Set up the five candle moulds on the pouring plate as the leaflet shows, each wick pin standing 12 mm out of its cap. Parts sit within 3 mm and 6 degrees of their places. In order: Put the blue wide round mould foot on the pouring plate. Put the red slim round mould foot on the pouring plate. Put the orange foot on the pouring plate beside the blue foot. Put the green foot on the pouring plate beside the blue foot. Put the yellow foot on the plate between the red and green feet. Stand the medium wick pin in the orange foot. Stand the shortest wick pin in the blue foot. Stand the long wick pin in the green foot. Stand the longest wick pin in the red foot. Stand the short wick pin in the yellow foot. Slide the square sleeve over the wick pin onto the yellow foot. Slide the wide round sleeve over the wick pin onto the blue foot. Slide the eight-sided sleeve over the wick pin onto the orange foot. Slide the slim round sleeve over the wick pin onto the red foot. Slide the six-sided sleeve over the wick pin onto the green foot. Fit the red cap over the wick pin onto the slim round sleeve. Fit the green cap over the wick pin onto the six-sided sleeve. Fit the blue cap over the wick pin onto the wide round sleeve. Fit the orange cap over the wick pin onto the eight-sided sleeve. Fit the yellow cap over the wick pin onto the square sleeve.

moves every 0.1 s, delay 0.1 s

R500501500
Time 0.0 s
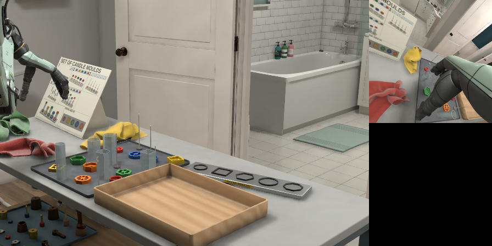C516 R381612720500600500593500537115t519487648i527625649m505626650r484626645e371594629

B505500498
B516500495
B529500490
B539500487
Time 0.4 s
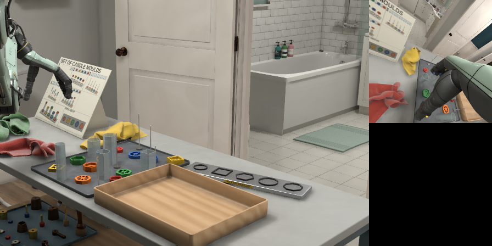C516 R388612722501600500593499536115t519487648i527625649m505626650r484626645e379594632

B541499486
B536499487
B524500493
hold
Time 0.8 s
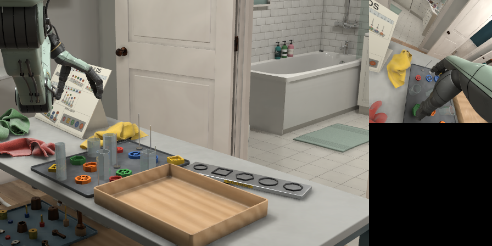C516 R412613727499600500595501532115t519487648i527625649m505626650r484626645e397594637

hold
hold
hold
hold
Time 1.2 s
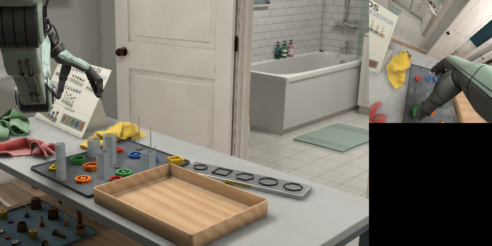C516 R410612727500600500595500532115t519487648i527625649m505626650r484626645e396594637

hold
Ri498500500m500490500r500497500
Ri496500500m500464493r500471500
Ri494500499m501437469r501436480
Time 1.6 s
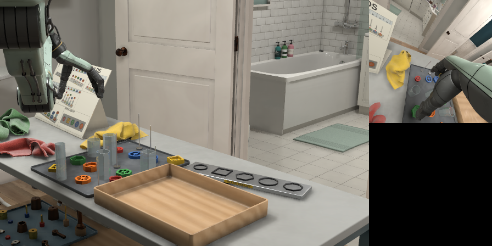C516 R410612727500600500595500532112t519487648i525625649m505612649r484618646e397594637

Ri494500499m502441451r502431450
R500501500m504465449r503454442
Rr501485456
Rr501498481
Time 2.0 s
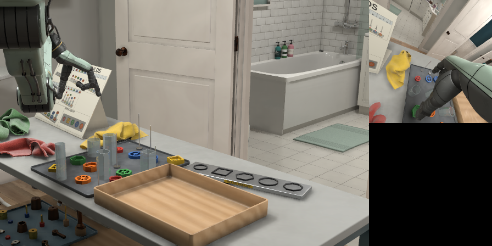C516 R411612727500600500595500532083t519487647i520625648m508553597r486549593e396594637

Rr500500492
R501501500m500500499
hold
hold
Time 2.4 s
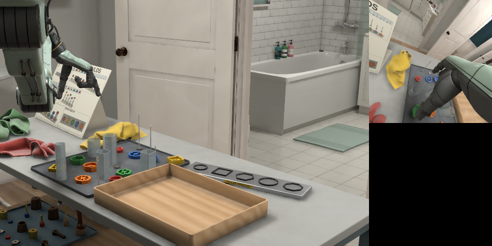C516 R410612727500600500595500532083t519487647i519625648m508553590r486548580e396594637

hold
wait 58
R509504498500499500500t500502501i500492502
R519508495500497500500t500505501i500488502
R531513492500495500500t500508501i500486501
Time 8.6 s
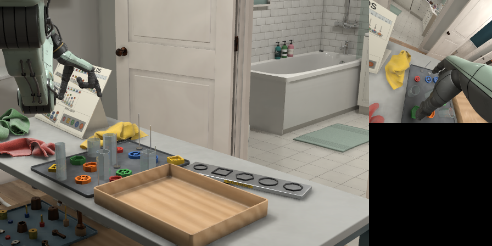C516 R414614726500600500594500534078t520488648i520618650m508553590r486548580e399597635

R541515491500494500500t500510501i500488500
R546518489500494500500t500510501i500490500
R548519488501494500500t500507500
R548519488501493500500t500505499i500494500
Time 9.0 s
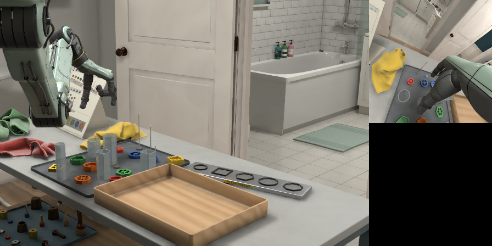C516 R434621721500600500590500543058t520501651i520604650m508553590r486548580e410606628

R547519489500493500500t500503498i500495500
R546522489500494500500t500506499i500496500
R545525489500494500500t500508500
R543528490501494500500t500501500
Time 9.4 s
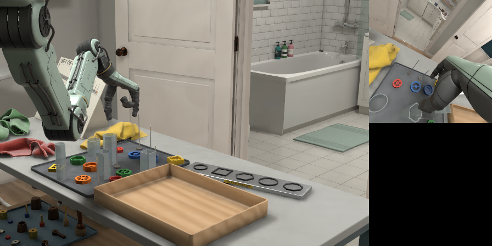C516 R455631717499600499585501553049t520507649i520599650m508553590r486548580e421612621

R540532491501495499500t500510500i501489499m500500498r500500498
R534537492500495499500t500501500i500499500m500500499r501500500
R527541493500496500500t500504500m500500501
R518540495501498500500t499501500m500500501r500500501
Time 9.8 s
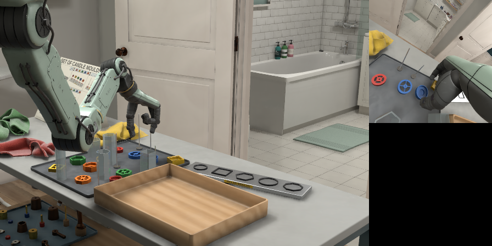C516 R471646713499600499581501559043t520512649i520596650m508553589r487548580e427617613

R510536497501499499500t500502500
R504526499t500501500i500501500
R501517500
R500509500
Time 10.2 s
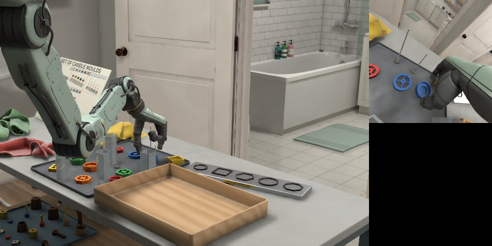C516 R474658712500600500580500560043t520513649i520598650m508553590r486548580e428619610

hold
hold
hold
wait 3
R500502501
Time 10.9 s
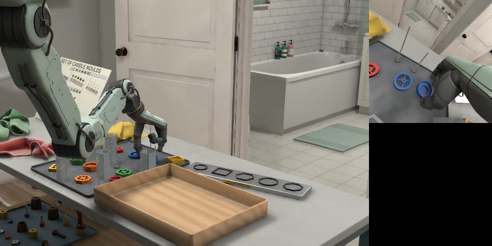C516 R474658712500600500580500560043t520513649i520598650m508553590r486548580e427619610

hold
hold
hold
R500508499
R500514499t500502500i500498500
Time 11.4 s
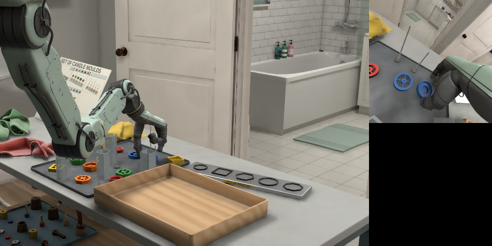C516 R474659713500600500580500560043t520513649i520598650m508553590r486548580e427619610

R500514499500500501500t500505500i500495500
R500511500
R500507500t500505500i500495500
Rt500504500i500495500
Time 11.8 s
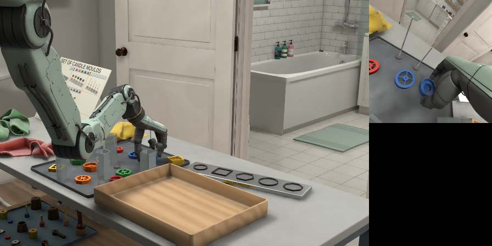C516 R473664712499600500580501560037t520517649i520594650m508553590r486548580e427620609

R500501500t500504500i500495500
Rt500504500i500495500
Rm500500499r500500499
Rt500508499i501492499m500500496r500500497
R500500500t501512498i502488498r500500496
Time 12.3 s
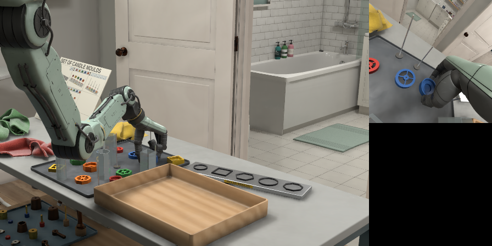C516 R473664712499600500580501560033t520520649i520591650m508553589r486548580e427620609

R500492500t501512498m500500496
R500482500t501514498i501486498m500500496r500500496
R501471500m500500496
R503463499m500500496r500500497
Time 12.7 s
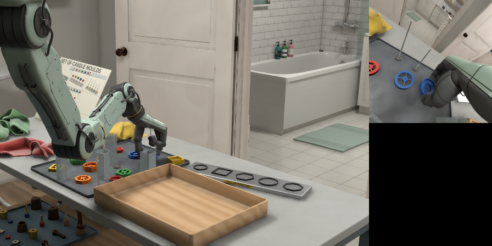C516 R473659712499600500580500560031t520521649i520590650m508553583r486548575e428619610

R509463495m500500496r500501497
R515468491
R523475488m500500497r500501497
R530482484m500501497r500501497
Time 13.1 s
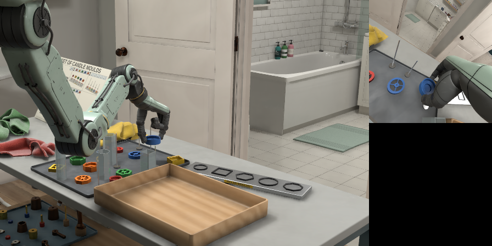C516 R478643710500600501580500560031t520521649i519590650m508553579r486549571e431617611

R537490479
R541496477
R543502476m500501499r500502498
R544505476
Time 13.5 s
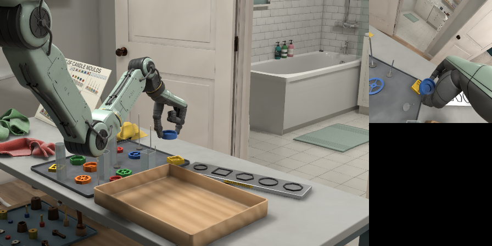C516 R495639700499600500580501560032t520521649i519590650m508554576r486550569e439617608

R544508475
R544510475500500499500
R544511476
R544511476
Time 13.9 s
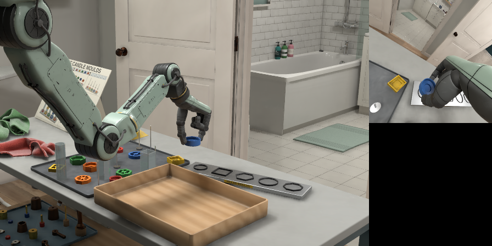C516 R515642689499600500580501560032t520521649i519590650m508555576r486552567e447617603

R543511476
R543511475
R543510475
R544510476
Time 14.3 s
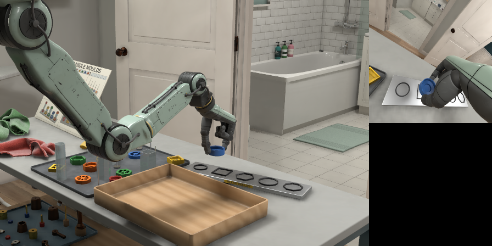C516 R535647679499600500580501560032t520521649i519590650m508555576r486552567e456615598

R544511476
R543511476
R542511476
R542512476
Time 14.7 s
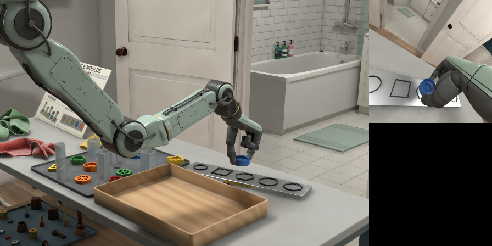C516 R554651668499600500580501560032t520521649i519590650m508555576r486552567e467610595

R536513480
R527514485
R517513491
R508510496
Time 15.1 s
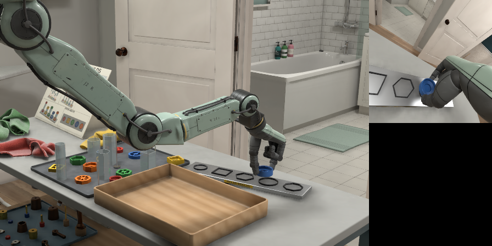C516 R569657659499600500580501560032t520521649i519590650m508555576r486552567e475604593

R503506499
hold
R500502500
hold
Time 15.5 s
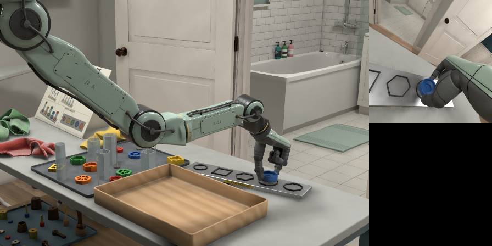C516 R570659659500600500580500560032t520521649i519590650m508555576r486552567e475604593

hold
hold
R499502500
R499504500
R500506500
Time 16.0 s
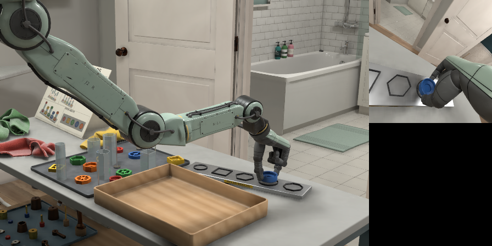C516 R570660659500600500580500560032t520521649i519590650m508555576r486552567e475604593

R500506500t500514498
R500505500
R500505500
hold
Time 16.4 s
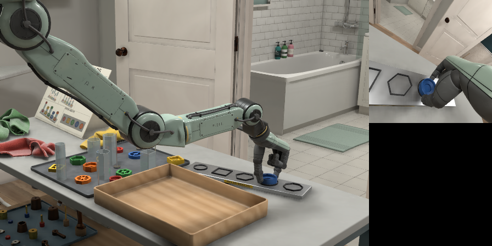C516 R570661659500600500580500560032t519521649i519590650m508555576r486552567e475604593

hold
Rt500510499i501490499
Rt500503500i501496500
Rt500499500i500501500
hold
Rt500499500i500501500
Rt500499500
Rt500497500i500503500
Rt500494500i500507500m500499504r500498504
Rt500496500m500498508r500497507
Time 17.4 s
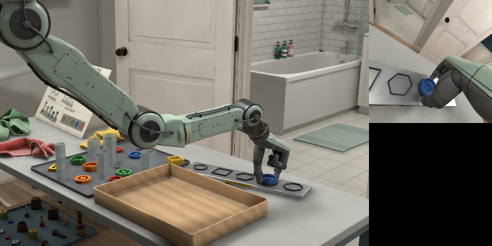C516 R570662659500600500580500560037t519518649i519593650m508555576r486552567e475604593

Ri500503500m500498509r500497509
R500499500m500499508r500498508
R498491500m500500506
R494483501t500501500i500499500r500500503
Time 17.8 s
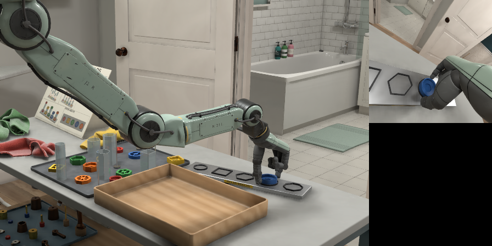C516 R570661659500600500580500560041t519514649i519598650m508552586r487548577e474605593

R483478501
R471477501m500500501r500500501
R460482501r500500501
R453488501t500501500i500499500
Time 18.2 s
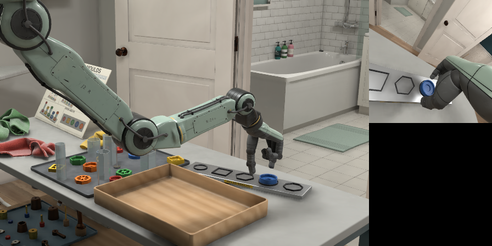C516 R560651659501600501580499560040t519515649i519597650m508552589r487548579e466613591

R449495502t500505500i500495500
R446499502
R446501501i500495500
R446501502t501503499i501496499
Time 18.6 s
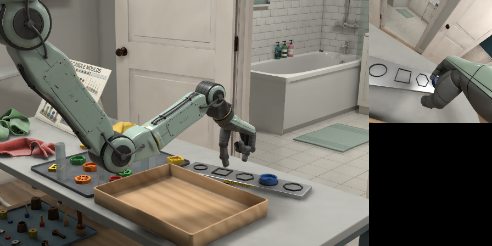C516 R537648660501600501580499560034t519519649i519593650m508552589r486548580e450623587

R446501502t501500500i500498500
R447501502t500501500
R447501502
R446501501
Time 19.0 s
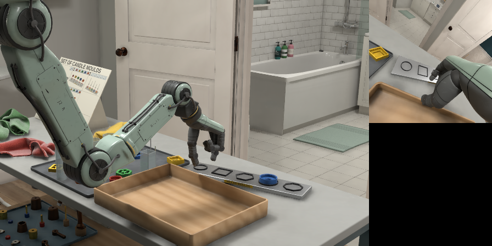C516 R514647660501600501580499560032t520520649i519591650m508552589r486548580e436630582

R446501501
R446501502
R446501502
R446501502
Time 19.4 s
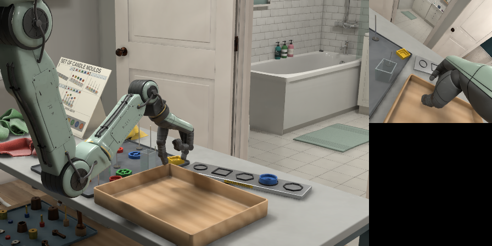C516 R490647660501600501580499560031t519521649i519591650m508552589r486548580e424633575

R446502502
R446503501
R447507502
R449512502
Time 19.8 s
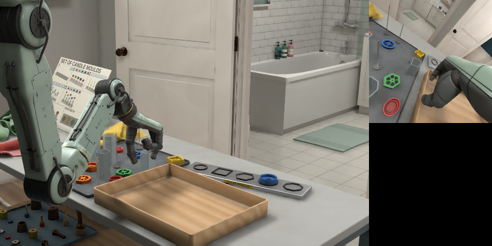C516 R466647661501600501580499560031t519521649i519591650m508552589r486548580e416635569

R459518502
R471523501
R484521500
R494517500
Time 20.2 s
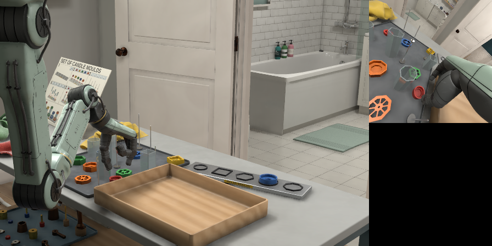C516 R450655661501600500580500560031t519521649i519591650m508552589r486548580e412636562

R499510501
hold
R500502500
hold
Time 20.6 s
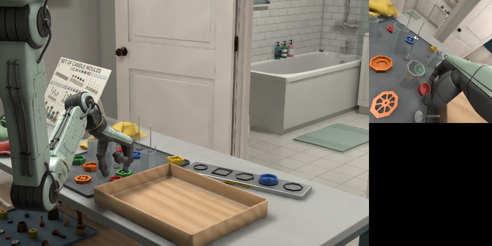C516 R449658661500600500580500560031t519521649i519591650m508552589r486548580e412636562

hold
R500508499
R500515499t500501500i500497500
R500515499t500505500i500493500
R500511500
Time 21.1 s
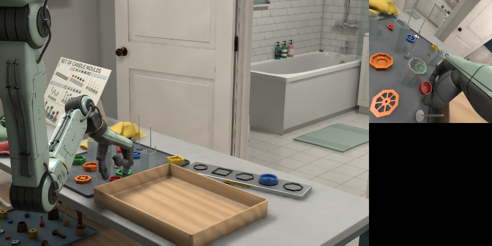C516 R449662661500600500580500560030t519521649i519590650m508552589r486548580e412636560

R500507500i500493500
Rt500504500i501493500
Rt500504500i501493500
Rt500501500i500496499
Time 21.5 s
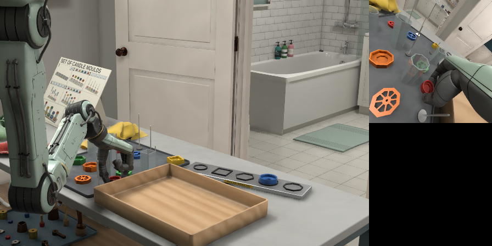C516 R449664661500600500580500560023t519526649i520583651m508552589r486548580e412636559

R500502500t501506499i501492498m500500498r500500498
Rt501511498i502488497m500500496r500500496
Rt501514497i502487497
Rt501515497i502486497m500500496r500500496
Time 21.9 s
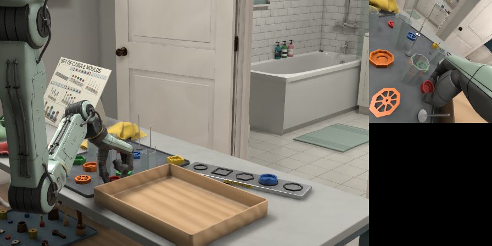C516 R449664661500600500580500560021t519526649i520581650m508552587r486548577e412636559

R500496500m500500496r500500497
R500488500m500500496r500500497
R503478502500499500500m500500496r500501497
R507469503
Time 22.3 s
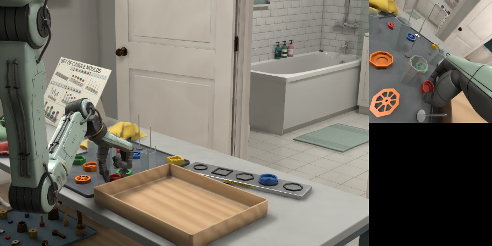C516 R449660661500600500580500560021t519527649i520581651m508552582r487548573e412636561

R513466506500499500500m500500496r500501497
R518469508499498500500
R525475510499497500500t502514497m500501497r500501497
R531481513500496500500
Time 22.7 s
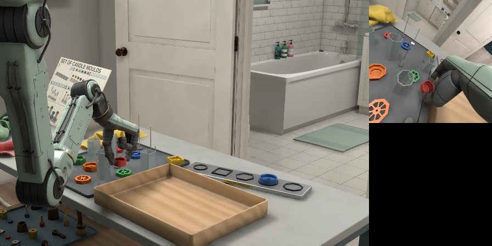C516 R456646664500600500578500562021t519527649i520581651m508553578r486550570e416635572

R537487516500496500500
R541493518500496500500m500501499r500501499
R544499519500496499500
R545503519500495499500
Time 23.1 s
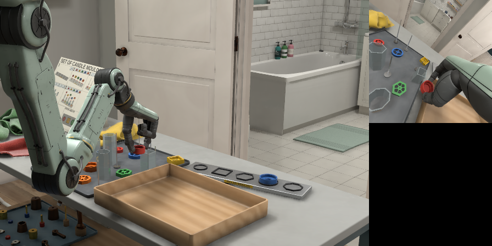C516 R473641671499600499574501567021t520527648i520581651m508554576r486551568e425631584

R545506519501495499500
R545509519501496499500
R545511519501496500500
R545511520501495499500
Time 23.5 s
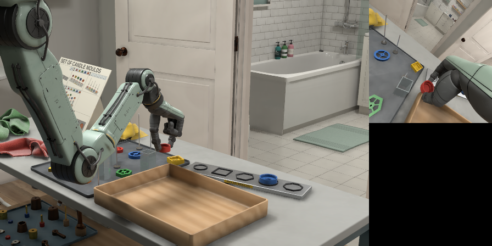C516 R493643680499600499569501573021t520527648i520581651m508554576r486551568e436626592

R544514519501495499500
R542519518501496499500
R535522515501497499500
R525525511501497499500
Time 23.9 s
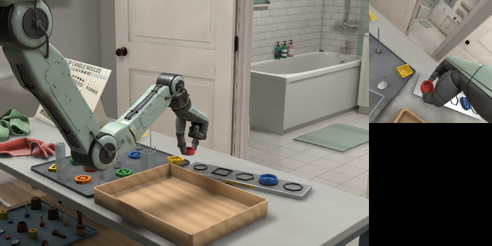C516 R512650688499600499563502577021t520527648i520581651m508554576r486551568e447619599

R515523507
R506518503
R501512501
R499507500
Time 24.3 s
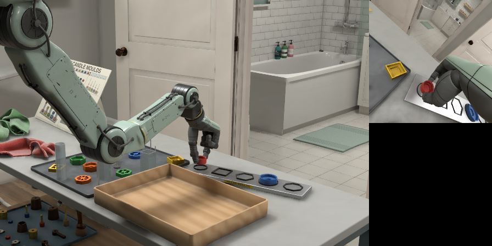C516 R518658691500600499562501579021t520527648i520581651m508554576r486551568e449618600

hold
hold
R500501500501500500500t503513498
hold
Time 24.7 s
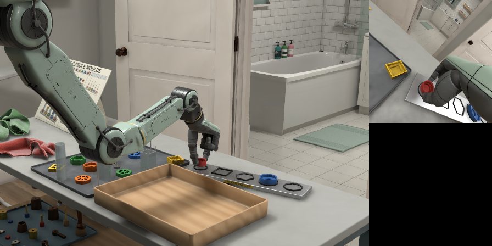C516 R518659691500600500562500579021t520527648i520581651m508554576r486551568e448618599

hold
hold
R500503500
R501505499
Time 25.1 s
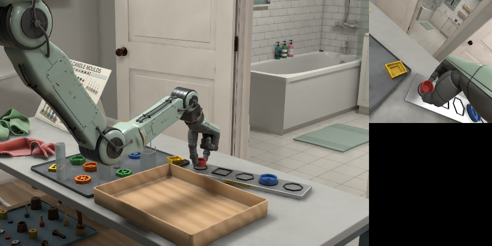C516 R518659691500600500562500579022t521526649i520581651m508554576r486551568e448618599

R501507499
R500507500t500514497
R500505500
R500504500
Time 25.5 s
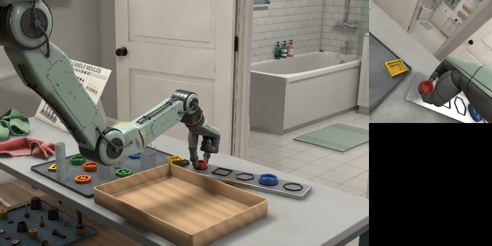C516 R518661690500600500562500579022t521527649i520581651m508554576r486551568e448619599

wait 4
R500502500
R500503500
hold
hold
Rt501507499i501493498
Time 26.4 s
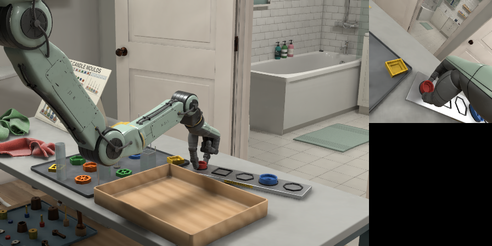C516 R518662690500600500562500579022t520526649i520581650m508554576r486551568e448619599

Rt500499500i500499500
Ri500501500
hold
Rt500499500i500501500
Ri500501500
Rt500495500i499505500m500500501r500500501
Rt500494500i499509499m500499506r500498506
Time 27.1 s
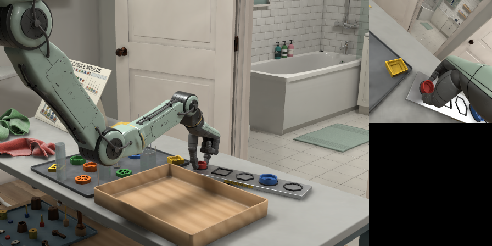C516 R518662690500600500562500579025t520524649i520583651m508554576r486551568e448619599

Rt500496500i500506499m500499507r500499506
Rt500499500m500500507r500499506
Rt500502500m500500507r500499506
Rt500503500m500499506r500499505
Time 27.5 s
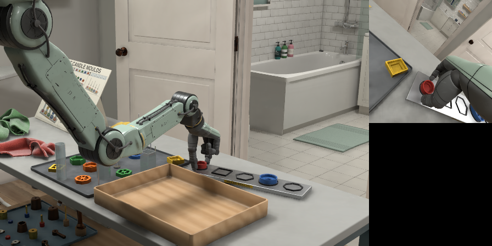C516 R518662690500600500562500579033t520520649i520590650m508553583r486550574e448619599

R498496500m500499505r500499504
R495488500500499500500i499500500
R486480500500498500500
R474474500500496500500
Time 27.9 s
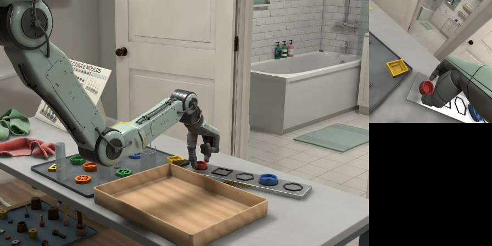C516 R516658690500600500561500579030t520522649i520590650m508552589r487548579e447620599

R463474501499495500500
R455477501499494500500
R451480501499493501500t499496500i500504500
R450483501499493501500t499494500i500505500
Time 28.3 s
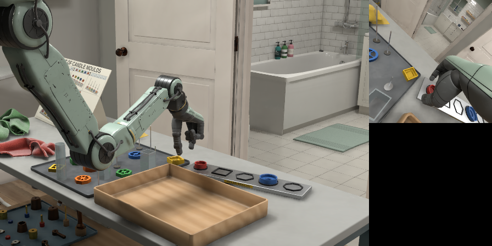C516 R502648691501600500555499583030t520522649i519590650m508552589r487548579e441622597

R451484501500493501500
R451485500499493501500t500497500
R450485500499492501500
R449485501499492501500
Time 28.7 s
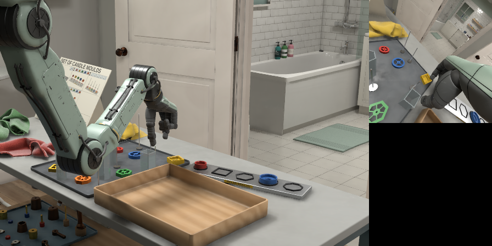C516 R477639691501600500545500589038t519517649i519595650m508552589r487548579e431626595

R450485501499493501500
R449487501500493501500
R449490501500493501500
R449493501499492501500
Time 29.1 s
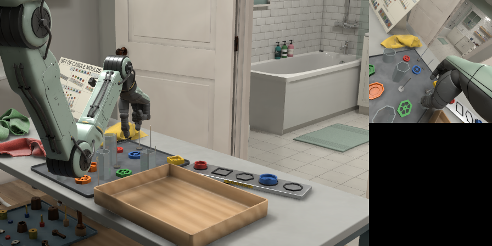C516 R454632691501600501535499594038t519517649i519595650m508552589r487548579e424627595

R451499501499493501500
R455506501499494501500
R461514501500494501500
R469520500500495501500
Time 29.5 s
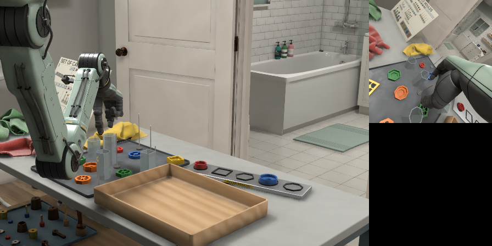C516 R433633691501600500525500597038t519517649i519595650m508552589r487548579e417629593

R478528500500497501500
R486537500500498500500
R493540500
R497539500
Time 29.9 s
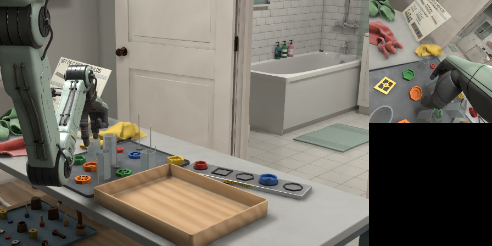C516 R425644691501600499521501598038t519517649i519595650m508552589r487548579e415631587

R500532500
R501522499
R501513500
hold
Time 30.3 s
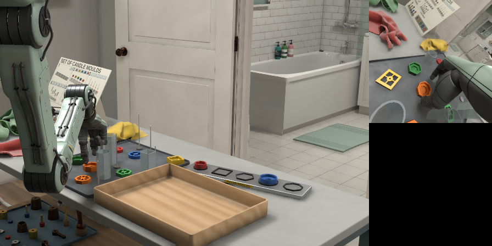C516 R424657691500600499521501598038t519517649i519595650m508552589r487548579e414633582

R500502500
hold
hold
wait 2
R500508500501500501500
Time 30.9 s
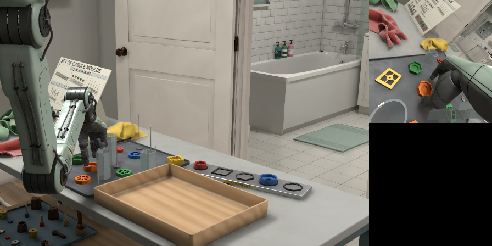C516 R424658691500600499521501598038t519517649i519595650m508552589r487548579e414633581

R501514500t500503500i500498500
R501515499t500506500i500495500
R500511500
R500507500t500504500i500495500
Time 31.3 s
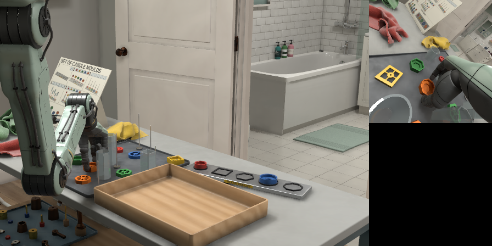C516 R425664691499600500521500598031t519521649i519591650m508552589r487548579e414633579

Rt500504500i500495500
hold
R500501500t500501500i500498500
Rt501506499i501494499m500500498r500500498
Rt501511498i502489498m500499496r500500496
R500500500t501512498i502488498
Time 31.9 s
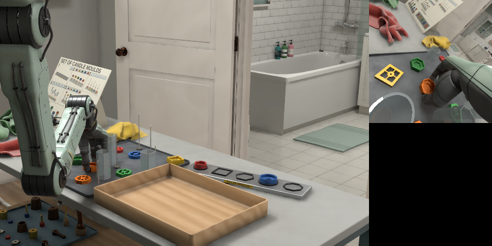C516 R425664691500600500521500598027t519524649i520588650m508552588r487549577e414633579

R500491500t501513498i502487498m500500496r500500496
R500480500m500500496r500500497
R501466500m500500496r500500497
R502456500m500500496r500501497
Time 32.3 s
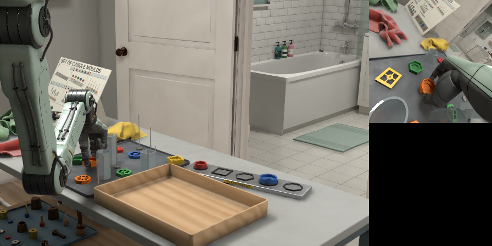C516 R425658691500600500521500598027t519524649i520588650m508552583r487549573e414633580

R505455499500501500500
R510458498499502500500i501488498m500500496r500501497
R518464495499503500500
R525470493499505500500m500501497r500501497
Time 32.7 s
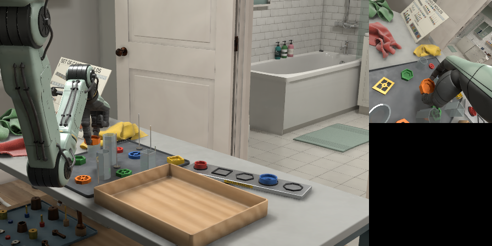C516 R428638690500600501523499597027t519524649i520588650m508552579r487550570e415631588

R533477491499507500500
R540483490499508500500
R546489488500509500500m500501499r500501499
R549494487500509500500
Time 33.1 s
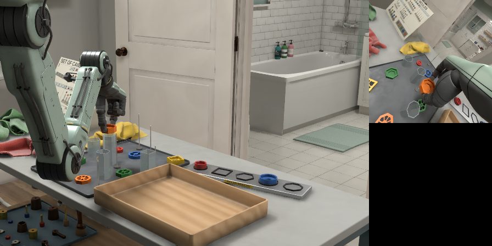C516 R446628685499600501535500594027t519524649i520588650m508553576r486551568e422628593

R551499486500510499500
R552503486499510499500
R552507486499510500500
R552510487500511499500
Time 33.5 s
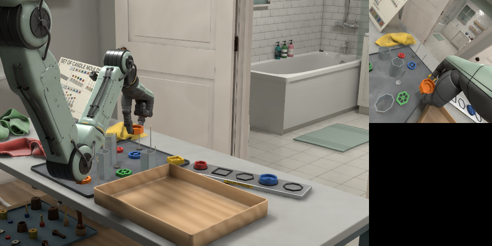C516 R469628679499600500549500587028t519524649i520588650m508554576r486551567e430628592

R551511487500511499500
R551511486500510499500
R551511486500510499500
R551511486500510499500
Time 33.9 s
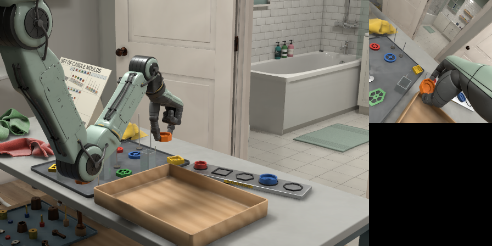C516 R492633673499600500562501578028t519524649i520588650m508554576r486551567e437627590

R551511487500510499500
R551512487500510499500
R551511487500510499500
R551511486500511498500
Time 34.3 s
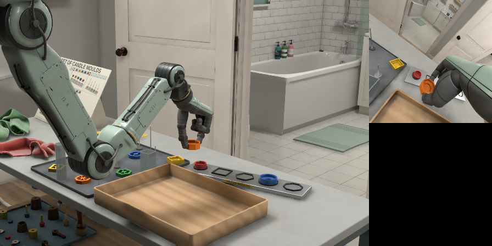C516 R513637668498600500572501569028t519524649i520588650m508554576r486551567e443625590

R552511486500511498500
R551511487500510499500
R551510487500510499500
R552511487500510499500
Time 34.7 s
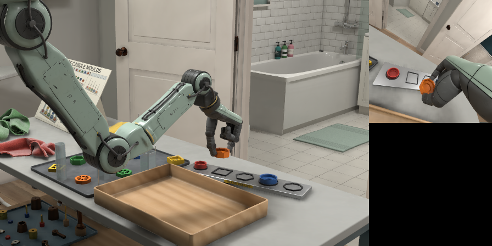C516 R538642661499600500583501555028t519524649i520588650m508554576r486551567e455619591

R552511487500510499500
R551511487500511498500
R551511487501511498500
R550511487501510498500
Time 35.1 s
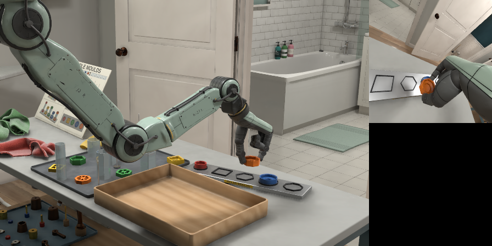C516 R562647655499600500591501541028t519524649i520588650m508554576r486551567e467611592

R547511488500509498500
R543512490500508499500
R538514491500508499500
R531517493500507498500
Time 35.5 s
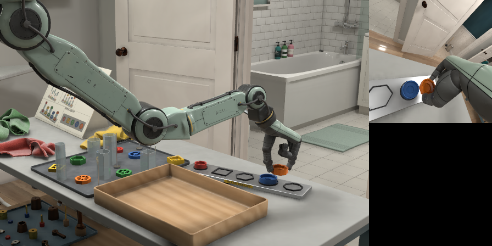C516 R581652650498600500596502529028t519524649i520588650m508554576r486551567e480599594

R523518495500505498500
R513516498
R505512500
R501507501
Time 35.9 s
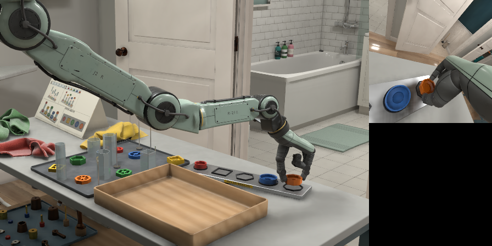C516 R588658648499600500597501525028t519524649i520588650m508554576r486551567e485592595

hold
R500502501
hold
hold
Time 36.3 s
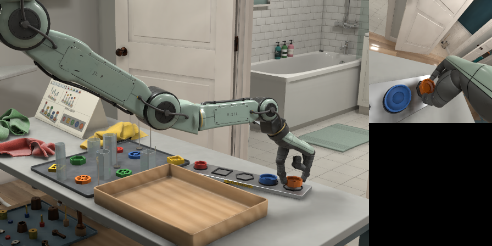C516 R588659648500600500597500525028t519524649i520588650m508554576r486551567e485592595

hold
hold
hold
R501500501
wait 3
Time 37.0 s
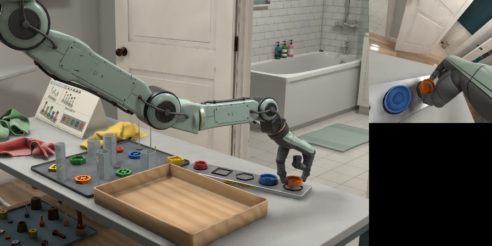C516 R588659648500600500597500525028t519524649i520588650m508554576r486551567e485592596

R500503500
R499505500
R499506500
R500507501
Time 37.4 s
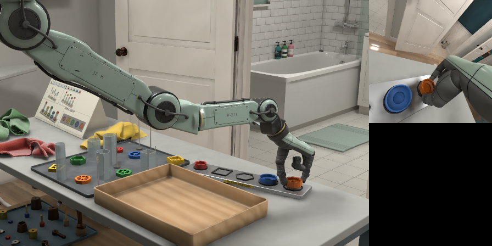C516 R588660648500600500597500525028t519524649i520588650m508554576r486551567e485592596

R501506501
R501504500
hold
hold
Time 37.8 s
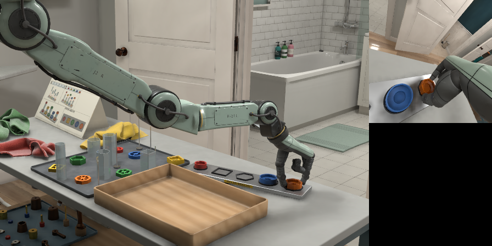C516 R588662648500600500597500525028t519524649i519588650m508554576r486551567e485592596

hold
Rt501510499i501491499
Rt500503500i500497500
Rt500499500i500501500
hold
Rt500499500
Rt500499500i500501500
Rt500497500i500503500
Rt500495500i500505500m500499504r500499504
Rt500496500m500499507r500499506
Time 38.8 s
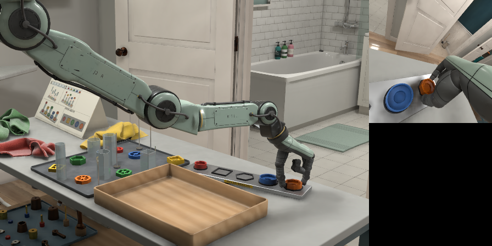C516 R588662648500600500597500525034t519520649i519592650m508554576r486551568e485592596

Ri500502500m500500507r500499506
R500500501m500500507r500499507
R497493502m500500507r500499506
R492485503500499500500r500499505
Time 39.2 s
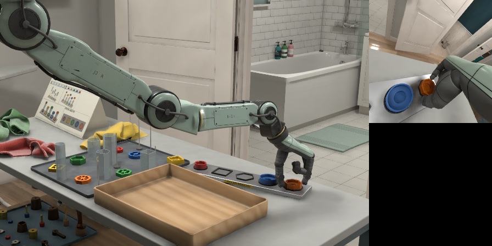C516 R587660649500600500597500525037t519517649i519594650m508553586r487549577e484593596

R483483506500496500500r500499503
R475484509500494500500
R467486512500493500500m500500501
R459489514500492501500t500501500
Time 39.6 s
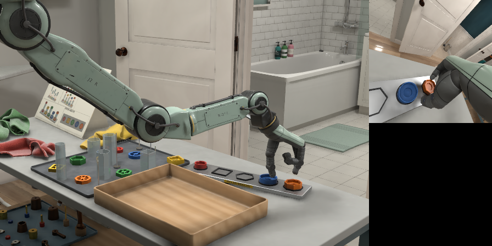C516 R577652652501600501595499532037t519517649i519594650m508553589r487548580e475604594

R453492516500490501500t500499500i500501500
R451493517500489501500
R451494517499490501500t500499500
R451495517499490501500
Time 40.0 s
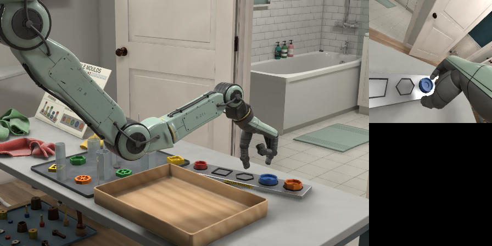C516 R555648659501600500589499546038t519517649i519595650m508553590r487548580e462614592

R451495518500489501500
R451494517500489501500
R451494517500489502500
R450494517500489502500
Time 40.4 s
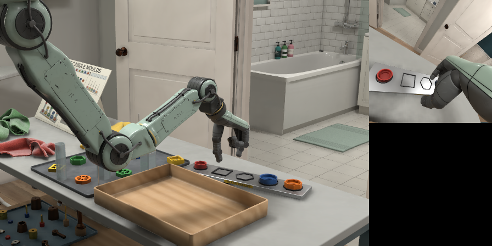C516 R533645667501600501580499560038t519517649i519595650m508553590r487548580e451621591

R451494517499490501500
R451494518500490501500
R451494518500489501500
R451495517500489501500
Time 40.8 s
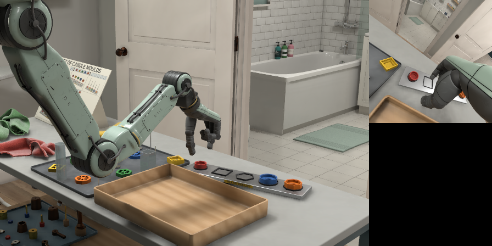C516 R514642673501600500571499570038t519517649i519595650m508553590r487548580e444624591

R451494517500489501500
R450494517500490501500
R450494517500490501500
R451494517500489501500
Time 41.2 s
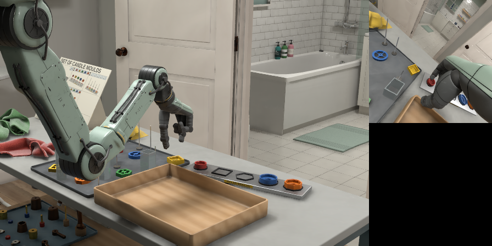C516 R489639681501600501557499582038t519517649i519595650m508553590r487548580e435627591

R451494517499489501500
R451493518500490501500
R451494518500490501500
R452494517500489501500
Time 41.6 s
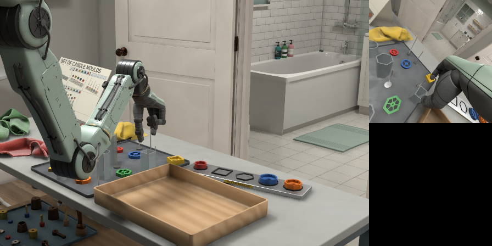C516 R467635689501600500544500590038t519517649i519595650m508553590r487548580e428627594

R451494517500489501500
R451495517500490501500
R451497517500490501500
R451500516500489500500
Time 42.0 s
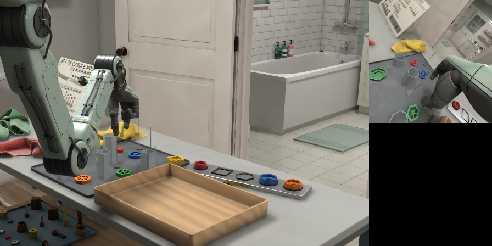C516 R445633696500600500528500596038t519517649i519595650m508553590r487548580e423626598

R452504516500489500500
R453509516500490501500
R456514515501491501500
R462518513501492501500
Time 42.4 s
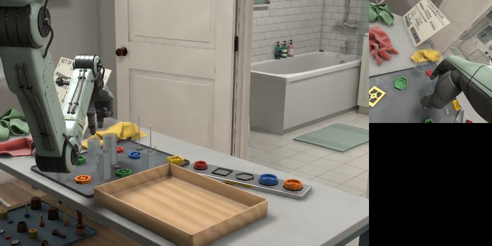C516 R424636703501600500513500599038t519517649i519595650m508553590r487548580e416626600

R469524511500493501500
R475530509501495501500
R481533506501496501500
R488534503
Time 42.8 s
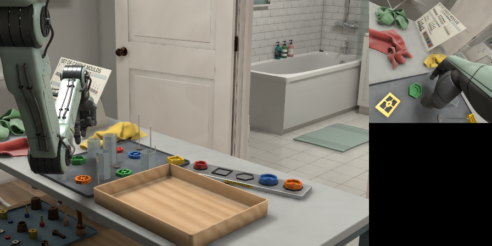C516 R413646707500600500505500600038t519517649i519595650m508553590r487548580e413626599

R494531502501499500500
R498523501501499500500
R500514500
hold
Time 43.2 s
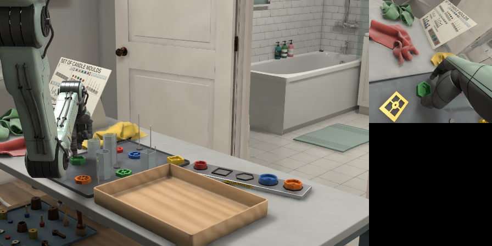C516 R410658708500600500503500600038t519517649i519595650m508553590r487548580e412628595

hold
R500501500
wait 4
R500501499
hold
hold
hold
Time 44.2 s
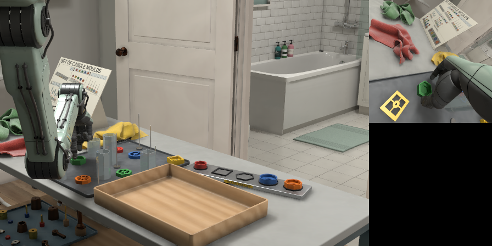C516 R410658707500600500503500600038t519517649i519595650m508553590r487548580e412628595

R501508500
R501515500t500502500i500498500
R501516499t500505500i500495500
R501512499500500500500
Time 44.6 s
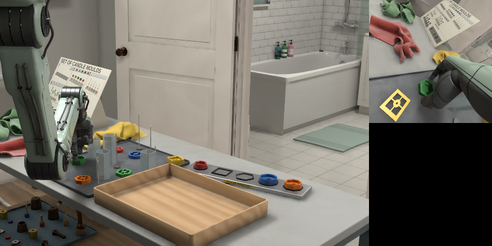C516 R411663707500600500503500600035t519518649i519593650m508553590r487548580e412629594

R500508500t500505500i500495500
Rt500504500i500495500
Rt500504500i500495500
Rt501500500i501500500
Rt501504499i501496499m500500499r500500499
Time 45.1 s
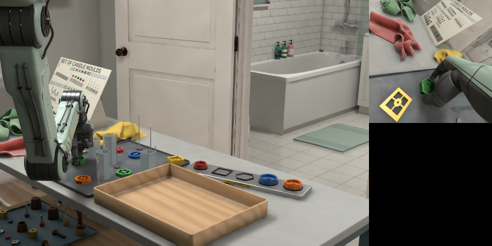C516 R411664707500600500503500600029t520523649i520589650m508553589r487548580e412629593

Rt501509498i501491498m500499496r500500496
R500500500t500513498i501488498
R501492500m500500496r500500496
R502481499i501488498m500500496r500500497
R505470499t501512498m500500496r500500497
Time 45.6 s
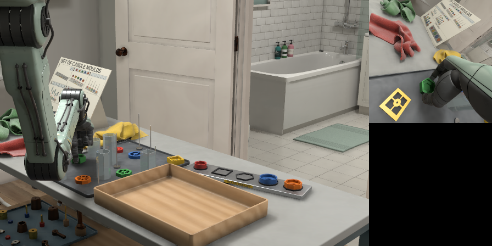C516 R411660707500600500503500600026t519524649i519587649m508552584r487548575e412629594

R508462498m500500496r500500497
R513461497499501500500i502488498m500500496r500501497
R518464496499502500500
R523467494499503500500m500500496r500501497
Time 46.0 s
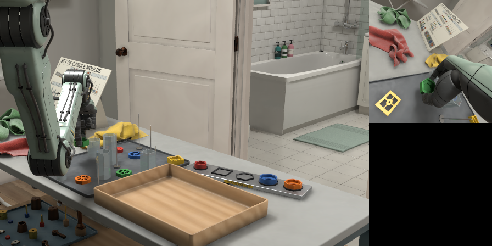C516 R416643706500600500504500600026t519524649i520587649m508552579r487549571e414627599

R528471492499503500500
R532475492500503500500
R537479491500504500500m500502499r500501498
R542484489499505500500
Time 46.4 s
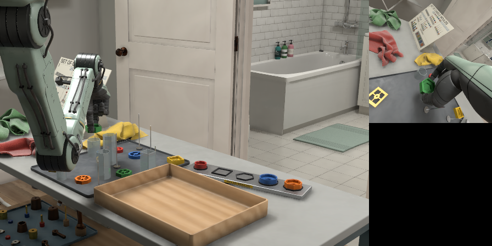C516 R431631702500600501510499600026t519524649i520587649m508553576r487550569e420625602

R545488488499505500500
R548492487500505500500
R550496486500505499500
R550500486499505499500
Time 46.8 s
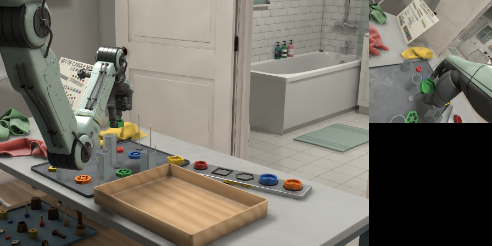C516 R452627696500600500517500598027t519524649i520587649m508554576r487551567e428624601

R550502487499505500500
R550505487500505500500
R550506487500506499500
R549507486500506499500
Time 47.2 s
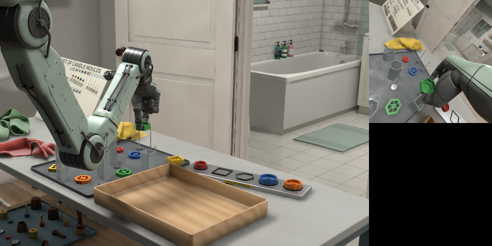C516 R472628691499600500524500597027t519524649i520587649m508554576r487551567e435623600

R549508486500505499500
R549509487500505499500
R549509487500505500500
R550509487500506500500
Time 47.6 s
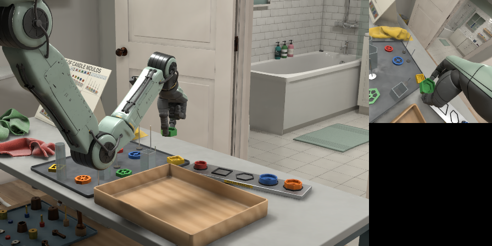C516 R496632684499600500533501595027t519524649i520587649m508554576r487551567e445621597

R550508486500506499500
R549509486500505499500
R548509487500505499500
R548510487500505499500
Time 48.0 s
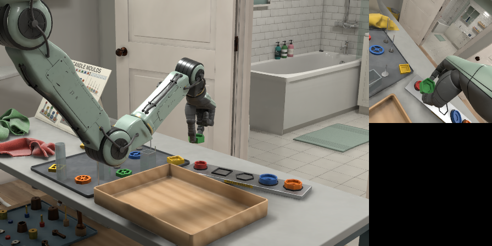C516 R519636678499600499540501591027t519524649i520587650m508554576r487551567e455617596

R549511487500505499500
R548514487501506499500
R545518488501505499500
R541524489500504499500
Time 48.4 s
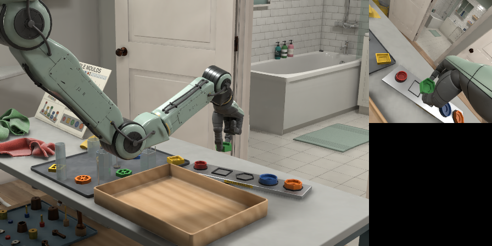C516 R540642673499600500547501588027t519524649i520587649m508554576r487551567e465611595

R536528491500504498500
R525531493500503498500
R515530496500502499500
R507524498
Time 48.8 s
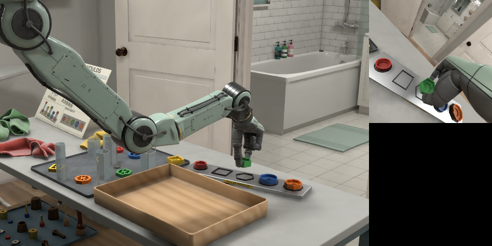C516 R552655669499600499551501586027t519524649i520587649m508554576r487551567e470608594

R502516500
R500509501
hold
hold
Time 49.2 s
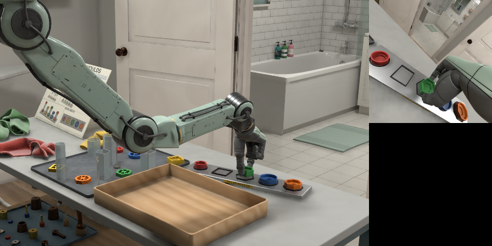C516 R553659669500600499551501586027t519524649i520587650m508554576r487551567e470608594

R499501501
hold
hold
hold
R500503500500501500500
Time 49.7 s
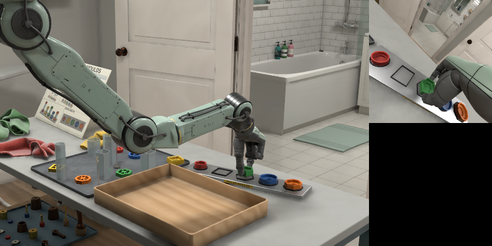C516 R553659669500600499551501586027t519524649i520587650m508554576r487551567e470608594

R500505501
R500507501
R500507500
R500506500
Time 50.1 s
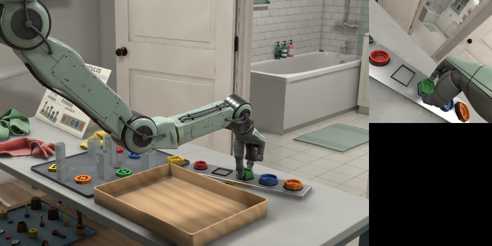C516 R553661669500600499552501585027t519524649i520587650m508554576r487551567e470608594

R500504500
R500502500t502512498i501488498r500501500
hold
hold
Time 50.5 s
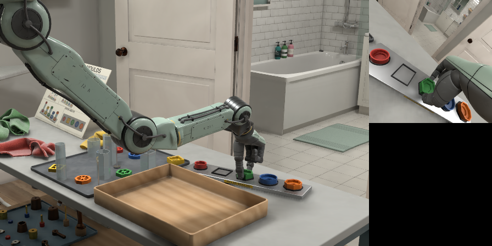C516 R553662669500600499552501585027t520524649i519587649m508554576r487551567e470608594

Rt501506499i501494499
R500502500t499500500i501500500r500499500
Ri500501500
Rt500499500i500501500
Ri500501500
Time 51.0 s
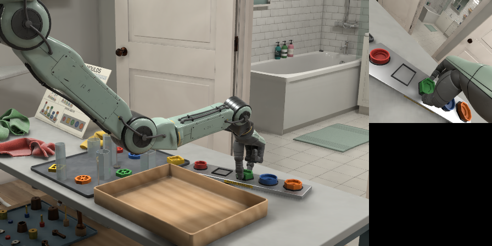C516 R553662669500600499552501585030t519522649i520589650m508554576r487551567e470608594

Rt500499500i500501500
Rt500496500i500504500
hold
Rm500499503r500499502
Rm500499507r500499506
R498497502r500500508
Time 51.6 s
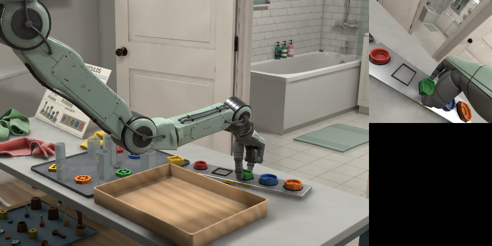C516 R553662669500600499552501585035t519519649i520593650m508554578r487550568e470608594

R495489504501498500500m500500507r500499507
R485485510500494500500m500500506r500499506
R472486518500489500500m499499506r500499504
R463490525500485500500t500501500i500499500r500500503
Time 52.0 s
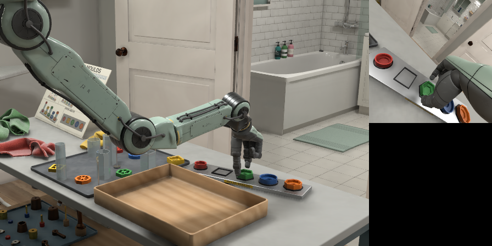C516 R548657673500600500547500589035t519519649i520593650m508553587r487549578e467610595

R458494529500483500500t500505500i500495500m500500501r500500501
R456497531500483500500t500501500i500499500m500500501r500500501
R456498530500483501500t500503500i500498500
R456498530500482501500t500499500i500501500
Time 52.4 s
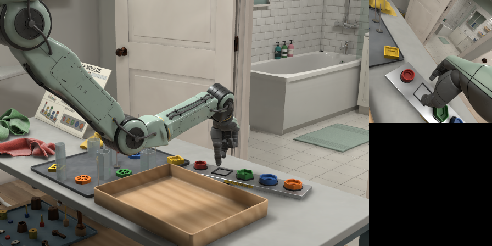C516 R529654686501600500523500597031t519521649i520591650m508552589r487549580e461611600

R455498530500482501500
R455499530500483501500
R456500530501483501500
R460504528501484501500
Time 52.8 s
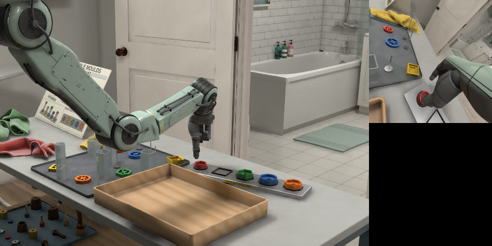C516 R509653699501600500495500600032t519520649i520591650m508552590r487549580e457609607

R466509524500486501500
R475512517500490501500
R487513509501495500500
R496509503
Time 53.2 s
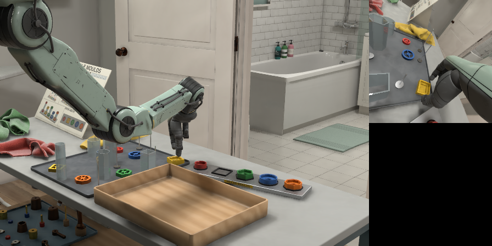C516 R495657708500600500477500597032t519520649i520591650m508552590r487549580e454607612

R499505500
hold
hold
hold
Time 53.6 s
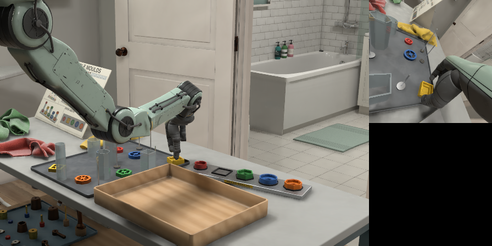C516 R494658708500600501477499597032t519520649i520591650m508552590r487549580e454608612

hold
R501507500499499500500
R501513500t500502500i500499500
R501513501t500505500i500496500
R500511500t500505500
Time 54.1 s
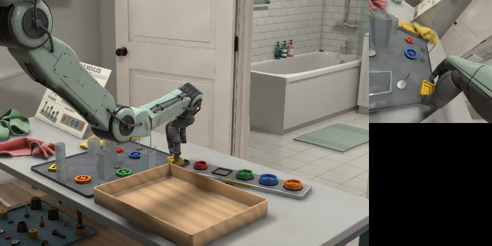C516 R495662708500600500476500597031t519521649i520591650m508552590r487549580e455607612

R500506500t500505500i500496500
R500503500t500499500i500496500
Rt500503500i500497500m500500499r500500499
Rt501508499i501492499m500500497r500500497
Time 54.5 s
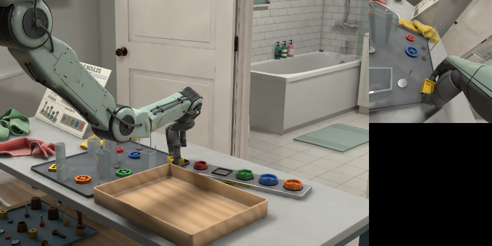C516 R495664709500600500476500597027t519524649i520588650m508552590r487549580e455607612

Rt501514497i501489498m500500496r500500496
Rm500500496
R500500499t501513498i501488498m500500496r500500497
R502492498500501501500m500500496r500500497
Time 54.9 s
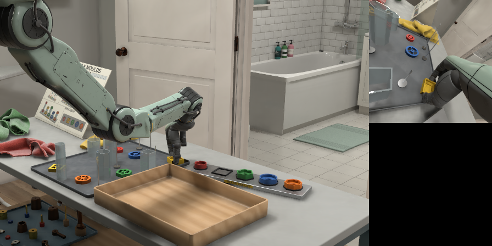C516 R495664708500600500476500597024t520526648i520587650m508552585r487549576e455607612

R505483497500503501500i502487498m500500496r500500497
R512478493500508500500m500500496r500501497
R518479487500513500500m500500496r500501497
R523484483500516500500
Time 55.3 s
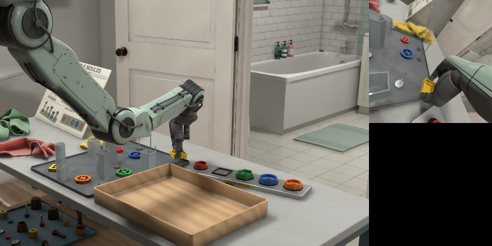C516 R500655705500600500488500599024t520526649i520587650m508552579r487550572e455609609

R524489482500517500500m500501497r500501497
R526493482499518500500
R526496482499518500500
R526498482500518499500m500501499r500501498
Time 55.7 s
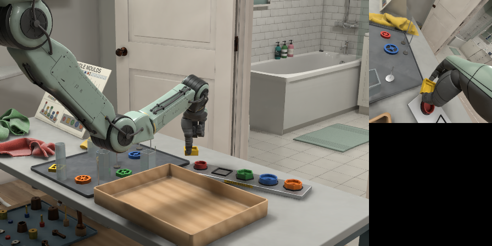C516 R511650697499600500515500599025t520526649i520587650m508553577r487551569e455612604

R526499481500518499500
R526501481499519500500
R526501482500519500500
R525504482500518499500
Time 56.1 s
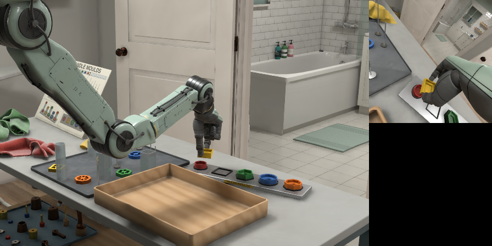C516 R523650689499600501543500590025t520526649i520587650m508554576r487551567e456615600

R525507482499517499500
R521512484499515500500
R517515488500512500500
R511516492500508499500
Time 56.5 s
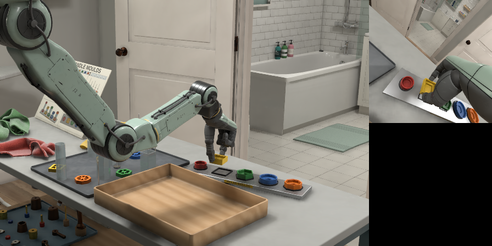C516 R532654682499600500561501579025t520526649i520587650m508554576r487551567e456615598

R505514496500504499500
R501509499
hold
hold
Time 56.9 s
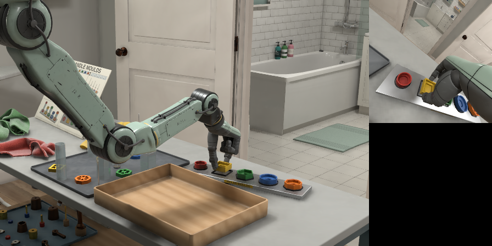C516 R534658681499600500566500575025t520526649i520587650m508554576r487551567e456616597

R500501500
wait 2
R500503500500499499500
R500505499500498499500
R500506499
R500506500
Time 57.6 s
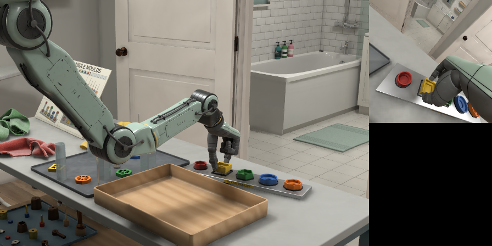C516 R534659680500600500564499577025t520526649i520587650m508554576r487551567e455617596

R500506500
R500505500
hold
hold
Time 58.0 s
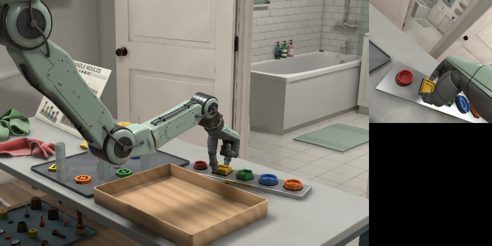C516 R534661680500600500564499577025t520526649i520587650m508554576r487551567e455617596

Rt500506499i501494499
Rt500499500i500499500
Ri500501500
Rt500499500
Ri500501500
Rt500499500i500501500
Rt500495500i500504500
Ri500505500
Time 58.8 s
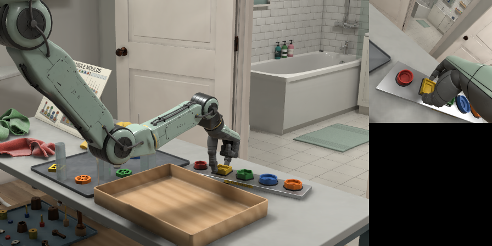C516 R534661680500600500564499577029t520524649i520589650m508554576r487551567e455617596

Ri500503500m500499503r500499502
Ri499500500m500499507r500499506
R498496502i500499500r500497508
R495489505i500499500m500500507r500498508
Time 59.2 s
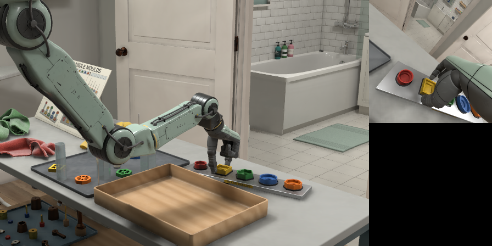C516 R534661680500600500564499577034t520520649i520593650m508553579r487550569e455617596

R487483512501500500500m500500507r500499506
R476481521501499501500r500500504
R467482528t500501500m500500504
R463484532501499501500
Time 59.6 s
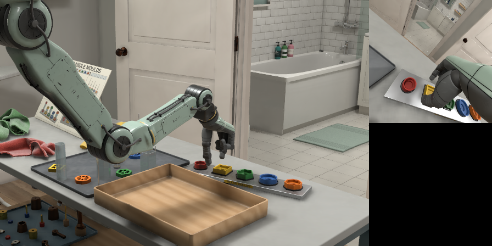C516 R526653687500600502564499577034t520519649i520592650m508553588r487548579e452616600

R462486533501499502500t500504500i500497500r500500501
R463487533501500502500t500507500i500493500
R463487533501500502500t500510500i500490500
R462487534501499502500t500511500i501489500
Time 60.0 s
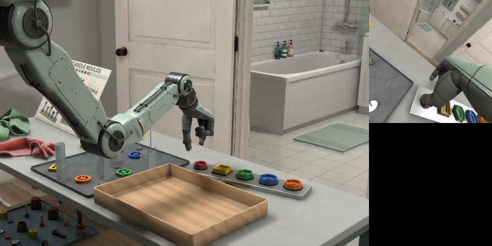C516 R509646702498600503563499577027t520524649i520588650m508553589r487548580e446615607

R462487534501499502500t500511500i501489500
R462488533502499502500t500500499i500498500
R463488532t500504499i500495499m500500499r500500499
R463487532501499502500t499500500i500498500m500499500r500500501
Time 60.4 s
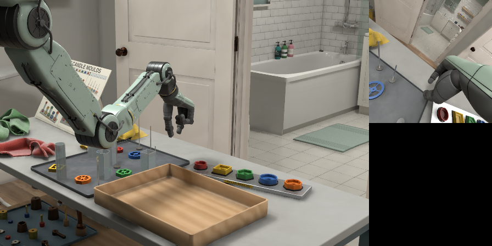C516 R491640717495600505563499578013t520533648i521578650m508553590r487548580e441611616

R465488531501499502500t500503500i501496500r500500501
R469493527t500503500i500498500m500500501r500500501
R477498520501500501500t500501500
R486502513502500501500t500506499i500494499m500500498r500500498
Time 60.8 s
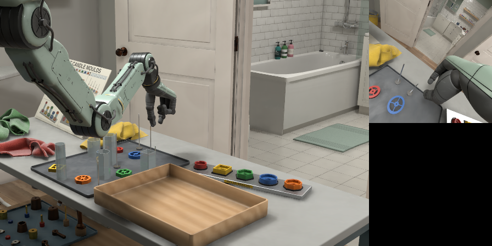C516 R476636730493600506562500578008t520536648i521575650m508552590r487548580e436606624

R493504506t500501500i500499500m500501500r500500499
R498503502t500501500i500499500m500500499
Rt501505499i501496499m500500498r500500498
Rt500498500i500501500m500500501r500500501
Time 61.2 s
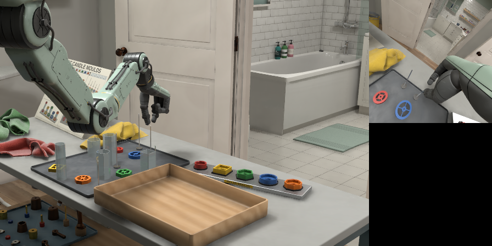C516 R474637733492599507562499578005t520538648i521572650m508553589r487548579e435606624

Rt500503499i500497499m499500500r500500499
Rt499498501i499504501m500500502r500500502
Rr500500501
hold
hold
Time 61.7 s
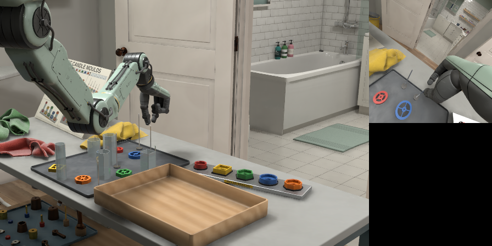C516 R474637733492599507562499579005t519539648i521573650m508552590r487548580e435606624

R500510499
R500519499499500501500
R500526499
R500526500t500502500i500499500
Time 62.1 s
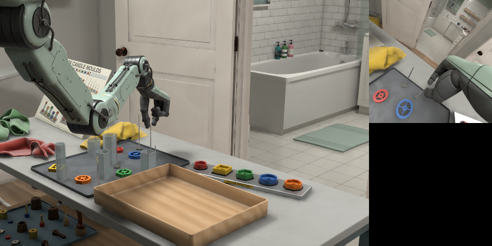C516 R474642732491599506562501579005t519539649i521574650m508552590r487548580e435607623

R500522500t500505500i500496500
R500514500
R500508500t500505500i500495500
Rt500504500i501495500
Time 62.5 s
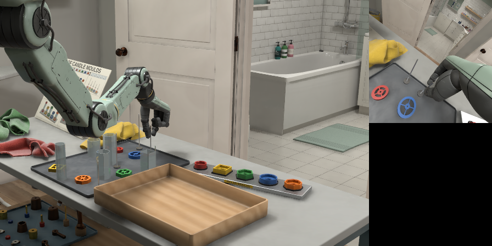C516 R474650732491599506562501579000t519543649i521570650m508552590r487548580e435608622

Rt500504500i501495500
Rt500504500i501495500
Rt500502500i500495500
Rt500502499i500497499m500500499r500500499
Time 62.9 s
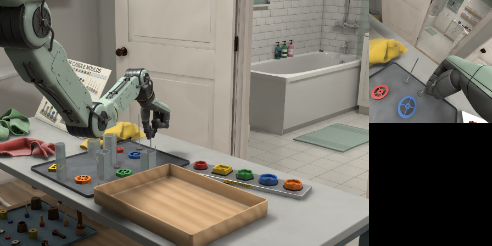C516 R474650732491599506562500579000t519546649i522566651m508552590r487548580e435608622

Rm500500497r500500497
Rt500503499m500500496
R500500500i500499499m500500496r500500497
R502492498
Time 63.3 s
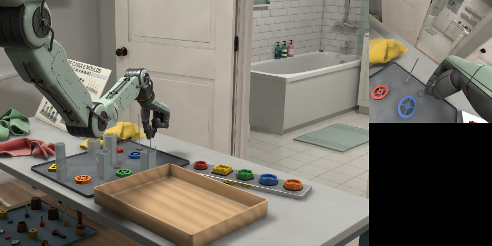C516 R474650732491599506562501579000t519546649i522565650m508553586r487548577e435608622

R505484496
R513479490500501500500t501503499i501497499m500500499r500501499
R522477484500502500500
R531482477500503500500
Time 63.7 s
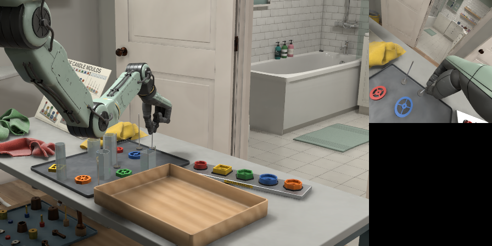C516 R478642729492599507563500578000t519547649i522566650m508553584r487549576e437608621

R538489472500504500500
R540495470500504500500
R541498470500504499500
R541500470500504499500
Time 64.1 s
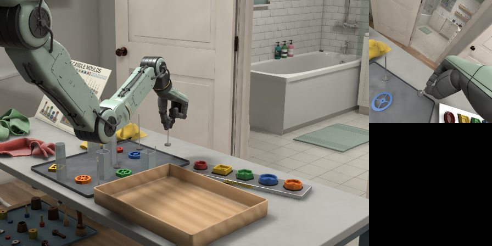C516 R495638717493599508567499574000t520547649i522566650m508553584r487549575e444611614

R540500470500504500500
R541500469500504500500
R541500469500504499500
R541501470500504499500
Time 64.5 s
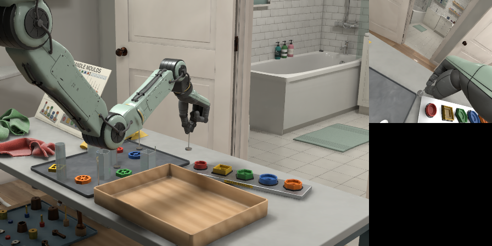C516 R513637703494599509572498570000t520547648i522566650m508553584r487549575e451612608

R541501470500504499500
R541500470501504499500
R540500470501504499500
R540500469500504499500
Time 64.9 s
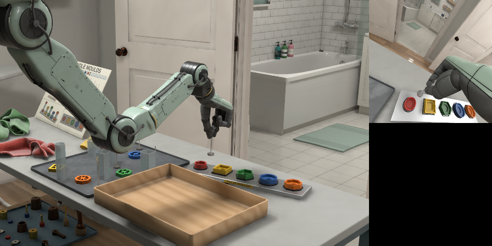C516 R532637690495599510576497565000t520547648i522566650m508553584r487549575e458611602

R541500469500504499500
R541501469500504499500
R540501470500505499500
R541500470500505499500
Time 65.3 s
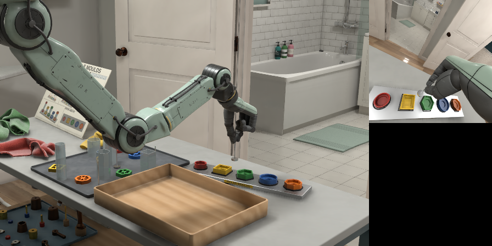C516 R550637676497599510580496560000t520547648i522566650m508553584r487549575e467609597

R541500469500504499500
R541501469501504499500
R541501469501504499500
R540501470500504499500
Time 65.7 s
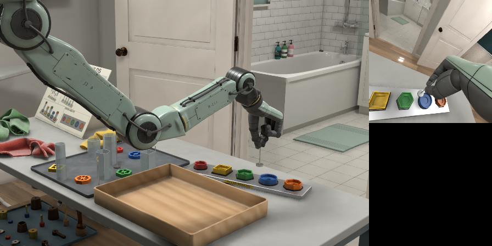C516 R569637662498599511583495555000t520547648i522566650m508553584r487549575e476603592

R539502471500504499500
R534505474500504499500
R527507479500503499500
R517509488500502499500
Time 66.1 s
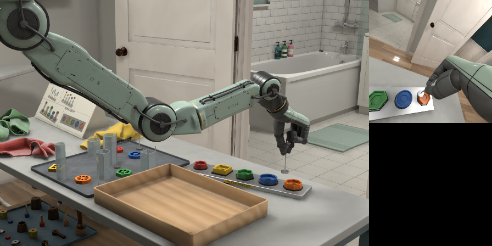C516 R585638650499599512586495550000t520547648i522566650m508553584r487549575e485596589

R508510494
R502507498
hold
R500501501
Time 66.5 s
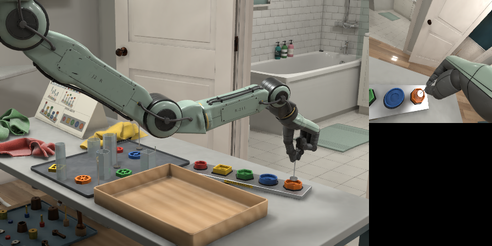C516 R588641648500599512587495549000t520547648i522566650m508553584r487549575e486595588

hold
hold
R500501500
hold
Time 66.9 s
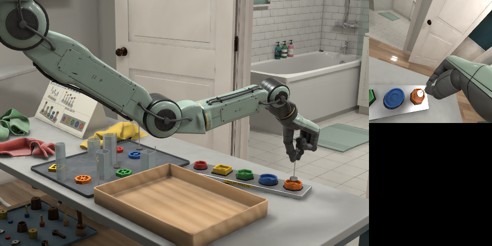C516 R588641648500599512587494549000t520547648i522566650m508553584r487549575e486595588

hold
R500503499
R499505499
R499507499
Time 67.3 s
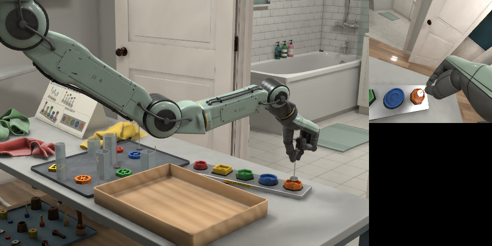C516 R588641648500599512587494549000t520547648i522566650m508553584r487549575e486596588

R500507500
R500508500
R500509500
R500509500
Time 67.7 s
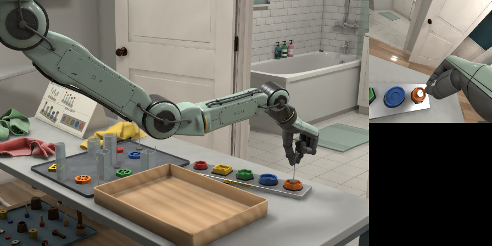C516 R588645647500599512587494549000t520547648i522566650m508553584r487549575e485596588

R500507500
R500504500
R500503500
hold
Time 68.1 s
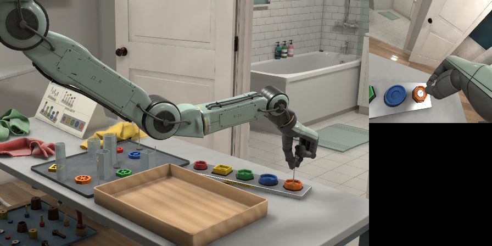C516 R588647647500599512587494549000t520547648i522566650m508553584r487549575e485596588

hold
Rt501502500i500498500
Rt500501500i500499500
Rt500499500i500500499
Ri500501500
Rt500499500i500501500
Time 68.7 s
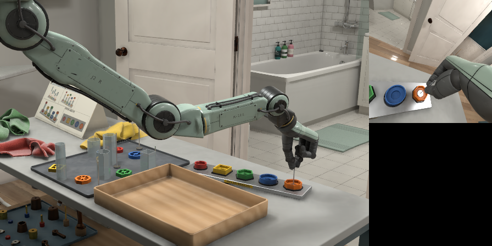C516 R588647648500599512587494549000t520546649i522566650m508553584r487549575e485596588

Rt500499500i500502500
Rt500497500i500503500
Rt500493500i499507500m500500502r500500501
Rm500500503r500499503
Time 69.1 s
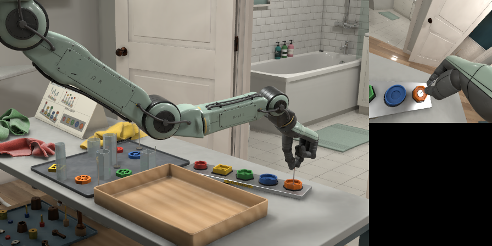C516 R588647647500599512587494549000t520544649i522569650m508553584r487549575e485596588

Rt500495500
Rm500500503r500499503
hold
R500500500m500500502
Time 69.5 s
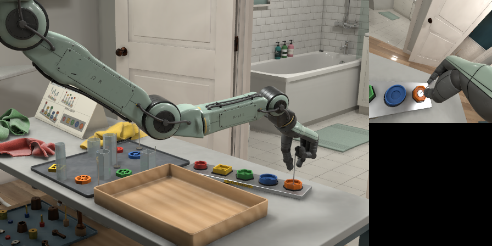C516 R588647647500599512587494549006t520538649i521574650m508552588r487548579e485596588

R500492500r500500501
R499483500
R496475502500499500500
R491472504500497500500
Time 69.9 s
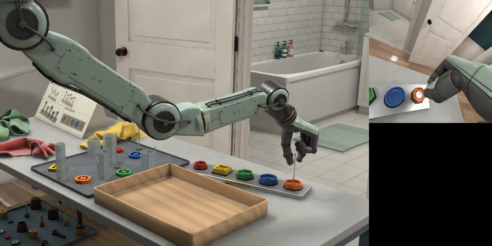C516 R587640648500599512586494550006t520538649i521574650m508553589r487548580e485597588

R482475509500493500500
R471481514500490501500
R462488519500487501500
R457495522500484501500t500501500
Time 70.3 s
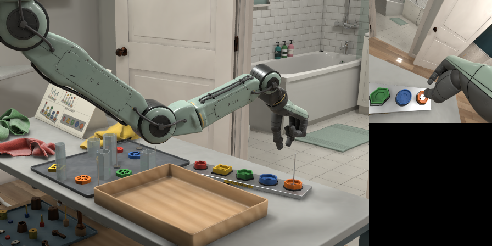C516 R578631652499599512580494559006t520538649i521574650m508553589r487548580e482599588

R455501522499484502500
R454504522499484502500
R454506523500483502500
R454506523500483501500
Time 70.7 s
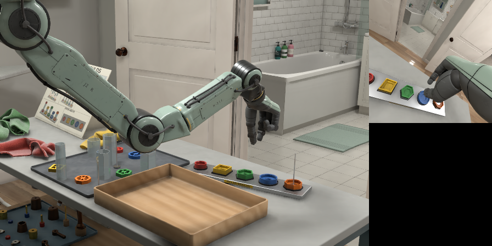C516 R557631662496599510564495577005t520539649i521574650m508553589r487548580e475606590

R454506523499484501500
R454506522499484502500
R454505522500483502500
R454506522500483501500
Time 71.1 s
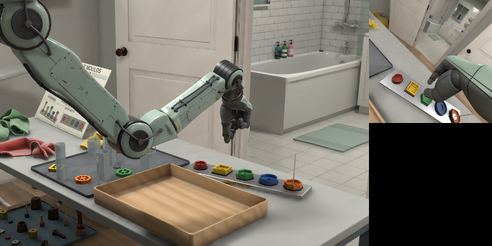C516 R534633672492599507540497592005t520539649i521574650m508553589r487548580e466612593

R454506523499484501500
R454506523499484501500
R454505522500484501500
R454505522500484501500
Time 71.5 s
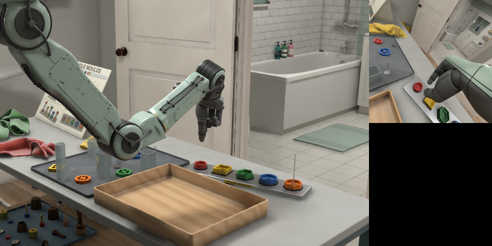C516 R513635682491600504516498599005t520539649i521574650m508553589r487548580e459614597

R455505522499484501500
R455506522499484501500
R454507522500484501500
R456509521499485501500
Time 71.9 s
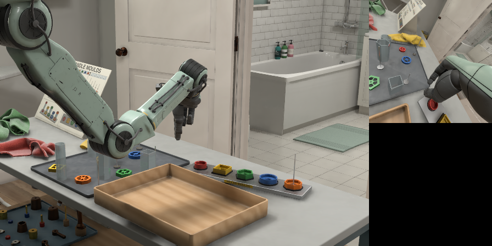C516 R493637692490600500491499600005t520539649i521574650m508553589r487548580e453615602

R463512518499487501500
R472513513500490501500
R483513508501494501500
R493512503
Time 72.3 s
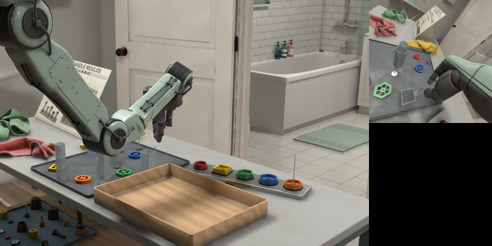C516 R480642698490599498476500597005t520539649i521574650m508553589r487548580e449615606

R498508501
R500504500500500500500
hold
R500501500
hold
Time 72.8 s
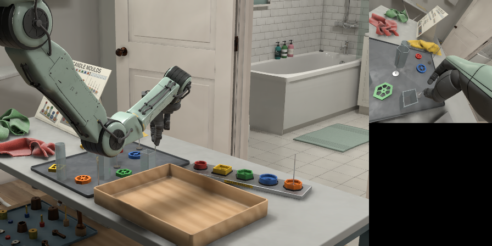C516 R479644698490599498476500597005t520539649i521574650m508553589r487548580e448615605

hold
R500506500
R500512501
R500517501
R500517500t500501500i500498500
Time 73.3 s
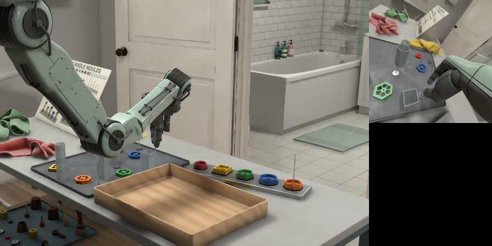C516 R479647698489599498476500597005t520539649i521574650m508553589r487548580e448616605

R500514500t500505500i500495500
R500509500i500495500
R500505500t500505500i501494500
R500503500t500504500i501494500
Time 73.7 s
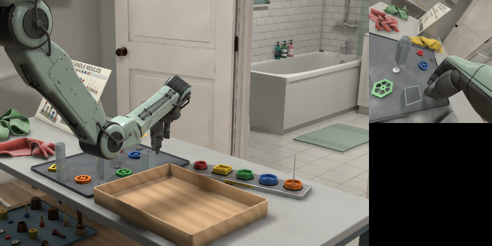C516 R479652698489599498476500597000t520543649i521570650m508553589r487548580e447616604

Rt500504500i501494500
Rt499504500i500495500
Rt500501499i500497499
Rt500503499i500496499m500500498r500500498
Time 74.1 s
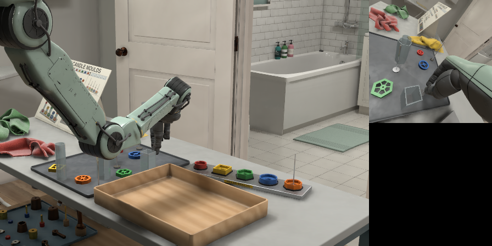C516 R479653698490599498476499597000t519546649i522565651m508553589r487548580e447616604

Rm500500497r500500497
Rt501504499m500500496r500500497
R501500499r500501497
R502492499
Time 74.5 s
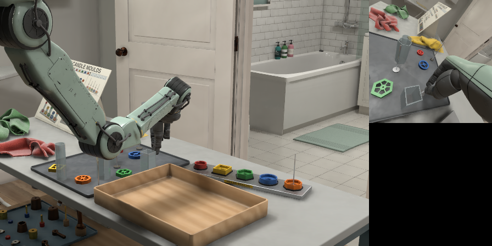C516 R479653698490599498476499597000t519546649i522564651m508553586r487548577e447616604

R506483497500502500500
R516478493500506500500
R526477488500510500500
R537482484500513500500
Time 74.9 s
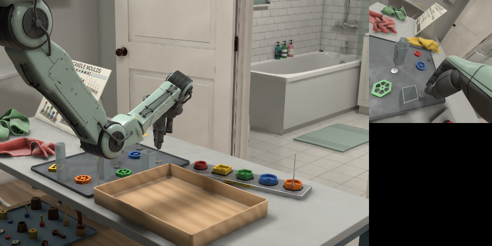C516 R484645696490599499482499598000t520546649i522565651m508553585r487549575e450615603

R544489480501516500500
R548495479501517500500
R548498479500517500500
R548499479501518500500
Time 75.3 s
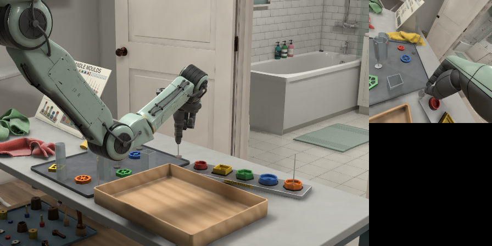C516 R504640687489599502506498600000t520546649i522565651m508553585r487549575e456615598

R547501478501518499500
R547501478500518499500
R548500479500518499500
R548501479501518499500
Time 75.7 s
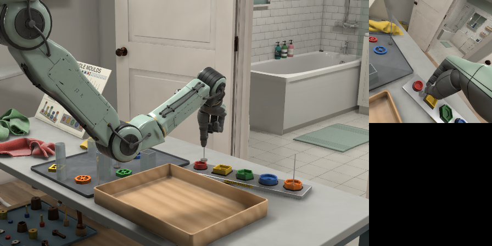C516 R526639678490599506534497594000t520546649i522565651m508553585r487549575e462614594

R548501479501518498500
R547500479501517498500
R547500479501517499500
R548501479500518498500
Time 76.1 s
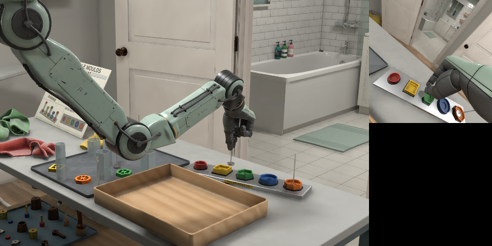C516 R547639668493599510558496581000t520546649i522565651m508553585r487549575e469610591

R546502479500518498500
R540504483500515498500
R532508486500512498500
R520510491500508499500
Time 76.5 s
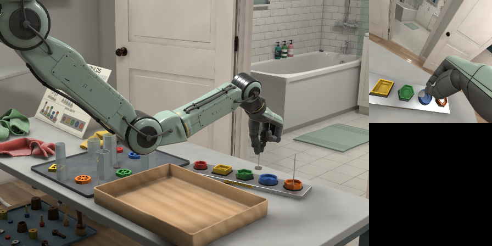C516 R565640661496599512575495566000t520546649i522565651m508553585r487549575e474606590

R510511496500504499500
R504507500500502499500
hold
R499501501500500499500
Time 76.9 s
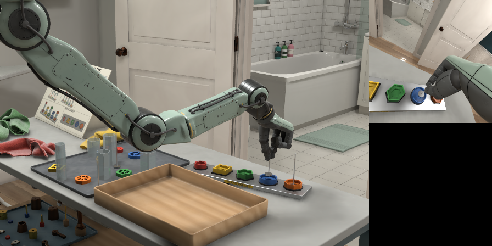C516 R571644658498599512580495560000t520546649i522565651m508553585r487549575e476605590

hold
R500502500
hold
hold
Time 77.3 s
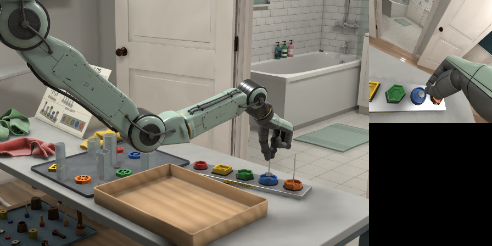C516 R571644658498599512580494560000t520546649i522565651m508553585r487549575e476605590

hold
R499501500501500499500
R499502500502500499500
R499503499502500499500
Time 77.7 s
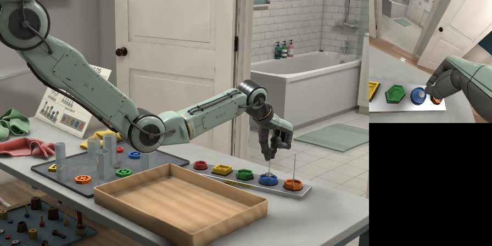C516 R571644658499599513580493560000t520546649i522565651m508553585r487549575e475606589

R499503500502500499500
R499505500
R500507500
R500508500
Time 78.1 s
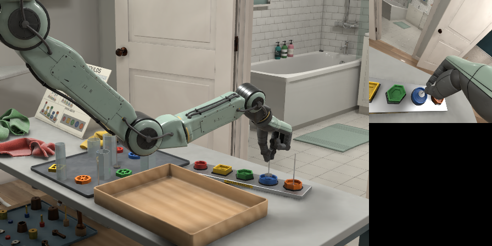C516 R570645658500599515580491560000t520546649i522565651m508553585r487549575e474608588

R500508500
R500508500
R500507500
R500505500
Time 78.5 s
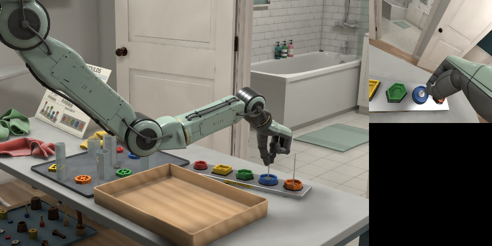C516 R570648658500599515580491560000t520546649i522565651m508553585r487549575e473608588

hold
hold
Rt500503499i501496498m500500499r500500499
hold
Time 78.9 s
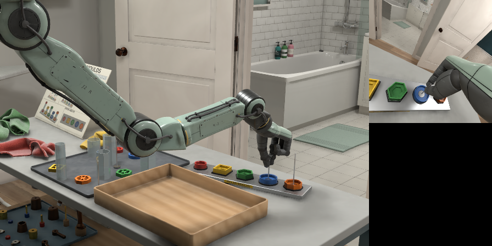C516 R570649658500599515580491560000t520546649i522564651m508553585r487549575e473608588

hold
R501496500
R501491500
R501490501
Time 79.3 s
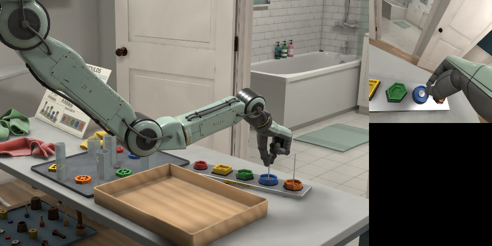C516 R571647658500599515580491560000t519546649i522564650m508553584r487549574e474608588

R500492501
R500495500
R501498500
hold
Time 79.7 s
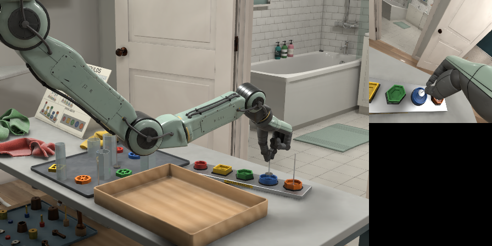C516 R571644658500599515580491560000t519546649i522564650m508553584r487549574e474607589

hold
hold
R499502501499500501500
R499503501497500501500
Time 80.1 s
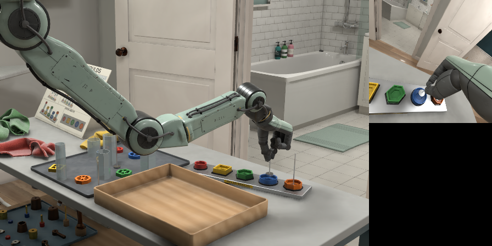C516 R571644659500599515580491560000t519546649i522564650m508553584r487549574e474607589

R500505501
R500507500
R500509499
R500509499
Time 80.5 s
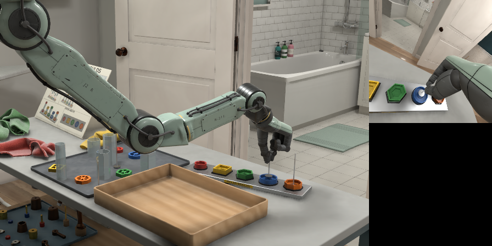C516 R570647659499599513580493560000t519546649i522564650m508553584r487549574e475606589

R500508500
R500506500
R500505500
Rt501503499
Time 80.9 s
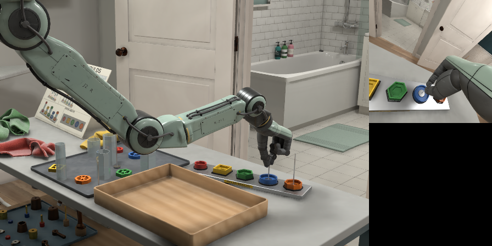C516 R570649659499599513580493560000t519546649i522564650m508553584r487549574e474607589

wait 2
Rt501502500i500498500
Rt499500500i500501500
Rt500499500
R500502500
Rt500499500i500501500
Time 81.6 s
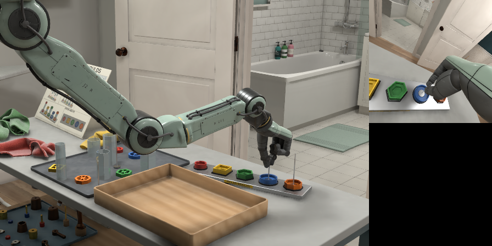C516 R570649659499599513580493560000t519545649i522566650m508553584r487549574e474607589

Rt500498500
Rt500495500i499505500
Rt500493500i499508500m500500503r500500503
Rt500495500m500500504r500499504
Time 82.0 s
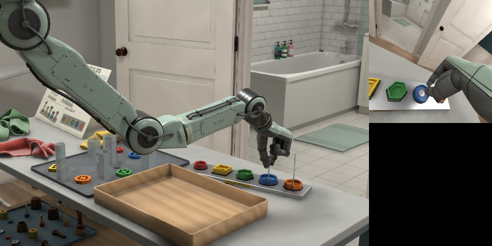C516 R570650659499599513580493560000t519542649i522568650m508553584r487549574e474607589

Rm500500503r500499504
Rm500500502
Rm500500502r500500501
R499496501r500500501
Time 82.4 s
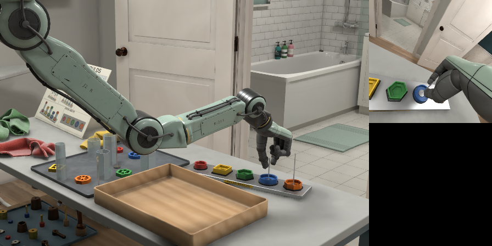C516 R570650659499599513580493560006t519538649i521574650m508552589r487548579e474607589

R496486501
R488479504
R477475507500500501500
R465477511
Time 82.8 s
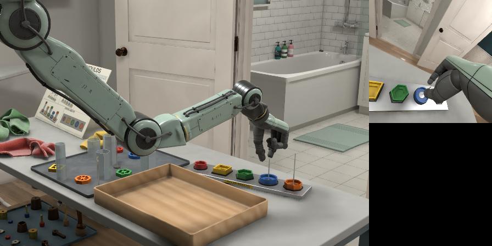C516 R565641660499599513580493560006t519538649i521574650m508553590r487548579e471609590

R455484515499500501500
R450491516t500501500
R448495516499500502500
R447498516
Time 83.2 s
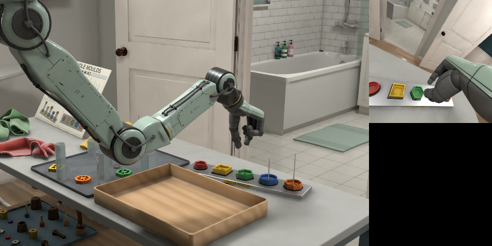C516 R544635667499599512580494559006t519539649i521574650m508553590r487548580e459617591

R448498517499499502500
R448499517
R447499517499500502500
R447499516
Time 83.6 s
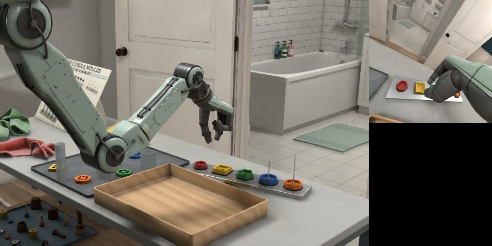C516 R520634674498599511580495560005t519539649i521574650m508553590r487548580e447622592

R448499516
R447499517499499502500
R447499517
R448498517
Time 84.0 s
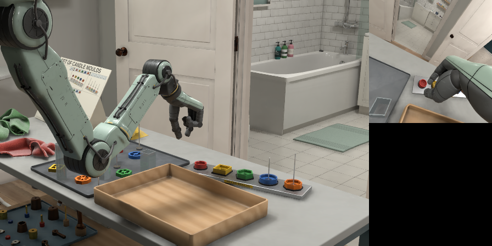C516 R500632680496599511580496560005t519539649i521574650m508553590r487548580e439625593

R448499516499500501500
R448498516499500502500
R448498516
R449499516499500501500
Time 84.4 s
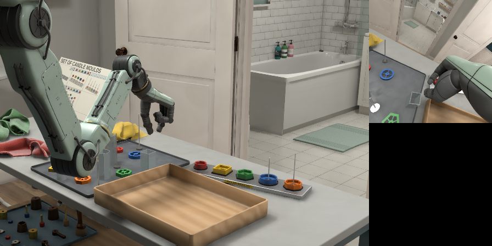C516 R473631688495599510580498560005t519539649i521574650m508553590r487548580e428626596

R449499516499500501500
R452499515
R458501514499499502500
R468504510
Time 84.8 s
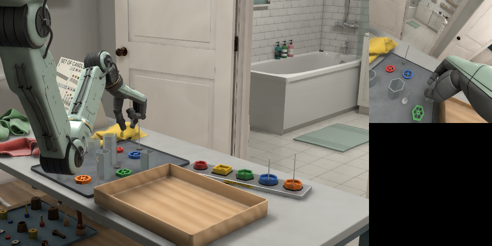C516 R452631694494599509580500560005t519539649i521574650m508553590r487548580e420626599

R481507506
R491507503
R497504501
hold
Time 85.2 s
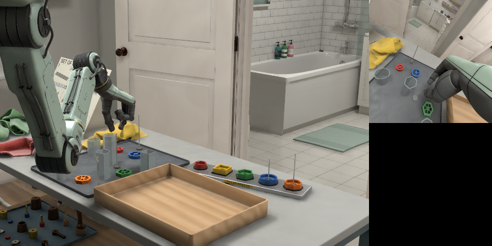C516 R446633696493599508580500560005t519539649i521574650m508553590r487548580e418626599

hold
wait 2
R500508500
R500516501
R500523500
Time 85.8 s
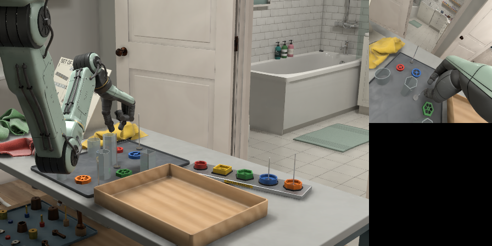C516 R446634696493599508580500560005t519539649i521574650m508553590r487548580e418626599

R500527500
R501527500
R500524500t500501500i500497500
R500518500t500505500i500494500
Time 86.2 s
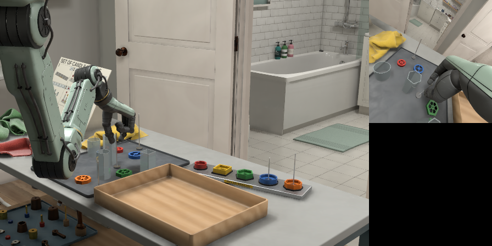C516 R446646696493599508580501560005t519539649i521574650m508553590r487548580e417629593

R500512500
Rt500505500i501494500
R500502499t500504500i501494500
Rt500504500i501494500
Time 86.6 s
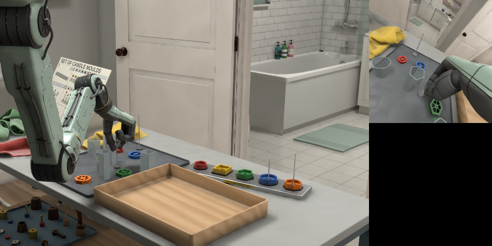C516 R446650696493599508580501560000t520544649i522568651m508553590r487548580e417629592

R500501500t500504500
Rt500502499i500496499
Rt500503499m500500498r500500498
Rm500500496r500500497
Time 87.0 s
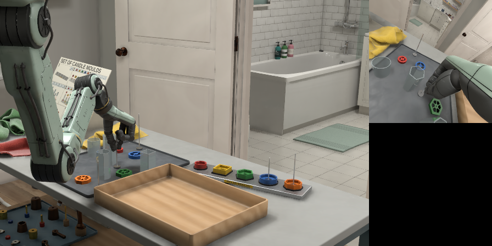C516 R446650696493599508580500560000t519545649i522564651m508553589r487548579e417629592

hold
Rm500500497r500501497
hold
hold
hold
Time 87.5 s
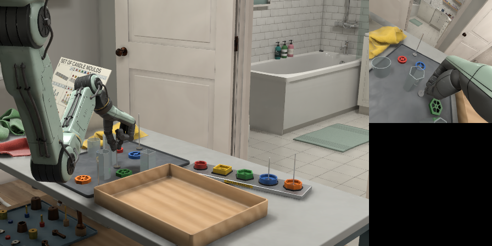C516 R446650696493599508580500560000t519545649i522564651m508553584r487549575e417629592

hold
Rt500502499m500500499
Rt500501500i500499500
Rt500499500i500501500m500500501
Rm500500501
Rt500499500i500502500
hold
Rt500498500i499507501
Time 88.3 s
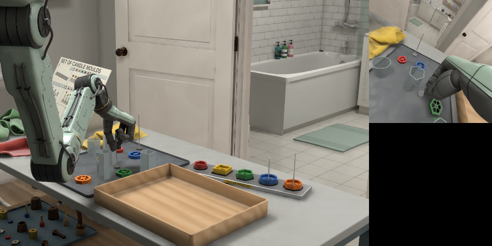C516 R446650696493599508580500560000t519543649i522562650m508553585r487549575e417629592

Rt500494499i498514500m500500501r500500501
Rt500494499i497519500m500500503r500499503
Rt501497499i499510498m500500503r500499504
Rt500501500i500501499
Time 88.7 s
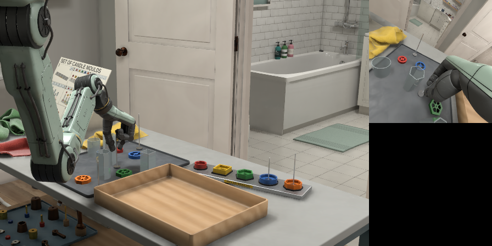C516 R446650696493599508580500560007t519538648i521576651m508553587r487549577e417629592

Ri500495500m500500502r500500502
Ri500496500
Rt500501500i500498500
hold
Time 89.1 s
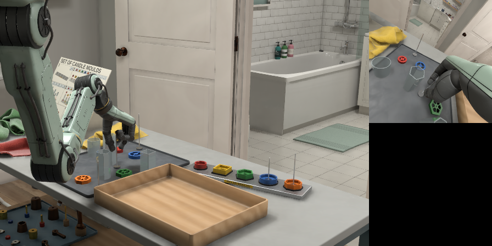C516 R446650696493599508580500560004t519539649i521573650m508553589r487548579e417629592

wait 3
R501501499
hold
hold
Ri500499500
Rt500504500i500496500
hold
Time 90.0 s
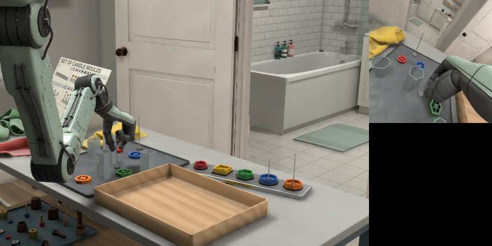C516 R447650696493599508580500560003t519540649i521572650m508553589r487548580e417629592

Rt500504500i500495500
Rt500504500i500495500
Rt500504500i500495500
Rt500504500i501495500
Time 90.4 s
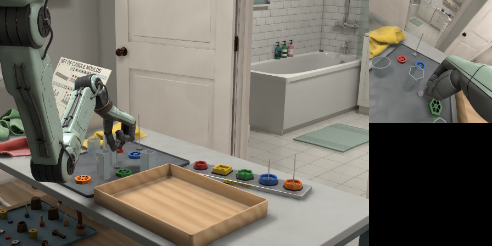C516 R447650696493599508580500560000t519545649i522566651m508553589r487548580e417629592

Rt500502500
Rt501502499i501497499m500500499r500500499
R500502500m500500497r500500497
Rt500505499i500496499m500500496
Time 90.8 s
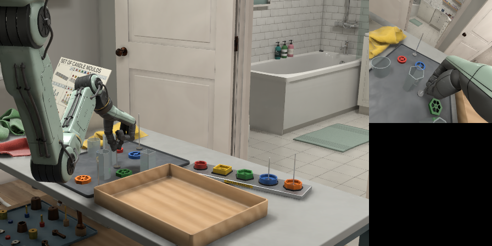C516 R447650696493599508580500560000t520545649i523564651m508553588r487548578e417629592

Rt500505499m500500496r500501497
hold
hold
hold
hold
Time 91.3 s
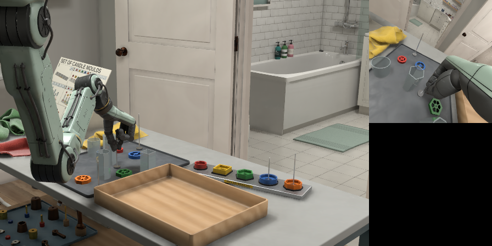C516 R447650696493599508580500560000t519546649i522564651m508553585r487549576e417629592

R501492500
R502481499
R507471498500501499500
R512466497
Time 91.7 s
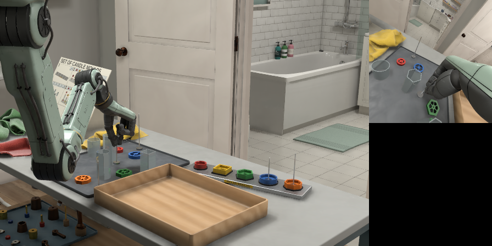C516 R448642696494599509580500560000t519546649i522564651m508553585r487549576e417628594

R519467495500500500500
R526472493
R533477492
R539483490500500499500
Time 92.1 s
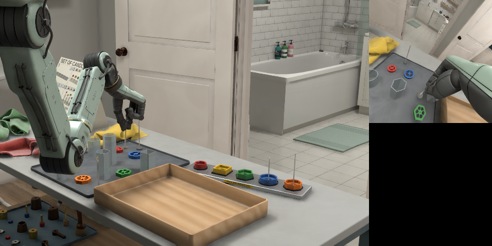C516 R459629693494599509580500560000t519546649i522564651m508553585r487549576e423625600

R544489488
R548494487
R550498487501500499500
R551502487
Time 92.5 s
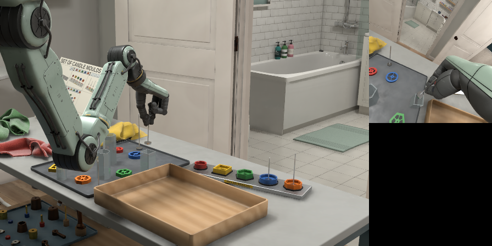C516 R477625688495599509580499560000t519546649i522564651m508553585r487549576e430624600

R550506487
R550508487
R550509486501501498500
R550509487
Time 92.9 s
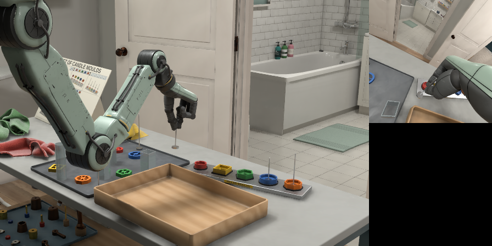C516 R503628682496599510580497560000t519546649i522564651m508553585r487549576e442622597

R550510487
R550510486501500499500
R549510487501500498500
R549510487
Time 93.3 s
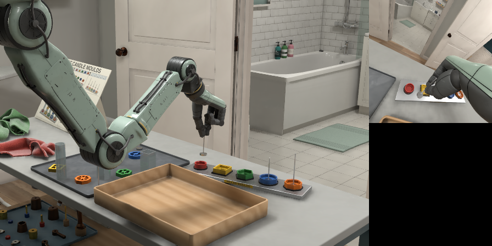C516 R523631677496599511580497560000t519546649i522564651m508553585r487549576e449620596

R549510487
R549511487501501498500
R542512489
R533513491
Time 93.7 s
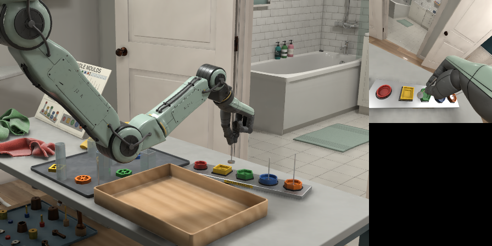C516 R547637670498599511580495559000t519546649i522564651m508553585r487549576e462614594

R521512495
R510511498501500499500
R503507500
hold
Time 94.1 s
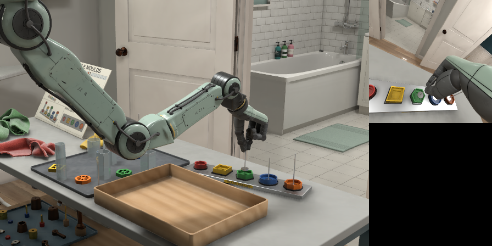C516 R553641669498599512580494559000t519546649i522564651m508553585r487549576e465612593

R500502500
R500502500t502504499r500500499
hold
hold
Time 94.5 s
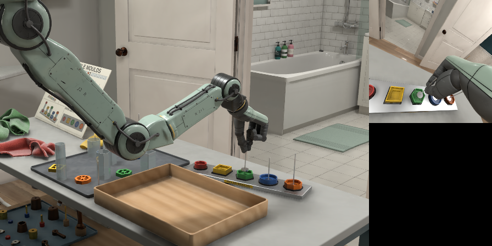C516 R553641669499599512580494559000t520546649i522564651m508553585r487549575e465612593

R499502500501500499500
R499504500502500499500
R500506500
R500507500
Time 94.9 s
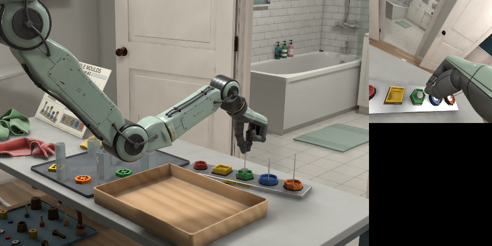C516 R553642669499599514580492559000t520546649i522564651m508553585r487549575e464613592

R500508500
R500508500
R500507500
R500507500
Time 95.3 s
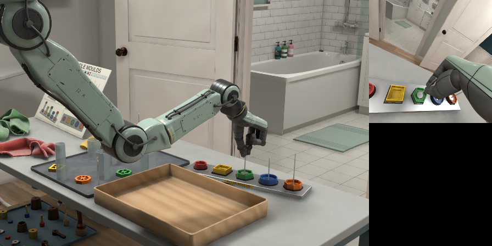C516 R553645669499599514580492559000t520546649i522564651m508553585r487549575e463614592

R500505500
hold
hold
R500501500t500503499
Rt500501500i500499500
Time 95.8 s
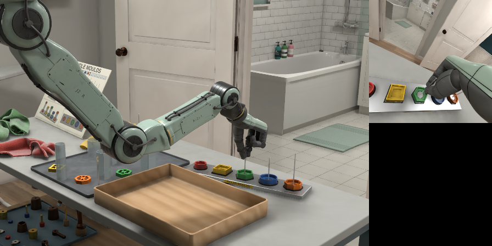C516 R553646669499599514580492559000t520546649i522564651m508553585r487549575e463614592

Rt500499500i500501500
hold
Ri500502500
Rt501500500
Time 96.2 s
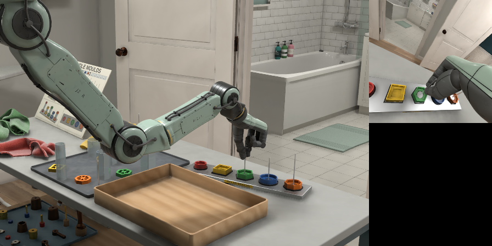C516 R553646669499599514580492559000t519544649i522563650m508553585r487549575e463614592

Rt501498500i499507501
Rt500494499i498514500m500500502r500500502
Rt500491499i498519498m500500503r500499503
Rt500494499i499511498m500500504r500499504
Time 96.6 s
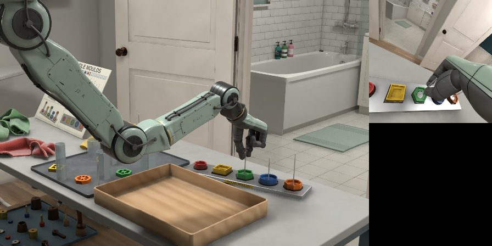C516 R553646669499599514580492559005t520538649i521573651m508553586r487549576e463614592

Rt500498500i500503499
Rt500502500i500497501r500500502
Rm500500501
hold
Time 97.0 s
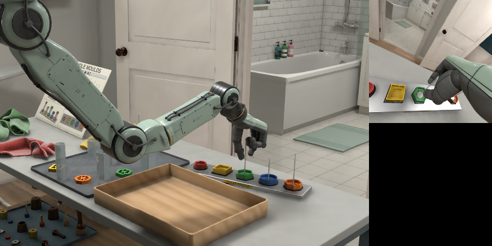C516 R553646669499599514580492559008t520537648i521576650m508553589r487548579e463614592

R500500500
R499492501
R497483503
R490476509500499500500
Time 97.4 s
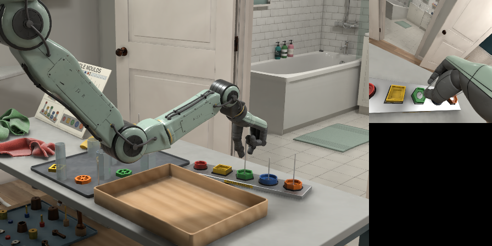C516 R553643669500599514580492559007t520538648i521575650m508552589r487548579e463614592

R482473515500498501500
R474476522499498501500
R468482528499497501500i500499500
R464488532499497501500t500502499i500497499
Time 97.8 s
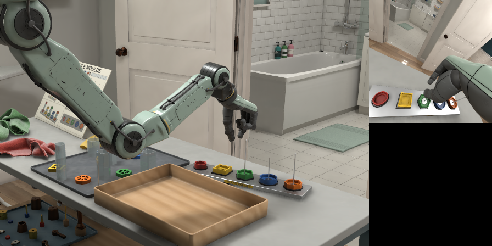C516 R541631679498599514578493562007t520538648i521575650m508552589r487548579e461612598

R462493533499497501500m500500498r500500498
R461497534499496501500t500499500i500499500m499500500r500500501
R461498534499496501500t500501500i500499500m500500499r500500499
R462499534500496501500m500500498r500500498
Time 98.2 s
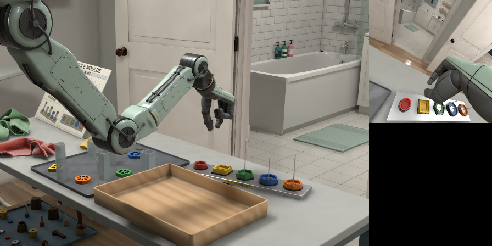C516 R526629692497599512575494565005t520539648i521573650m508552588r487548579e456612603

R462499534500497501500t500501500m500500497r500500497
R461499534499497501500m500500497r500501497
R461499534499496501500m500500498
R461500533500496501500
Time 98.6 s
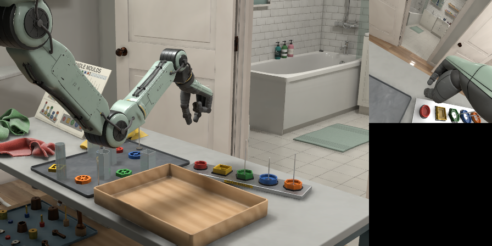C516 R506628709495599510571497570003t520540648i521571649m508553585r487549576e448610613

R461499533500497500500t500499501i500502501m500500503r500499504
R461499534499497500500m500500503
R461499534499496501500
R461499534500496501500m500500502
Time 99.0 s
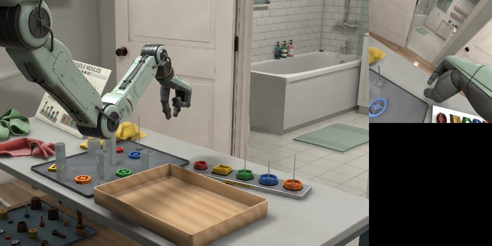C516 R488627724494599508568498574005t520538649i521574650m508553588r487548579e442606622

R462499533500497501500
R462498533500497501500
R462499532500497500500
R467502529500497500500
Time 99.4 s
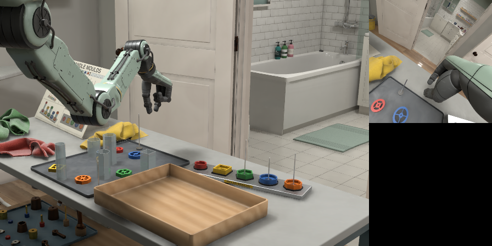C516 R471627739492599507564499577005t520538649i521574650m508553589r487548579e435599631

R473504523500497500500
R482505515
R490507508
R497505503
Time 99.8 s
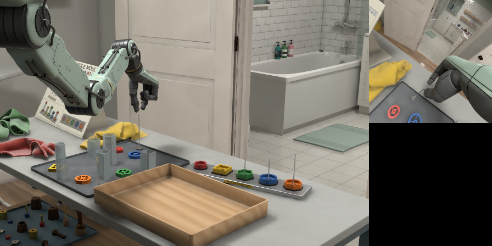C516 R462629746492600506562500578005t520538649i521574650m508553589r487548579e431595635

hold
R500501500
hold
hold
R500510500500499501500
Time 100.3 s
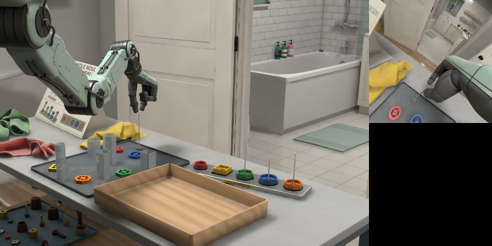C516 R462629746492599507562499578005t520538649i521574650m508553589r487548579e431595635

R501520500
R501527500
R500531500
R500533499
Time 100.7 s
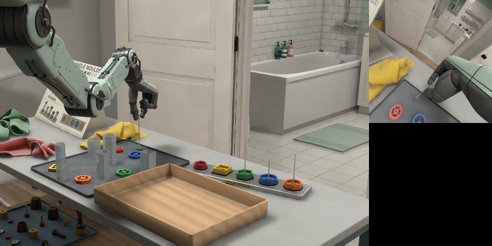C516 R462640747491599506561500579005t520538649i521574650m508553589r487548579e431597634

R500530499t500503500i500497500
R500522500t500506500i500494500
R500515500
R500508500t500505500i501494500
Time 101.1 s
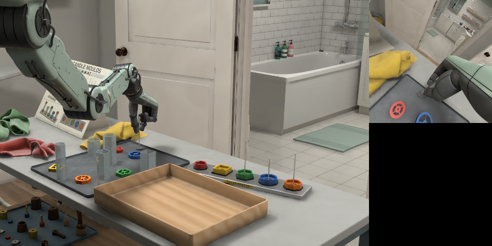C516 R462650746491599507561500579000t520543649i521569651m508553589r487548579e431598633

Rt500505500i501494500
Rt500505500i501494500
hold
Rt500503498i501496498m500500499r500500499
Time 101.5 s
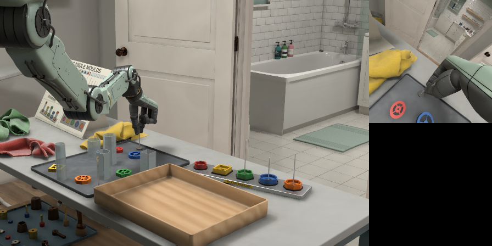C516 R462650746491599507561500579000t520546650i522565651m508553589r487548579e431598632

Rm500500497r500500497
Rm500500496
Ri500497499r500501497
R501500500
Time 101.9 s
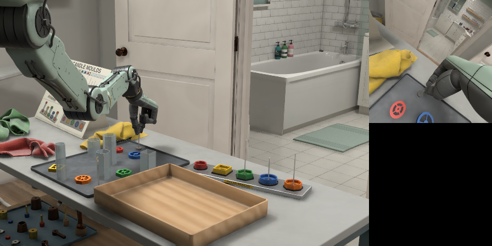C516 R462650746491599507561500579000t520546648i523565650m508553585r487549576e431598632

R504494496
R509488491
R518487481
R528488472
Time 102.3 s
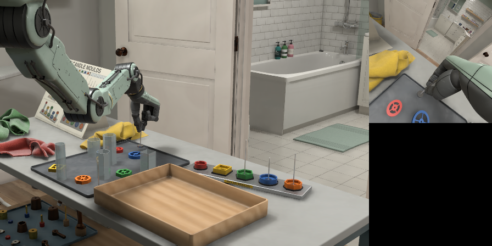C516 R466646742492599507561500579000t519546648i522565650m508553585r487549575e432602629

R533491466501500500500
R535494464501500499500
R536496463
R536496464500500500500
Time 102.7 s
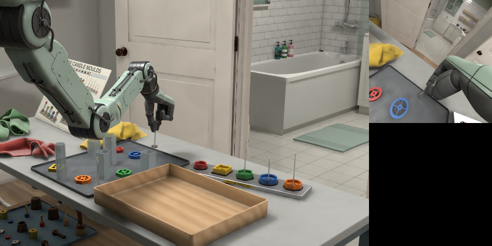C516 R480642728493599509561498579000t519546648i522565650m508553585r487549575e437608621

R536496464
R536496463500501499500
R536495463501501499500
R535496463
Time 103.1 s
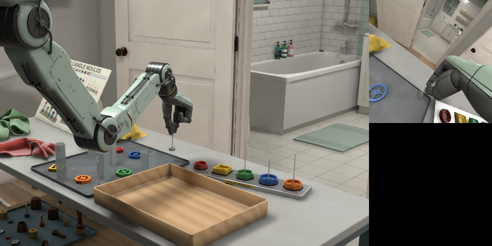C516 R498640710494599510562496578000t519546648i522565650m508553585r487549575e444615609

R536496464500500499500
R535497465
R530500469500500500500
R524505475500500500500
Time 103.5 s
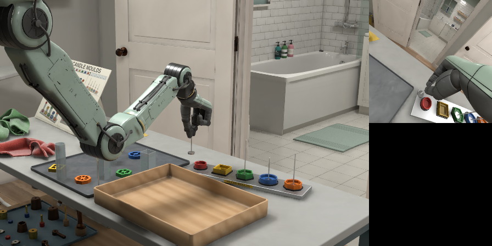C516 R513638695495599511562495578000t519546648i522565650m508553585r487549575e449617601

R516508484
R508509492
R503506497
R501503499
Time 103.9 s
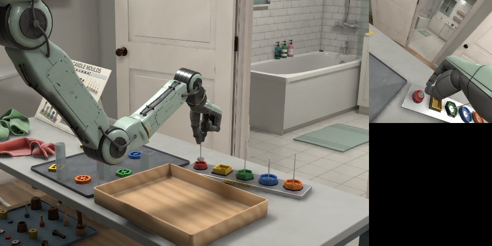C516 R518641690495599511562495578000t519546648i522565650m508553585r487549575e451618598

Rt501503499m500500499r500500499
hold
hold
R500503501501500499500
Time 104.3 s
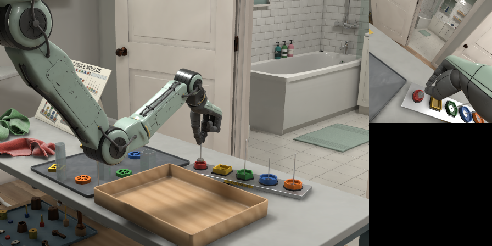C516 R518641690495599511562495578000t520546648i522565650m508553584r487549575e451618598

R499506501502500498500
R499507500501500498500
R500507499
R500508500
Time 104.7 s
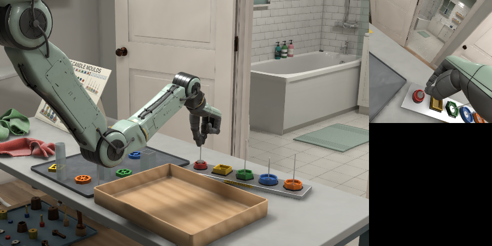C516 R518643690497599512562492578000t520546648i522565650m508553584r487549575e449619597

R500509500
R500508500
R500507500
R500505500
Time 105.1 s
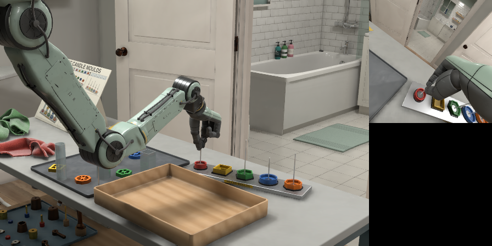C516 R518647690497599512562492578000t520546648i522565650m508553584r487549575e449620596

hold
hold
R500501500
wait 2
Rt501501500i500498500
Rt501500500i500499500
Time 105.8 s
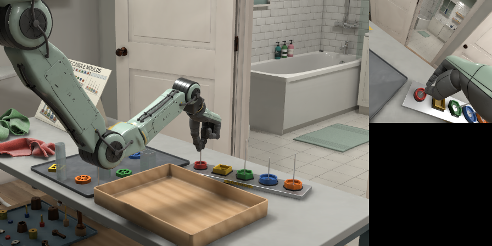C516 R518647690497599512562492578000t520546648i522565650m508553584r487549575e449620596

Rt500499500i500501500
hold
Rt500499500i500502500
Rt500499500i500502500
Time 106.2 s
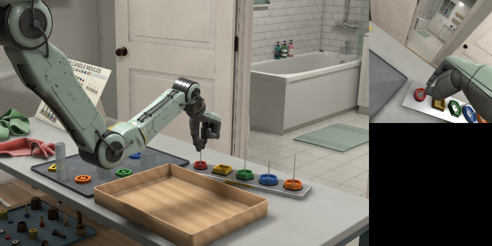C516 R518647690497599512562492578000t520545648i522566651m508553584r487549575e449620596

Rt500495500i499505500
Rt500493500i499508500m500500503r500499503
Rt500495500m500500504r500499504
Rm500500503
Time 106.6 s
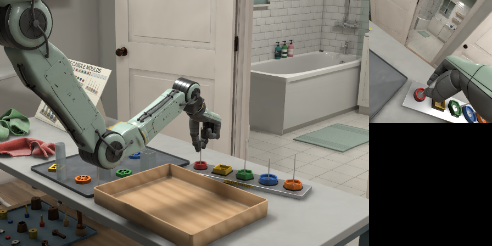C516 R518647690497599512562492578005t520539648i521573650m508552587r487548577e449620596

Rm500500502r500500502
Rm500500502
R500496500r500500501
R500487500
R500475500
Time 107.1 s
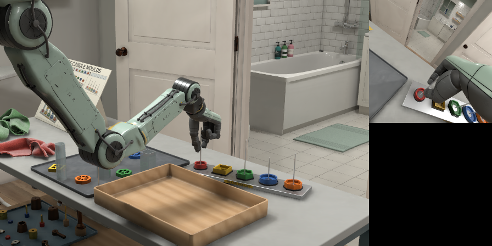C516 R518646690497599512562492578006t520538648i521575651m508553590r487548579e449619597

R500464500
R498461499
R494467496500499501500
R484476492501497503500
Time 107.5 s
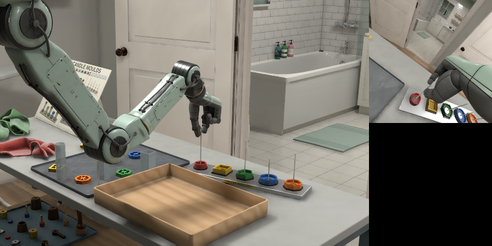C516 R517630690497599513562492578006t520538648i521575651m508553590r487548579e452617600

R473485485501495504500
R464494480501494504500
R458501477501494505500
R455507476501493506500i500499499
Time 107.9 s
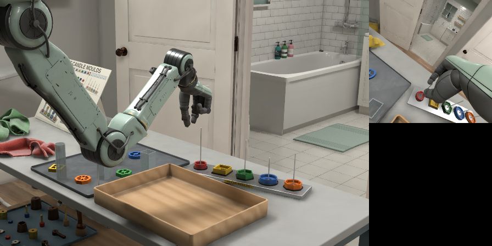C516 R504624683492599515556492582006t520538648i521575651m508553590r487548579e446622594

R455510476501492506500
R455512476501492507500
R455512476501493507500
R455512476501493506500
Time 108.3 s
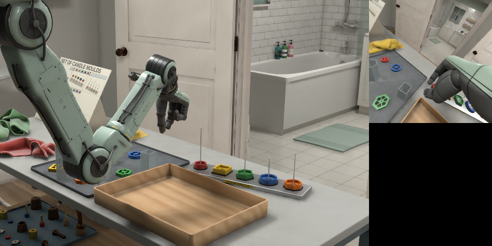C516 R484627672482597516548495588006t520538648i521573650m508553590r487548579e436629583

R455512476501493507500
R455511476500493507500
R455511476500492506500
R455512476500492507500
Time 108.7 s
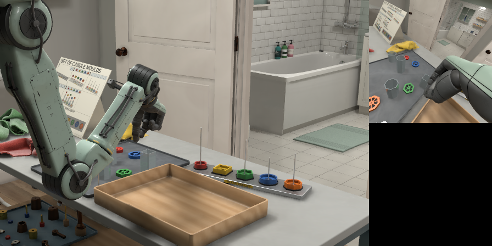C516 R463631661473595515539497592006t520538648i521573650m508553590r487548579e425634571

R456512476500493507500
R459513478500494506500
R465515482500495505500
R475515487500496504500
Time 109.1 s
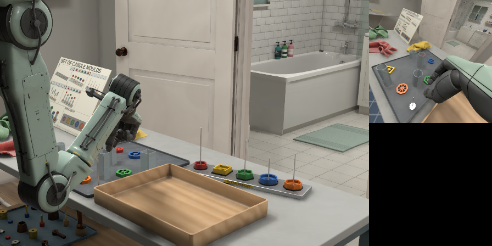C516 R444636651464593512530499595006t520538648i521573650m508553590r487548579e413636558

R487513493500497503500
R494510497
hold
hold
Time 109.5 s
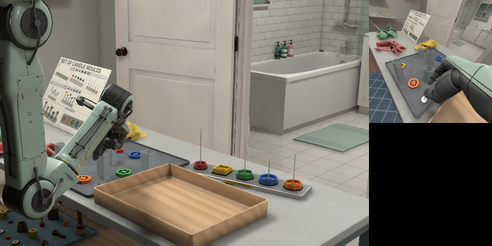C516 R439640648461591511527500596006t520538648i521573650m508553590r487548579e410636555

hold
hold
hold
R500508501
R500515501
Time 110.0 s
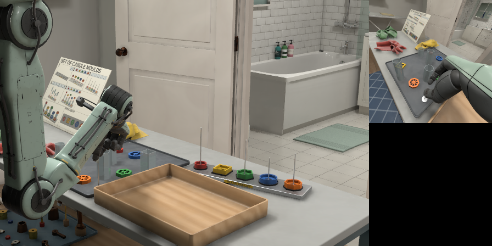C516 R438640648461591511527500596006t520538648i521573650m508553590r487548579e410636555

R500519500
R501520500t500501500
R500517500t500504500i500497500
R500511500
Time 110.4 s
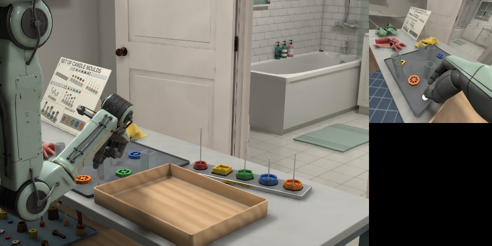C516 R439649648460591511527500596005t520539648i521573650m508553590r487548579e407636551

R500506500t499504500
Rt499504500i500497500
Rt500503500
Rt500504500i500497500
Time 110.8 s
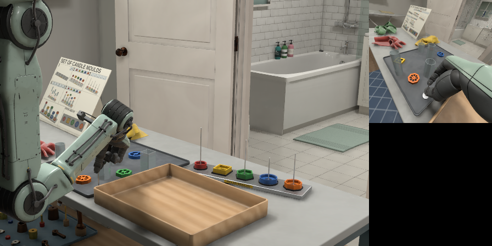C516 R439651648461591511527500596000t519544648i521570650m508553590r487548579e407636551

Rt500504500i500497500
Ri500497500
Rt500504500i500496500
Rt500501500i500499500
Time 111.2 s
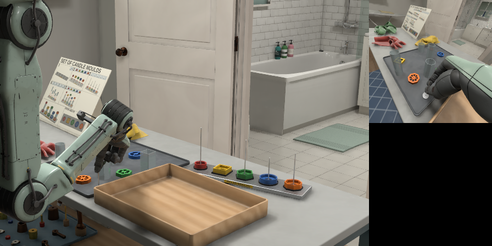C516 R439651648461591511527500596000t519547649i522567650m508553590r487548579e407636551

R500500500t500502499i500498499m500500498r500500498
R502493500t501504499i501497499m500500496r500500497
R505483501
R512475504500502500500m500500497r500501497
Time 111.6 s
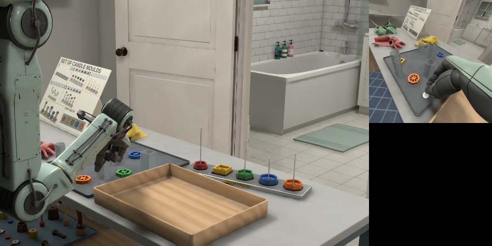C516 R439648648461591511527500596000t519548649i522567650m508553587r487548577e409636553

R521472507500503500500t500503499i500496499m500500498
R531476510500503500500
R540481512500504500500
R545487514501505500500
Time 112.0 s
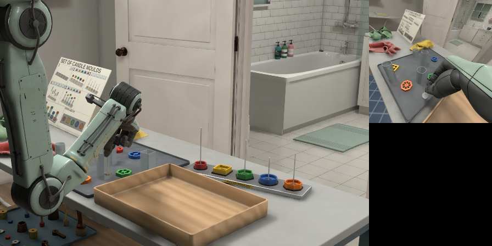C516 R448637651461591513531499595000t519548649i522566650m508553585r487549575e416636561

R548492515501506499500
R549496515500506499500
R548498515501506499500
R549499515501506499500
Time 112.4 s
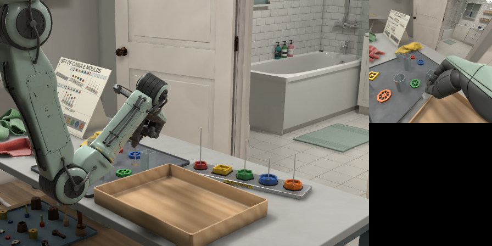C516 R472633659463591517539499592000t519548649i522566650m508553584r487549575e433632574

R549499515501506499500
R549499515501506498500
R549499515501506498500
R549499515501507499500
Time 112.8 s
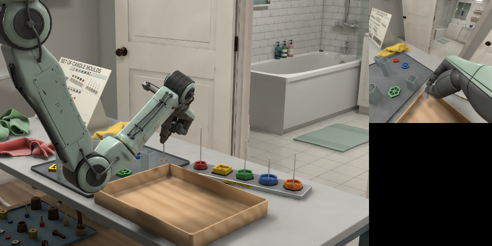C516 R494632665465591521547497588000t519548649i522566650m508553584r487549575e446626581

R548500515501507499500
R548501515501506498500
R549502515501506498500
R548505515501507498500
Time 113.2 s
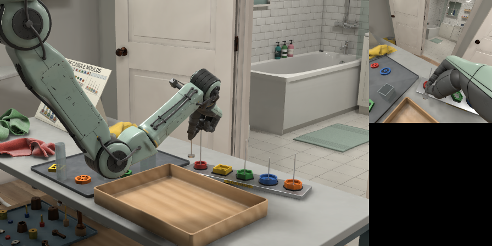C516 R516631672467591525554496584000t519548649i522566650m508553584r487549575e459619587

R545510514501506498500
R535517512501505498500
R524522508501504498500
R513520504
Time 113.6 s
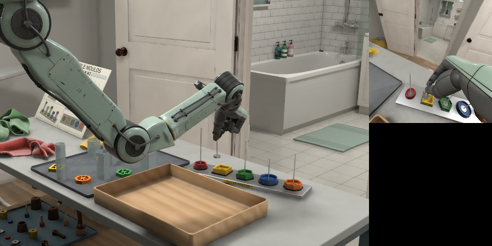C516 R532635678469591528560496580000t519548649i522566650m508553584r487549575e466613591

R504515502
R500509501
hold
R500502500
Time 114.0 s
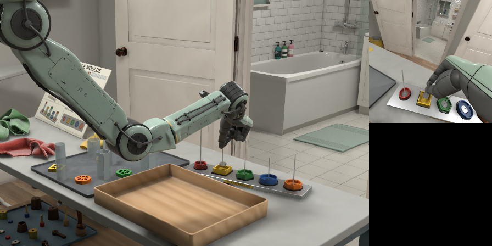C516 R536641679471591529561494579000t519548649i522566650m508553584r487549575e466612591

hold
hold
hold
R500502500500501501500
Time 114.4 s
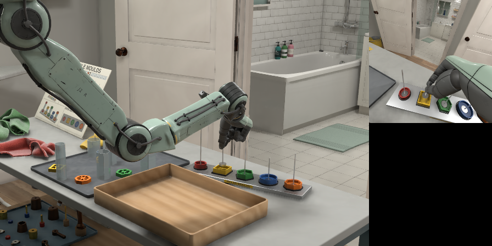C516 R536641679471591529562494579000t519548649i522566650m508553584r487549575e466612591

R501502500499500502500
R501503500
R501503500499500501500
R500505500
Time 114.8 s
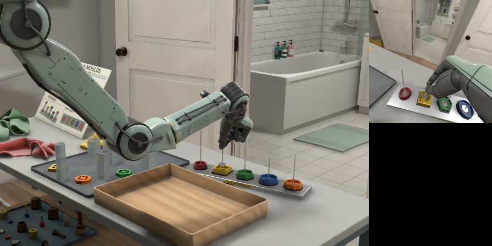C516 R536642679470591528562496579000t519548649i522566650m508553584r487549575e467612591

R500506500
R500508500t502504499
R500508500
R500508500
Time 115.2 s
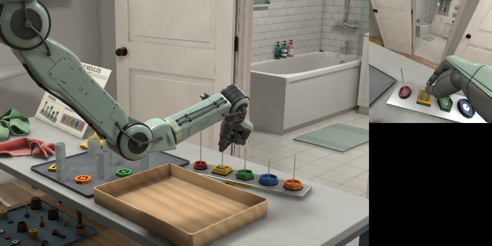C516 R536645679469591528562497579000t519548649i522566650m508553584r487549575e467612591

R500507500
R500505500
hold
hold
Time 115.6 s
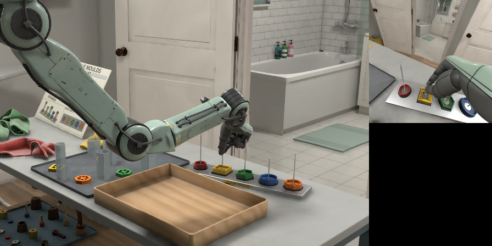C516 R536647679469591528562497579000t520548649i522566650m508553584r487549575e467612591

hold
R500496500
R501491500
R501490500
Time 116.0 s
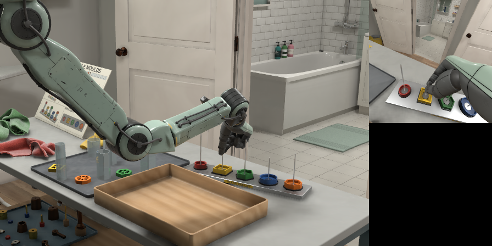C516 R536646679469591528562497579000t520548649i522566650m508553584r487549575e467612591

R500492499
R500495500
hold
hold
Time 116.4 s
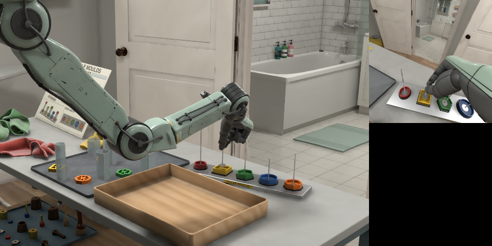C516 R536642679469591528562497578000t520548649i522566650m508553584r487549575e467611591

Rt500503499
hold
hold
hold
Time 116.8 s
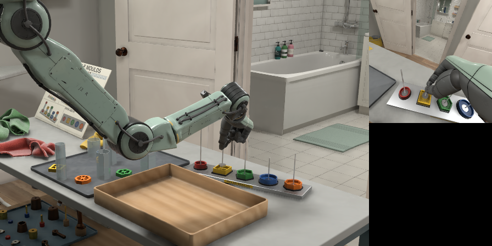C516 R536642679469591528562497579000t520548649i522566650m508553584r487549575e467611591

R500502499
R500504499
R500506500
R500508500
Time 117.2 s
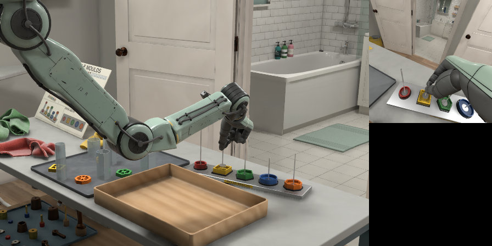C516 R536643679469591528562497579000t520548649i522566650m508553584r487549575e467612591

R500509500
R500508500
R500507500
R500505500
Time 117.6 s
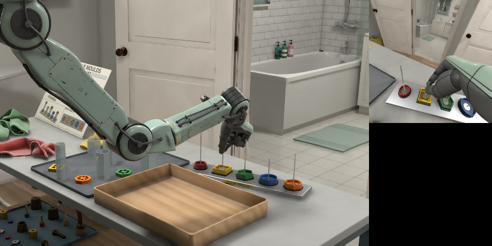C516 R536646679469591528562497579000t520548649i522566650m508553584r487549575e467612591

hold
hold
R501496500
R500491500
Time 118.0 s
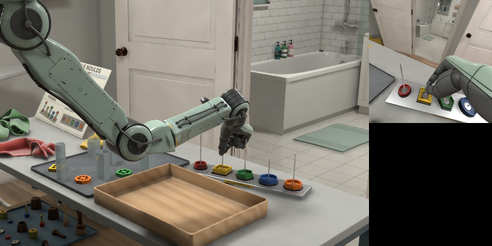C516 R536647679469591528562497579000t520548649i522566650m508553584r487549575e467612591

R500489500500500499500
R499492500
R500496500500500499500
R500499500
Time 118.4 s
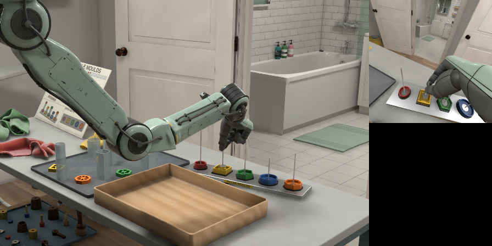C516 R536642679470591528562496578000t520548649i522566650m508553584r487549575e467612591

hold
hold
hold
hold
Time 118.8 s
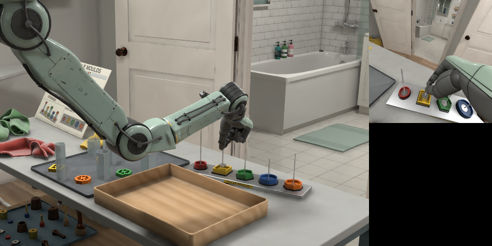C516 R536642679471591528562496578000t520548649i522566650m508553584r487549575e467612591

R500502501
R500504501
R500507500
R500509499
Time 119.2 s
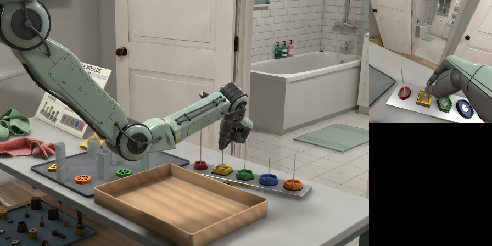C516 R536643679471591528562496578000t520548649i522566650m508553584r487549575e467612591

R500509500
R500508500
R500506500
R500505500
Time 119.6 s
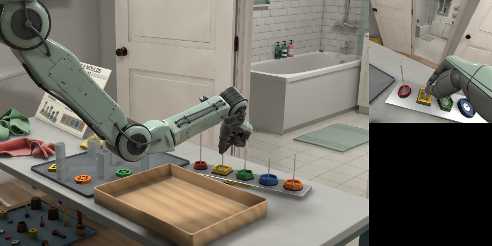C516 R536646679471591528562496579000t520548649i522566650m508553584r487549575e466612591

hold
hold
hold
R500496500
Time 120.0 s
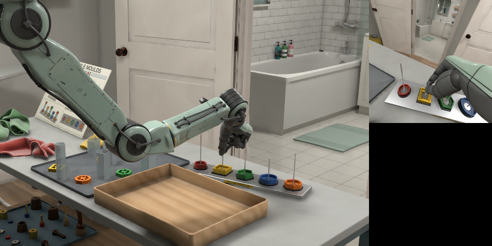C516 R536647679471591528562496578000t520548649i522566650m508553584r487549575e466613591

R500491500
R500490500
R500491500
R500495500
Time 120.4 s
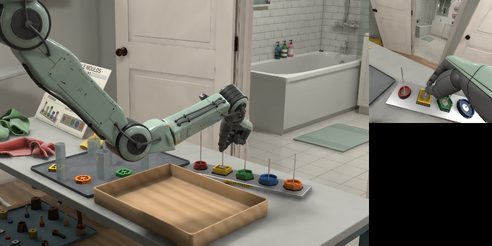C516 R536643679471591528562496578000t520548649i522566650m508553584r487549575e467612591

R500499500
hold
hold
hold
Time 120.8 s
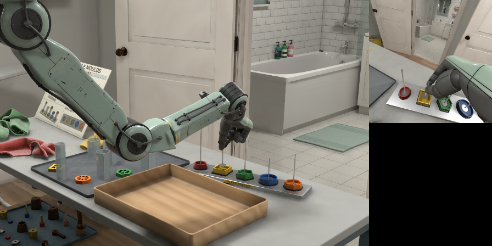C516 R536642679471591528562496578000t520548649i522566650m508553584r487549575e467612591

hold
R501501500
R501503500
R501506500
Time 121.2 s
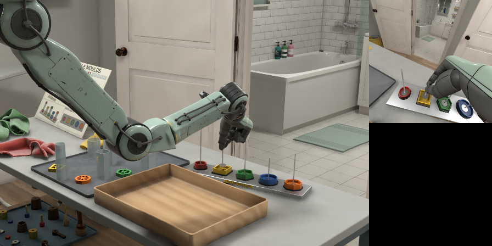C516 R536643679471591528562496578000t520548649i522566650m508553584r487549575e467612591

R500509499
R500509499
R500508500
R500507500
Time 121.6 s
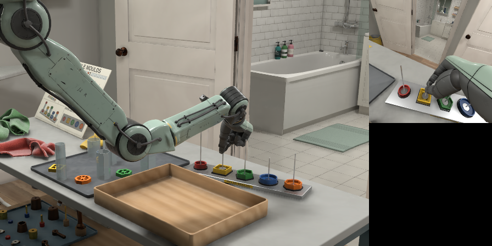C516 R536646679471591528562496578000t520548649i522566650m508553584r487549575e466612591

R500505500
R500503500
hold
hold
Rt500502499i500497499
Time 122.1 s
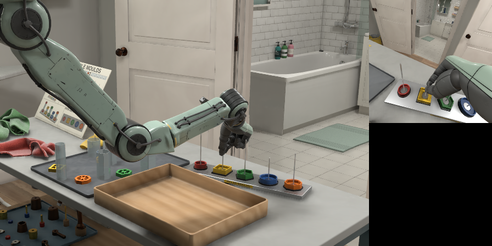C516 R536647679471591528562496578000t519547649i522566650m508553584r487549575e466613591

Rt500501500i500499500
Rt500499500i500501500
hold
Rt500499500i500501500
Rt500499500i500501500
Rt500497500i499503500
Rt500493500i499506500m500500502r500500501
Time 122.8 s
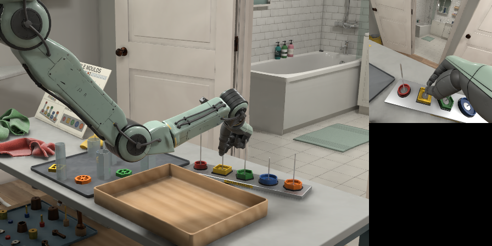C516 R536647679471591528562496578000t519545649i522568650m508553584r487549575e466613591

Rt500493500i499506500m500500503r500499503
Rr500499504
Rm500500502
Ri500501500m500500502r500500502
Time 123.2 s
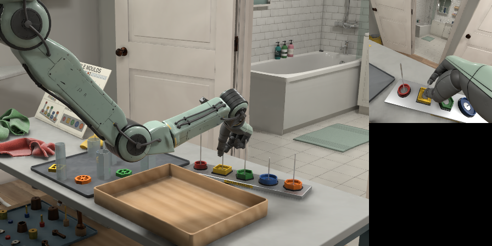C516 R536647679471591528562496578005t519539649i521574650m508553588r487548579e466613591

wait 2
R500500500t500499500
R499492500
R498482500
R495470501
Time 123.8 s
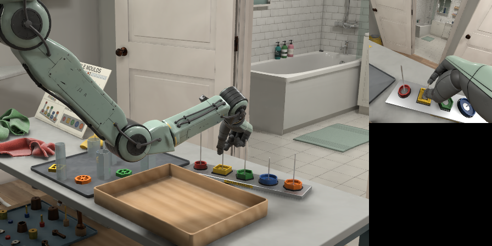C516 R536643679471591528562496578007t519538649i521574650m508553589r487548579e466612591

R491463501499500499500
R484464502498499499500
R477468503497499499500
R470476504497499498500
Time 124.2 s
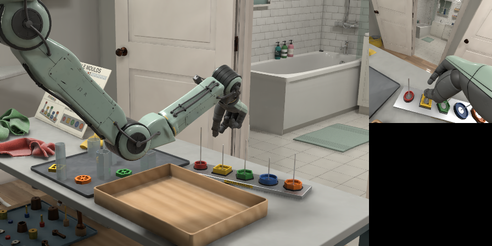C516 R529627679473593526562496579007t519538649i521574650m508553589r487548579e465612593

R463484505497499497500t501499500i500501500
R456492505496499497500t500496500i499505500
R451499506495499496500t500492500i499508500
R449506507495498496500t500490500i499510500
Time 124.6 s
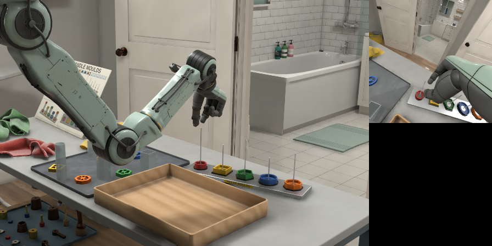C516 R513622681477595521561497579010t519535649i521577650m508553589r487548579e458616594

R449510506495498496500t500489500i499511500
R450514506495499496500t500492500
R451517506495499497500
R454522506495498497500
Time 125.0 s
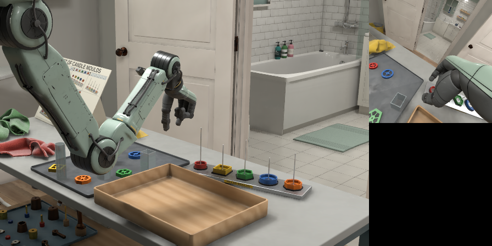C516 R491627683484598514560498580028t519524649i520589650m508553589r487548579e444623594

R459527505496498497500
R469530503497499497500
R480529502
R490523501
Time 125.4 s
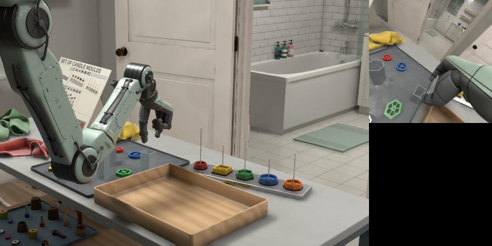C516 R475638684489599508558500581029t519523649i519589650m508553589r487548579e432628590

R496515500
R499508500500500500500
hold
hold
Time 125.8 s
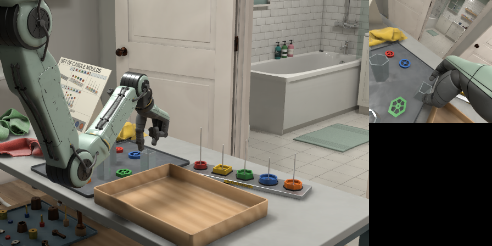C516 R473644685489599508558500581029t519523649i519589650m508553589r487548579e429630587

R500501500
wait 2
R501507501
R501512501
R501516501
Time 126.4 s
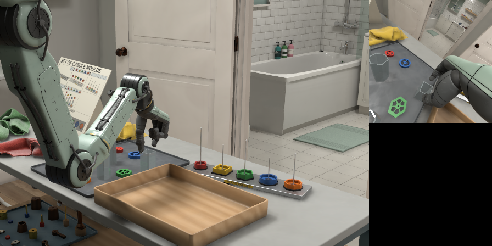C516 R474646685489599508558500581029t519523649i519589650m508553589r487548579e429630586

R500517500t500504500i500497500
R500514500t500507500i500494500
R500510500i500493500
R500505500t500505500i500493500
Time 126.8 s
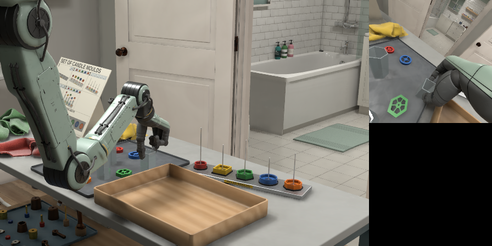C516 R474652685489599508558500581021t519528649i520584650m508553589r487548579e427631584

Rt500504500i501493500
R500502500t501503499i501495499
Rt501508498i501491497m500500498r500500498
Rt501513497i502487496m500500496r500500496
hold
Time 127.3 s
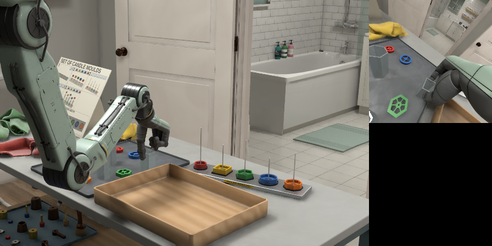C516 R474652685489599508558500581019t520529649i520582650m508553588r487549578e427631584

R500500500t501513497m500500496r500500496
R501492499m500500496r500500497
R504483499r500500497
R511473496500499500500m500500496r500501497
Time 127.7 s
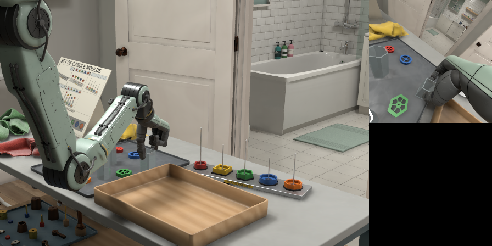C516 R474650685489599508558500581018t519530648i520581650m508553583r487549574e428630585

R519467493
R528466491499499500500m500500496r500501497
R535469490499498500500
R539472491m500501497r500501497
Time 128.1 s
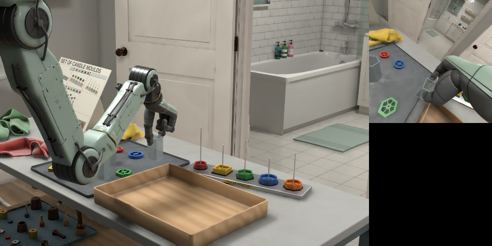C516 R484635682489599508557500582018t520530648i520581650m509553579r487550570e437626591

R542476492500499500500
R544479493500498500500
R546481494m500500499r500501499
R547484496500499500500
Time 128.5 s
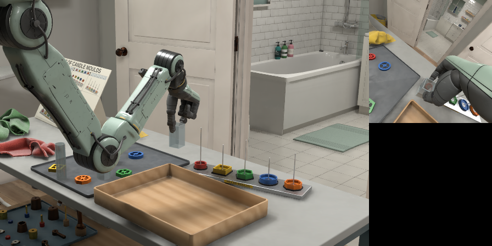C516 R503624678488599508555500584019t520530648i520581650m509554576r487551568e451619596

R547488499500499500500
R545494501500499500500
R542501502500499499500
R536510503500499499500
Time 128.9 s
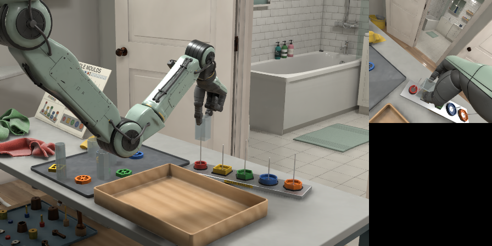C516 R524620678487599507553501585019t519530648i520581650m509554576r487551567e464609599

R528519504500499499500
R518529504
R511536503501500499500
R505538501
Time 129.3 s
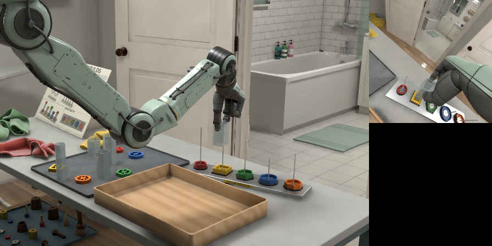C516 R535629680487599506551501586019t520530648i520581650m509554576r487551567e468607599

R501534500
R499526500
R498517500
R499508500
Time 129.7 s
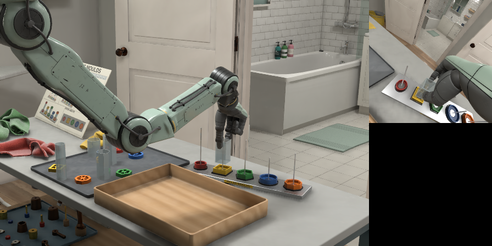C516 R536641680487599506551501586019t520530648i520581650m509554576r487551567e466610597

hold
hold
hold
hold
R500504500
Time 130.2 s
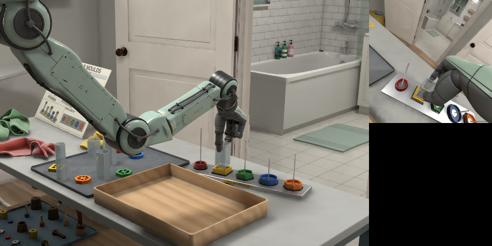C516 R536643680488599507552500586019t520530648i520581650m509554576r487551567e465610597

R500506500500501500500
R500508500
R500508500
R500508500
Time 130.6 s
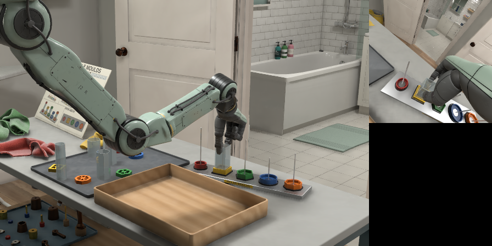C516 R536646680488599507552501585019t520530648i520581650m509554576r487551567e464611597

R500506500
R500504499
R500503499
R500502500
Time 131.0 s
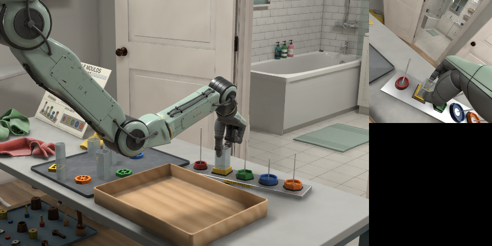C516 R536647680488599507552500585019t520530648i520581650m509554576r487551567e464611596

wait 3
Rt502510498i501491498
Rt500503500i500497500
Rt500499500i500501500
hold
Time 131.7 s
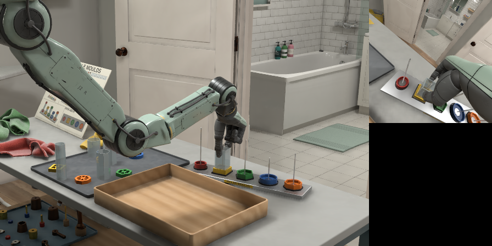C516 R535647680488599507552500585021t520528649i520583650m509554576r487551567e464611596

Rt500499500i500501500
Rt500499500
Rt500497500i500503500
Rt500496500i500504500
Rt500497500m500500501r500499501
Rm500499507r500498506
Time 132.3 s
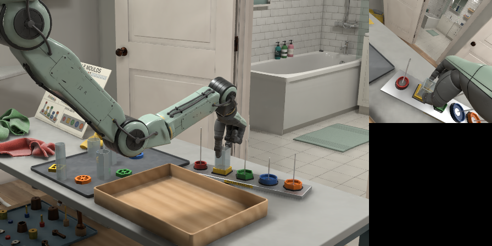C516 R535648680488599507552500585027t519524649i520587650m509554576r487551567e464611596

R500499500r500497508
R499491500m499500507r500498508
R497481501m499500507r500499506
R493471504m500500506r500500504
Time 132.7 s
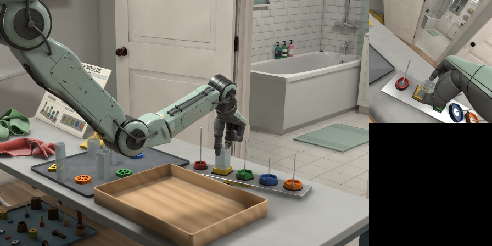C516 R535643680488599507552500585027t519524649i520588650m508553585r487548577e464611597

R487466506m500500503r500500503
R479467509i499500500m500500502
R471473513
R464480516
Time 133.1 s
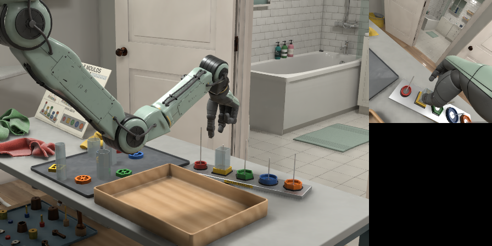C516 R526628684489599507553500585027t519524649i520588650m508552589r487548580e462610600

R457486519t500499500i500501500m500500501
R453492521t500495500i500505500
R451496522500499500500t500494500i500506500
R450501521
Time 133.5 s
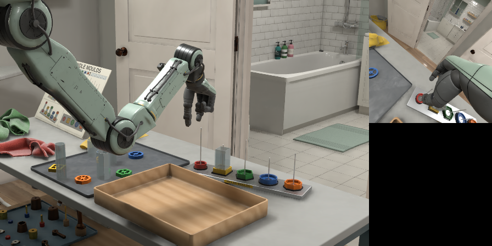C516 R505624693489599507552500585033t519520649i519592650m508552589r487548580e453614604

R451505521
R451507522
R450508522500499501500
R450508522
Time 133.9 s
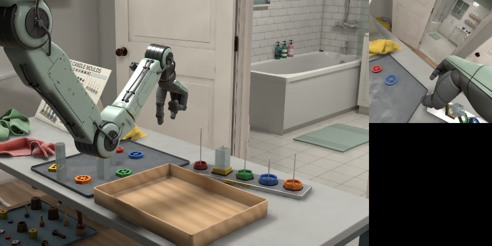C516 R483626702489599507552500586036t519518649i519594650m508552589r487548580e441617607

R451508521
R451508521
R451508521
R451509522
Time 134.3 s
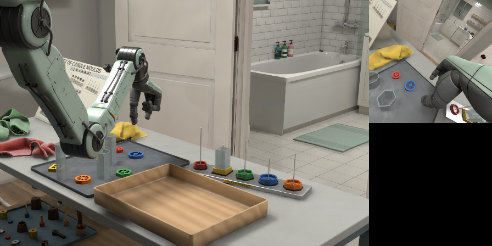C516 R461629712488599507552500586036t519518649i519594650m508552589r487548580e431618610

R450509522
R450509521
R451511521
R453515520
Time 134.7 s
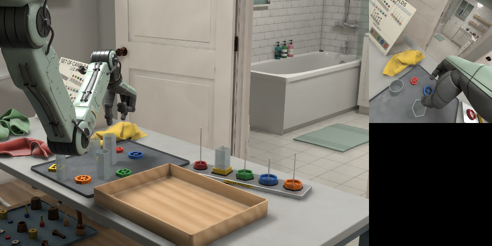C516 R439633721488599507552501586036t519518649i519594650m508552589r487548580e421618614

R456520519501499500500
R466526515
R477528510
R488523505
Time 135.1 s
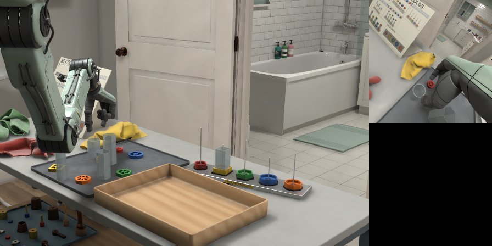C516 R424642727488599507551500586036t519518649i519594650m508552589r487548580e415617615

R495516501
R499509500
hold
R501502500
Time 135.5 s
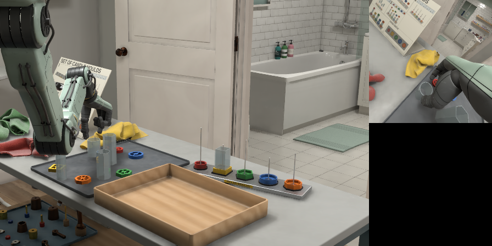C516 R421648728488599507551500586036t519518649i519594650m508552589r487548580e413618614

hold
hold
hold
R500506500
R501512500
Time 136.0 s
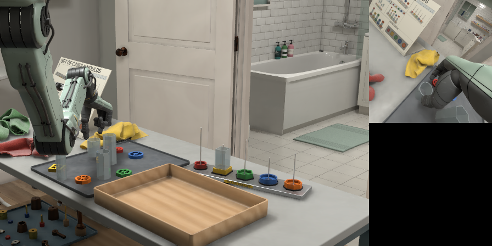C516 R422648729488599507551500586036t519518649i519594650m508552589r487548580e413618613

R501515500
R500516500t500504500i500498500
R500514500t500507500i500495500
R500509500i500494500
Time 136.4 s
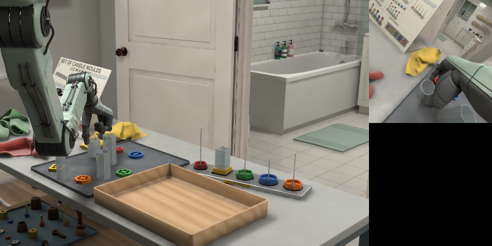C516 R422654728488599507551500586035t519519649i519594650m508552589r487548580e413619612

R500504500t500504500i500494500
R500503500t500503500i500494500
Rt500499500i500498500
Rt501505499i501494499m500500499r500500499
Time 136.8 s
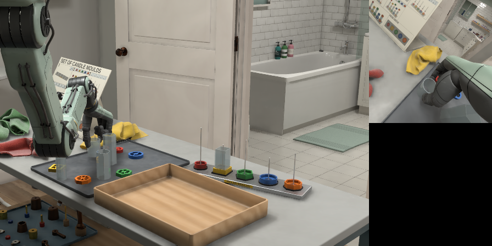C516 R422656729488599507551500586027t519524649i520588650m508552589r487548579e413619612

Rt501510498i501490498m500500496r500500496
Rt501513498i501488498
R501499500m500500496r500500496
R502492500t501513498i502487498m500500496r500500497
R506483500500501500500m500500496r500500497
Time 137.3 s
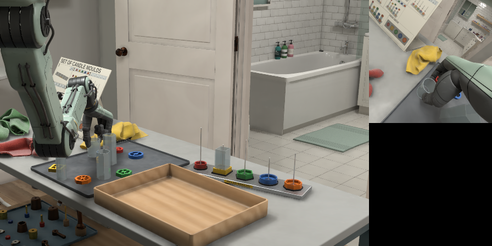C516 R422655728488599507551500586025t520526648i519587650m508552584r487548575e414619612

R517475500m500500496r500500497
R529471500500502500500m500500496r500501497
R539474500500503501500
R545479499499503500500m500500497r500501497
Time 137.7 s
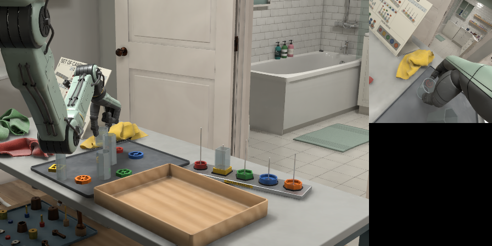C516 R434643729488599508554500584025t520526648i520587650m508552579r487549571e418616615

R549484497499503500500
R550486496500503500500m500501498r500501498
R550489494500503500500
R550489493500503500500m500501498r500502499
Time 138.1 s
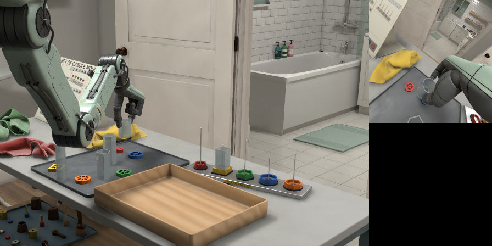C516 R456636727488599508557500582025t520526648i520587650m508553577r487550568e428613618

R550490491500504499500
R550490490500504499500
R549490488500504500500
R549490486500504500500
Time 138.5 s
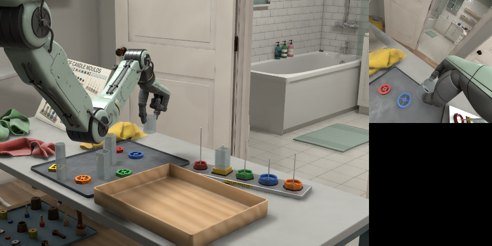C516 R476631723489599508561500579025t520526648i520587650m508554575r487552568e436611618

R548489484500503499500
R547489483500503499500
R547490481500504500500
R547489480500504500500
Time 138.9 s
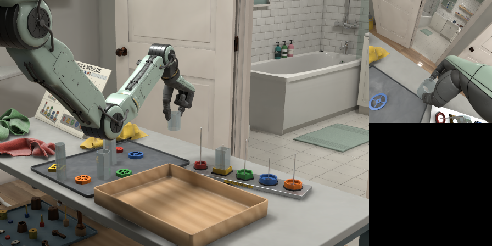C516 R500626715489599509566500575025t520526648i520587650m508554575r487552568e449606617

R545489478500504499500
R544490476500504499500
R544489474500503500500
R543490473500503500500
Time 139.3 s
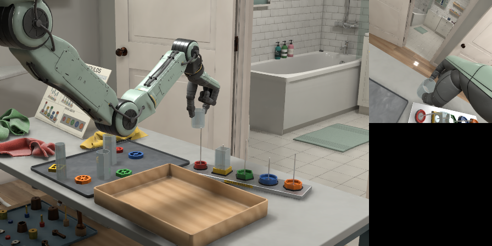C516 R518621706490599510570500572025t520526648i520587650m508554575r487552568e456604615

R542489472500504500500
R540490471500504500500
R540491469500504499500
R539492467500503499500
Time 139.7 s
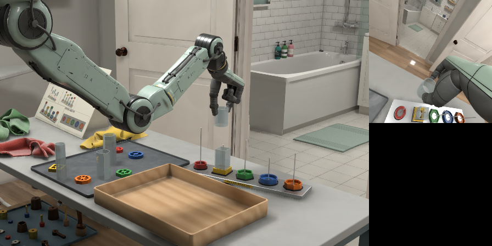C516 R537616693490599510574500568025t520526648i520587650m508554575r487552568e466600611

R538494465500503500500
R538497464500504500500
R536501464500504500500
R534506464499503500500
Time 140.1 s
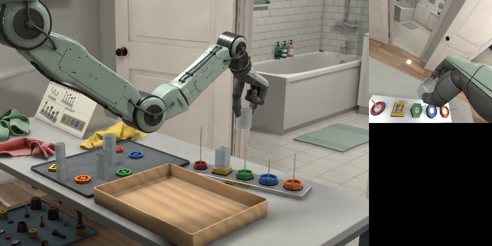C516 R556614676491599511577500563025t520526648i520587650m508554575r487552568e477597602

R530513466499503500500
R526519470500503499500
R520525475500502499500
R515530481
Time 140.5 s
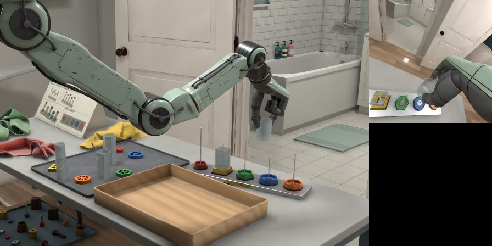C516 R568622662492599511580500560025t520526648i520587650m508554575r487552568e481597595

R509537488500501500500
R505540493
R502540497
R500536500
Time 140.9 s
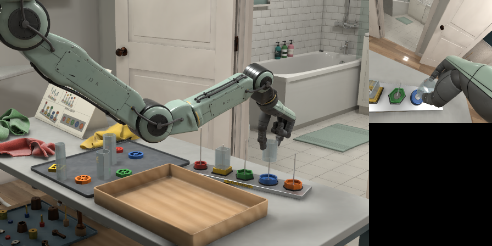C516 R571639658491599511580501560025t520526648i520587650m508554575r487552568e480601591

R500526501
R500516500
R499508500
R500504500
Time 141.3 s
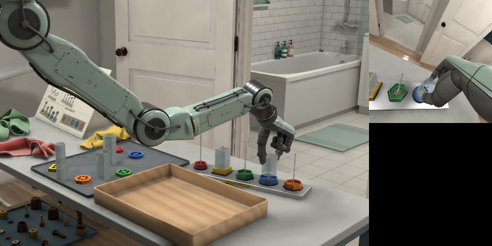C516 R571646658491599511580500560025t520526648i520587650m508554575r487552568e478602591

hold
hold
hold
R499503500
R499505500
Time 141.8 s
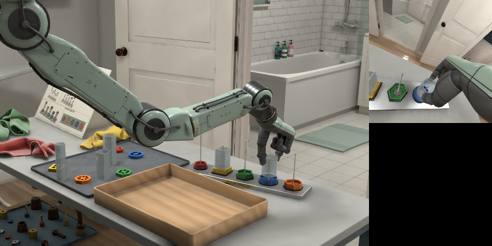C516 R571647658492599511580500560025t520526648i520587650m508554575r487552568e478602591

R500507500
R500508500
R500508500
R500506500
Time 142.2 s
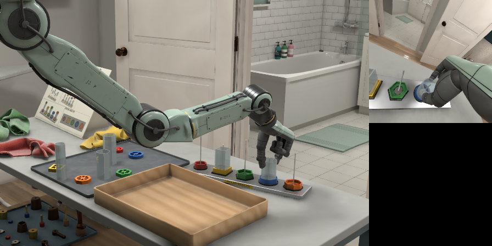C516 R570650658491599511580500560025t520526648i520587650m508554575r487552568e478603591

R500504500
R500503500
hold
hold
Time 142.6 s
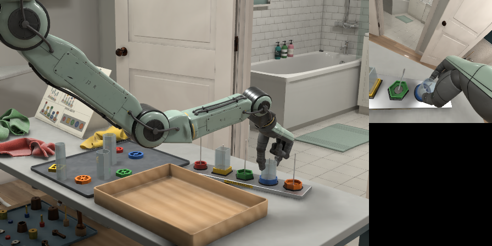C516 R570651658492599511580500560025t520526648i520587650m508554575r487552568e478603590

hold
Rt501507499i500494499
Rt500499500i500499500
Ri500501500
Rt500499500
Ri500501500
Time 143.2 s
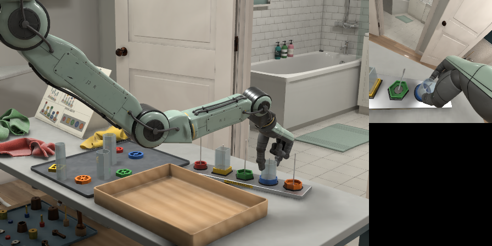C516 R570651658492599511580500560028t519524649i520588650m508554575r487552568e478603590

Rt500499500i500501500
Rt500495500i500505500m500500501r500500501
Rt500494500i500505500m500499506r500498505
Rt500497500m500498509r500499506
Ri500501500m500498509r500499506
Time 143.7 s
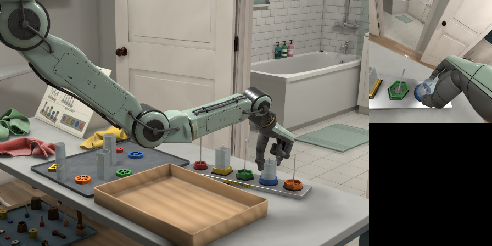C516 R570651658492599511580500560035t519519649i520593650m508553579r487550571e478603591

R500496500m500500507r500499506
R499487500m500501505r500498505
R496476501r500499504
R490468502500498500500m500500502
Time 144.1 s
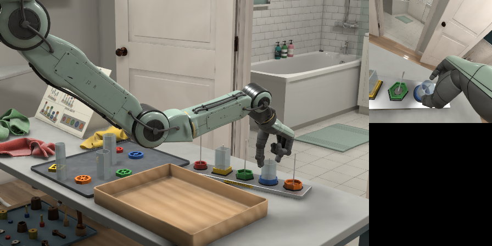C516 R570645659492599511580500560034t519519649i520593650m508552588r487548578e478603591

R483465502500497500500
R476468503500496501500r500500501
R469474504500495501500
R463479504500494501500
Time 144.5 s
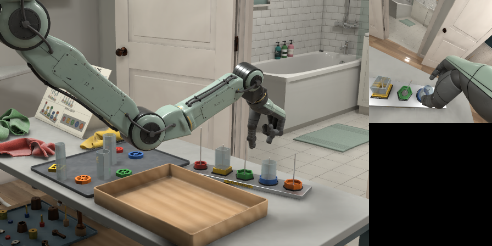C516 R559630660492599511577499564034t519519649i520593650m508552589r487549580e474606591

R457485505499493501500t500502500i500497500
R452490506499492501500t500506499i500493499m500500499r500500498
R448495507500491501500t500502500i500498500m500501500r500499500
R447499507500491501500t500499500i500501500m500500501
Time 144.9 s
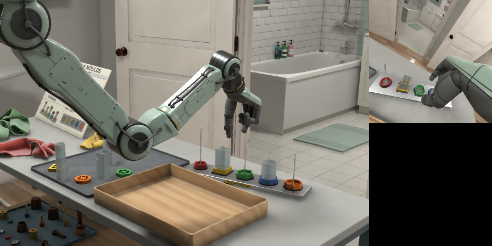C516 R541625662491599510570499571029t519523648i520589650m508552589r487549579e467612591

R447502506499492502500r500500501
R448505506499492502500
R448507507500491501500
R447508507500491501500
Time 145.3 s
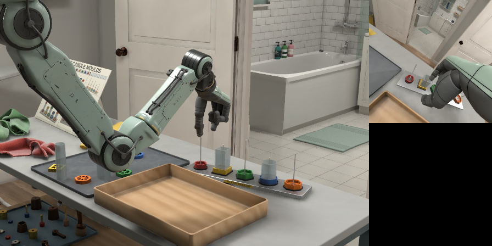C516 R515625665490599509560499580032t519520648i520591650m508552590r487548580e453621589

R447508506500491501500
R447507506500491501500
R447507506499491501500
R448508507499492501500
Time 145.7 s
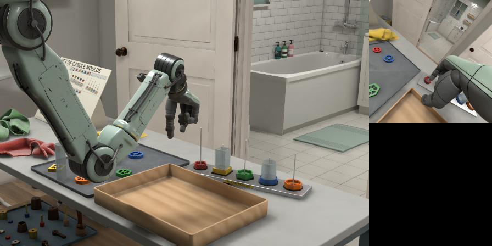C516 R492628667489599507548499587032t519520648i520591650m508552590r487548580e441627586

R448508507500492502500
R447507507500491502500
R447507506500491501500
R448507506500492501500
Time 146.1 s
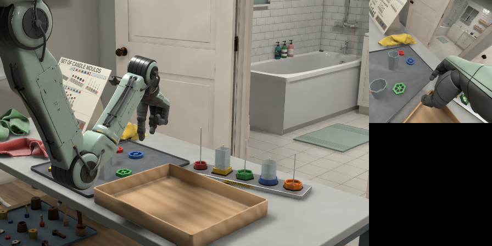C516 R468630670488599505537500593032t519520648i520591650m508552590r487548580e430630583

R448508506500492501500
R448509507500491501500
R454512506500492501500
R462517504500494501500
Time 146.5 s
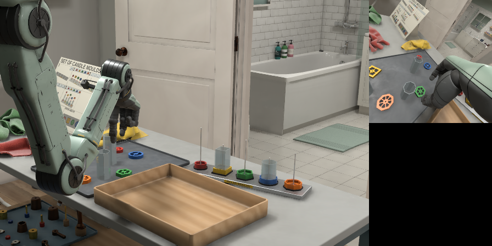C516 R446634673487599503525500597032t519520648i520591650m508552590r487548580e422633579

R474517503500496501500
R487515502
R496511501501499500500
R499507500
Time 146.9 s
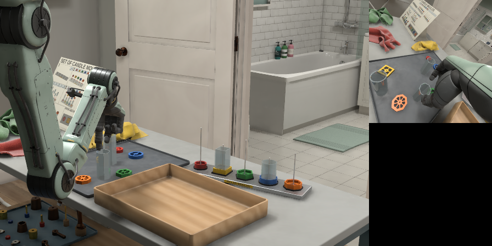C516 R438640674487599503522500598032t519520648i520591650m508552590r487548580e418634575

hold
hold
hold
hold
R501506500500500501500
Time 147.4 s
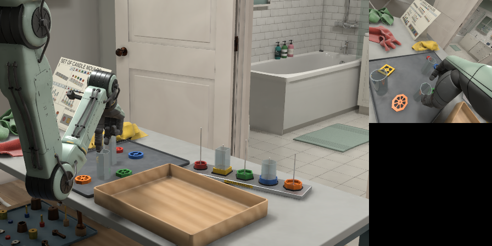C516 R438640674487599503521500598032t519520648i520591650m508552590r487548580e418634575

R501512501
R500515501
R500516500t500502500i500498500
R500514500t500505500i500495500
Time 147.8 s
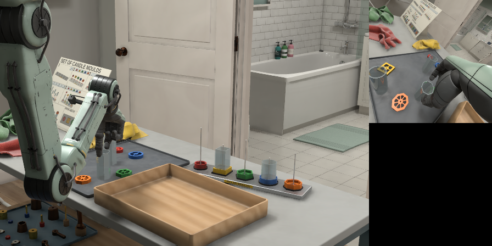C516 R438646674486599503521500598032t519520648i520591650m508552590r487548580e417635572

R500510500500500500500t500505500i500495500
Rt500504500i500495500
R500502500t500504500i500494500
hold
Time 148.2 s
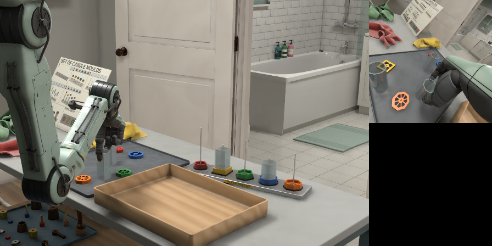C516 R438648674486599503521500598023t520526649i520585650m508552590r487548580e417635571

Rt500499500i500499500
Rt500503500i500495499m500500499r500500499
Rt500509499i501490498m500500496r500500497
R500500500t501513498i502487497r500500496
R502492499m500500496
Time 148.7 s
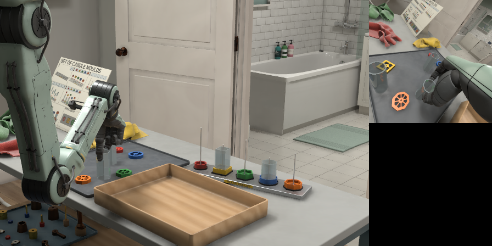C516 R438648674486599503521500598022t519526649i520583650m508552587r487548577e417635571

R507483499500501500500t501514497i502486497m500500496r500500497
R518476497500504500500m500500496r500500497
R529473495499506500500m500500496r500500497
R539477493499508500500m500500496r500500497
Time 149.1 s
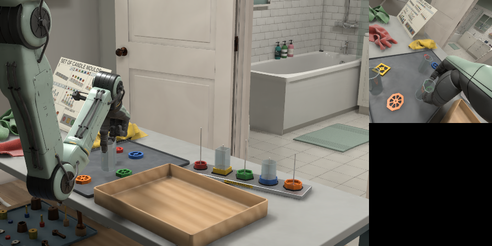C516 R446638672486599504526500596021t520527649i520583650m508552582r487549573e421633577

R547482492500510500500m500500496r500501497
R550486491500511500500
R550489490499511500500m500501497r500501497
R551491491499511499500
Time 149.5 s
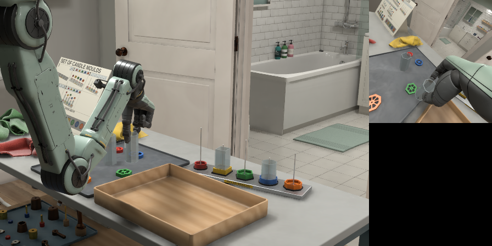C516 R465632669486599506540500592021t520527649i520583650m508552578r487549571e427632580

R551492491500511499500
R551492491500511499500m500501499r500502498
R550491491500511499500
R550491491500511499500
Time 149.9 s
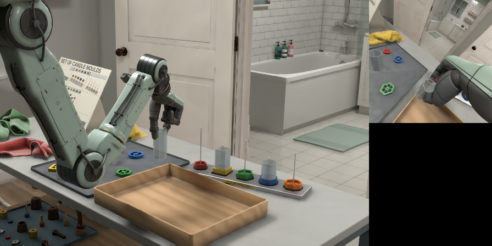C516 R490627665487599508556500583022t520527649i520583650m508554576r487551567e439628585

R550492491500511499500
R551491491500511499500
R551491491500511499500
R550491491500511500500
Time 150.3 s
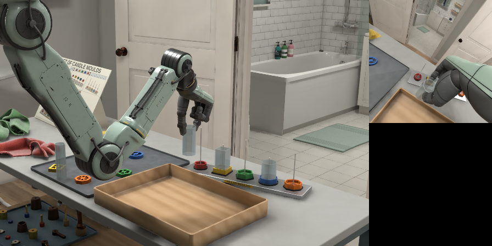C516 R513622661489599510569500572022t520527649i520583650m508554576r487552567e451622588

R550491491500511499500
R550491491500511499500
R550492491500511499500
R551492491500511499500
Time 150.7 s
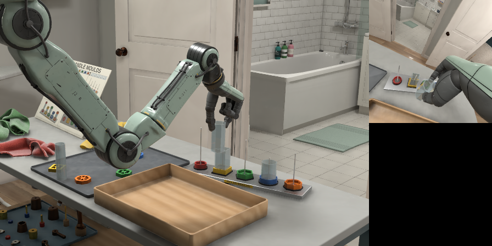C516 R533619657490599512579501561022t520527649i520583650m508554576r487552567e460617590

R551491492500511499500
R550491492500511499500
R550491491500511499500
R550492491500511498500
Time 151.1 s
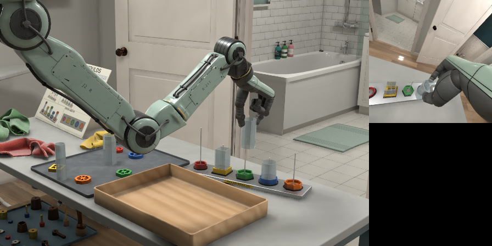C516 R559614653492599513589502545022t520527649i520583650m508554576r487552567e475605592

R550494492500511498500
R549499492500511499500
R547504492500510499500
R537513494500508498500
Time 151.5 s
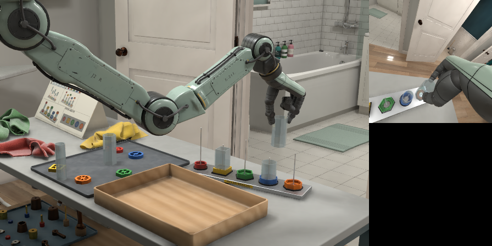C516 R581613649493599514595502530022t520527649i520583650m508554576r487552567e486592593

R525522496500506498500
R513534499500504498500
R505541501
R500543502
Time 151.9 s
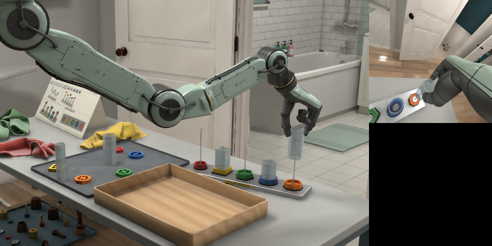C516 R588624648495599514597501525022t520527649i520583650m508554576r487552567e488590592

R499539501
R498529501
R499518501
R499509501
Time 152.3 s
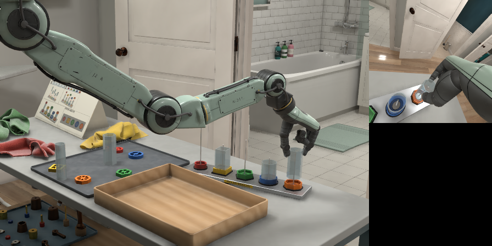C516 R588638648496599514597500525022t520527649i520583650m508554576r487552567e485594591

hold
hold
hold
hold
R500503500
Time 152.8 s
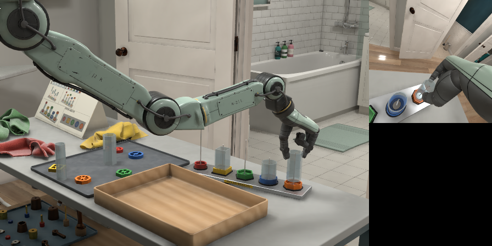C516 R588639648496599514597500524022t520527649i520583650m508554576r487552567e485595591

R500506500
R500508500
R500508500
R500507500
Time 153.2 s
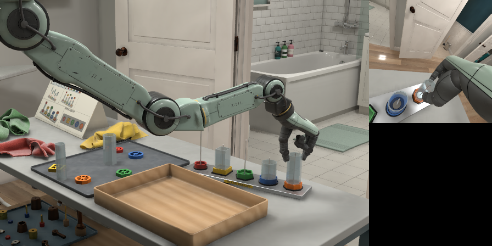C516 R588641648496599514597500525022t520527649i520583650m508554576r487552567e485595591

R500506500
R500505500
hold
hold
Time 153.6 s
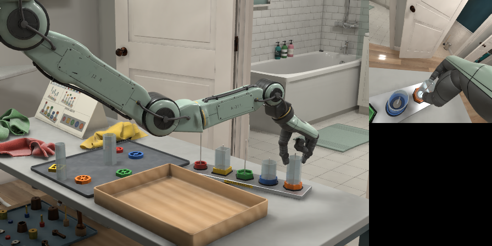C516 R588644648496599514597500525022t520527649i520583650m508554576r487552567e485595591

hold
Rt501510498i501490498
Rt500503499i500497499
Rt500499500i500501500
hold
Rt500499500i500501500
hold
Rt500497500i500503500
Rt500495500i500506500m500499504r500499504
Rt500496500i500505500m500500507r500498506
Rt500499500m500500507r500499506
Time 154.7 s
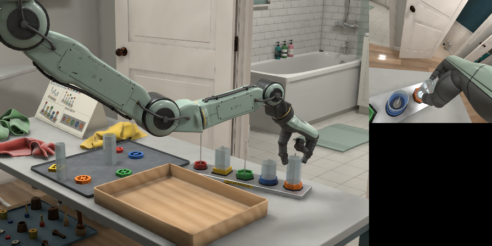C516 R588644648496599514597500525030t519522649i520589650m508553578r487551569e485595591

R500500500m500500507r500499507
R499492500m500499506r500499506
R496482500500499500500m500499505r500498505
R487474502500497500500r500499503
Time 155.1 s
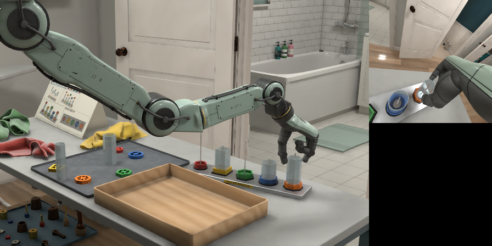C516 R588641648496599514597500525031t519522649i520591650m508553587r487549578e484596591

R476472503501496501500m500500502
R464477504501494501500
R456483505500491501500t500502500i500498500
R451490506501490501500
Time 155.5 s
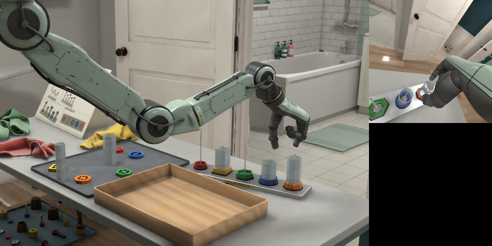C516 R575629649496599515595499532030t519522649i520591650m508553589r487548580e477604590

R448495507501490502500t500506499i500494499m500500499r500500499
R446500507501490502500t500502500i500498500m499500500r499500500
R446502507500489502500t500503500i500496500r500500499
R446504507500489502500t500499500i500501500m500500501r500500501
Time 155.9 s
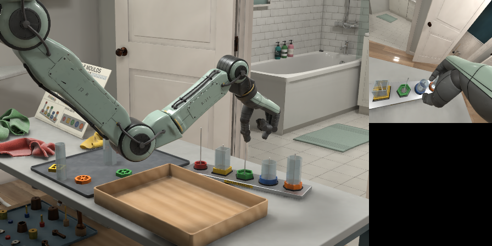C516 R555626652494599516590499544024t519526648i520586650m508553589r487548579e468613588

R447504506501490502500t500499500
R446504507501490503500
R446503507500489502500
R446503507501489502500
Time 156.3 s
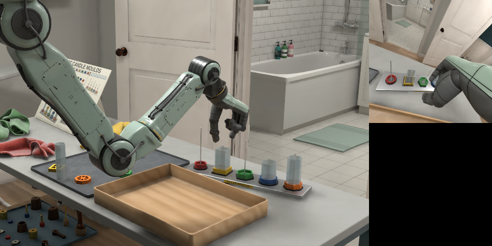C516 R528627655490598515581499559026t519525648i520587650m508552590r487548580e452623584

R447503507501490502500
R447503507500490502500
R446503507500489502500
R446504507501489503500
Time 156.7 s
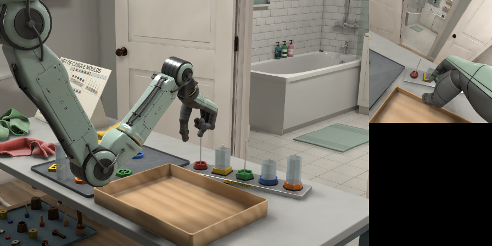C516 R504627658487598514571499571026t519525648i520587650m508553590r487548580e441628581

R446504507501490503500
R446503507501490502500
R447503507500490502500
R446503507500489502500
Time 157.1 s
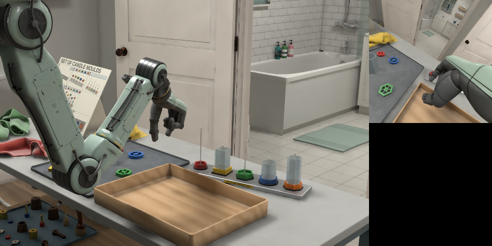C516 R483628660483598514561499579026t519525648i520587650m508553590r487548580e433631579

R446503507501489502500
R446503507501490502500
R446503507500490502500
R446503507500489502500
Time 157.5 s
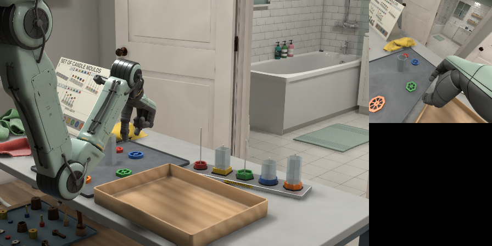C516 R459629663480597511548499588026t519525648i520587650m508553590r487548580e424633575

R447503508501490502500
R447503508501490503500
R446503507500490503500
R446503507500490502500
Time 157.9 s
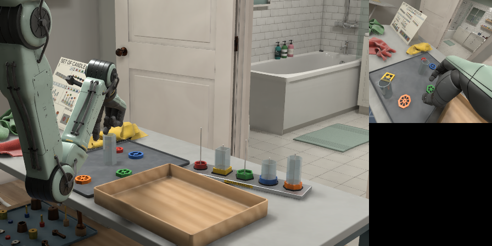C516 R432629667476597508532500595026t519525648i520587650m508553590r487548580e417635573

R448503507501490502500
R453505507501491502500
R461507505500492502500
R474508503500495502500
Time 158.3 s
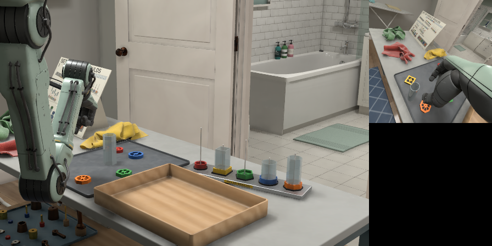C516 R410630669474597505518500598026t519525648i520587650m508553590r487548580e413635572

R486509502500497501500
R495507501
hold
R500502500
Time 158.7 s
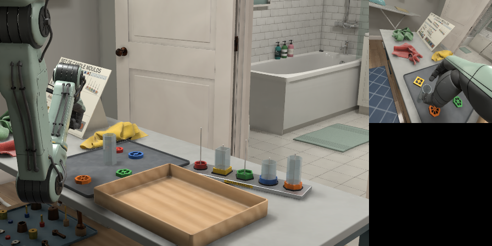C516 R405633670473596503514500599026t519525648i520587650m508553590r487548580e413635571

hold
hold
hold
R500506501501500501500
R500512502
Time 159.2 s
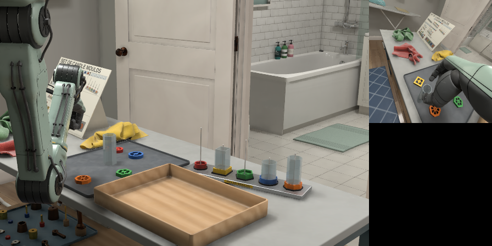C516 R404633670473596504514500599026t519525648i520587650m508553590r487548580e413635571

R500515501
R500515500t500501500
R500514500t500504500i500496500
R500510500
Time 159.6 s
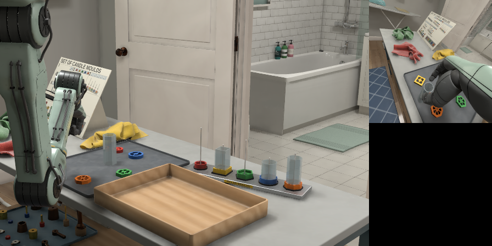C516 R404640670472596504514500599025t519525648i520587650m508553590r487548580e412636566

R500505500t500504500
Rt500503500i500496500
Rt500503500
Rt500503500i500496500
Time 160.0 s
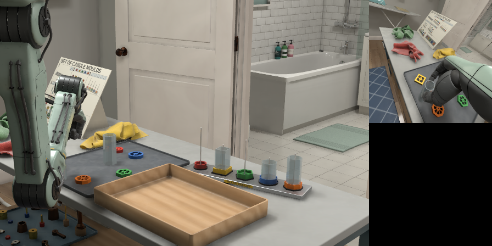C516 R404641670472596504514500599018t520530648i520583650m508552590r487548580e412636565

Rt500503500i500496500
Rt500499500i500501500
Rt500504499i500496499m500500499r500500499
Rt500509498i501491498m500499496r500500496
Rt501512497i502488497
Rm500500496r500500496
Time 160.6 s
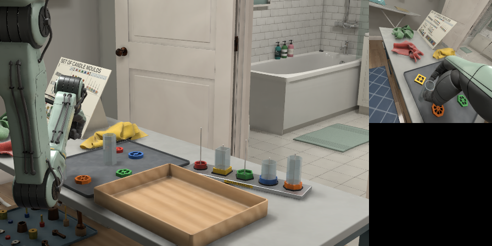C516 R404641670472596504514500599015t519532648i520580650m508552589r487548579e412636565

Rt501512498m500500496r500500497
Ri501489498m500500496r500500497
Rm500500496r500500497
R501500500m500500496r500501497
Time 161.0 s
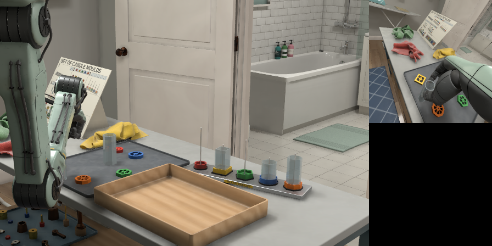C516 R404641670472596504514500599014t519533648i520580650m508552583r487548574e412636565

R505494502500501500500
R511487505500502500500m500500496r500501497
R523483511500503500500
R535480515500505500500t502511497m500501497r500501497
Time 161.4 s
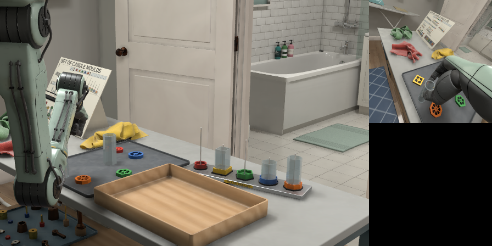C516 R407638671472596505516499599014t519533649i520580650m508552579r487549571e413635568

R541480517500506500500
R544481517500506500500
R545481516500506500500i502488497m500501499r500501499
R545481514500506499500
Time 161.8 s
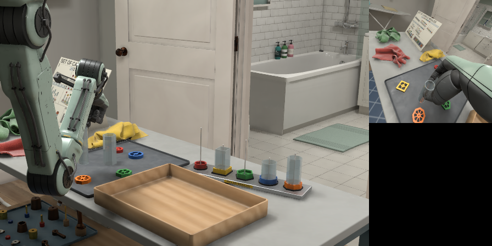C516 R424629679472596507524499597014t520533648i520580650m508553576r487550568e419633581

R545482513500506499500
R545482512500507499500
R546481511500507499500
R546481510500506499500
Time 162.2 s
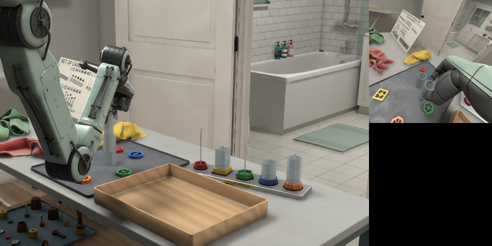C516 R447619685473596510534500594015t520533648i520580650m508554575r487551567e431626595

R546482509500506500500
R546482507500506500500
R547481506500507499500
R547481505500507499500
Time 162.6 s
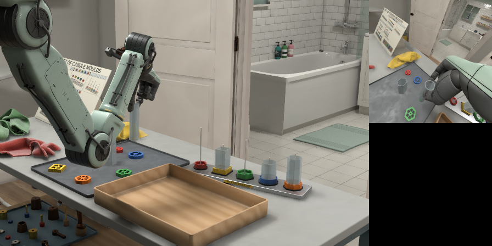C516 R465612689474596512541500591015t520533648i520580650m508554575r487551567e440620602

R546481504501506499500
R547482503501506499500
R548483501500507499500
R548485500500507499500
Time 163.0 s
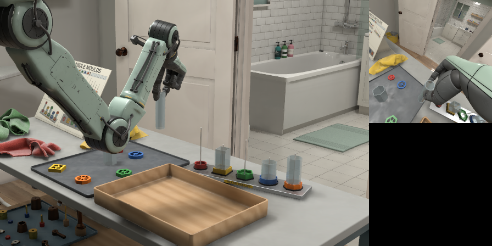C516 R487603691475596515550500587015t520533648i520580650m508554575r487551567e452612607

R548491499500507499500
R546497498500506500500
R539505497501505500500
R530515497501505499500
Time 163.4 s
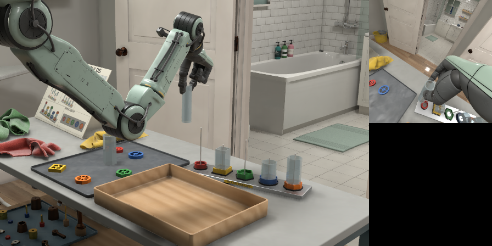C516 R510598691476596517559500581015t520533648i520580650m508554575r487551567e465603608

R518527498
R508536500
R503545500500501499500
R500550500
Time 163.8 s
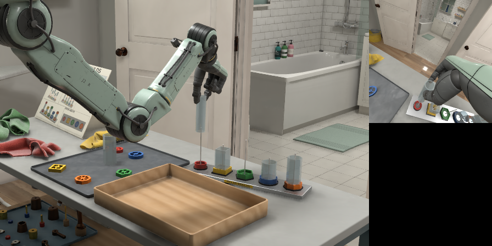C516 R518611690478596518562500579015t520533648i520580650m508554575r487551567e463607604

R499547500
R499538500
R499526500
R499516500
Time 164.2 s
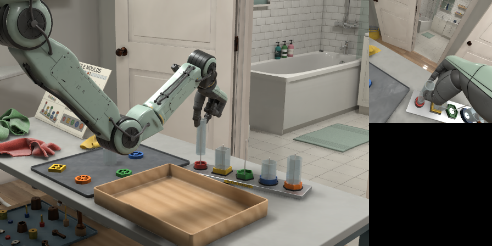C516 R518627690478596518562500578015t520533648i520580650m508554575r487551567e459612601

R499508500
R500504499
hold
hold
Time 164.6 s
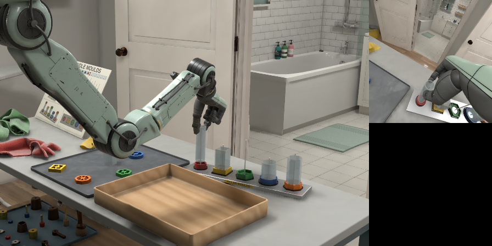C516 R518632690478596518562500578015t520533648i520580650m508554575r487551567e458614599

hold
R499502499501500499500
R499504498502500498500
R500507499
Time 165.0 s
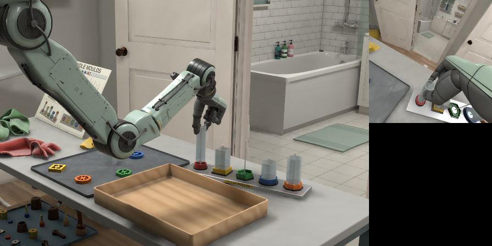C516 R518632690479596519562498578015t520533648i520580650m508554575r487551567e457615598

R500509499
R500508500
R500506500
R500504500t500511498
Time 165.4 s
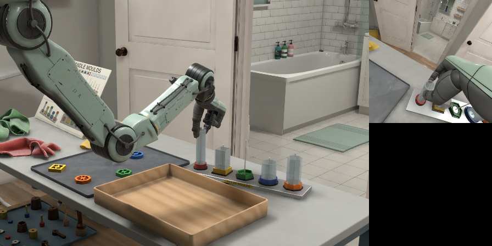C516 R518635690480596519562497578015t520533648i520580650m508554575r487551567e456616597

R500503500
hold
hold
hold
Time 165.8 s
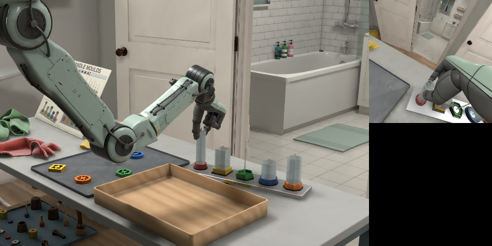C516 R518636690480596519562497578015t520532649i521580650m508554575r487551567e456616597

Rt501506499i501494499
Rt500499500i500499500
Ri500501500
Rt500499500
Ri500501500
Rt500499500i500501500
Rt500495500i499504500
Ri499504500
Rt500497500m500499503r500499503
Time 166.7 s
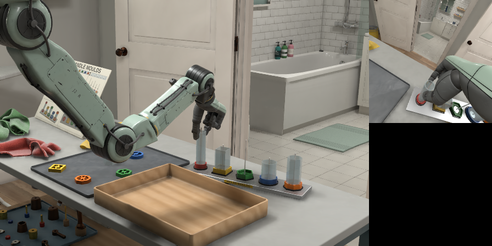C516 R518636690480596519562497578021t519528649i520584650m508554575r487551567e456616597

Rm500499507r500499506
R499496500r500499506
R496488501500499500500m500500507r500499507
R487483504499497499500m500500503r500499506
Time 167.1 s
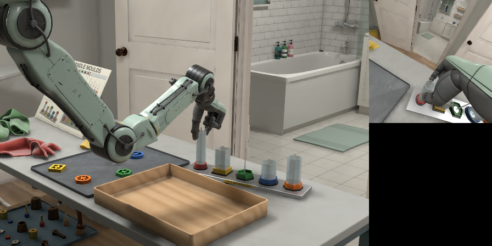C516 R517635690480596519562497578023t519527649i519586650m508553581r487550572e456616597

R473482507498494499500m500500503r500499505
R461487510498491499500m499500503r500499503
R453495511498489499500
R448501512498488498500t500497500i500502500m500500503
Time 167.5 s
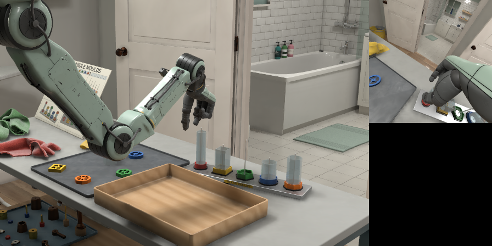C516 R504628693480597515553498584023t519527649i519586650m508552586r487549579e451617601

R447504513498488498500t500494500i500505500m500500503
R447506513498489499500t500495500
R448507513499489499500
R448507512499488498500
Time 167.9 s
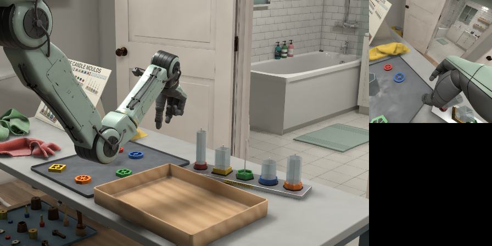C516 R480629698481598509538499593030t519522649i520591650m508552589r487548579e441620602

R448506512499488498500
R447507512498488498500
R447507513499488498500
R452507512499489499500
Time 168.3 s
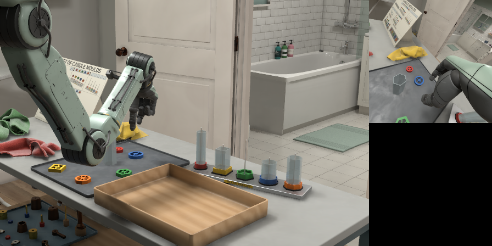C516 R456632703484599504520500598031t519522649i520591650m508552589r487548579e432621604

R459509509499491499500
R470510507500493499500
R482511504500496500500
R492508502
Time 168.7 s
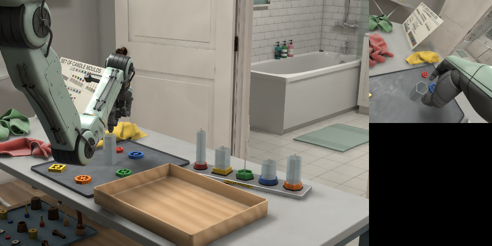C516 R440635707487599501507500600031t519522649i520591650m508552589r487548579e427622605

R498505500
R500502500
R500501500
hold
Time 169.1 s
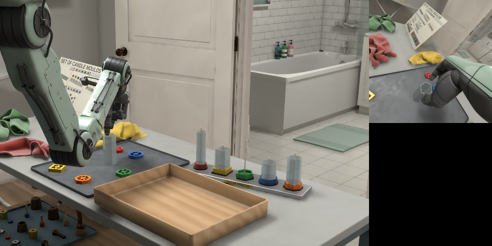C516 R439637707486599501507500600031t519522649i520591650m508552589r487548579e427622604

hold
R500506500500499500500
R501512500
R501515500
R500516501501500499500t500503500i500497500
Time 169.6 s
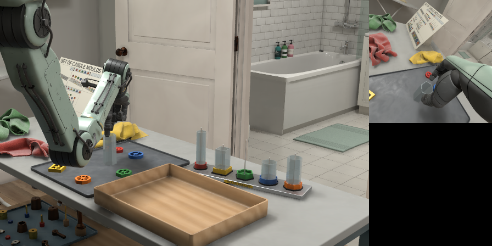C516 R439640707486599500506501600031t519522649i520591650m508552589r487548579e426623603

R500514500t500507500i500494500
R500510500i500493500
R500505500t500505500i500493500
Rt500504500i501493500
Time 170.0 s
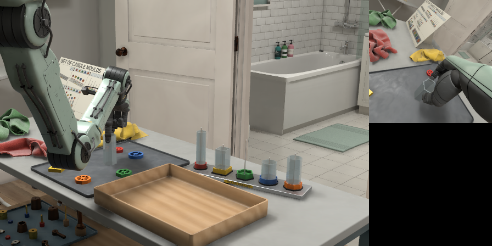C516 R439645708487599501506500600023t519527649i520586651m508552589r487548579e426624601

Rt500502499i500495499
Rt500507499i501491498m500500498r500500498
Rt501512497i502487496m500500496r500500496
Rt501514497
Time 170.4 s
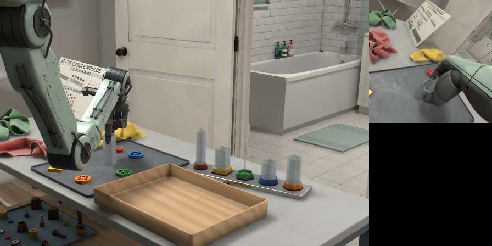C516 R439645708487599501506500600021t519527649i520583650m508552588r487548578e426624601

R501500499t501515497i501487497m500500496r500500496
R505494497500501500500m500500496r500500497
R511487493m500500496r500500497
R522483486500503500500i502487497m500500496r500501497
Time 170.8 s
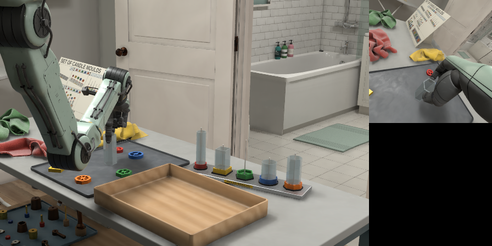C516 R441643707487599501507500600020t519528649i520583650m508553583r487548574e427624601

R532482479500504501500
R539483476500505501500m500500496r500501497
R542484476499505500500
R543485476499505500500m500501497r500501497
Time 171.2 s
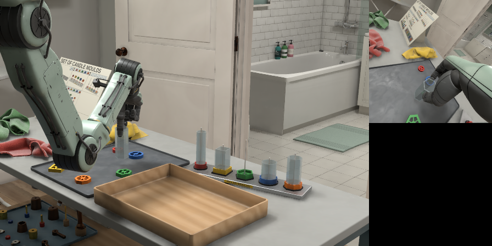C516 R455635698486599503513499599020t519528649i520583650m508553578r487550570e433624599

R543484477499506500500
R543484479499506500500
R544484480500505500500t502513497m500501499r500502499
R545484481500505499500
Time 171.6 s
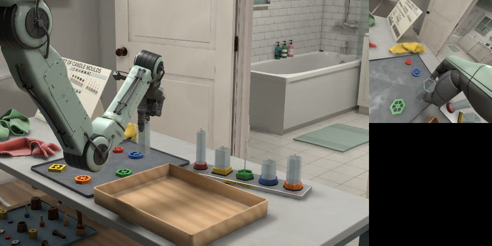C516 R475627688486599504522499598021t519528649i520583650m508554576r487550568e442622598

R545485482499506499500
R545484483499506500500
R545484484499505500500
R546484486500505500500
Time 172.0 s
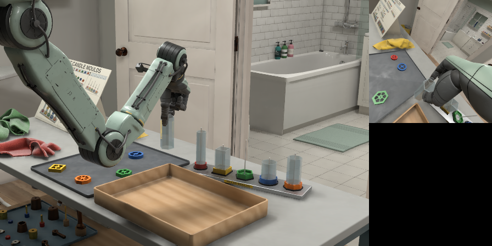C516 R495619680487599505530500595021t520528648i520583650m508554576r487552567e453617598

R547484486500506500500
R547484487500506499500
R546484489500505499500
R547485491500505499500
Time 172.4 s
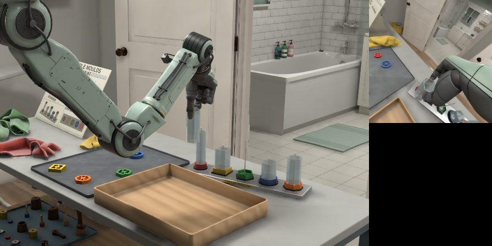C516 R516612674487599506538500592021t520528648i520583650m508554576r487552567e466609598

R548486491500506499500
R548488492500506500500
R548492493500506499500
R544500495500505499500
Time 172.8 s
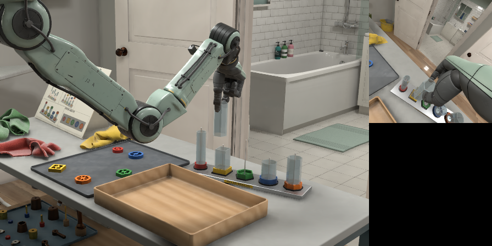C516 R538606671487599506546500589021t520528648i520583650m508554576r487552567e478598599

R537509497500504499500
R526519498500504499500
R515528500
R506540500
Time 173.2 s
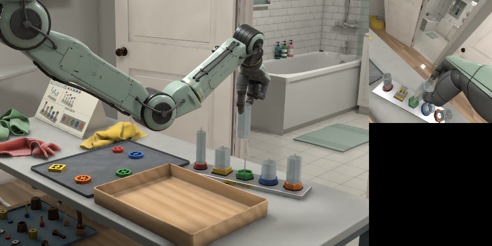C516 R552611669487599507551501586021t520528648i520583650m508554576r487552567e482594597

R501548500
R499545501
R499538501
R499527500
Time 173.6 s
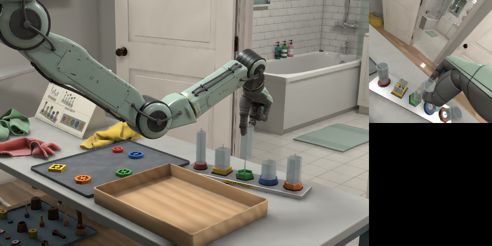C516 R553629669488599507551501586021t520528648i520583650m508554576r487552567e478600595

R499517500
R499508500
R499504500
hold
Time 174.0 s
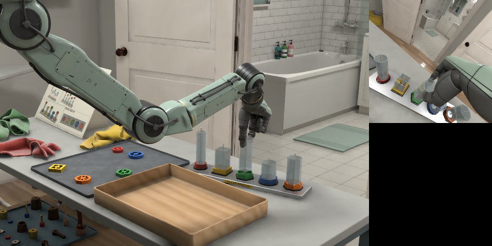C516 R553635669488599507551500586021t520528648i520583650m508554576r487552567e477602594

hold
hold
R500503499
R500505499
R501507499
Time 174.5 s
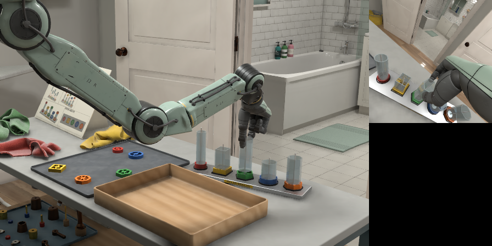C516 R553636669488599507551500586021t520528648i520583650m508554576r487552567e477602594

R501508500
R500508500
R500507500
R500504500
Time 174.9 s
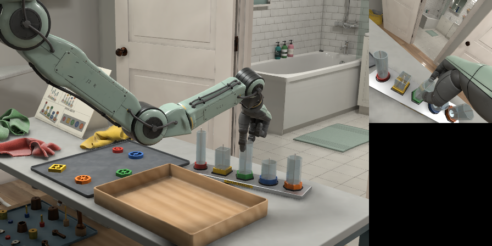C516 R553639669488599507551500586021t520528648i520583650m508554576r487552567e476602594

R500502500
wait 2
R500501500
hold
Rt500510498i501490498
Rt500503500i500497500
Rt500499500i500501500
hold
Rt500499500i500501500
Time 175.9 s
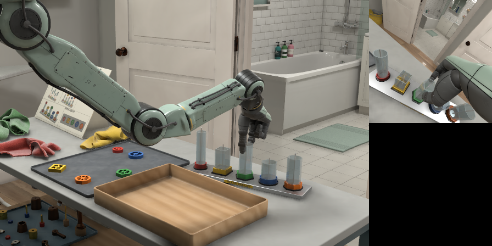C516 R553640669488599507551500586024t520526649i520585650m508554576r487552567e476603594

hold
Rt500497500i500503500
Rt500496500i500504500
hold
Rm500499506r500498505
Rm500498509r500496508
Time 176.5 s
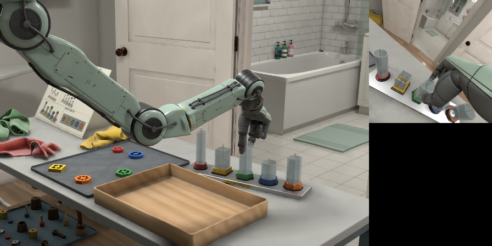C516 R553640669488599507551500586030t520523649i520589650m508554576r487552567e476603594

Rm500499510r500497509
R500500500m500500507r500499507
R499492501m500500505r500500505
R497482502
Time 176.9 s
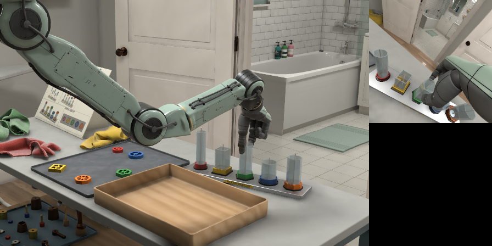C516 R553640669488599507551500586029t520522649i520589650m508553587r487549577e476602594

R491474506500500499500m500500502
R484472510
R475477516
R468484520499500500500t500499500i500501500
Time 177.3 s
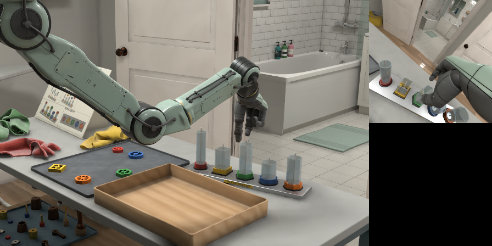C516 R549629671489599507551499586029t520522649i520589650m508552589r487549579e475603596

R462492524499500499500
R458498528499500499500
R456503528499500499500
R455507528499501499500
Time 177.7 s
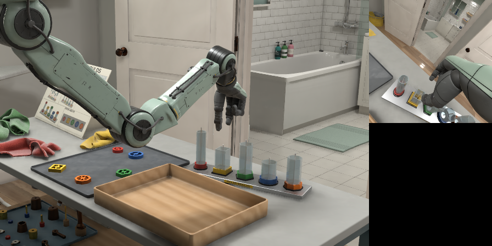C516 R530624683491599506552499586031t519522649i520590650m508553589r487549579e464608602

R456510528499501499500
R457511528499500499500
R456511528499500499500
R456511528
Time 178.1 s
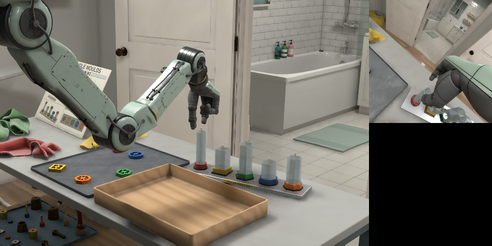C516 R513628694493600505552500585031t519522649i520590650m508553589r487549579e455611606

R456511528500500499500
R456511527499500499500
R456511528499500499500
R457511528500501498500
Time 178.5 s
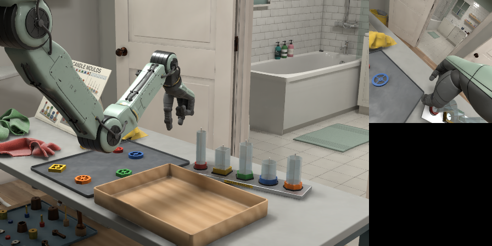C516 R493632707494600503553500585031t519522649i520590650m508553589r487549579e444614610

R457511528500501498500
R456511528499500499500
R456511528499500499500
R457512527
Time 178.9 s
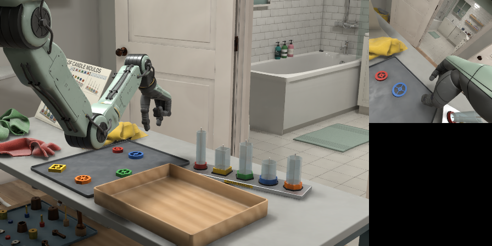C516 R471637721497600502554500584031t519522649i520590650m508553589r487549579e432613617

R457515526500500499500
R458518526500500498500
R461523525500501498500
R466528522
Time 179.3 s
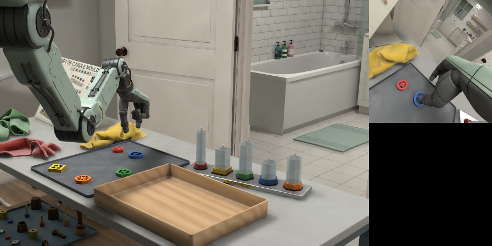C516 R452644733499600501554500584031t519521649i520590650m508553589r487549579e423610623

R475531516
R484530510500500500500
R493524504
R498516502
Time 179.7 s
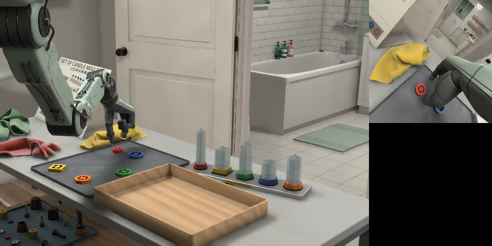C516 R442657739500600499555501584031t519521649i520590650m508553589r487549579e419608626

R500509500
R500503500
hold
hold
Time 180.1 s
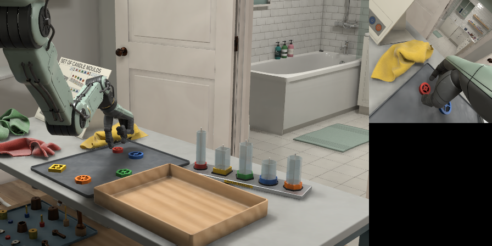C516 R442660739500600500555500584031t519521649i520590650m508553589r487549579e419608626

hold
R501507500
R501513500t500502500i500497500
R500514501t500505500i500494500
R500510501t500505500
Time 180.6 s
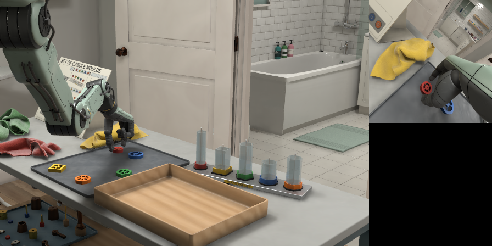C516 R442664739500600500555500584028t520523649i520588650m508553589r487549579e419608626

R500506500t500505500i500494500
Rt500504500i500494500
Rt500504500i501494500
R500501500500500499500t500501500i500497500
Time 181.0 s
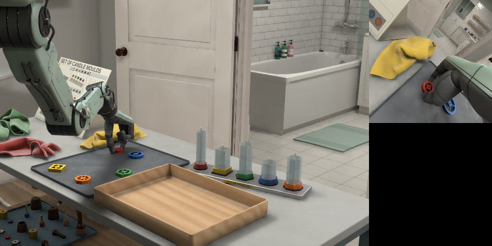C516 R442665739500600500555500584021t520527649i520583651m508553589r487549579e419608626

Rt500504499i501494498m500500499r500500499
Rt501508498i501491497m500500496r500500496
R501500500t501511498i501490497
R503493498m500500496r500500496
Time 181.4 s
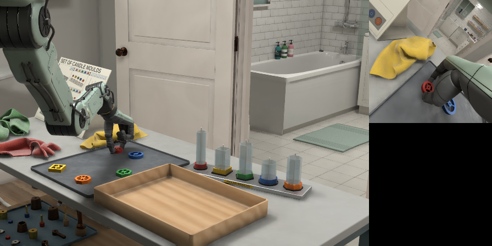C516 R442665739501600500554499584020t520527649i520581650m508553586r487549576e419608626

R507485495t501511498m500500496r500500497
R517478489m500500496r500500497
R527474483500501500500m500500496r500501497
R534475479
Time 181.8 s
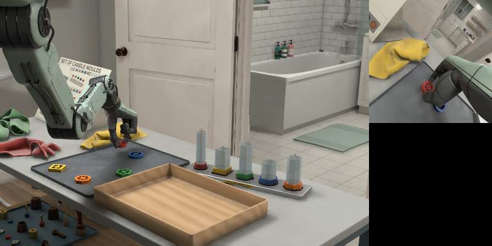C516 R449656735501600501555499583020t520528649i520581650m508553581r487549573e422611622

R538478476499501501500m500500496r500501497
R540479475499502501500
R540480474m500500497r500501497
R539481474m500501498
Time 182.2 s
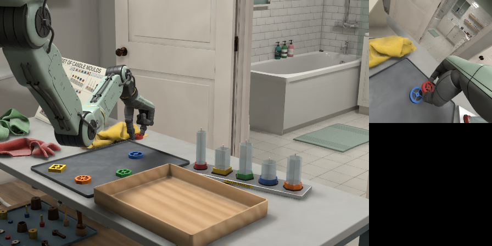C516 R464647725500600501557499582020t520528649i520581650m508553578r487550570e427613618

R540480475500501500500
R540480475499502500500m500501499r500501499
R539481475
R540481475500501500500
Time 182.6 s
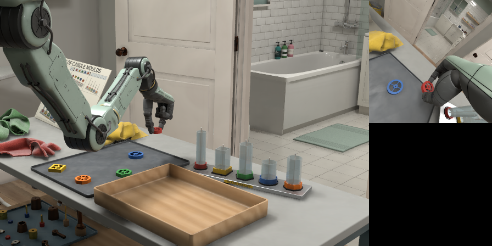C516 R482637714500600501558500581020t520528649i520581650m508554576r487551568e435615614

R540480474500502500500
R539480474
R539481475
R539483476499501500500
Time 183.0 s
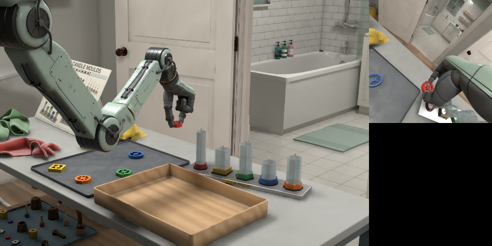C516 R502627701500600501559499581020t520528649i520581650m508554576r487551568e446613610

R538487476499502500500
R533495479
R525502484
R515508490500501499500
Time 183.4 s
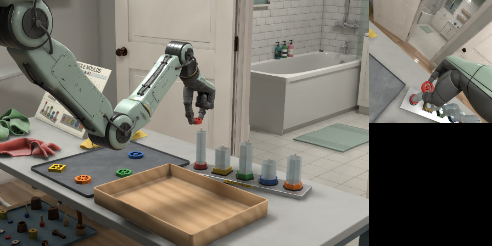C516 R515624693500600500561500580020t520528649i520581650m508554576r487551568e453611608

R506510496
R502508499
hold
hold
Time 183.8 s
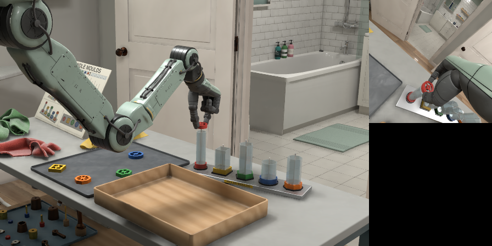C516 R518627691501600500561499579020t520528649i520581650m508554576r487551568e454612606

hold
hold
R499503500499500500500
R500505500497500501500
R500506500
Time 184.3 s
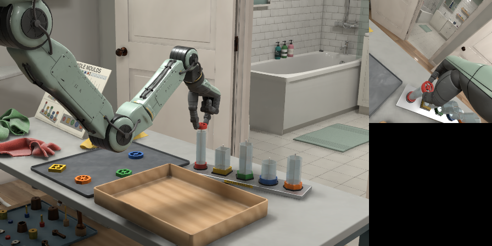C516 R518628691500600498561501579020t520528649i520581650m508554576r487551568e454611607

R500507500
R500509500
R500509500
R500508500
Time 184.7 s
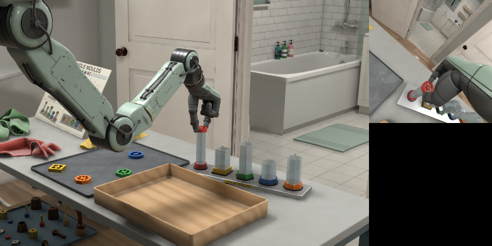C516 R518631691500600498561502579020t520528649i520581650m508554576r487551568e453612606

R500507500
R500505500
R500503499
R500502499
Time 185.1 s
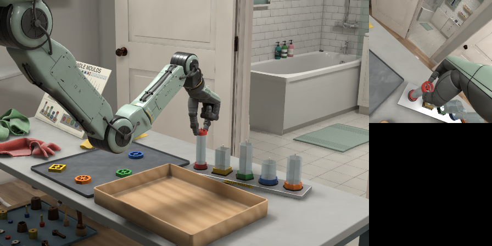C516 R518632691500600498561502579020t520528649i520581650m508554576r487551568e453613606

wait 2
Rt500505499i500495499
Rt500499500i500499500
Ri500501500
hold
Rt500499500i500501500
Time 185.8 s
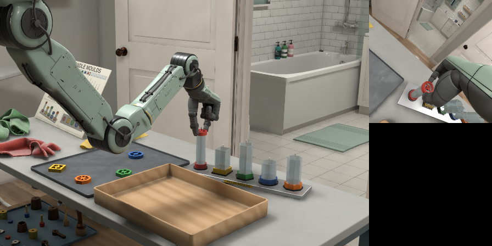C516 R518633691500600498561502579023t520526649i520583650m508554576r487551568e453613605

Ri500501500
Rt500496500i499504500
Ri500504500
Rt500498500i500504500m500499503r500499503
Rm500498508r500499506
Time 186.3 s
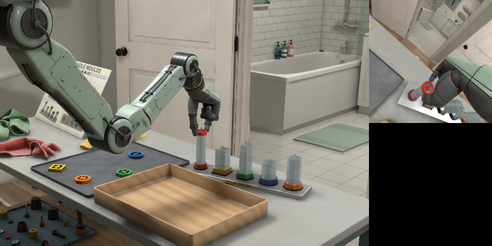C516 R518633691500600498561502579028t519523649i520587650m508554576r487551568e453613605

R499496500i500502500m500498509r500499506
R497487500m500499508r500499507
R491483499m500500506r500499506
R482484497r500498505
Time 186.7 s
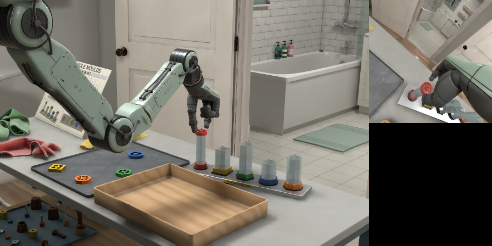C516 R516628690500600498561502579028t519523649i520589650m508552587r487549577e453612606

R471492495500501500500
R460502493
R454512492500501500500t500497500i500504500
R451520492500502500500t500495500i500506500m499501501
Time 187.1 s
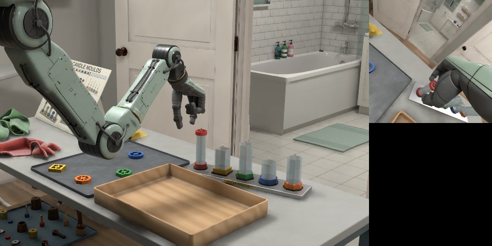C516 R500627687501600499563501578029t519522649i520589650m508552589r487548579e443619603

R452525492
R453526493500501501500
R453527493501501501500
R454528492500501500500
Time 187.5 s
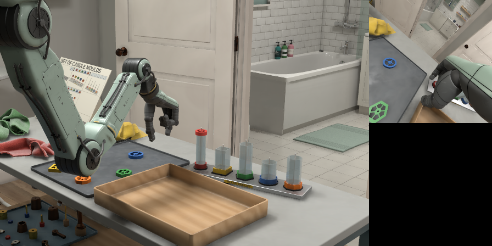C516 R478638684501600500564500577036t519518649i520595650m507553590r487548579e429627592

R455529492500502500500
R457530493
R462531494500501501500
R470532495500501501500
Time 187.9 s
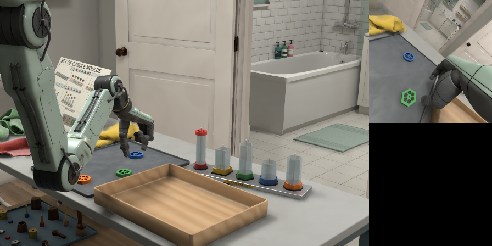C516 R459651681501600500566500575036t519518649i520595650m507553590r487548579e419633581

R481527496
R491520498
R497512500
R499506500
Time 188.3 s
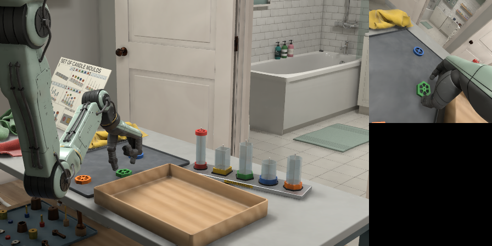C516 R454660680500600500567500575036t519518649i520595650m507553590r487548579e416634576

R500502500
hold
hold
R500501500
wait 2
R500507500
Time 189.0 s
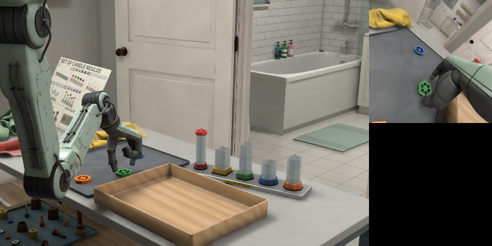C516 R454660680500600500567500575036t519518649i520595650m507553590r487548579e416634576

R500513501500501500500t500503500i500499500
R500513501t500507500i500495500
R500511500t500506500
Rt500505500i500495500
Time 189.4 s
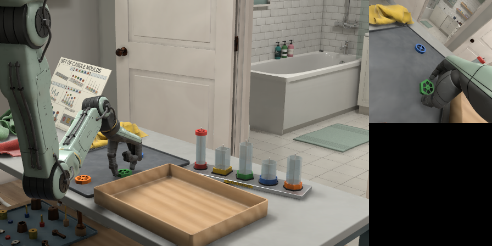C516 R454665680500600500567500574030t519523649i520591650m507553590r487548579e416634575

R500503499t500503500i499495500
Rt500503500
Rt501500500i500499500
Rt501504499i501496499m500500499r500500499
Rt500508499i501492499m501500496r500500496
R500500500t500509498i501490498
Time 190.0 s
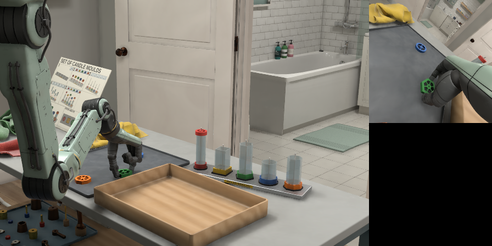C516 R454665680500600500567500574026t520525649i520589650m508553589r487548579e416634574

R501491500t500510499i501490499m500500496r500500496
R503480500t501510498m500500496r500500497
R507469500m500500496r500500497
R513461499500499500500m500500496r500501497
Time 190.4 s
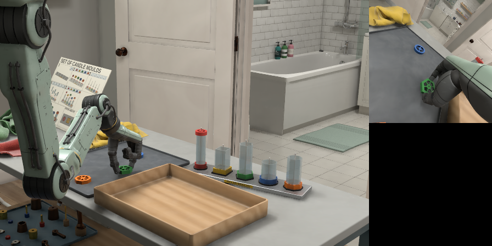C516 R455659679500600500567500574025t519526648i520588650m508553583r487548574e417634577

R521460498500498500500i501490498m500500496r500501497
R529464497
R536468496499498501500m500500497r500501497
R542472495499497500500m500501497
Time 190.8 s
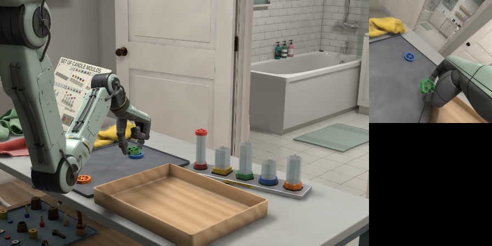C516 R465642679500600501566499576025t519526648i520588650m508553579r487549571e424631585

R547476495500497500500
R549480495500497500500m500501498r500502498
R552484494
R553488494500498499500
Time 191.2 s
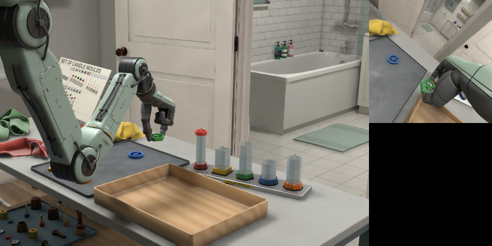C516 R486631676500600500562500579026t519526648i520588650m508554576r487551568e436626592

R552491494500497499500
R553492494500497500500
R554492494500497500500
R553493494500497499500
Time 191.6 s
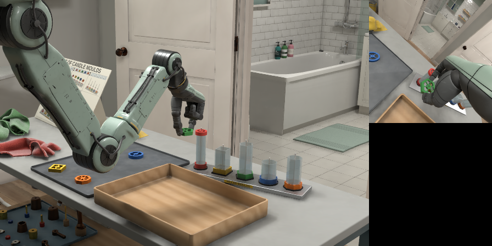C516 R510626674499600500558501581026t519526648i520588650m508554576r487552567e451619596

R553493494501497499500
R553494494501497499500
R553496494501497499500
R551501495500498499500
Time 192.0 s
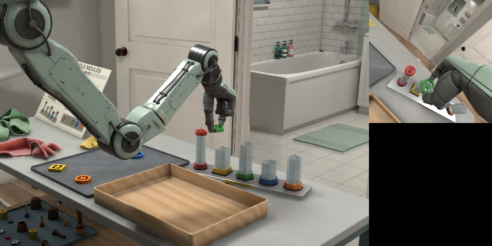C516 R534623671500600500554500584026t520526648i520588650m508554576r487552567e466609597

R543509496500498499500
R532516497
R518517498
R506514499501500499500
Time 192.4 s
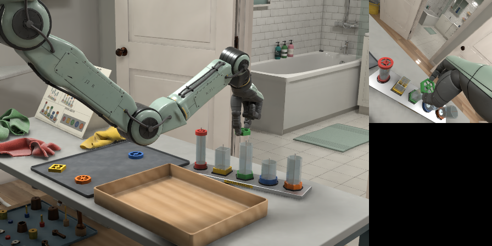C516 R552627669499600499551501586026t519526648i520588650m508554576r487552567e474603597

R500509501
R500505501
Rt499510499
hold
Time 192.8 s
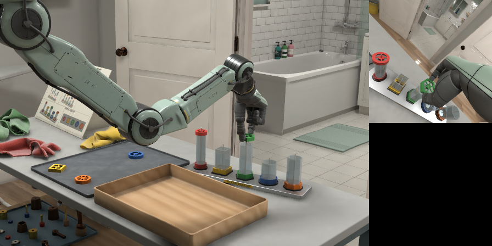C516 R553630669500600500551500586026t519526648i520588650m508554576r487552567e474603596

R499501500
hold
hold
hold
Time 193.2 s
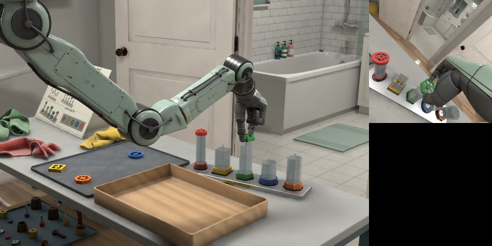C516 R553630669500600500551500586026t518526649i520588650m508554576r487552567e474604596

R500503500499501501500t502510498
R500505500499503502500
R500506500
R500507500
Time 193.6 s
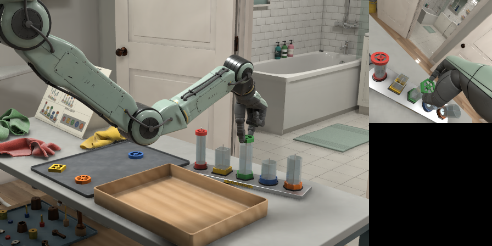C516 R552632669498600499553501584026t519526649i520588650m508554576r487552567e474604597

R500508500
R500509500
R500509500
R500507500
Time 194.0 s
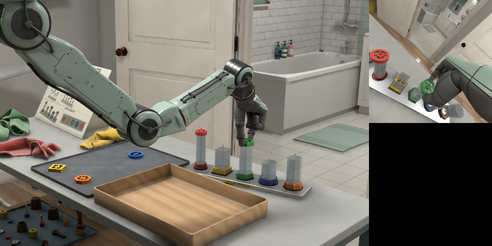C516 R552635669498600499553501585026t519526649i520588650m508554576r487552567e473604596

R500505500
hold
hold
R500501500
hold
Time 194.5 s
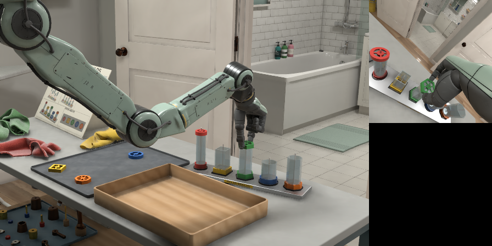C516 R552636669498600499553501585026t519526649i520588650m508554576r487552567e473605596

hold
Rt501508499i501493499
Rt500503500i500498500
Rt500499500i500501500
hold
Rt500499500i500501500
Rt500499500
Rt500497500i500503500
Rt500496500i500504500
Rt500496500i500503500m500499502r500499502
Ri500501500m500499507r500498506
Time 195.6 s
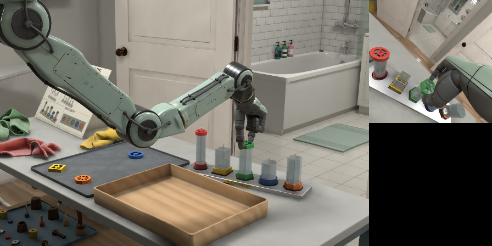C516 R552636669498600499553501585032t519522649i519592650m508554576r487552567e473605596

R500499500t501499500m500498509r500497508
R499491500m500499509r500497508
R496482502m500500507r500499506
R490477506r500500504
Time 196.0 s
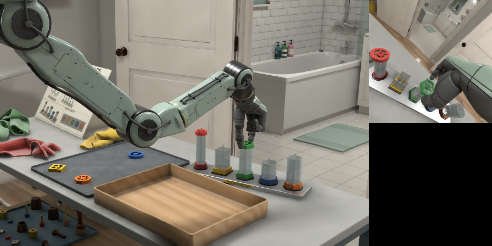C516 R552633669499600499553501584034t519520649i519593650m508552586r487548576e473604597

R482475511
R472480517m500500501
R465488521499499500500t500498500i500502500r500500501
R459497525t500495500i500505500m500500501
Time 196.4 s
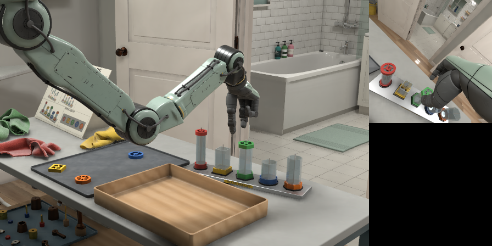C516 R544624674499600500554501584034t519519649i519593650m508552589r487548579e470604600

R456502527
R455508527500499500500
R455511527
R456513527
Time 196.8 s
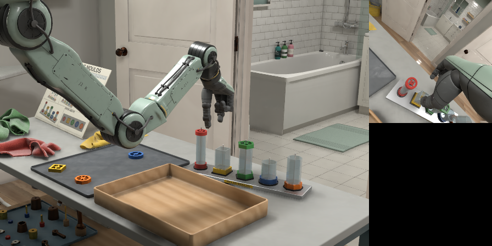C516 R523625687500600499552501585041t519515649i519598650m508552590r487548580e457610605

R456512527
R456513527
R456512527501499500500
R456513527
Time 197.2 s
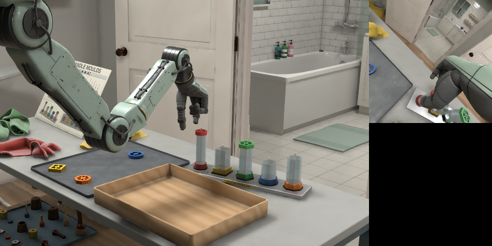C516 R503630699500600499552501585041t519515649i519598650m508552590r487548580e446614609

R456513527500499500500
R456514527
R457516526
R457520525501499500500
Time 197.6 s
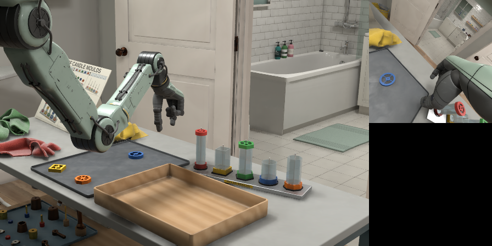C516 R483636711500600499551501586041t519515649i519598650m508552590r487548580e437615613

R459523524
R464528522
R469532519
R477534513
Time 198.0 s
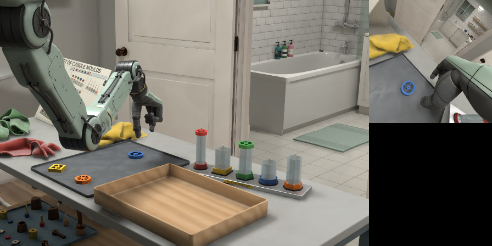C516 R465646722500600499550501586041t519515649i519598650m508552590r487548580e429615615

R486533508
R494525504
R498516501
R500509500
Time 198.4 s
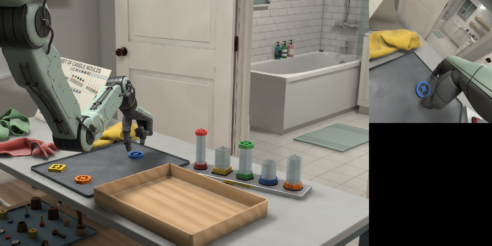C516 R460659725500600499550501586041t519515649i519598650m508552590r487548580e427616614

hold
hold
hold
hold
R501508501
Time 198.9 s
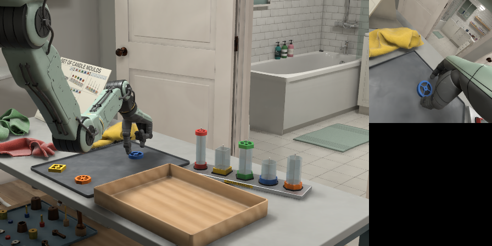C516 R460660725500600500550500586041t519515649i519598650m508552590r487548580e427616614

R501514501500499499500t500503500i500498500
R501514500t500506500i500495500
R500510500500500500500t500506500
R500506500t500505500i500495500
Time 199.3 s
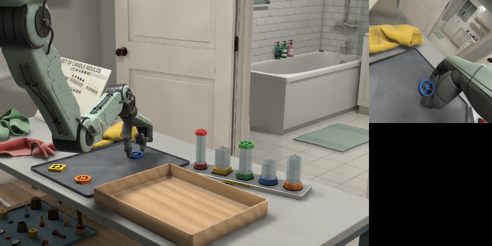C516 R460665725501600500550500587036t519518649i519595650m508552590r487548580e427616614

R500503500t500504500i500495500
Rt500503500i500495500
Rt500499500i500499500
Rt501504499i501496499m500500499r500500499
Rt501508499i501492499m500499496r500500496
R500500500t501510499i501491499
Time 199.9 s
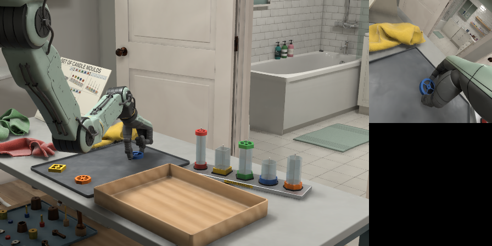C516 R460665725500600500550500587031t519521649i520590650m508552589r487548579e427616614

R501491500m500500496r500500496
R502480499t500511499i501490499m500500496r500500497
R504468497i501489499m500500496r500500497
R507460495m500500496r500500497
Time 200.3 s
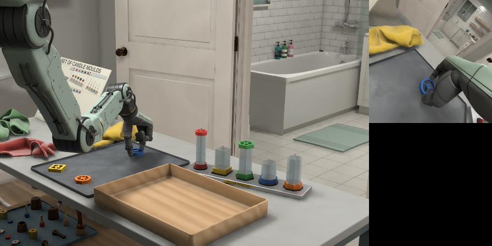C516 R461659725500600500550500587029t520523649i520590650m508552584r487548574e427616614

R512459493m500500496r500501497
R517461491
R522464487m500500497r500501497
R527467484
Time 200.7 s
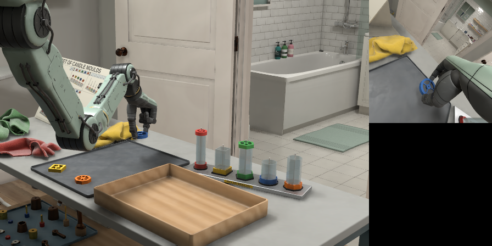C516 R467641721501600500550499587029t519523649i519590650m508552579r487549571e431614615

R532471481m500501498r500501498
R536474479
R539479477m500502498r500502499
R542484475
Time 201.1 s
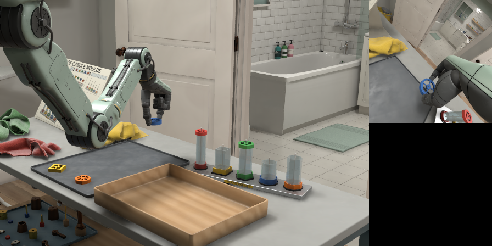C516 R481628712501600500550499587029t519523649i519590650m508553577r487550568e440612614

R544488473
R545490473
R545493473
R545496473500501500500
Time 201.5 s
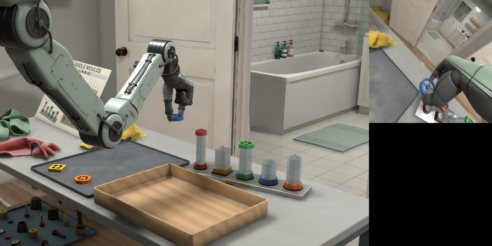C516 R501622700500600500550500587030t519523649i519590650m508554576r487552568e450611610

R545499472
R546500472
R545500473
R546500473
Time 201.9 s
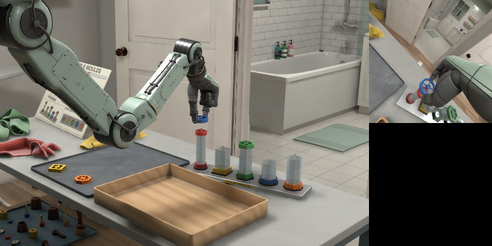C516 R522621688500600500550500586030t519523649i519590650m508554576r487552568e461608605

R545501472
R545501472
R545503473
R545504473500501499500
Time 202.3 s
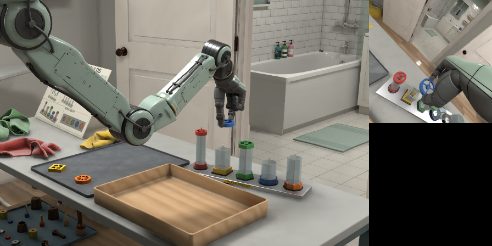C516 R542621676500600500550500586030t519523649i519590650m508554576r487552568e472603600

R545509473
R542514474
R537521477
R531526482
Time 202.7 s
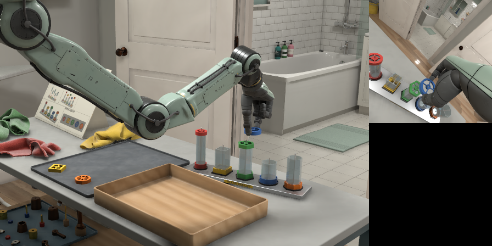C516 R562626664500600500551500586030t519523649i519590650m508554576r487552568e481597595

R522530487
R513531492
R506525497
R501517499
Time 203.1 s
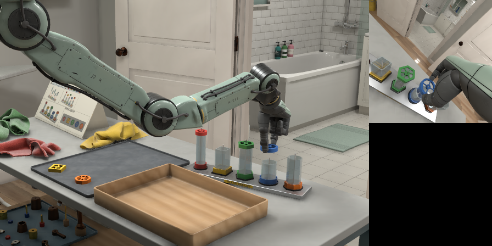C516 R570639659500600500551500586030t519523649i519590650m508554576r487552568e484596592

R500509500
R500504500
hold
hold
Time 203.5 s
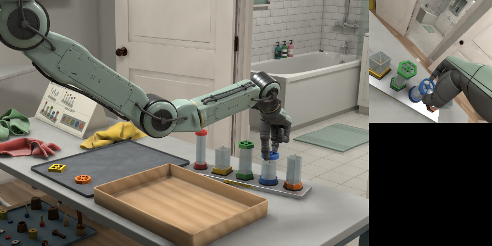C516 R571642659501600500551500586030t519523649i519590650m508554576r487552568e483597592

hold
R499503500
R498505500
R499506500
R500507500
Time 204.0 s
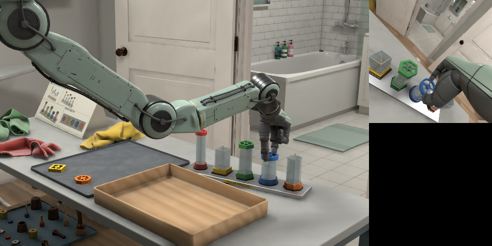C516 R570643659501600500551500586030t519523649i519590650m508554576r487552568e482598592

R500509500
R500510500
R500508500
R500506500500501500500
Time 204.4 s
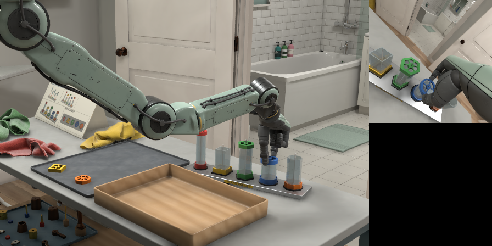C516 R570646659501600500551500586030t519523649i519590650m508554576r487552568e482598592

R500505500
hold
R500502500
hold
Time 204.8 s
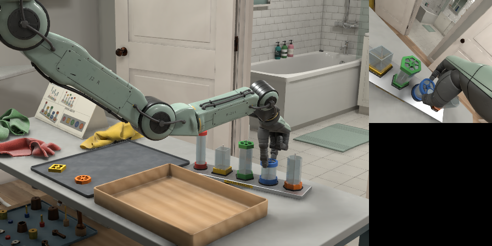C516 R570648659501600500552500586030t519523649i519590650m508554576r487552568e482598592

hold
Rt501508499i501492499
Rt500503500i500497500
Rt500499500i500501500
hold
Rt500499500i500501500
Rt500499500i500501500
Rt500497500i500503500
Rt500493500i500507500m500499504r500499503
Rt500495500i500505500m500498508r500499506
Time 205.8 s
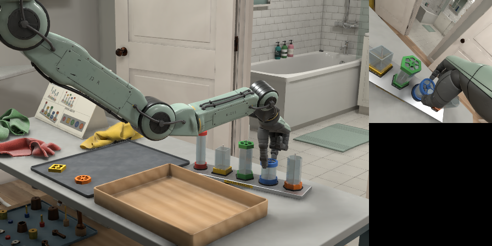C516 R570648659501600500552500586037t519518649i519595650m508554576r487552568e482598592

Ri500502500m500498509r500499506
R500499500m500499508r500499506
R499491500m500500506r500498505
R498481500r500498505
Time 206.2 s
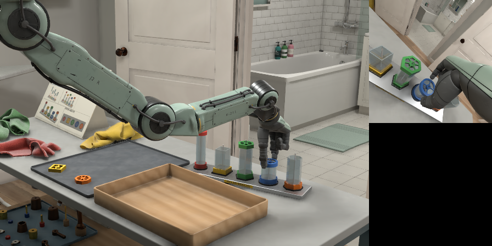C516 R570646659501600500552500586040t519515649i519597650m508552587r487550576e482598592

R493471500500499500500t500501500m500501502
R486466501
R478469501m500500501
R471475501500499501500
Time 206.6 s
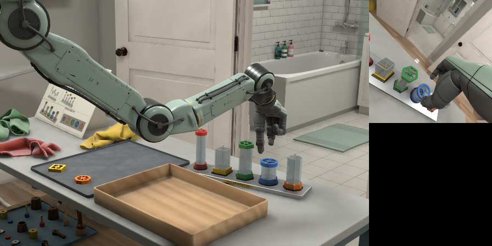C516 R564632659501600500551499586040t519516649i519597650m508553589r487548579e479601592

R464482502500498501500
R457489502499498501500t500501500i500498500
R451496503499498501500t501504499i501496499m500500499
R447501503t500501500i500499500m499500500
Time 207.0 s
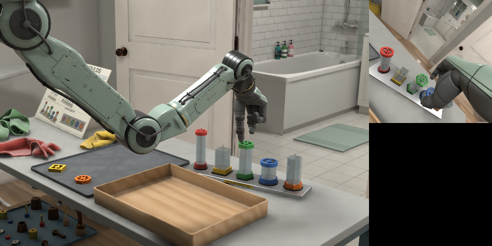C516 R546626660502600500549499587038t519517649i519595650m508552589r487548579e469610591

R445506502499498502500
R445510502499497502500m500500501
R446513503500497501500
R446515503500498501500
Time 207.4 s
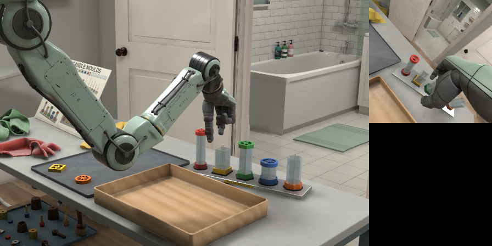C516 R522629660501600500546499589038t519517649i519596650m508552590r487548579e454621588

R446516502499498501500
R446516502499498501500
R447516503500498501500
R447516503500498502500
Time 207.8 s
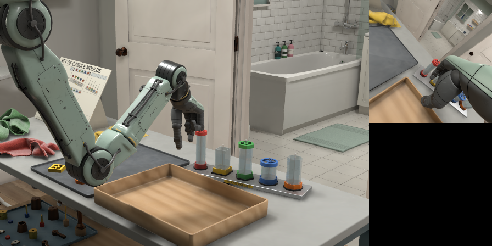C516 R498635661501600500544499590038t519517649i519596650m508552590r487548579e438629582

R447515502500498502500
R448515502500497501500
R448515502
R447516502500498501500
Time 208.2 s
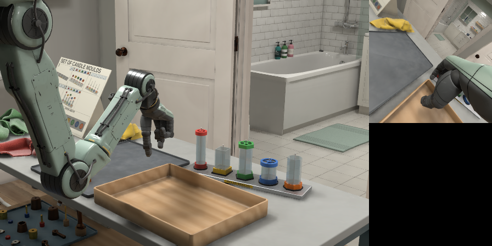C516 R474641662500600500541500591038t519517649i519596650m508552590r487548579e424633575

R448515503500498501500
R448515503500498501500
R447515502500497501500
R448515502
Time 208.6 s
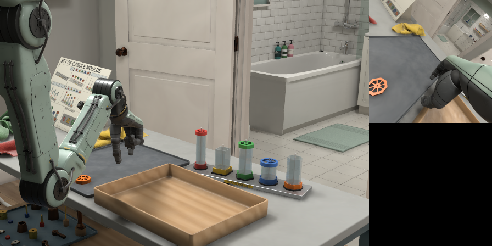C516 R450647663500600500538500592038t519517649i519596650m508552590r487548579e415636565

R448516502500498501500
R450517502500498501500
R456519502500498501500
R465520502
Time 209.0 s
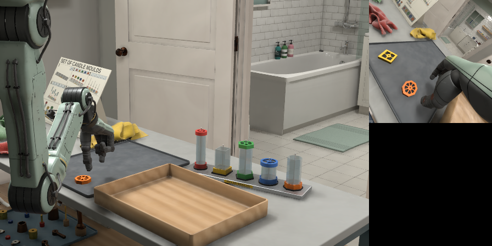C516 R428654664500600500536500593038t519517649i519596650m508552590r487548579e411636558

R479518501
R491513500500499501500
R497508500
R499504500
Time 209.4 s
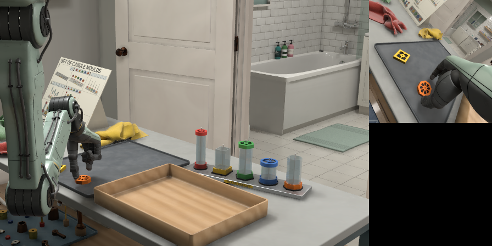C516 R422660664500600499535501594038t519517649i519596650m508552590r487548579e411636555

hold
hold
hold
R501507501501500499500
R501513502t500502500i500498500
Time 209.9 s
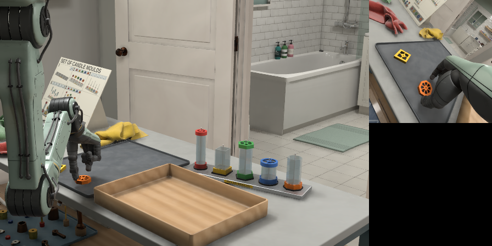C516 R422660664500600500535500594038t519517649i519596650m508552590r487548579e411636555

R500513501t500505500i500494500
R500510501
R500506500t500505500i500494500
Rt500504500i500494500
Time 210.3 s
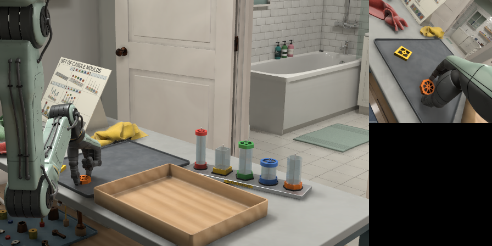C516 R422665665500600500535500594030t519521649i519590650m508552590r487548579e411636553

Rt500505500i500494500
Rt500500499i500498499
Rt501504499i501495499m500500499r500500499
Rt501508498i501491498m500500496r500500497
R501500500t501511498i501490498r500500496
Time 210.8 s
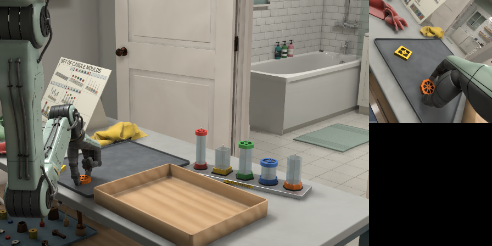C516 R422665665500600500535500594028t519523649i520587650m508552589r487548578e411636553

R503493500500501500500m500500496
R508484499t501511499i501490499m500500496r500500497
R521478498500503500500m500500496r500500497
R535476497500506500500t501510499m500500496r500500497
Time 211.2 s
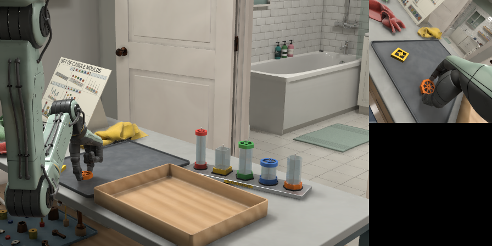C516 R427659664500600500537499593027t519524649i519587650m508552583r487548574e411636555

R544480496500508500500m500500496r500501497
R549485495500508500500i502489498m500500496r500501497
R551488495500509499500
R552489495499509499500m500501497r500501497
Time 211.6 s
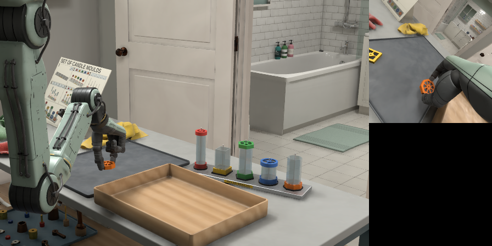C516 R448651662500600501549499587027t519524649i520586650m508552578r487549570e413636561

R552490495499509499500
R552490495500509499500
R552490495500509499500m500501499r499502499
R551491495500509499500
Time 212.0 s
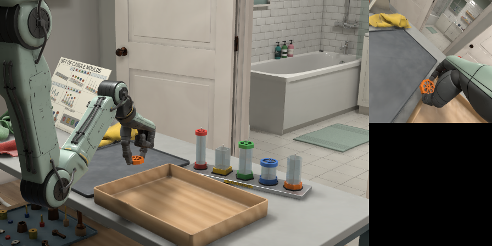C516 R471646660500600501560499580027t519524649i520586650m508554576r487551568e419635570

R551491495500509499500
R552490495499509499500
R552489495499509499500
R552490495500508499500
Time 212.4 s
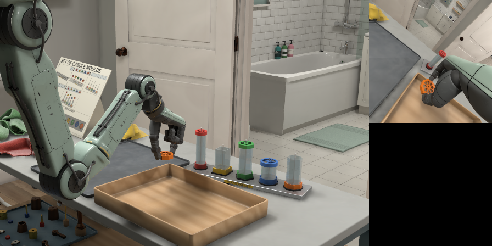C516 R495641658500600500570500571027t519524649i520586650m508554576r486552568e430632578

R551490495500508499500
R551490495500509499500
R551490495500509499500
R551490495500509499500
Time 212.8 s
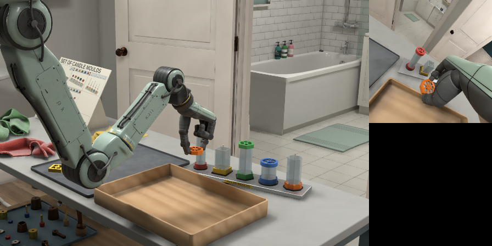C516 R518636655500600500579500561027t519524649i520586650m508554576r486552568e443627584

R552490495500509499500
R552490495500509499500
R552490495500509499500
R551490495500509499500
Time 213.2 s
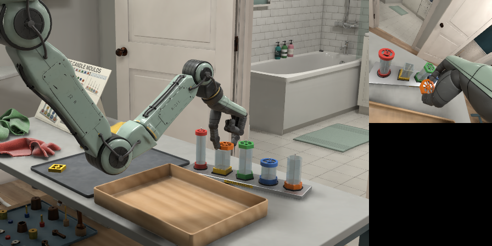C516 R538632653499600500586500551027t519524649i520586650m508554576r486552568e454621589

R551489496500509499500
R551490496500509499500
R551491496500509498500
R551493495500509498500
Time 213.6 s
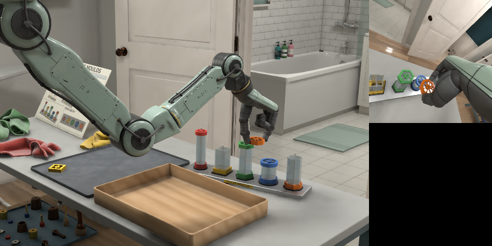C516 R561627651499600500592501539027t519524649i520586650m508554576r486552568e469610593

R550498496501508499500
R546504497501508499500
R537512497500507498500
R526518499500504498500
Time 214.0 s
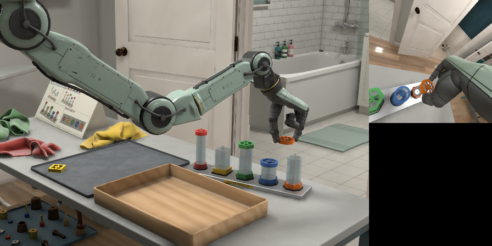C516 R584628649499600500596501526027t519524649i520586650m508554576r486552568e484593596

R514519500500502498500
R505515501
R500511501
R500505501
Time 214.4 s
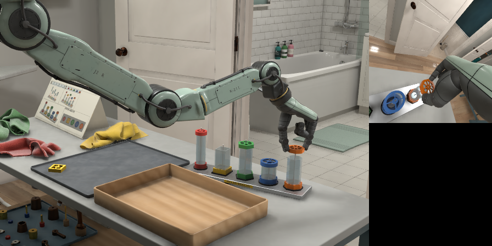C516 R588634648500600500597500525027t519524649i520586650m508554576r486552568e485591596

hold
hold
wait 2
R499504499
R499506499500501500500
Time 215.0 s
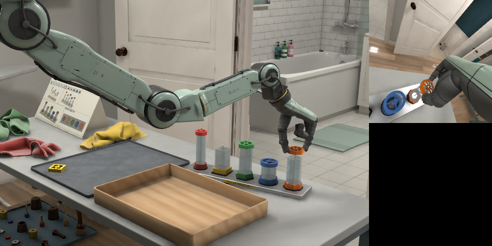C516 R588634649501600500597499525027t519524649i520586650m508554576r486552568e485592596

R500507499
R500507500
R500509500
R500509500
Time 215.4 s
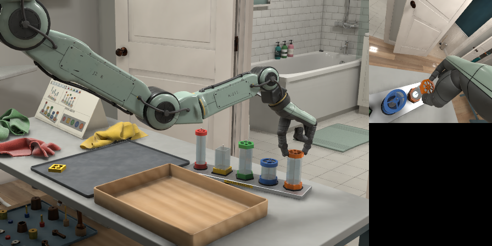C516 R588637648501600500597499524027t519524649i520586650m508554576r486552568e484593596

R500508500
R501507500
R501505500
hold
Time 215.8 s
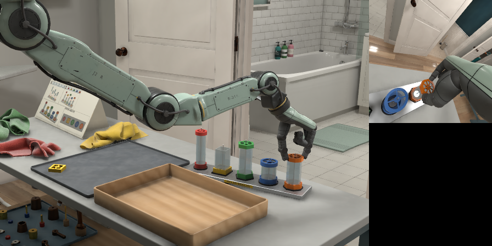C516 R588640648501600500597500524027t519524649i520586650m508554576r486552568e484593596

R500501500
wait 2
Rt500505499i500495499
Rt500501500i500499500
Rt500499500i500501500
hold
Rt500499500i500501500
Rt500499500i500501500
Rt500495500i500505500m500500501r500500501
Ri500506500m500499506r500498505
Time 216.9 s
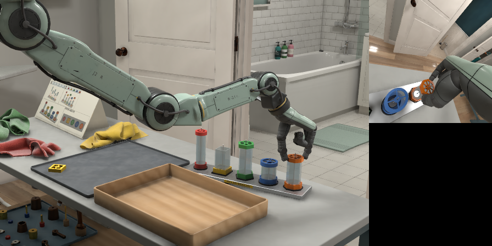C516 R588640648501600500597499524032t519521649i520590650m508554576r486552568e484593596

Rt500497500i500504500m500498509r500499506
Rt501500500m500498509r500499506
R499496500m500500507r501499506
R498487501t500501500m500500505r501498505
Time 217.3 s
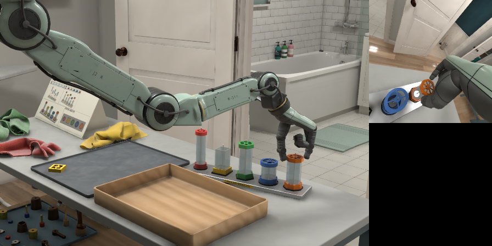C516 R588639648501600500597499524036t520518649i520594650m508552586r486550575e484593595

R493479502500498500500r501498504
R485474503500497500500
R475475505500496500500
R466481508500494501500r500500501
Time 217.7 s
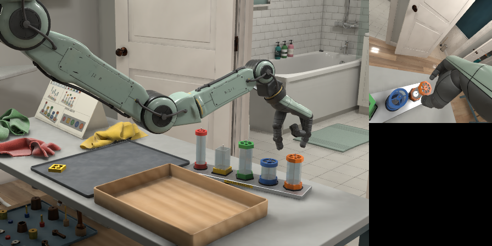C516 R582628649502600500596498528035t519518649i520594650m508552589r487548579e481597595

R458489510500493501500
R452496511500492501500
R448502512499491501500
R448506512499491501500
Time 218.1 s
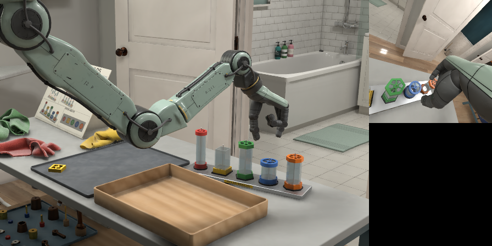C516 R561625654502600501592498539035t519518649i520594650m508552589r487548580e470608595

R448509512500491502500
R449510512500491502500
R449511512499491501500
R448511512499491501500
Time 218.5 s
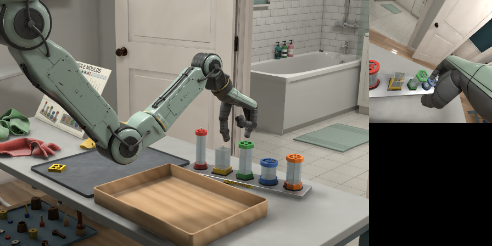C516 R538628659502600500586498551035t519518649i520594650m508552589r487548580e457617593

R448511512500491502500
R449511512500490502500
R449511511500490501500
R449511511500491501500
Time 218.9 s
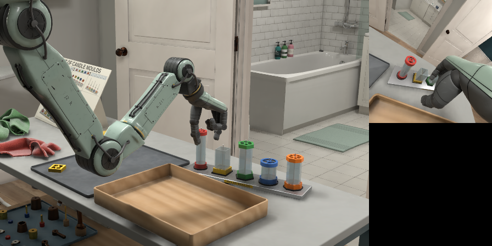C516 R518632663501600501579499561035t519518649i520594650m508552589r487548580e447623591

R449511512499492501500
R448510512499491501500
R448510511500491501500
R449511511500491501500
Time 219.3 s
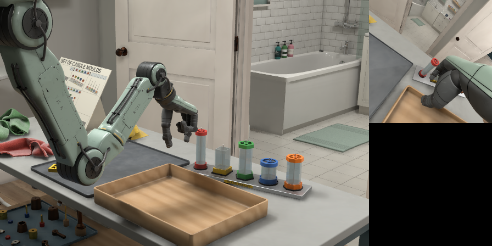C516 R493636669501600500569499572035t519518649i520594650m508552589r487548580e433629586

R450511512500491501500
R450510512500491501500
R449510511500491501500
R449510511500491501500
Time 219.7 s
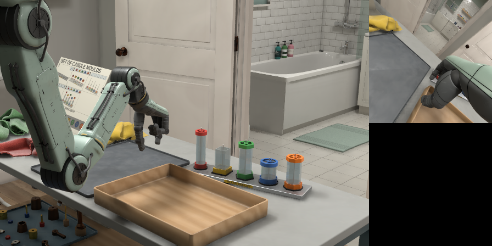C516 R470640674501600500559499581035t519518649i520594650m508552589r487548580e424632582

R449510511500491501500
R449510511500491501500
R450510512500492501500
R450510512500492501500
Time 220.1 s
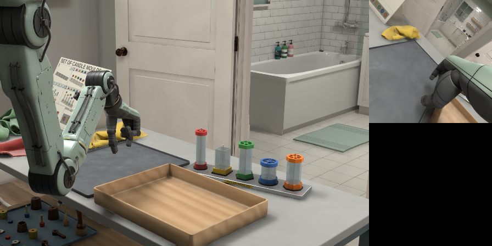C516 R447644679501600500548500588035t519518649i520594650m508552589r487548580e417633579

R450510511500491501500
R450510511500491501500
R450510511500491501500
R450509511501491501500
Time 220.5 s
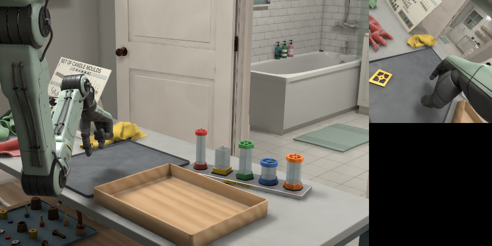C516 R424648683501600499535500593035t519518649i520594650m508552589r487548580e413633579

R450510512501491502500
R451513512500491501500
R456516510500492501500
R465520508500494501500
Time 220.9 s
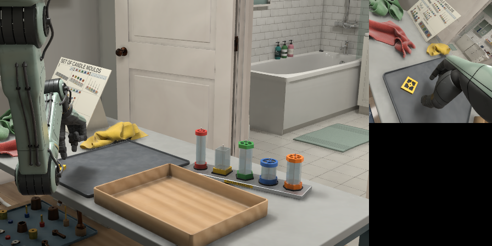C516 R405652688501600500524500597035t519518649i520594650m508552589r487548580e409633580

R477520505501496501500
R489516503501498501500
R497511501
hold
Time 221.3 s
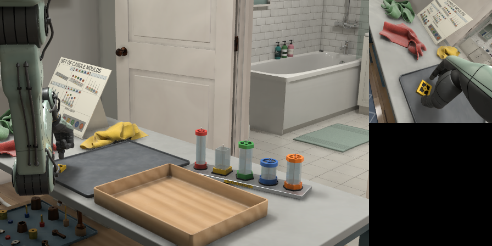C516 R396660690500600500519500598035t519518649i520594650m508552589r487548580e407633579

R500502500
hold
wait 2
R501507501
R501512501t500502500i500498500
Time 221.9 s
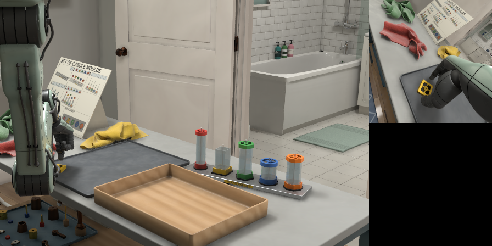C516 R396661690500600500519500598035t519518649i520594650m508552589r487548580e407633579

R501513500t500505500i500494500
R500510500
R500506500t500505500i500494500
Rt500504500i500494500
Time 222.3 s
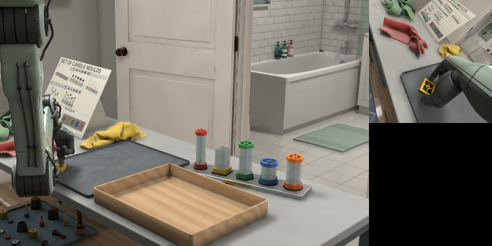C516 R396665690500600500519500598028t519523649i520588650m508552589r487548580e408634578

Rt500504500i500494500
Rt500499500i500498500
Rt500504499i500495499r500500499
Rt501508498i501491498m500500497r500500497
R501500500t501511498i501489498m500500496r500500496
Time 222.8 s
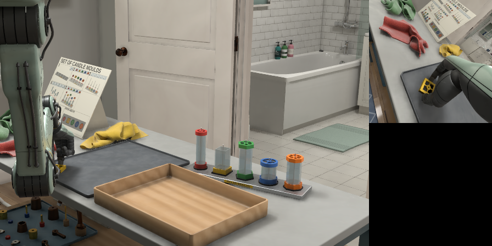C516 R396665690500600500519500598025t519524649i520584650m508552589r487548579e408634578

R504493499
R509485499500501500500t501511499i502489498m500500496r500500496
R522479499500502500500m500500496
R534477498500503500500m500500496r500500497
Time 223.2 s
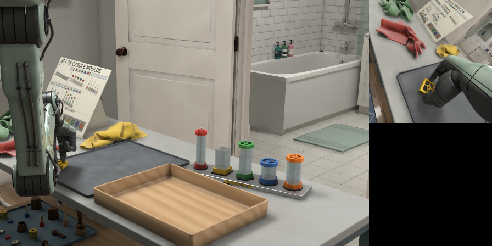C516 R399660690500600500520500598024t520525649i520584650m508552584r487548574e408634578

R543478497500503500500m500500496r500501497
R547481496499503500500
R548484496499503500500m500500496r500501497
R549485497500504499500
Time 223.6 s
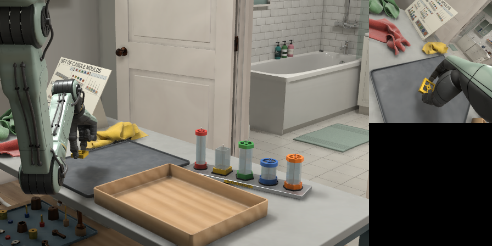C516 R422650688499600500525500597024t520525649i520584650m508552579r487550571e413633581

R548485497500504499500m500501497r499501497
R548485496499503499500
R549485496500503499500
R549485496500504500500t501511498m500501499r500501499
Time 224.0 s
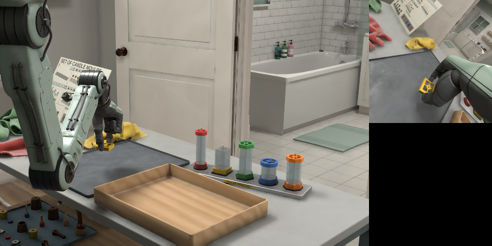C516 R444643687500600500530500595024t520525649i520584650m508553576r486550568e419631585

R549484497500504500500
R548485497499504499500
R548485496499504499500
R549485496500503499500
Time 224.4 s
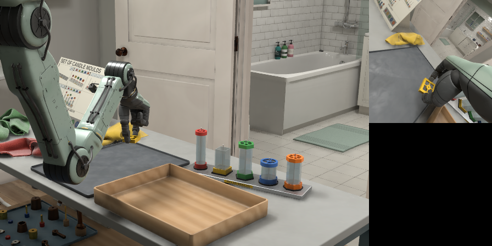C516 R463636685499600500535500594025t520525649i520584650m508554575r486551567e426629590

R549485496500503499500
R549485496500504500500
R548484497500504500500
R548485497500504499500
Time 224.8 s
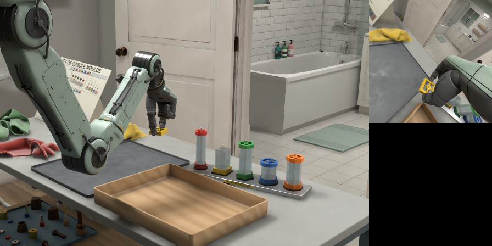C516 R485629684499600500540500592025t520525649i520584650m508554575r486551567e437624596

R549486496500504499500
R550488496500503499500
R550491496500504499500
R550494496500504500500
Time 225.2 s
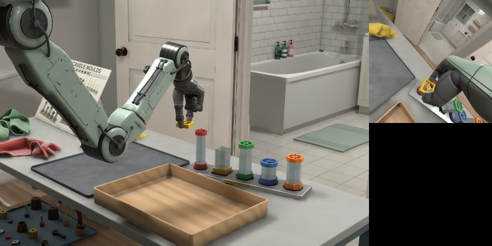C516 R510622682500600499546501589025t520525649i520584650m508554575r486551567e453615601

R547500496501503500500
R543507496501503499500
R535515497500503499500
R528522498500503499500
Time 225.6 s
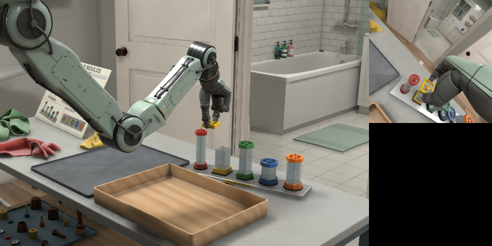C516 R527624681499600500549501587025t520525649i520584650m508554575r486551567e461610602

R519527500
R511529500
R505524499
R501517500
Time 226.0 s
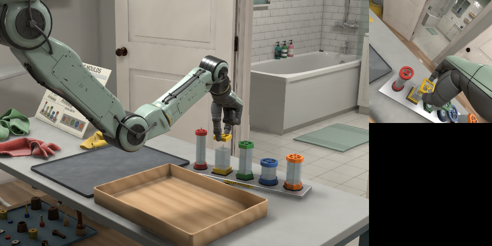C516 R535636680499600499551501586025t520525649i520584650m508554575r486551567e463610600

R499509501
R499504500
R500502500
hold
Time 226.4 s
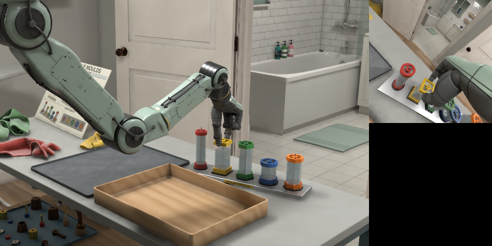C516 R535638680500600500551500586025t520525649i520584650m508554575r486551567e463611599

hold
hold
R499503500500501499500
R499505500500502500500
R500506500
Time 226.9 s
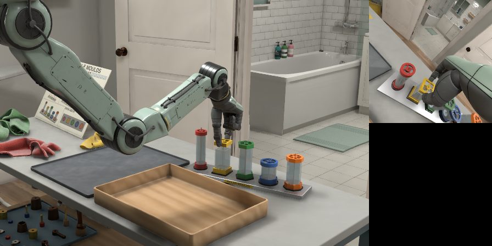C516 R535639680500600500552500585025t520525649i520584650m508554575r486551567e462611599

R501507500
R500509499
R500509500
R500507500
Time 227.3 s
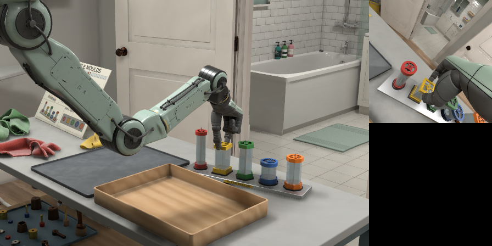C516 R535641680499600500552501585025t520525649i520584650m508554575r486551567e462612599

R500506500
R500505500
R500504500
hold
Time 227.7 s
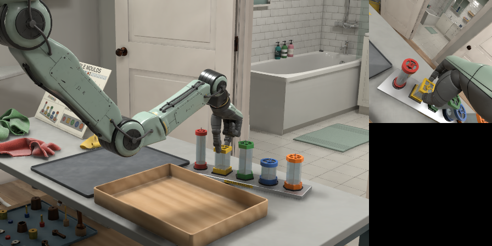C516 R535644680500600500552500585025t520525649i520584650m508554575r486551567e461612598

hold
Rt501508498i501492498
Rt500503500i500497500
Rt500499500i500501500
hold
Rt500499500i500501500
Ri500501500
Rt500497500i500503500
Rt500494500i500507500m500499504r500499504
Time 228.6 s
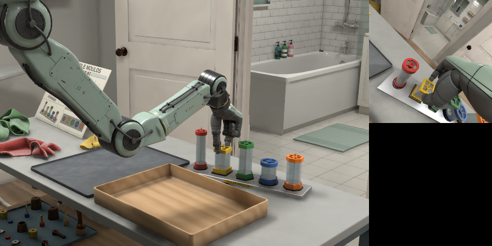C516 R535644680500600500552500585028t520523649i520587651m508554575r486551567e461612598

Rt500496500i500506500m500498508r500497507
Rt500499500i499503500m500499510r501497508
R500499500m500499508r500499507
R498492498m500500506r500500505
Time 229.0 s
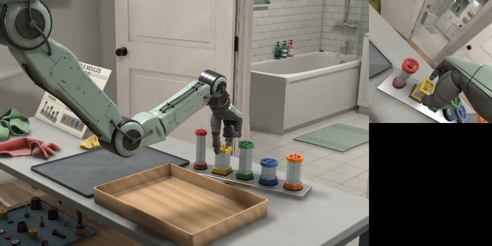C516 R535644680500600500552500585034t519519649i519592651m508552585r487548576e461612598

R494484495t500501500r500500504
R487475488m500501502
R480469482500500500500
R475468477m499500501
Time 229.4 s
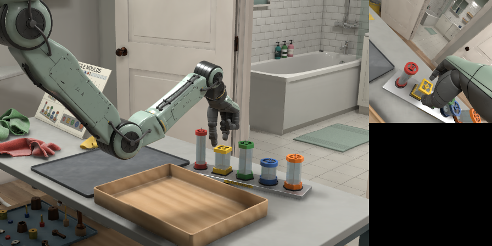C516 R530633675500600500553499585033t520520649i519592651m508553589r487548579e459615596

R472468475t500499500i500501500
R471469474t500496500i500504500m500500501
R471471474t500492500i500508500
R474476476t500490500i500510500
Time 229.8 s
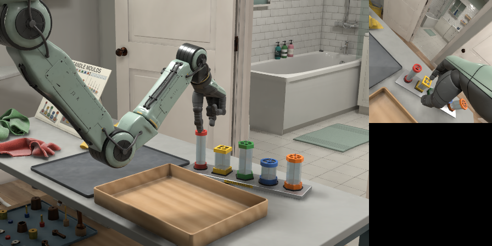C516 R517618664501600501553499585038t519517649i519596651m508553590r487548580e455619593

R478482480t500489500i500511500
R485491486t500489500i500511500
R491498491t500491500
R496501496i500504499
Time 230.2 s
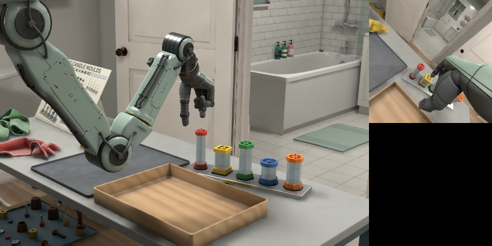C516 R510613657501600501553499585058t519504649i519609651m508553590r487548580e453620591

hold
R499501500
hold
hold
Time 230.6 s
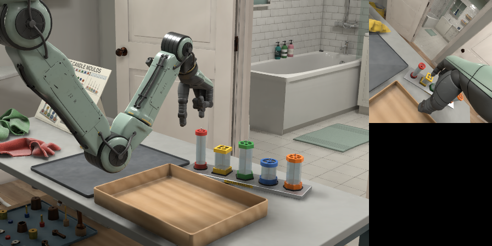C516 R509613656500600500553500585061t519501649i519610650m508553590r487548580e453620591

hold
hold
hold
hold
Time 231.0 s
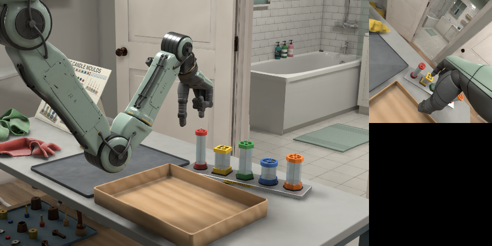C516 R509613657500600500553500585061t519501649i519610650m508553590r487548580e453620591

hold
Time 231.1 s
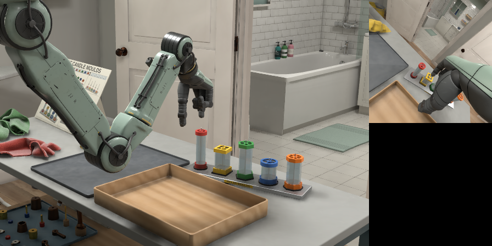C516 R509613657500600500553500585061t519501649i519610650m508553590r487548580e453620591

hold
hold
hold
hold
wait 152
done
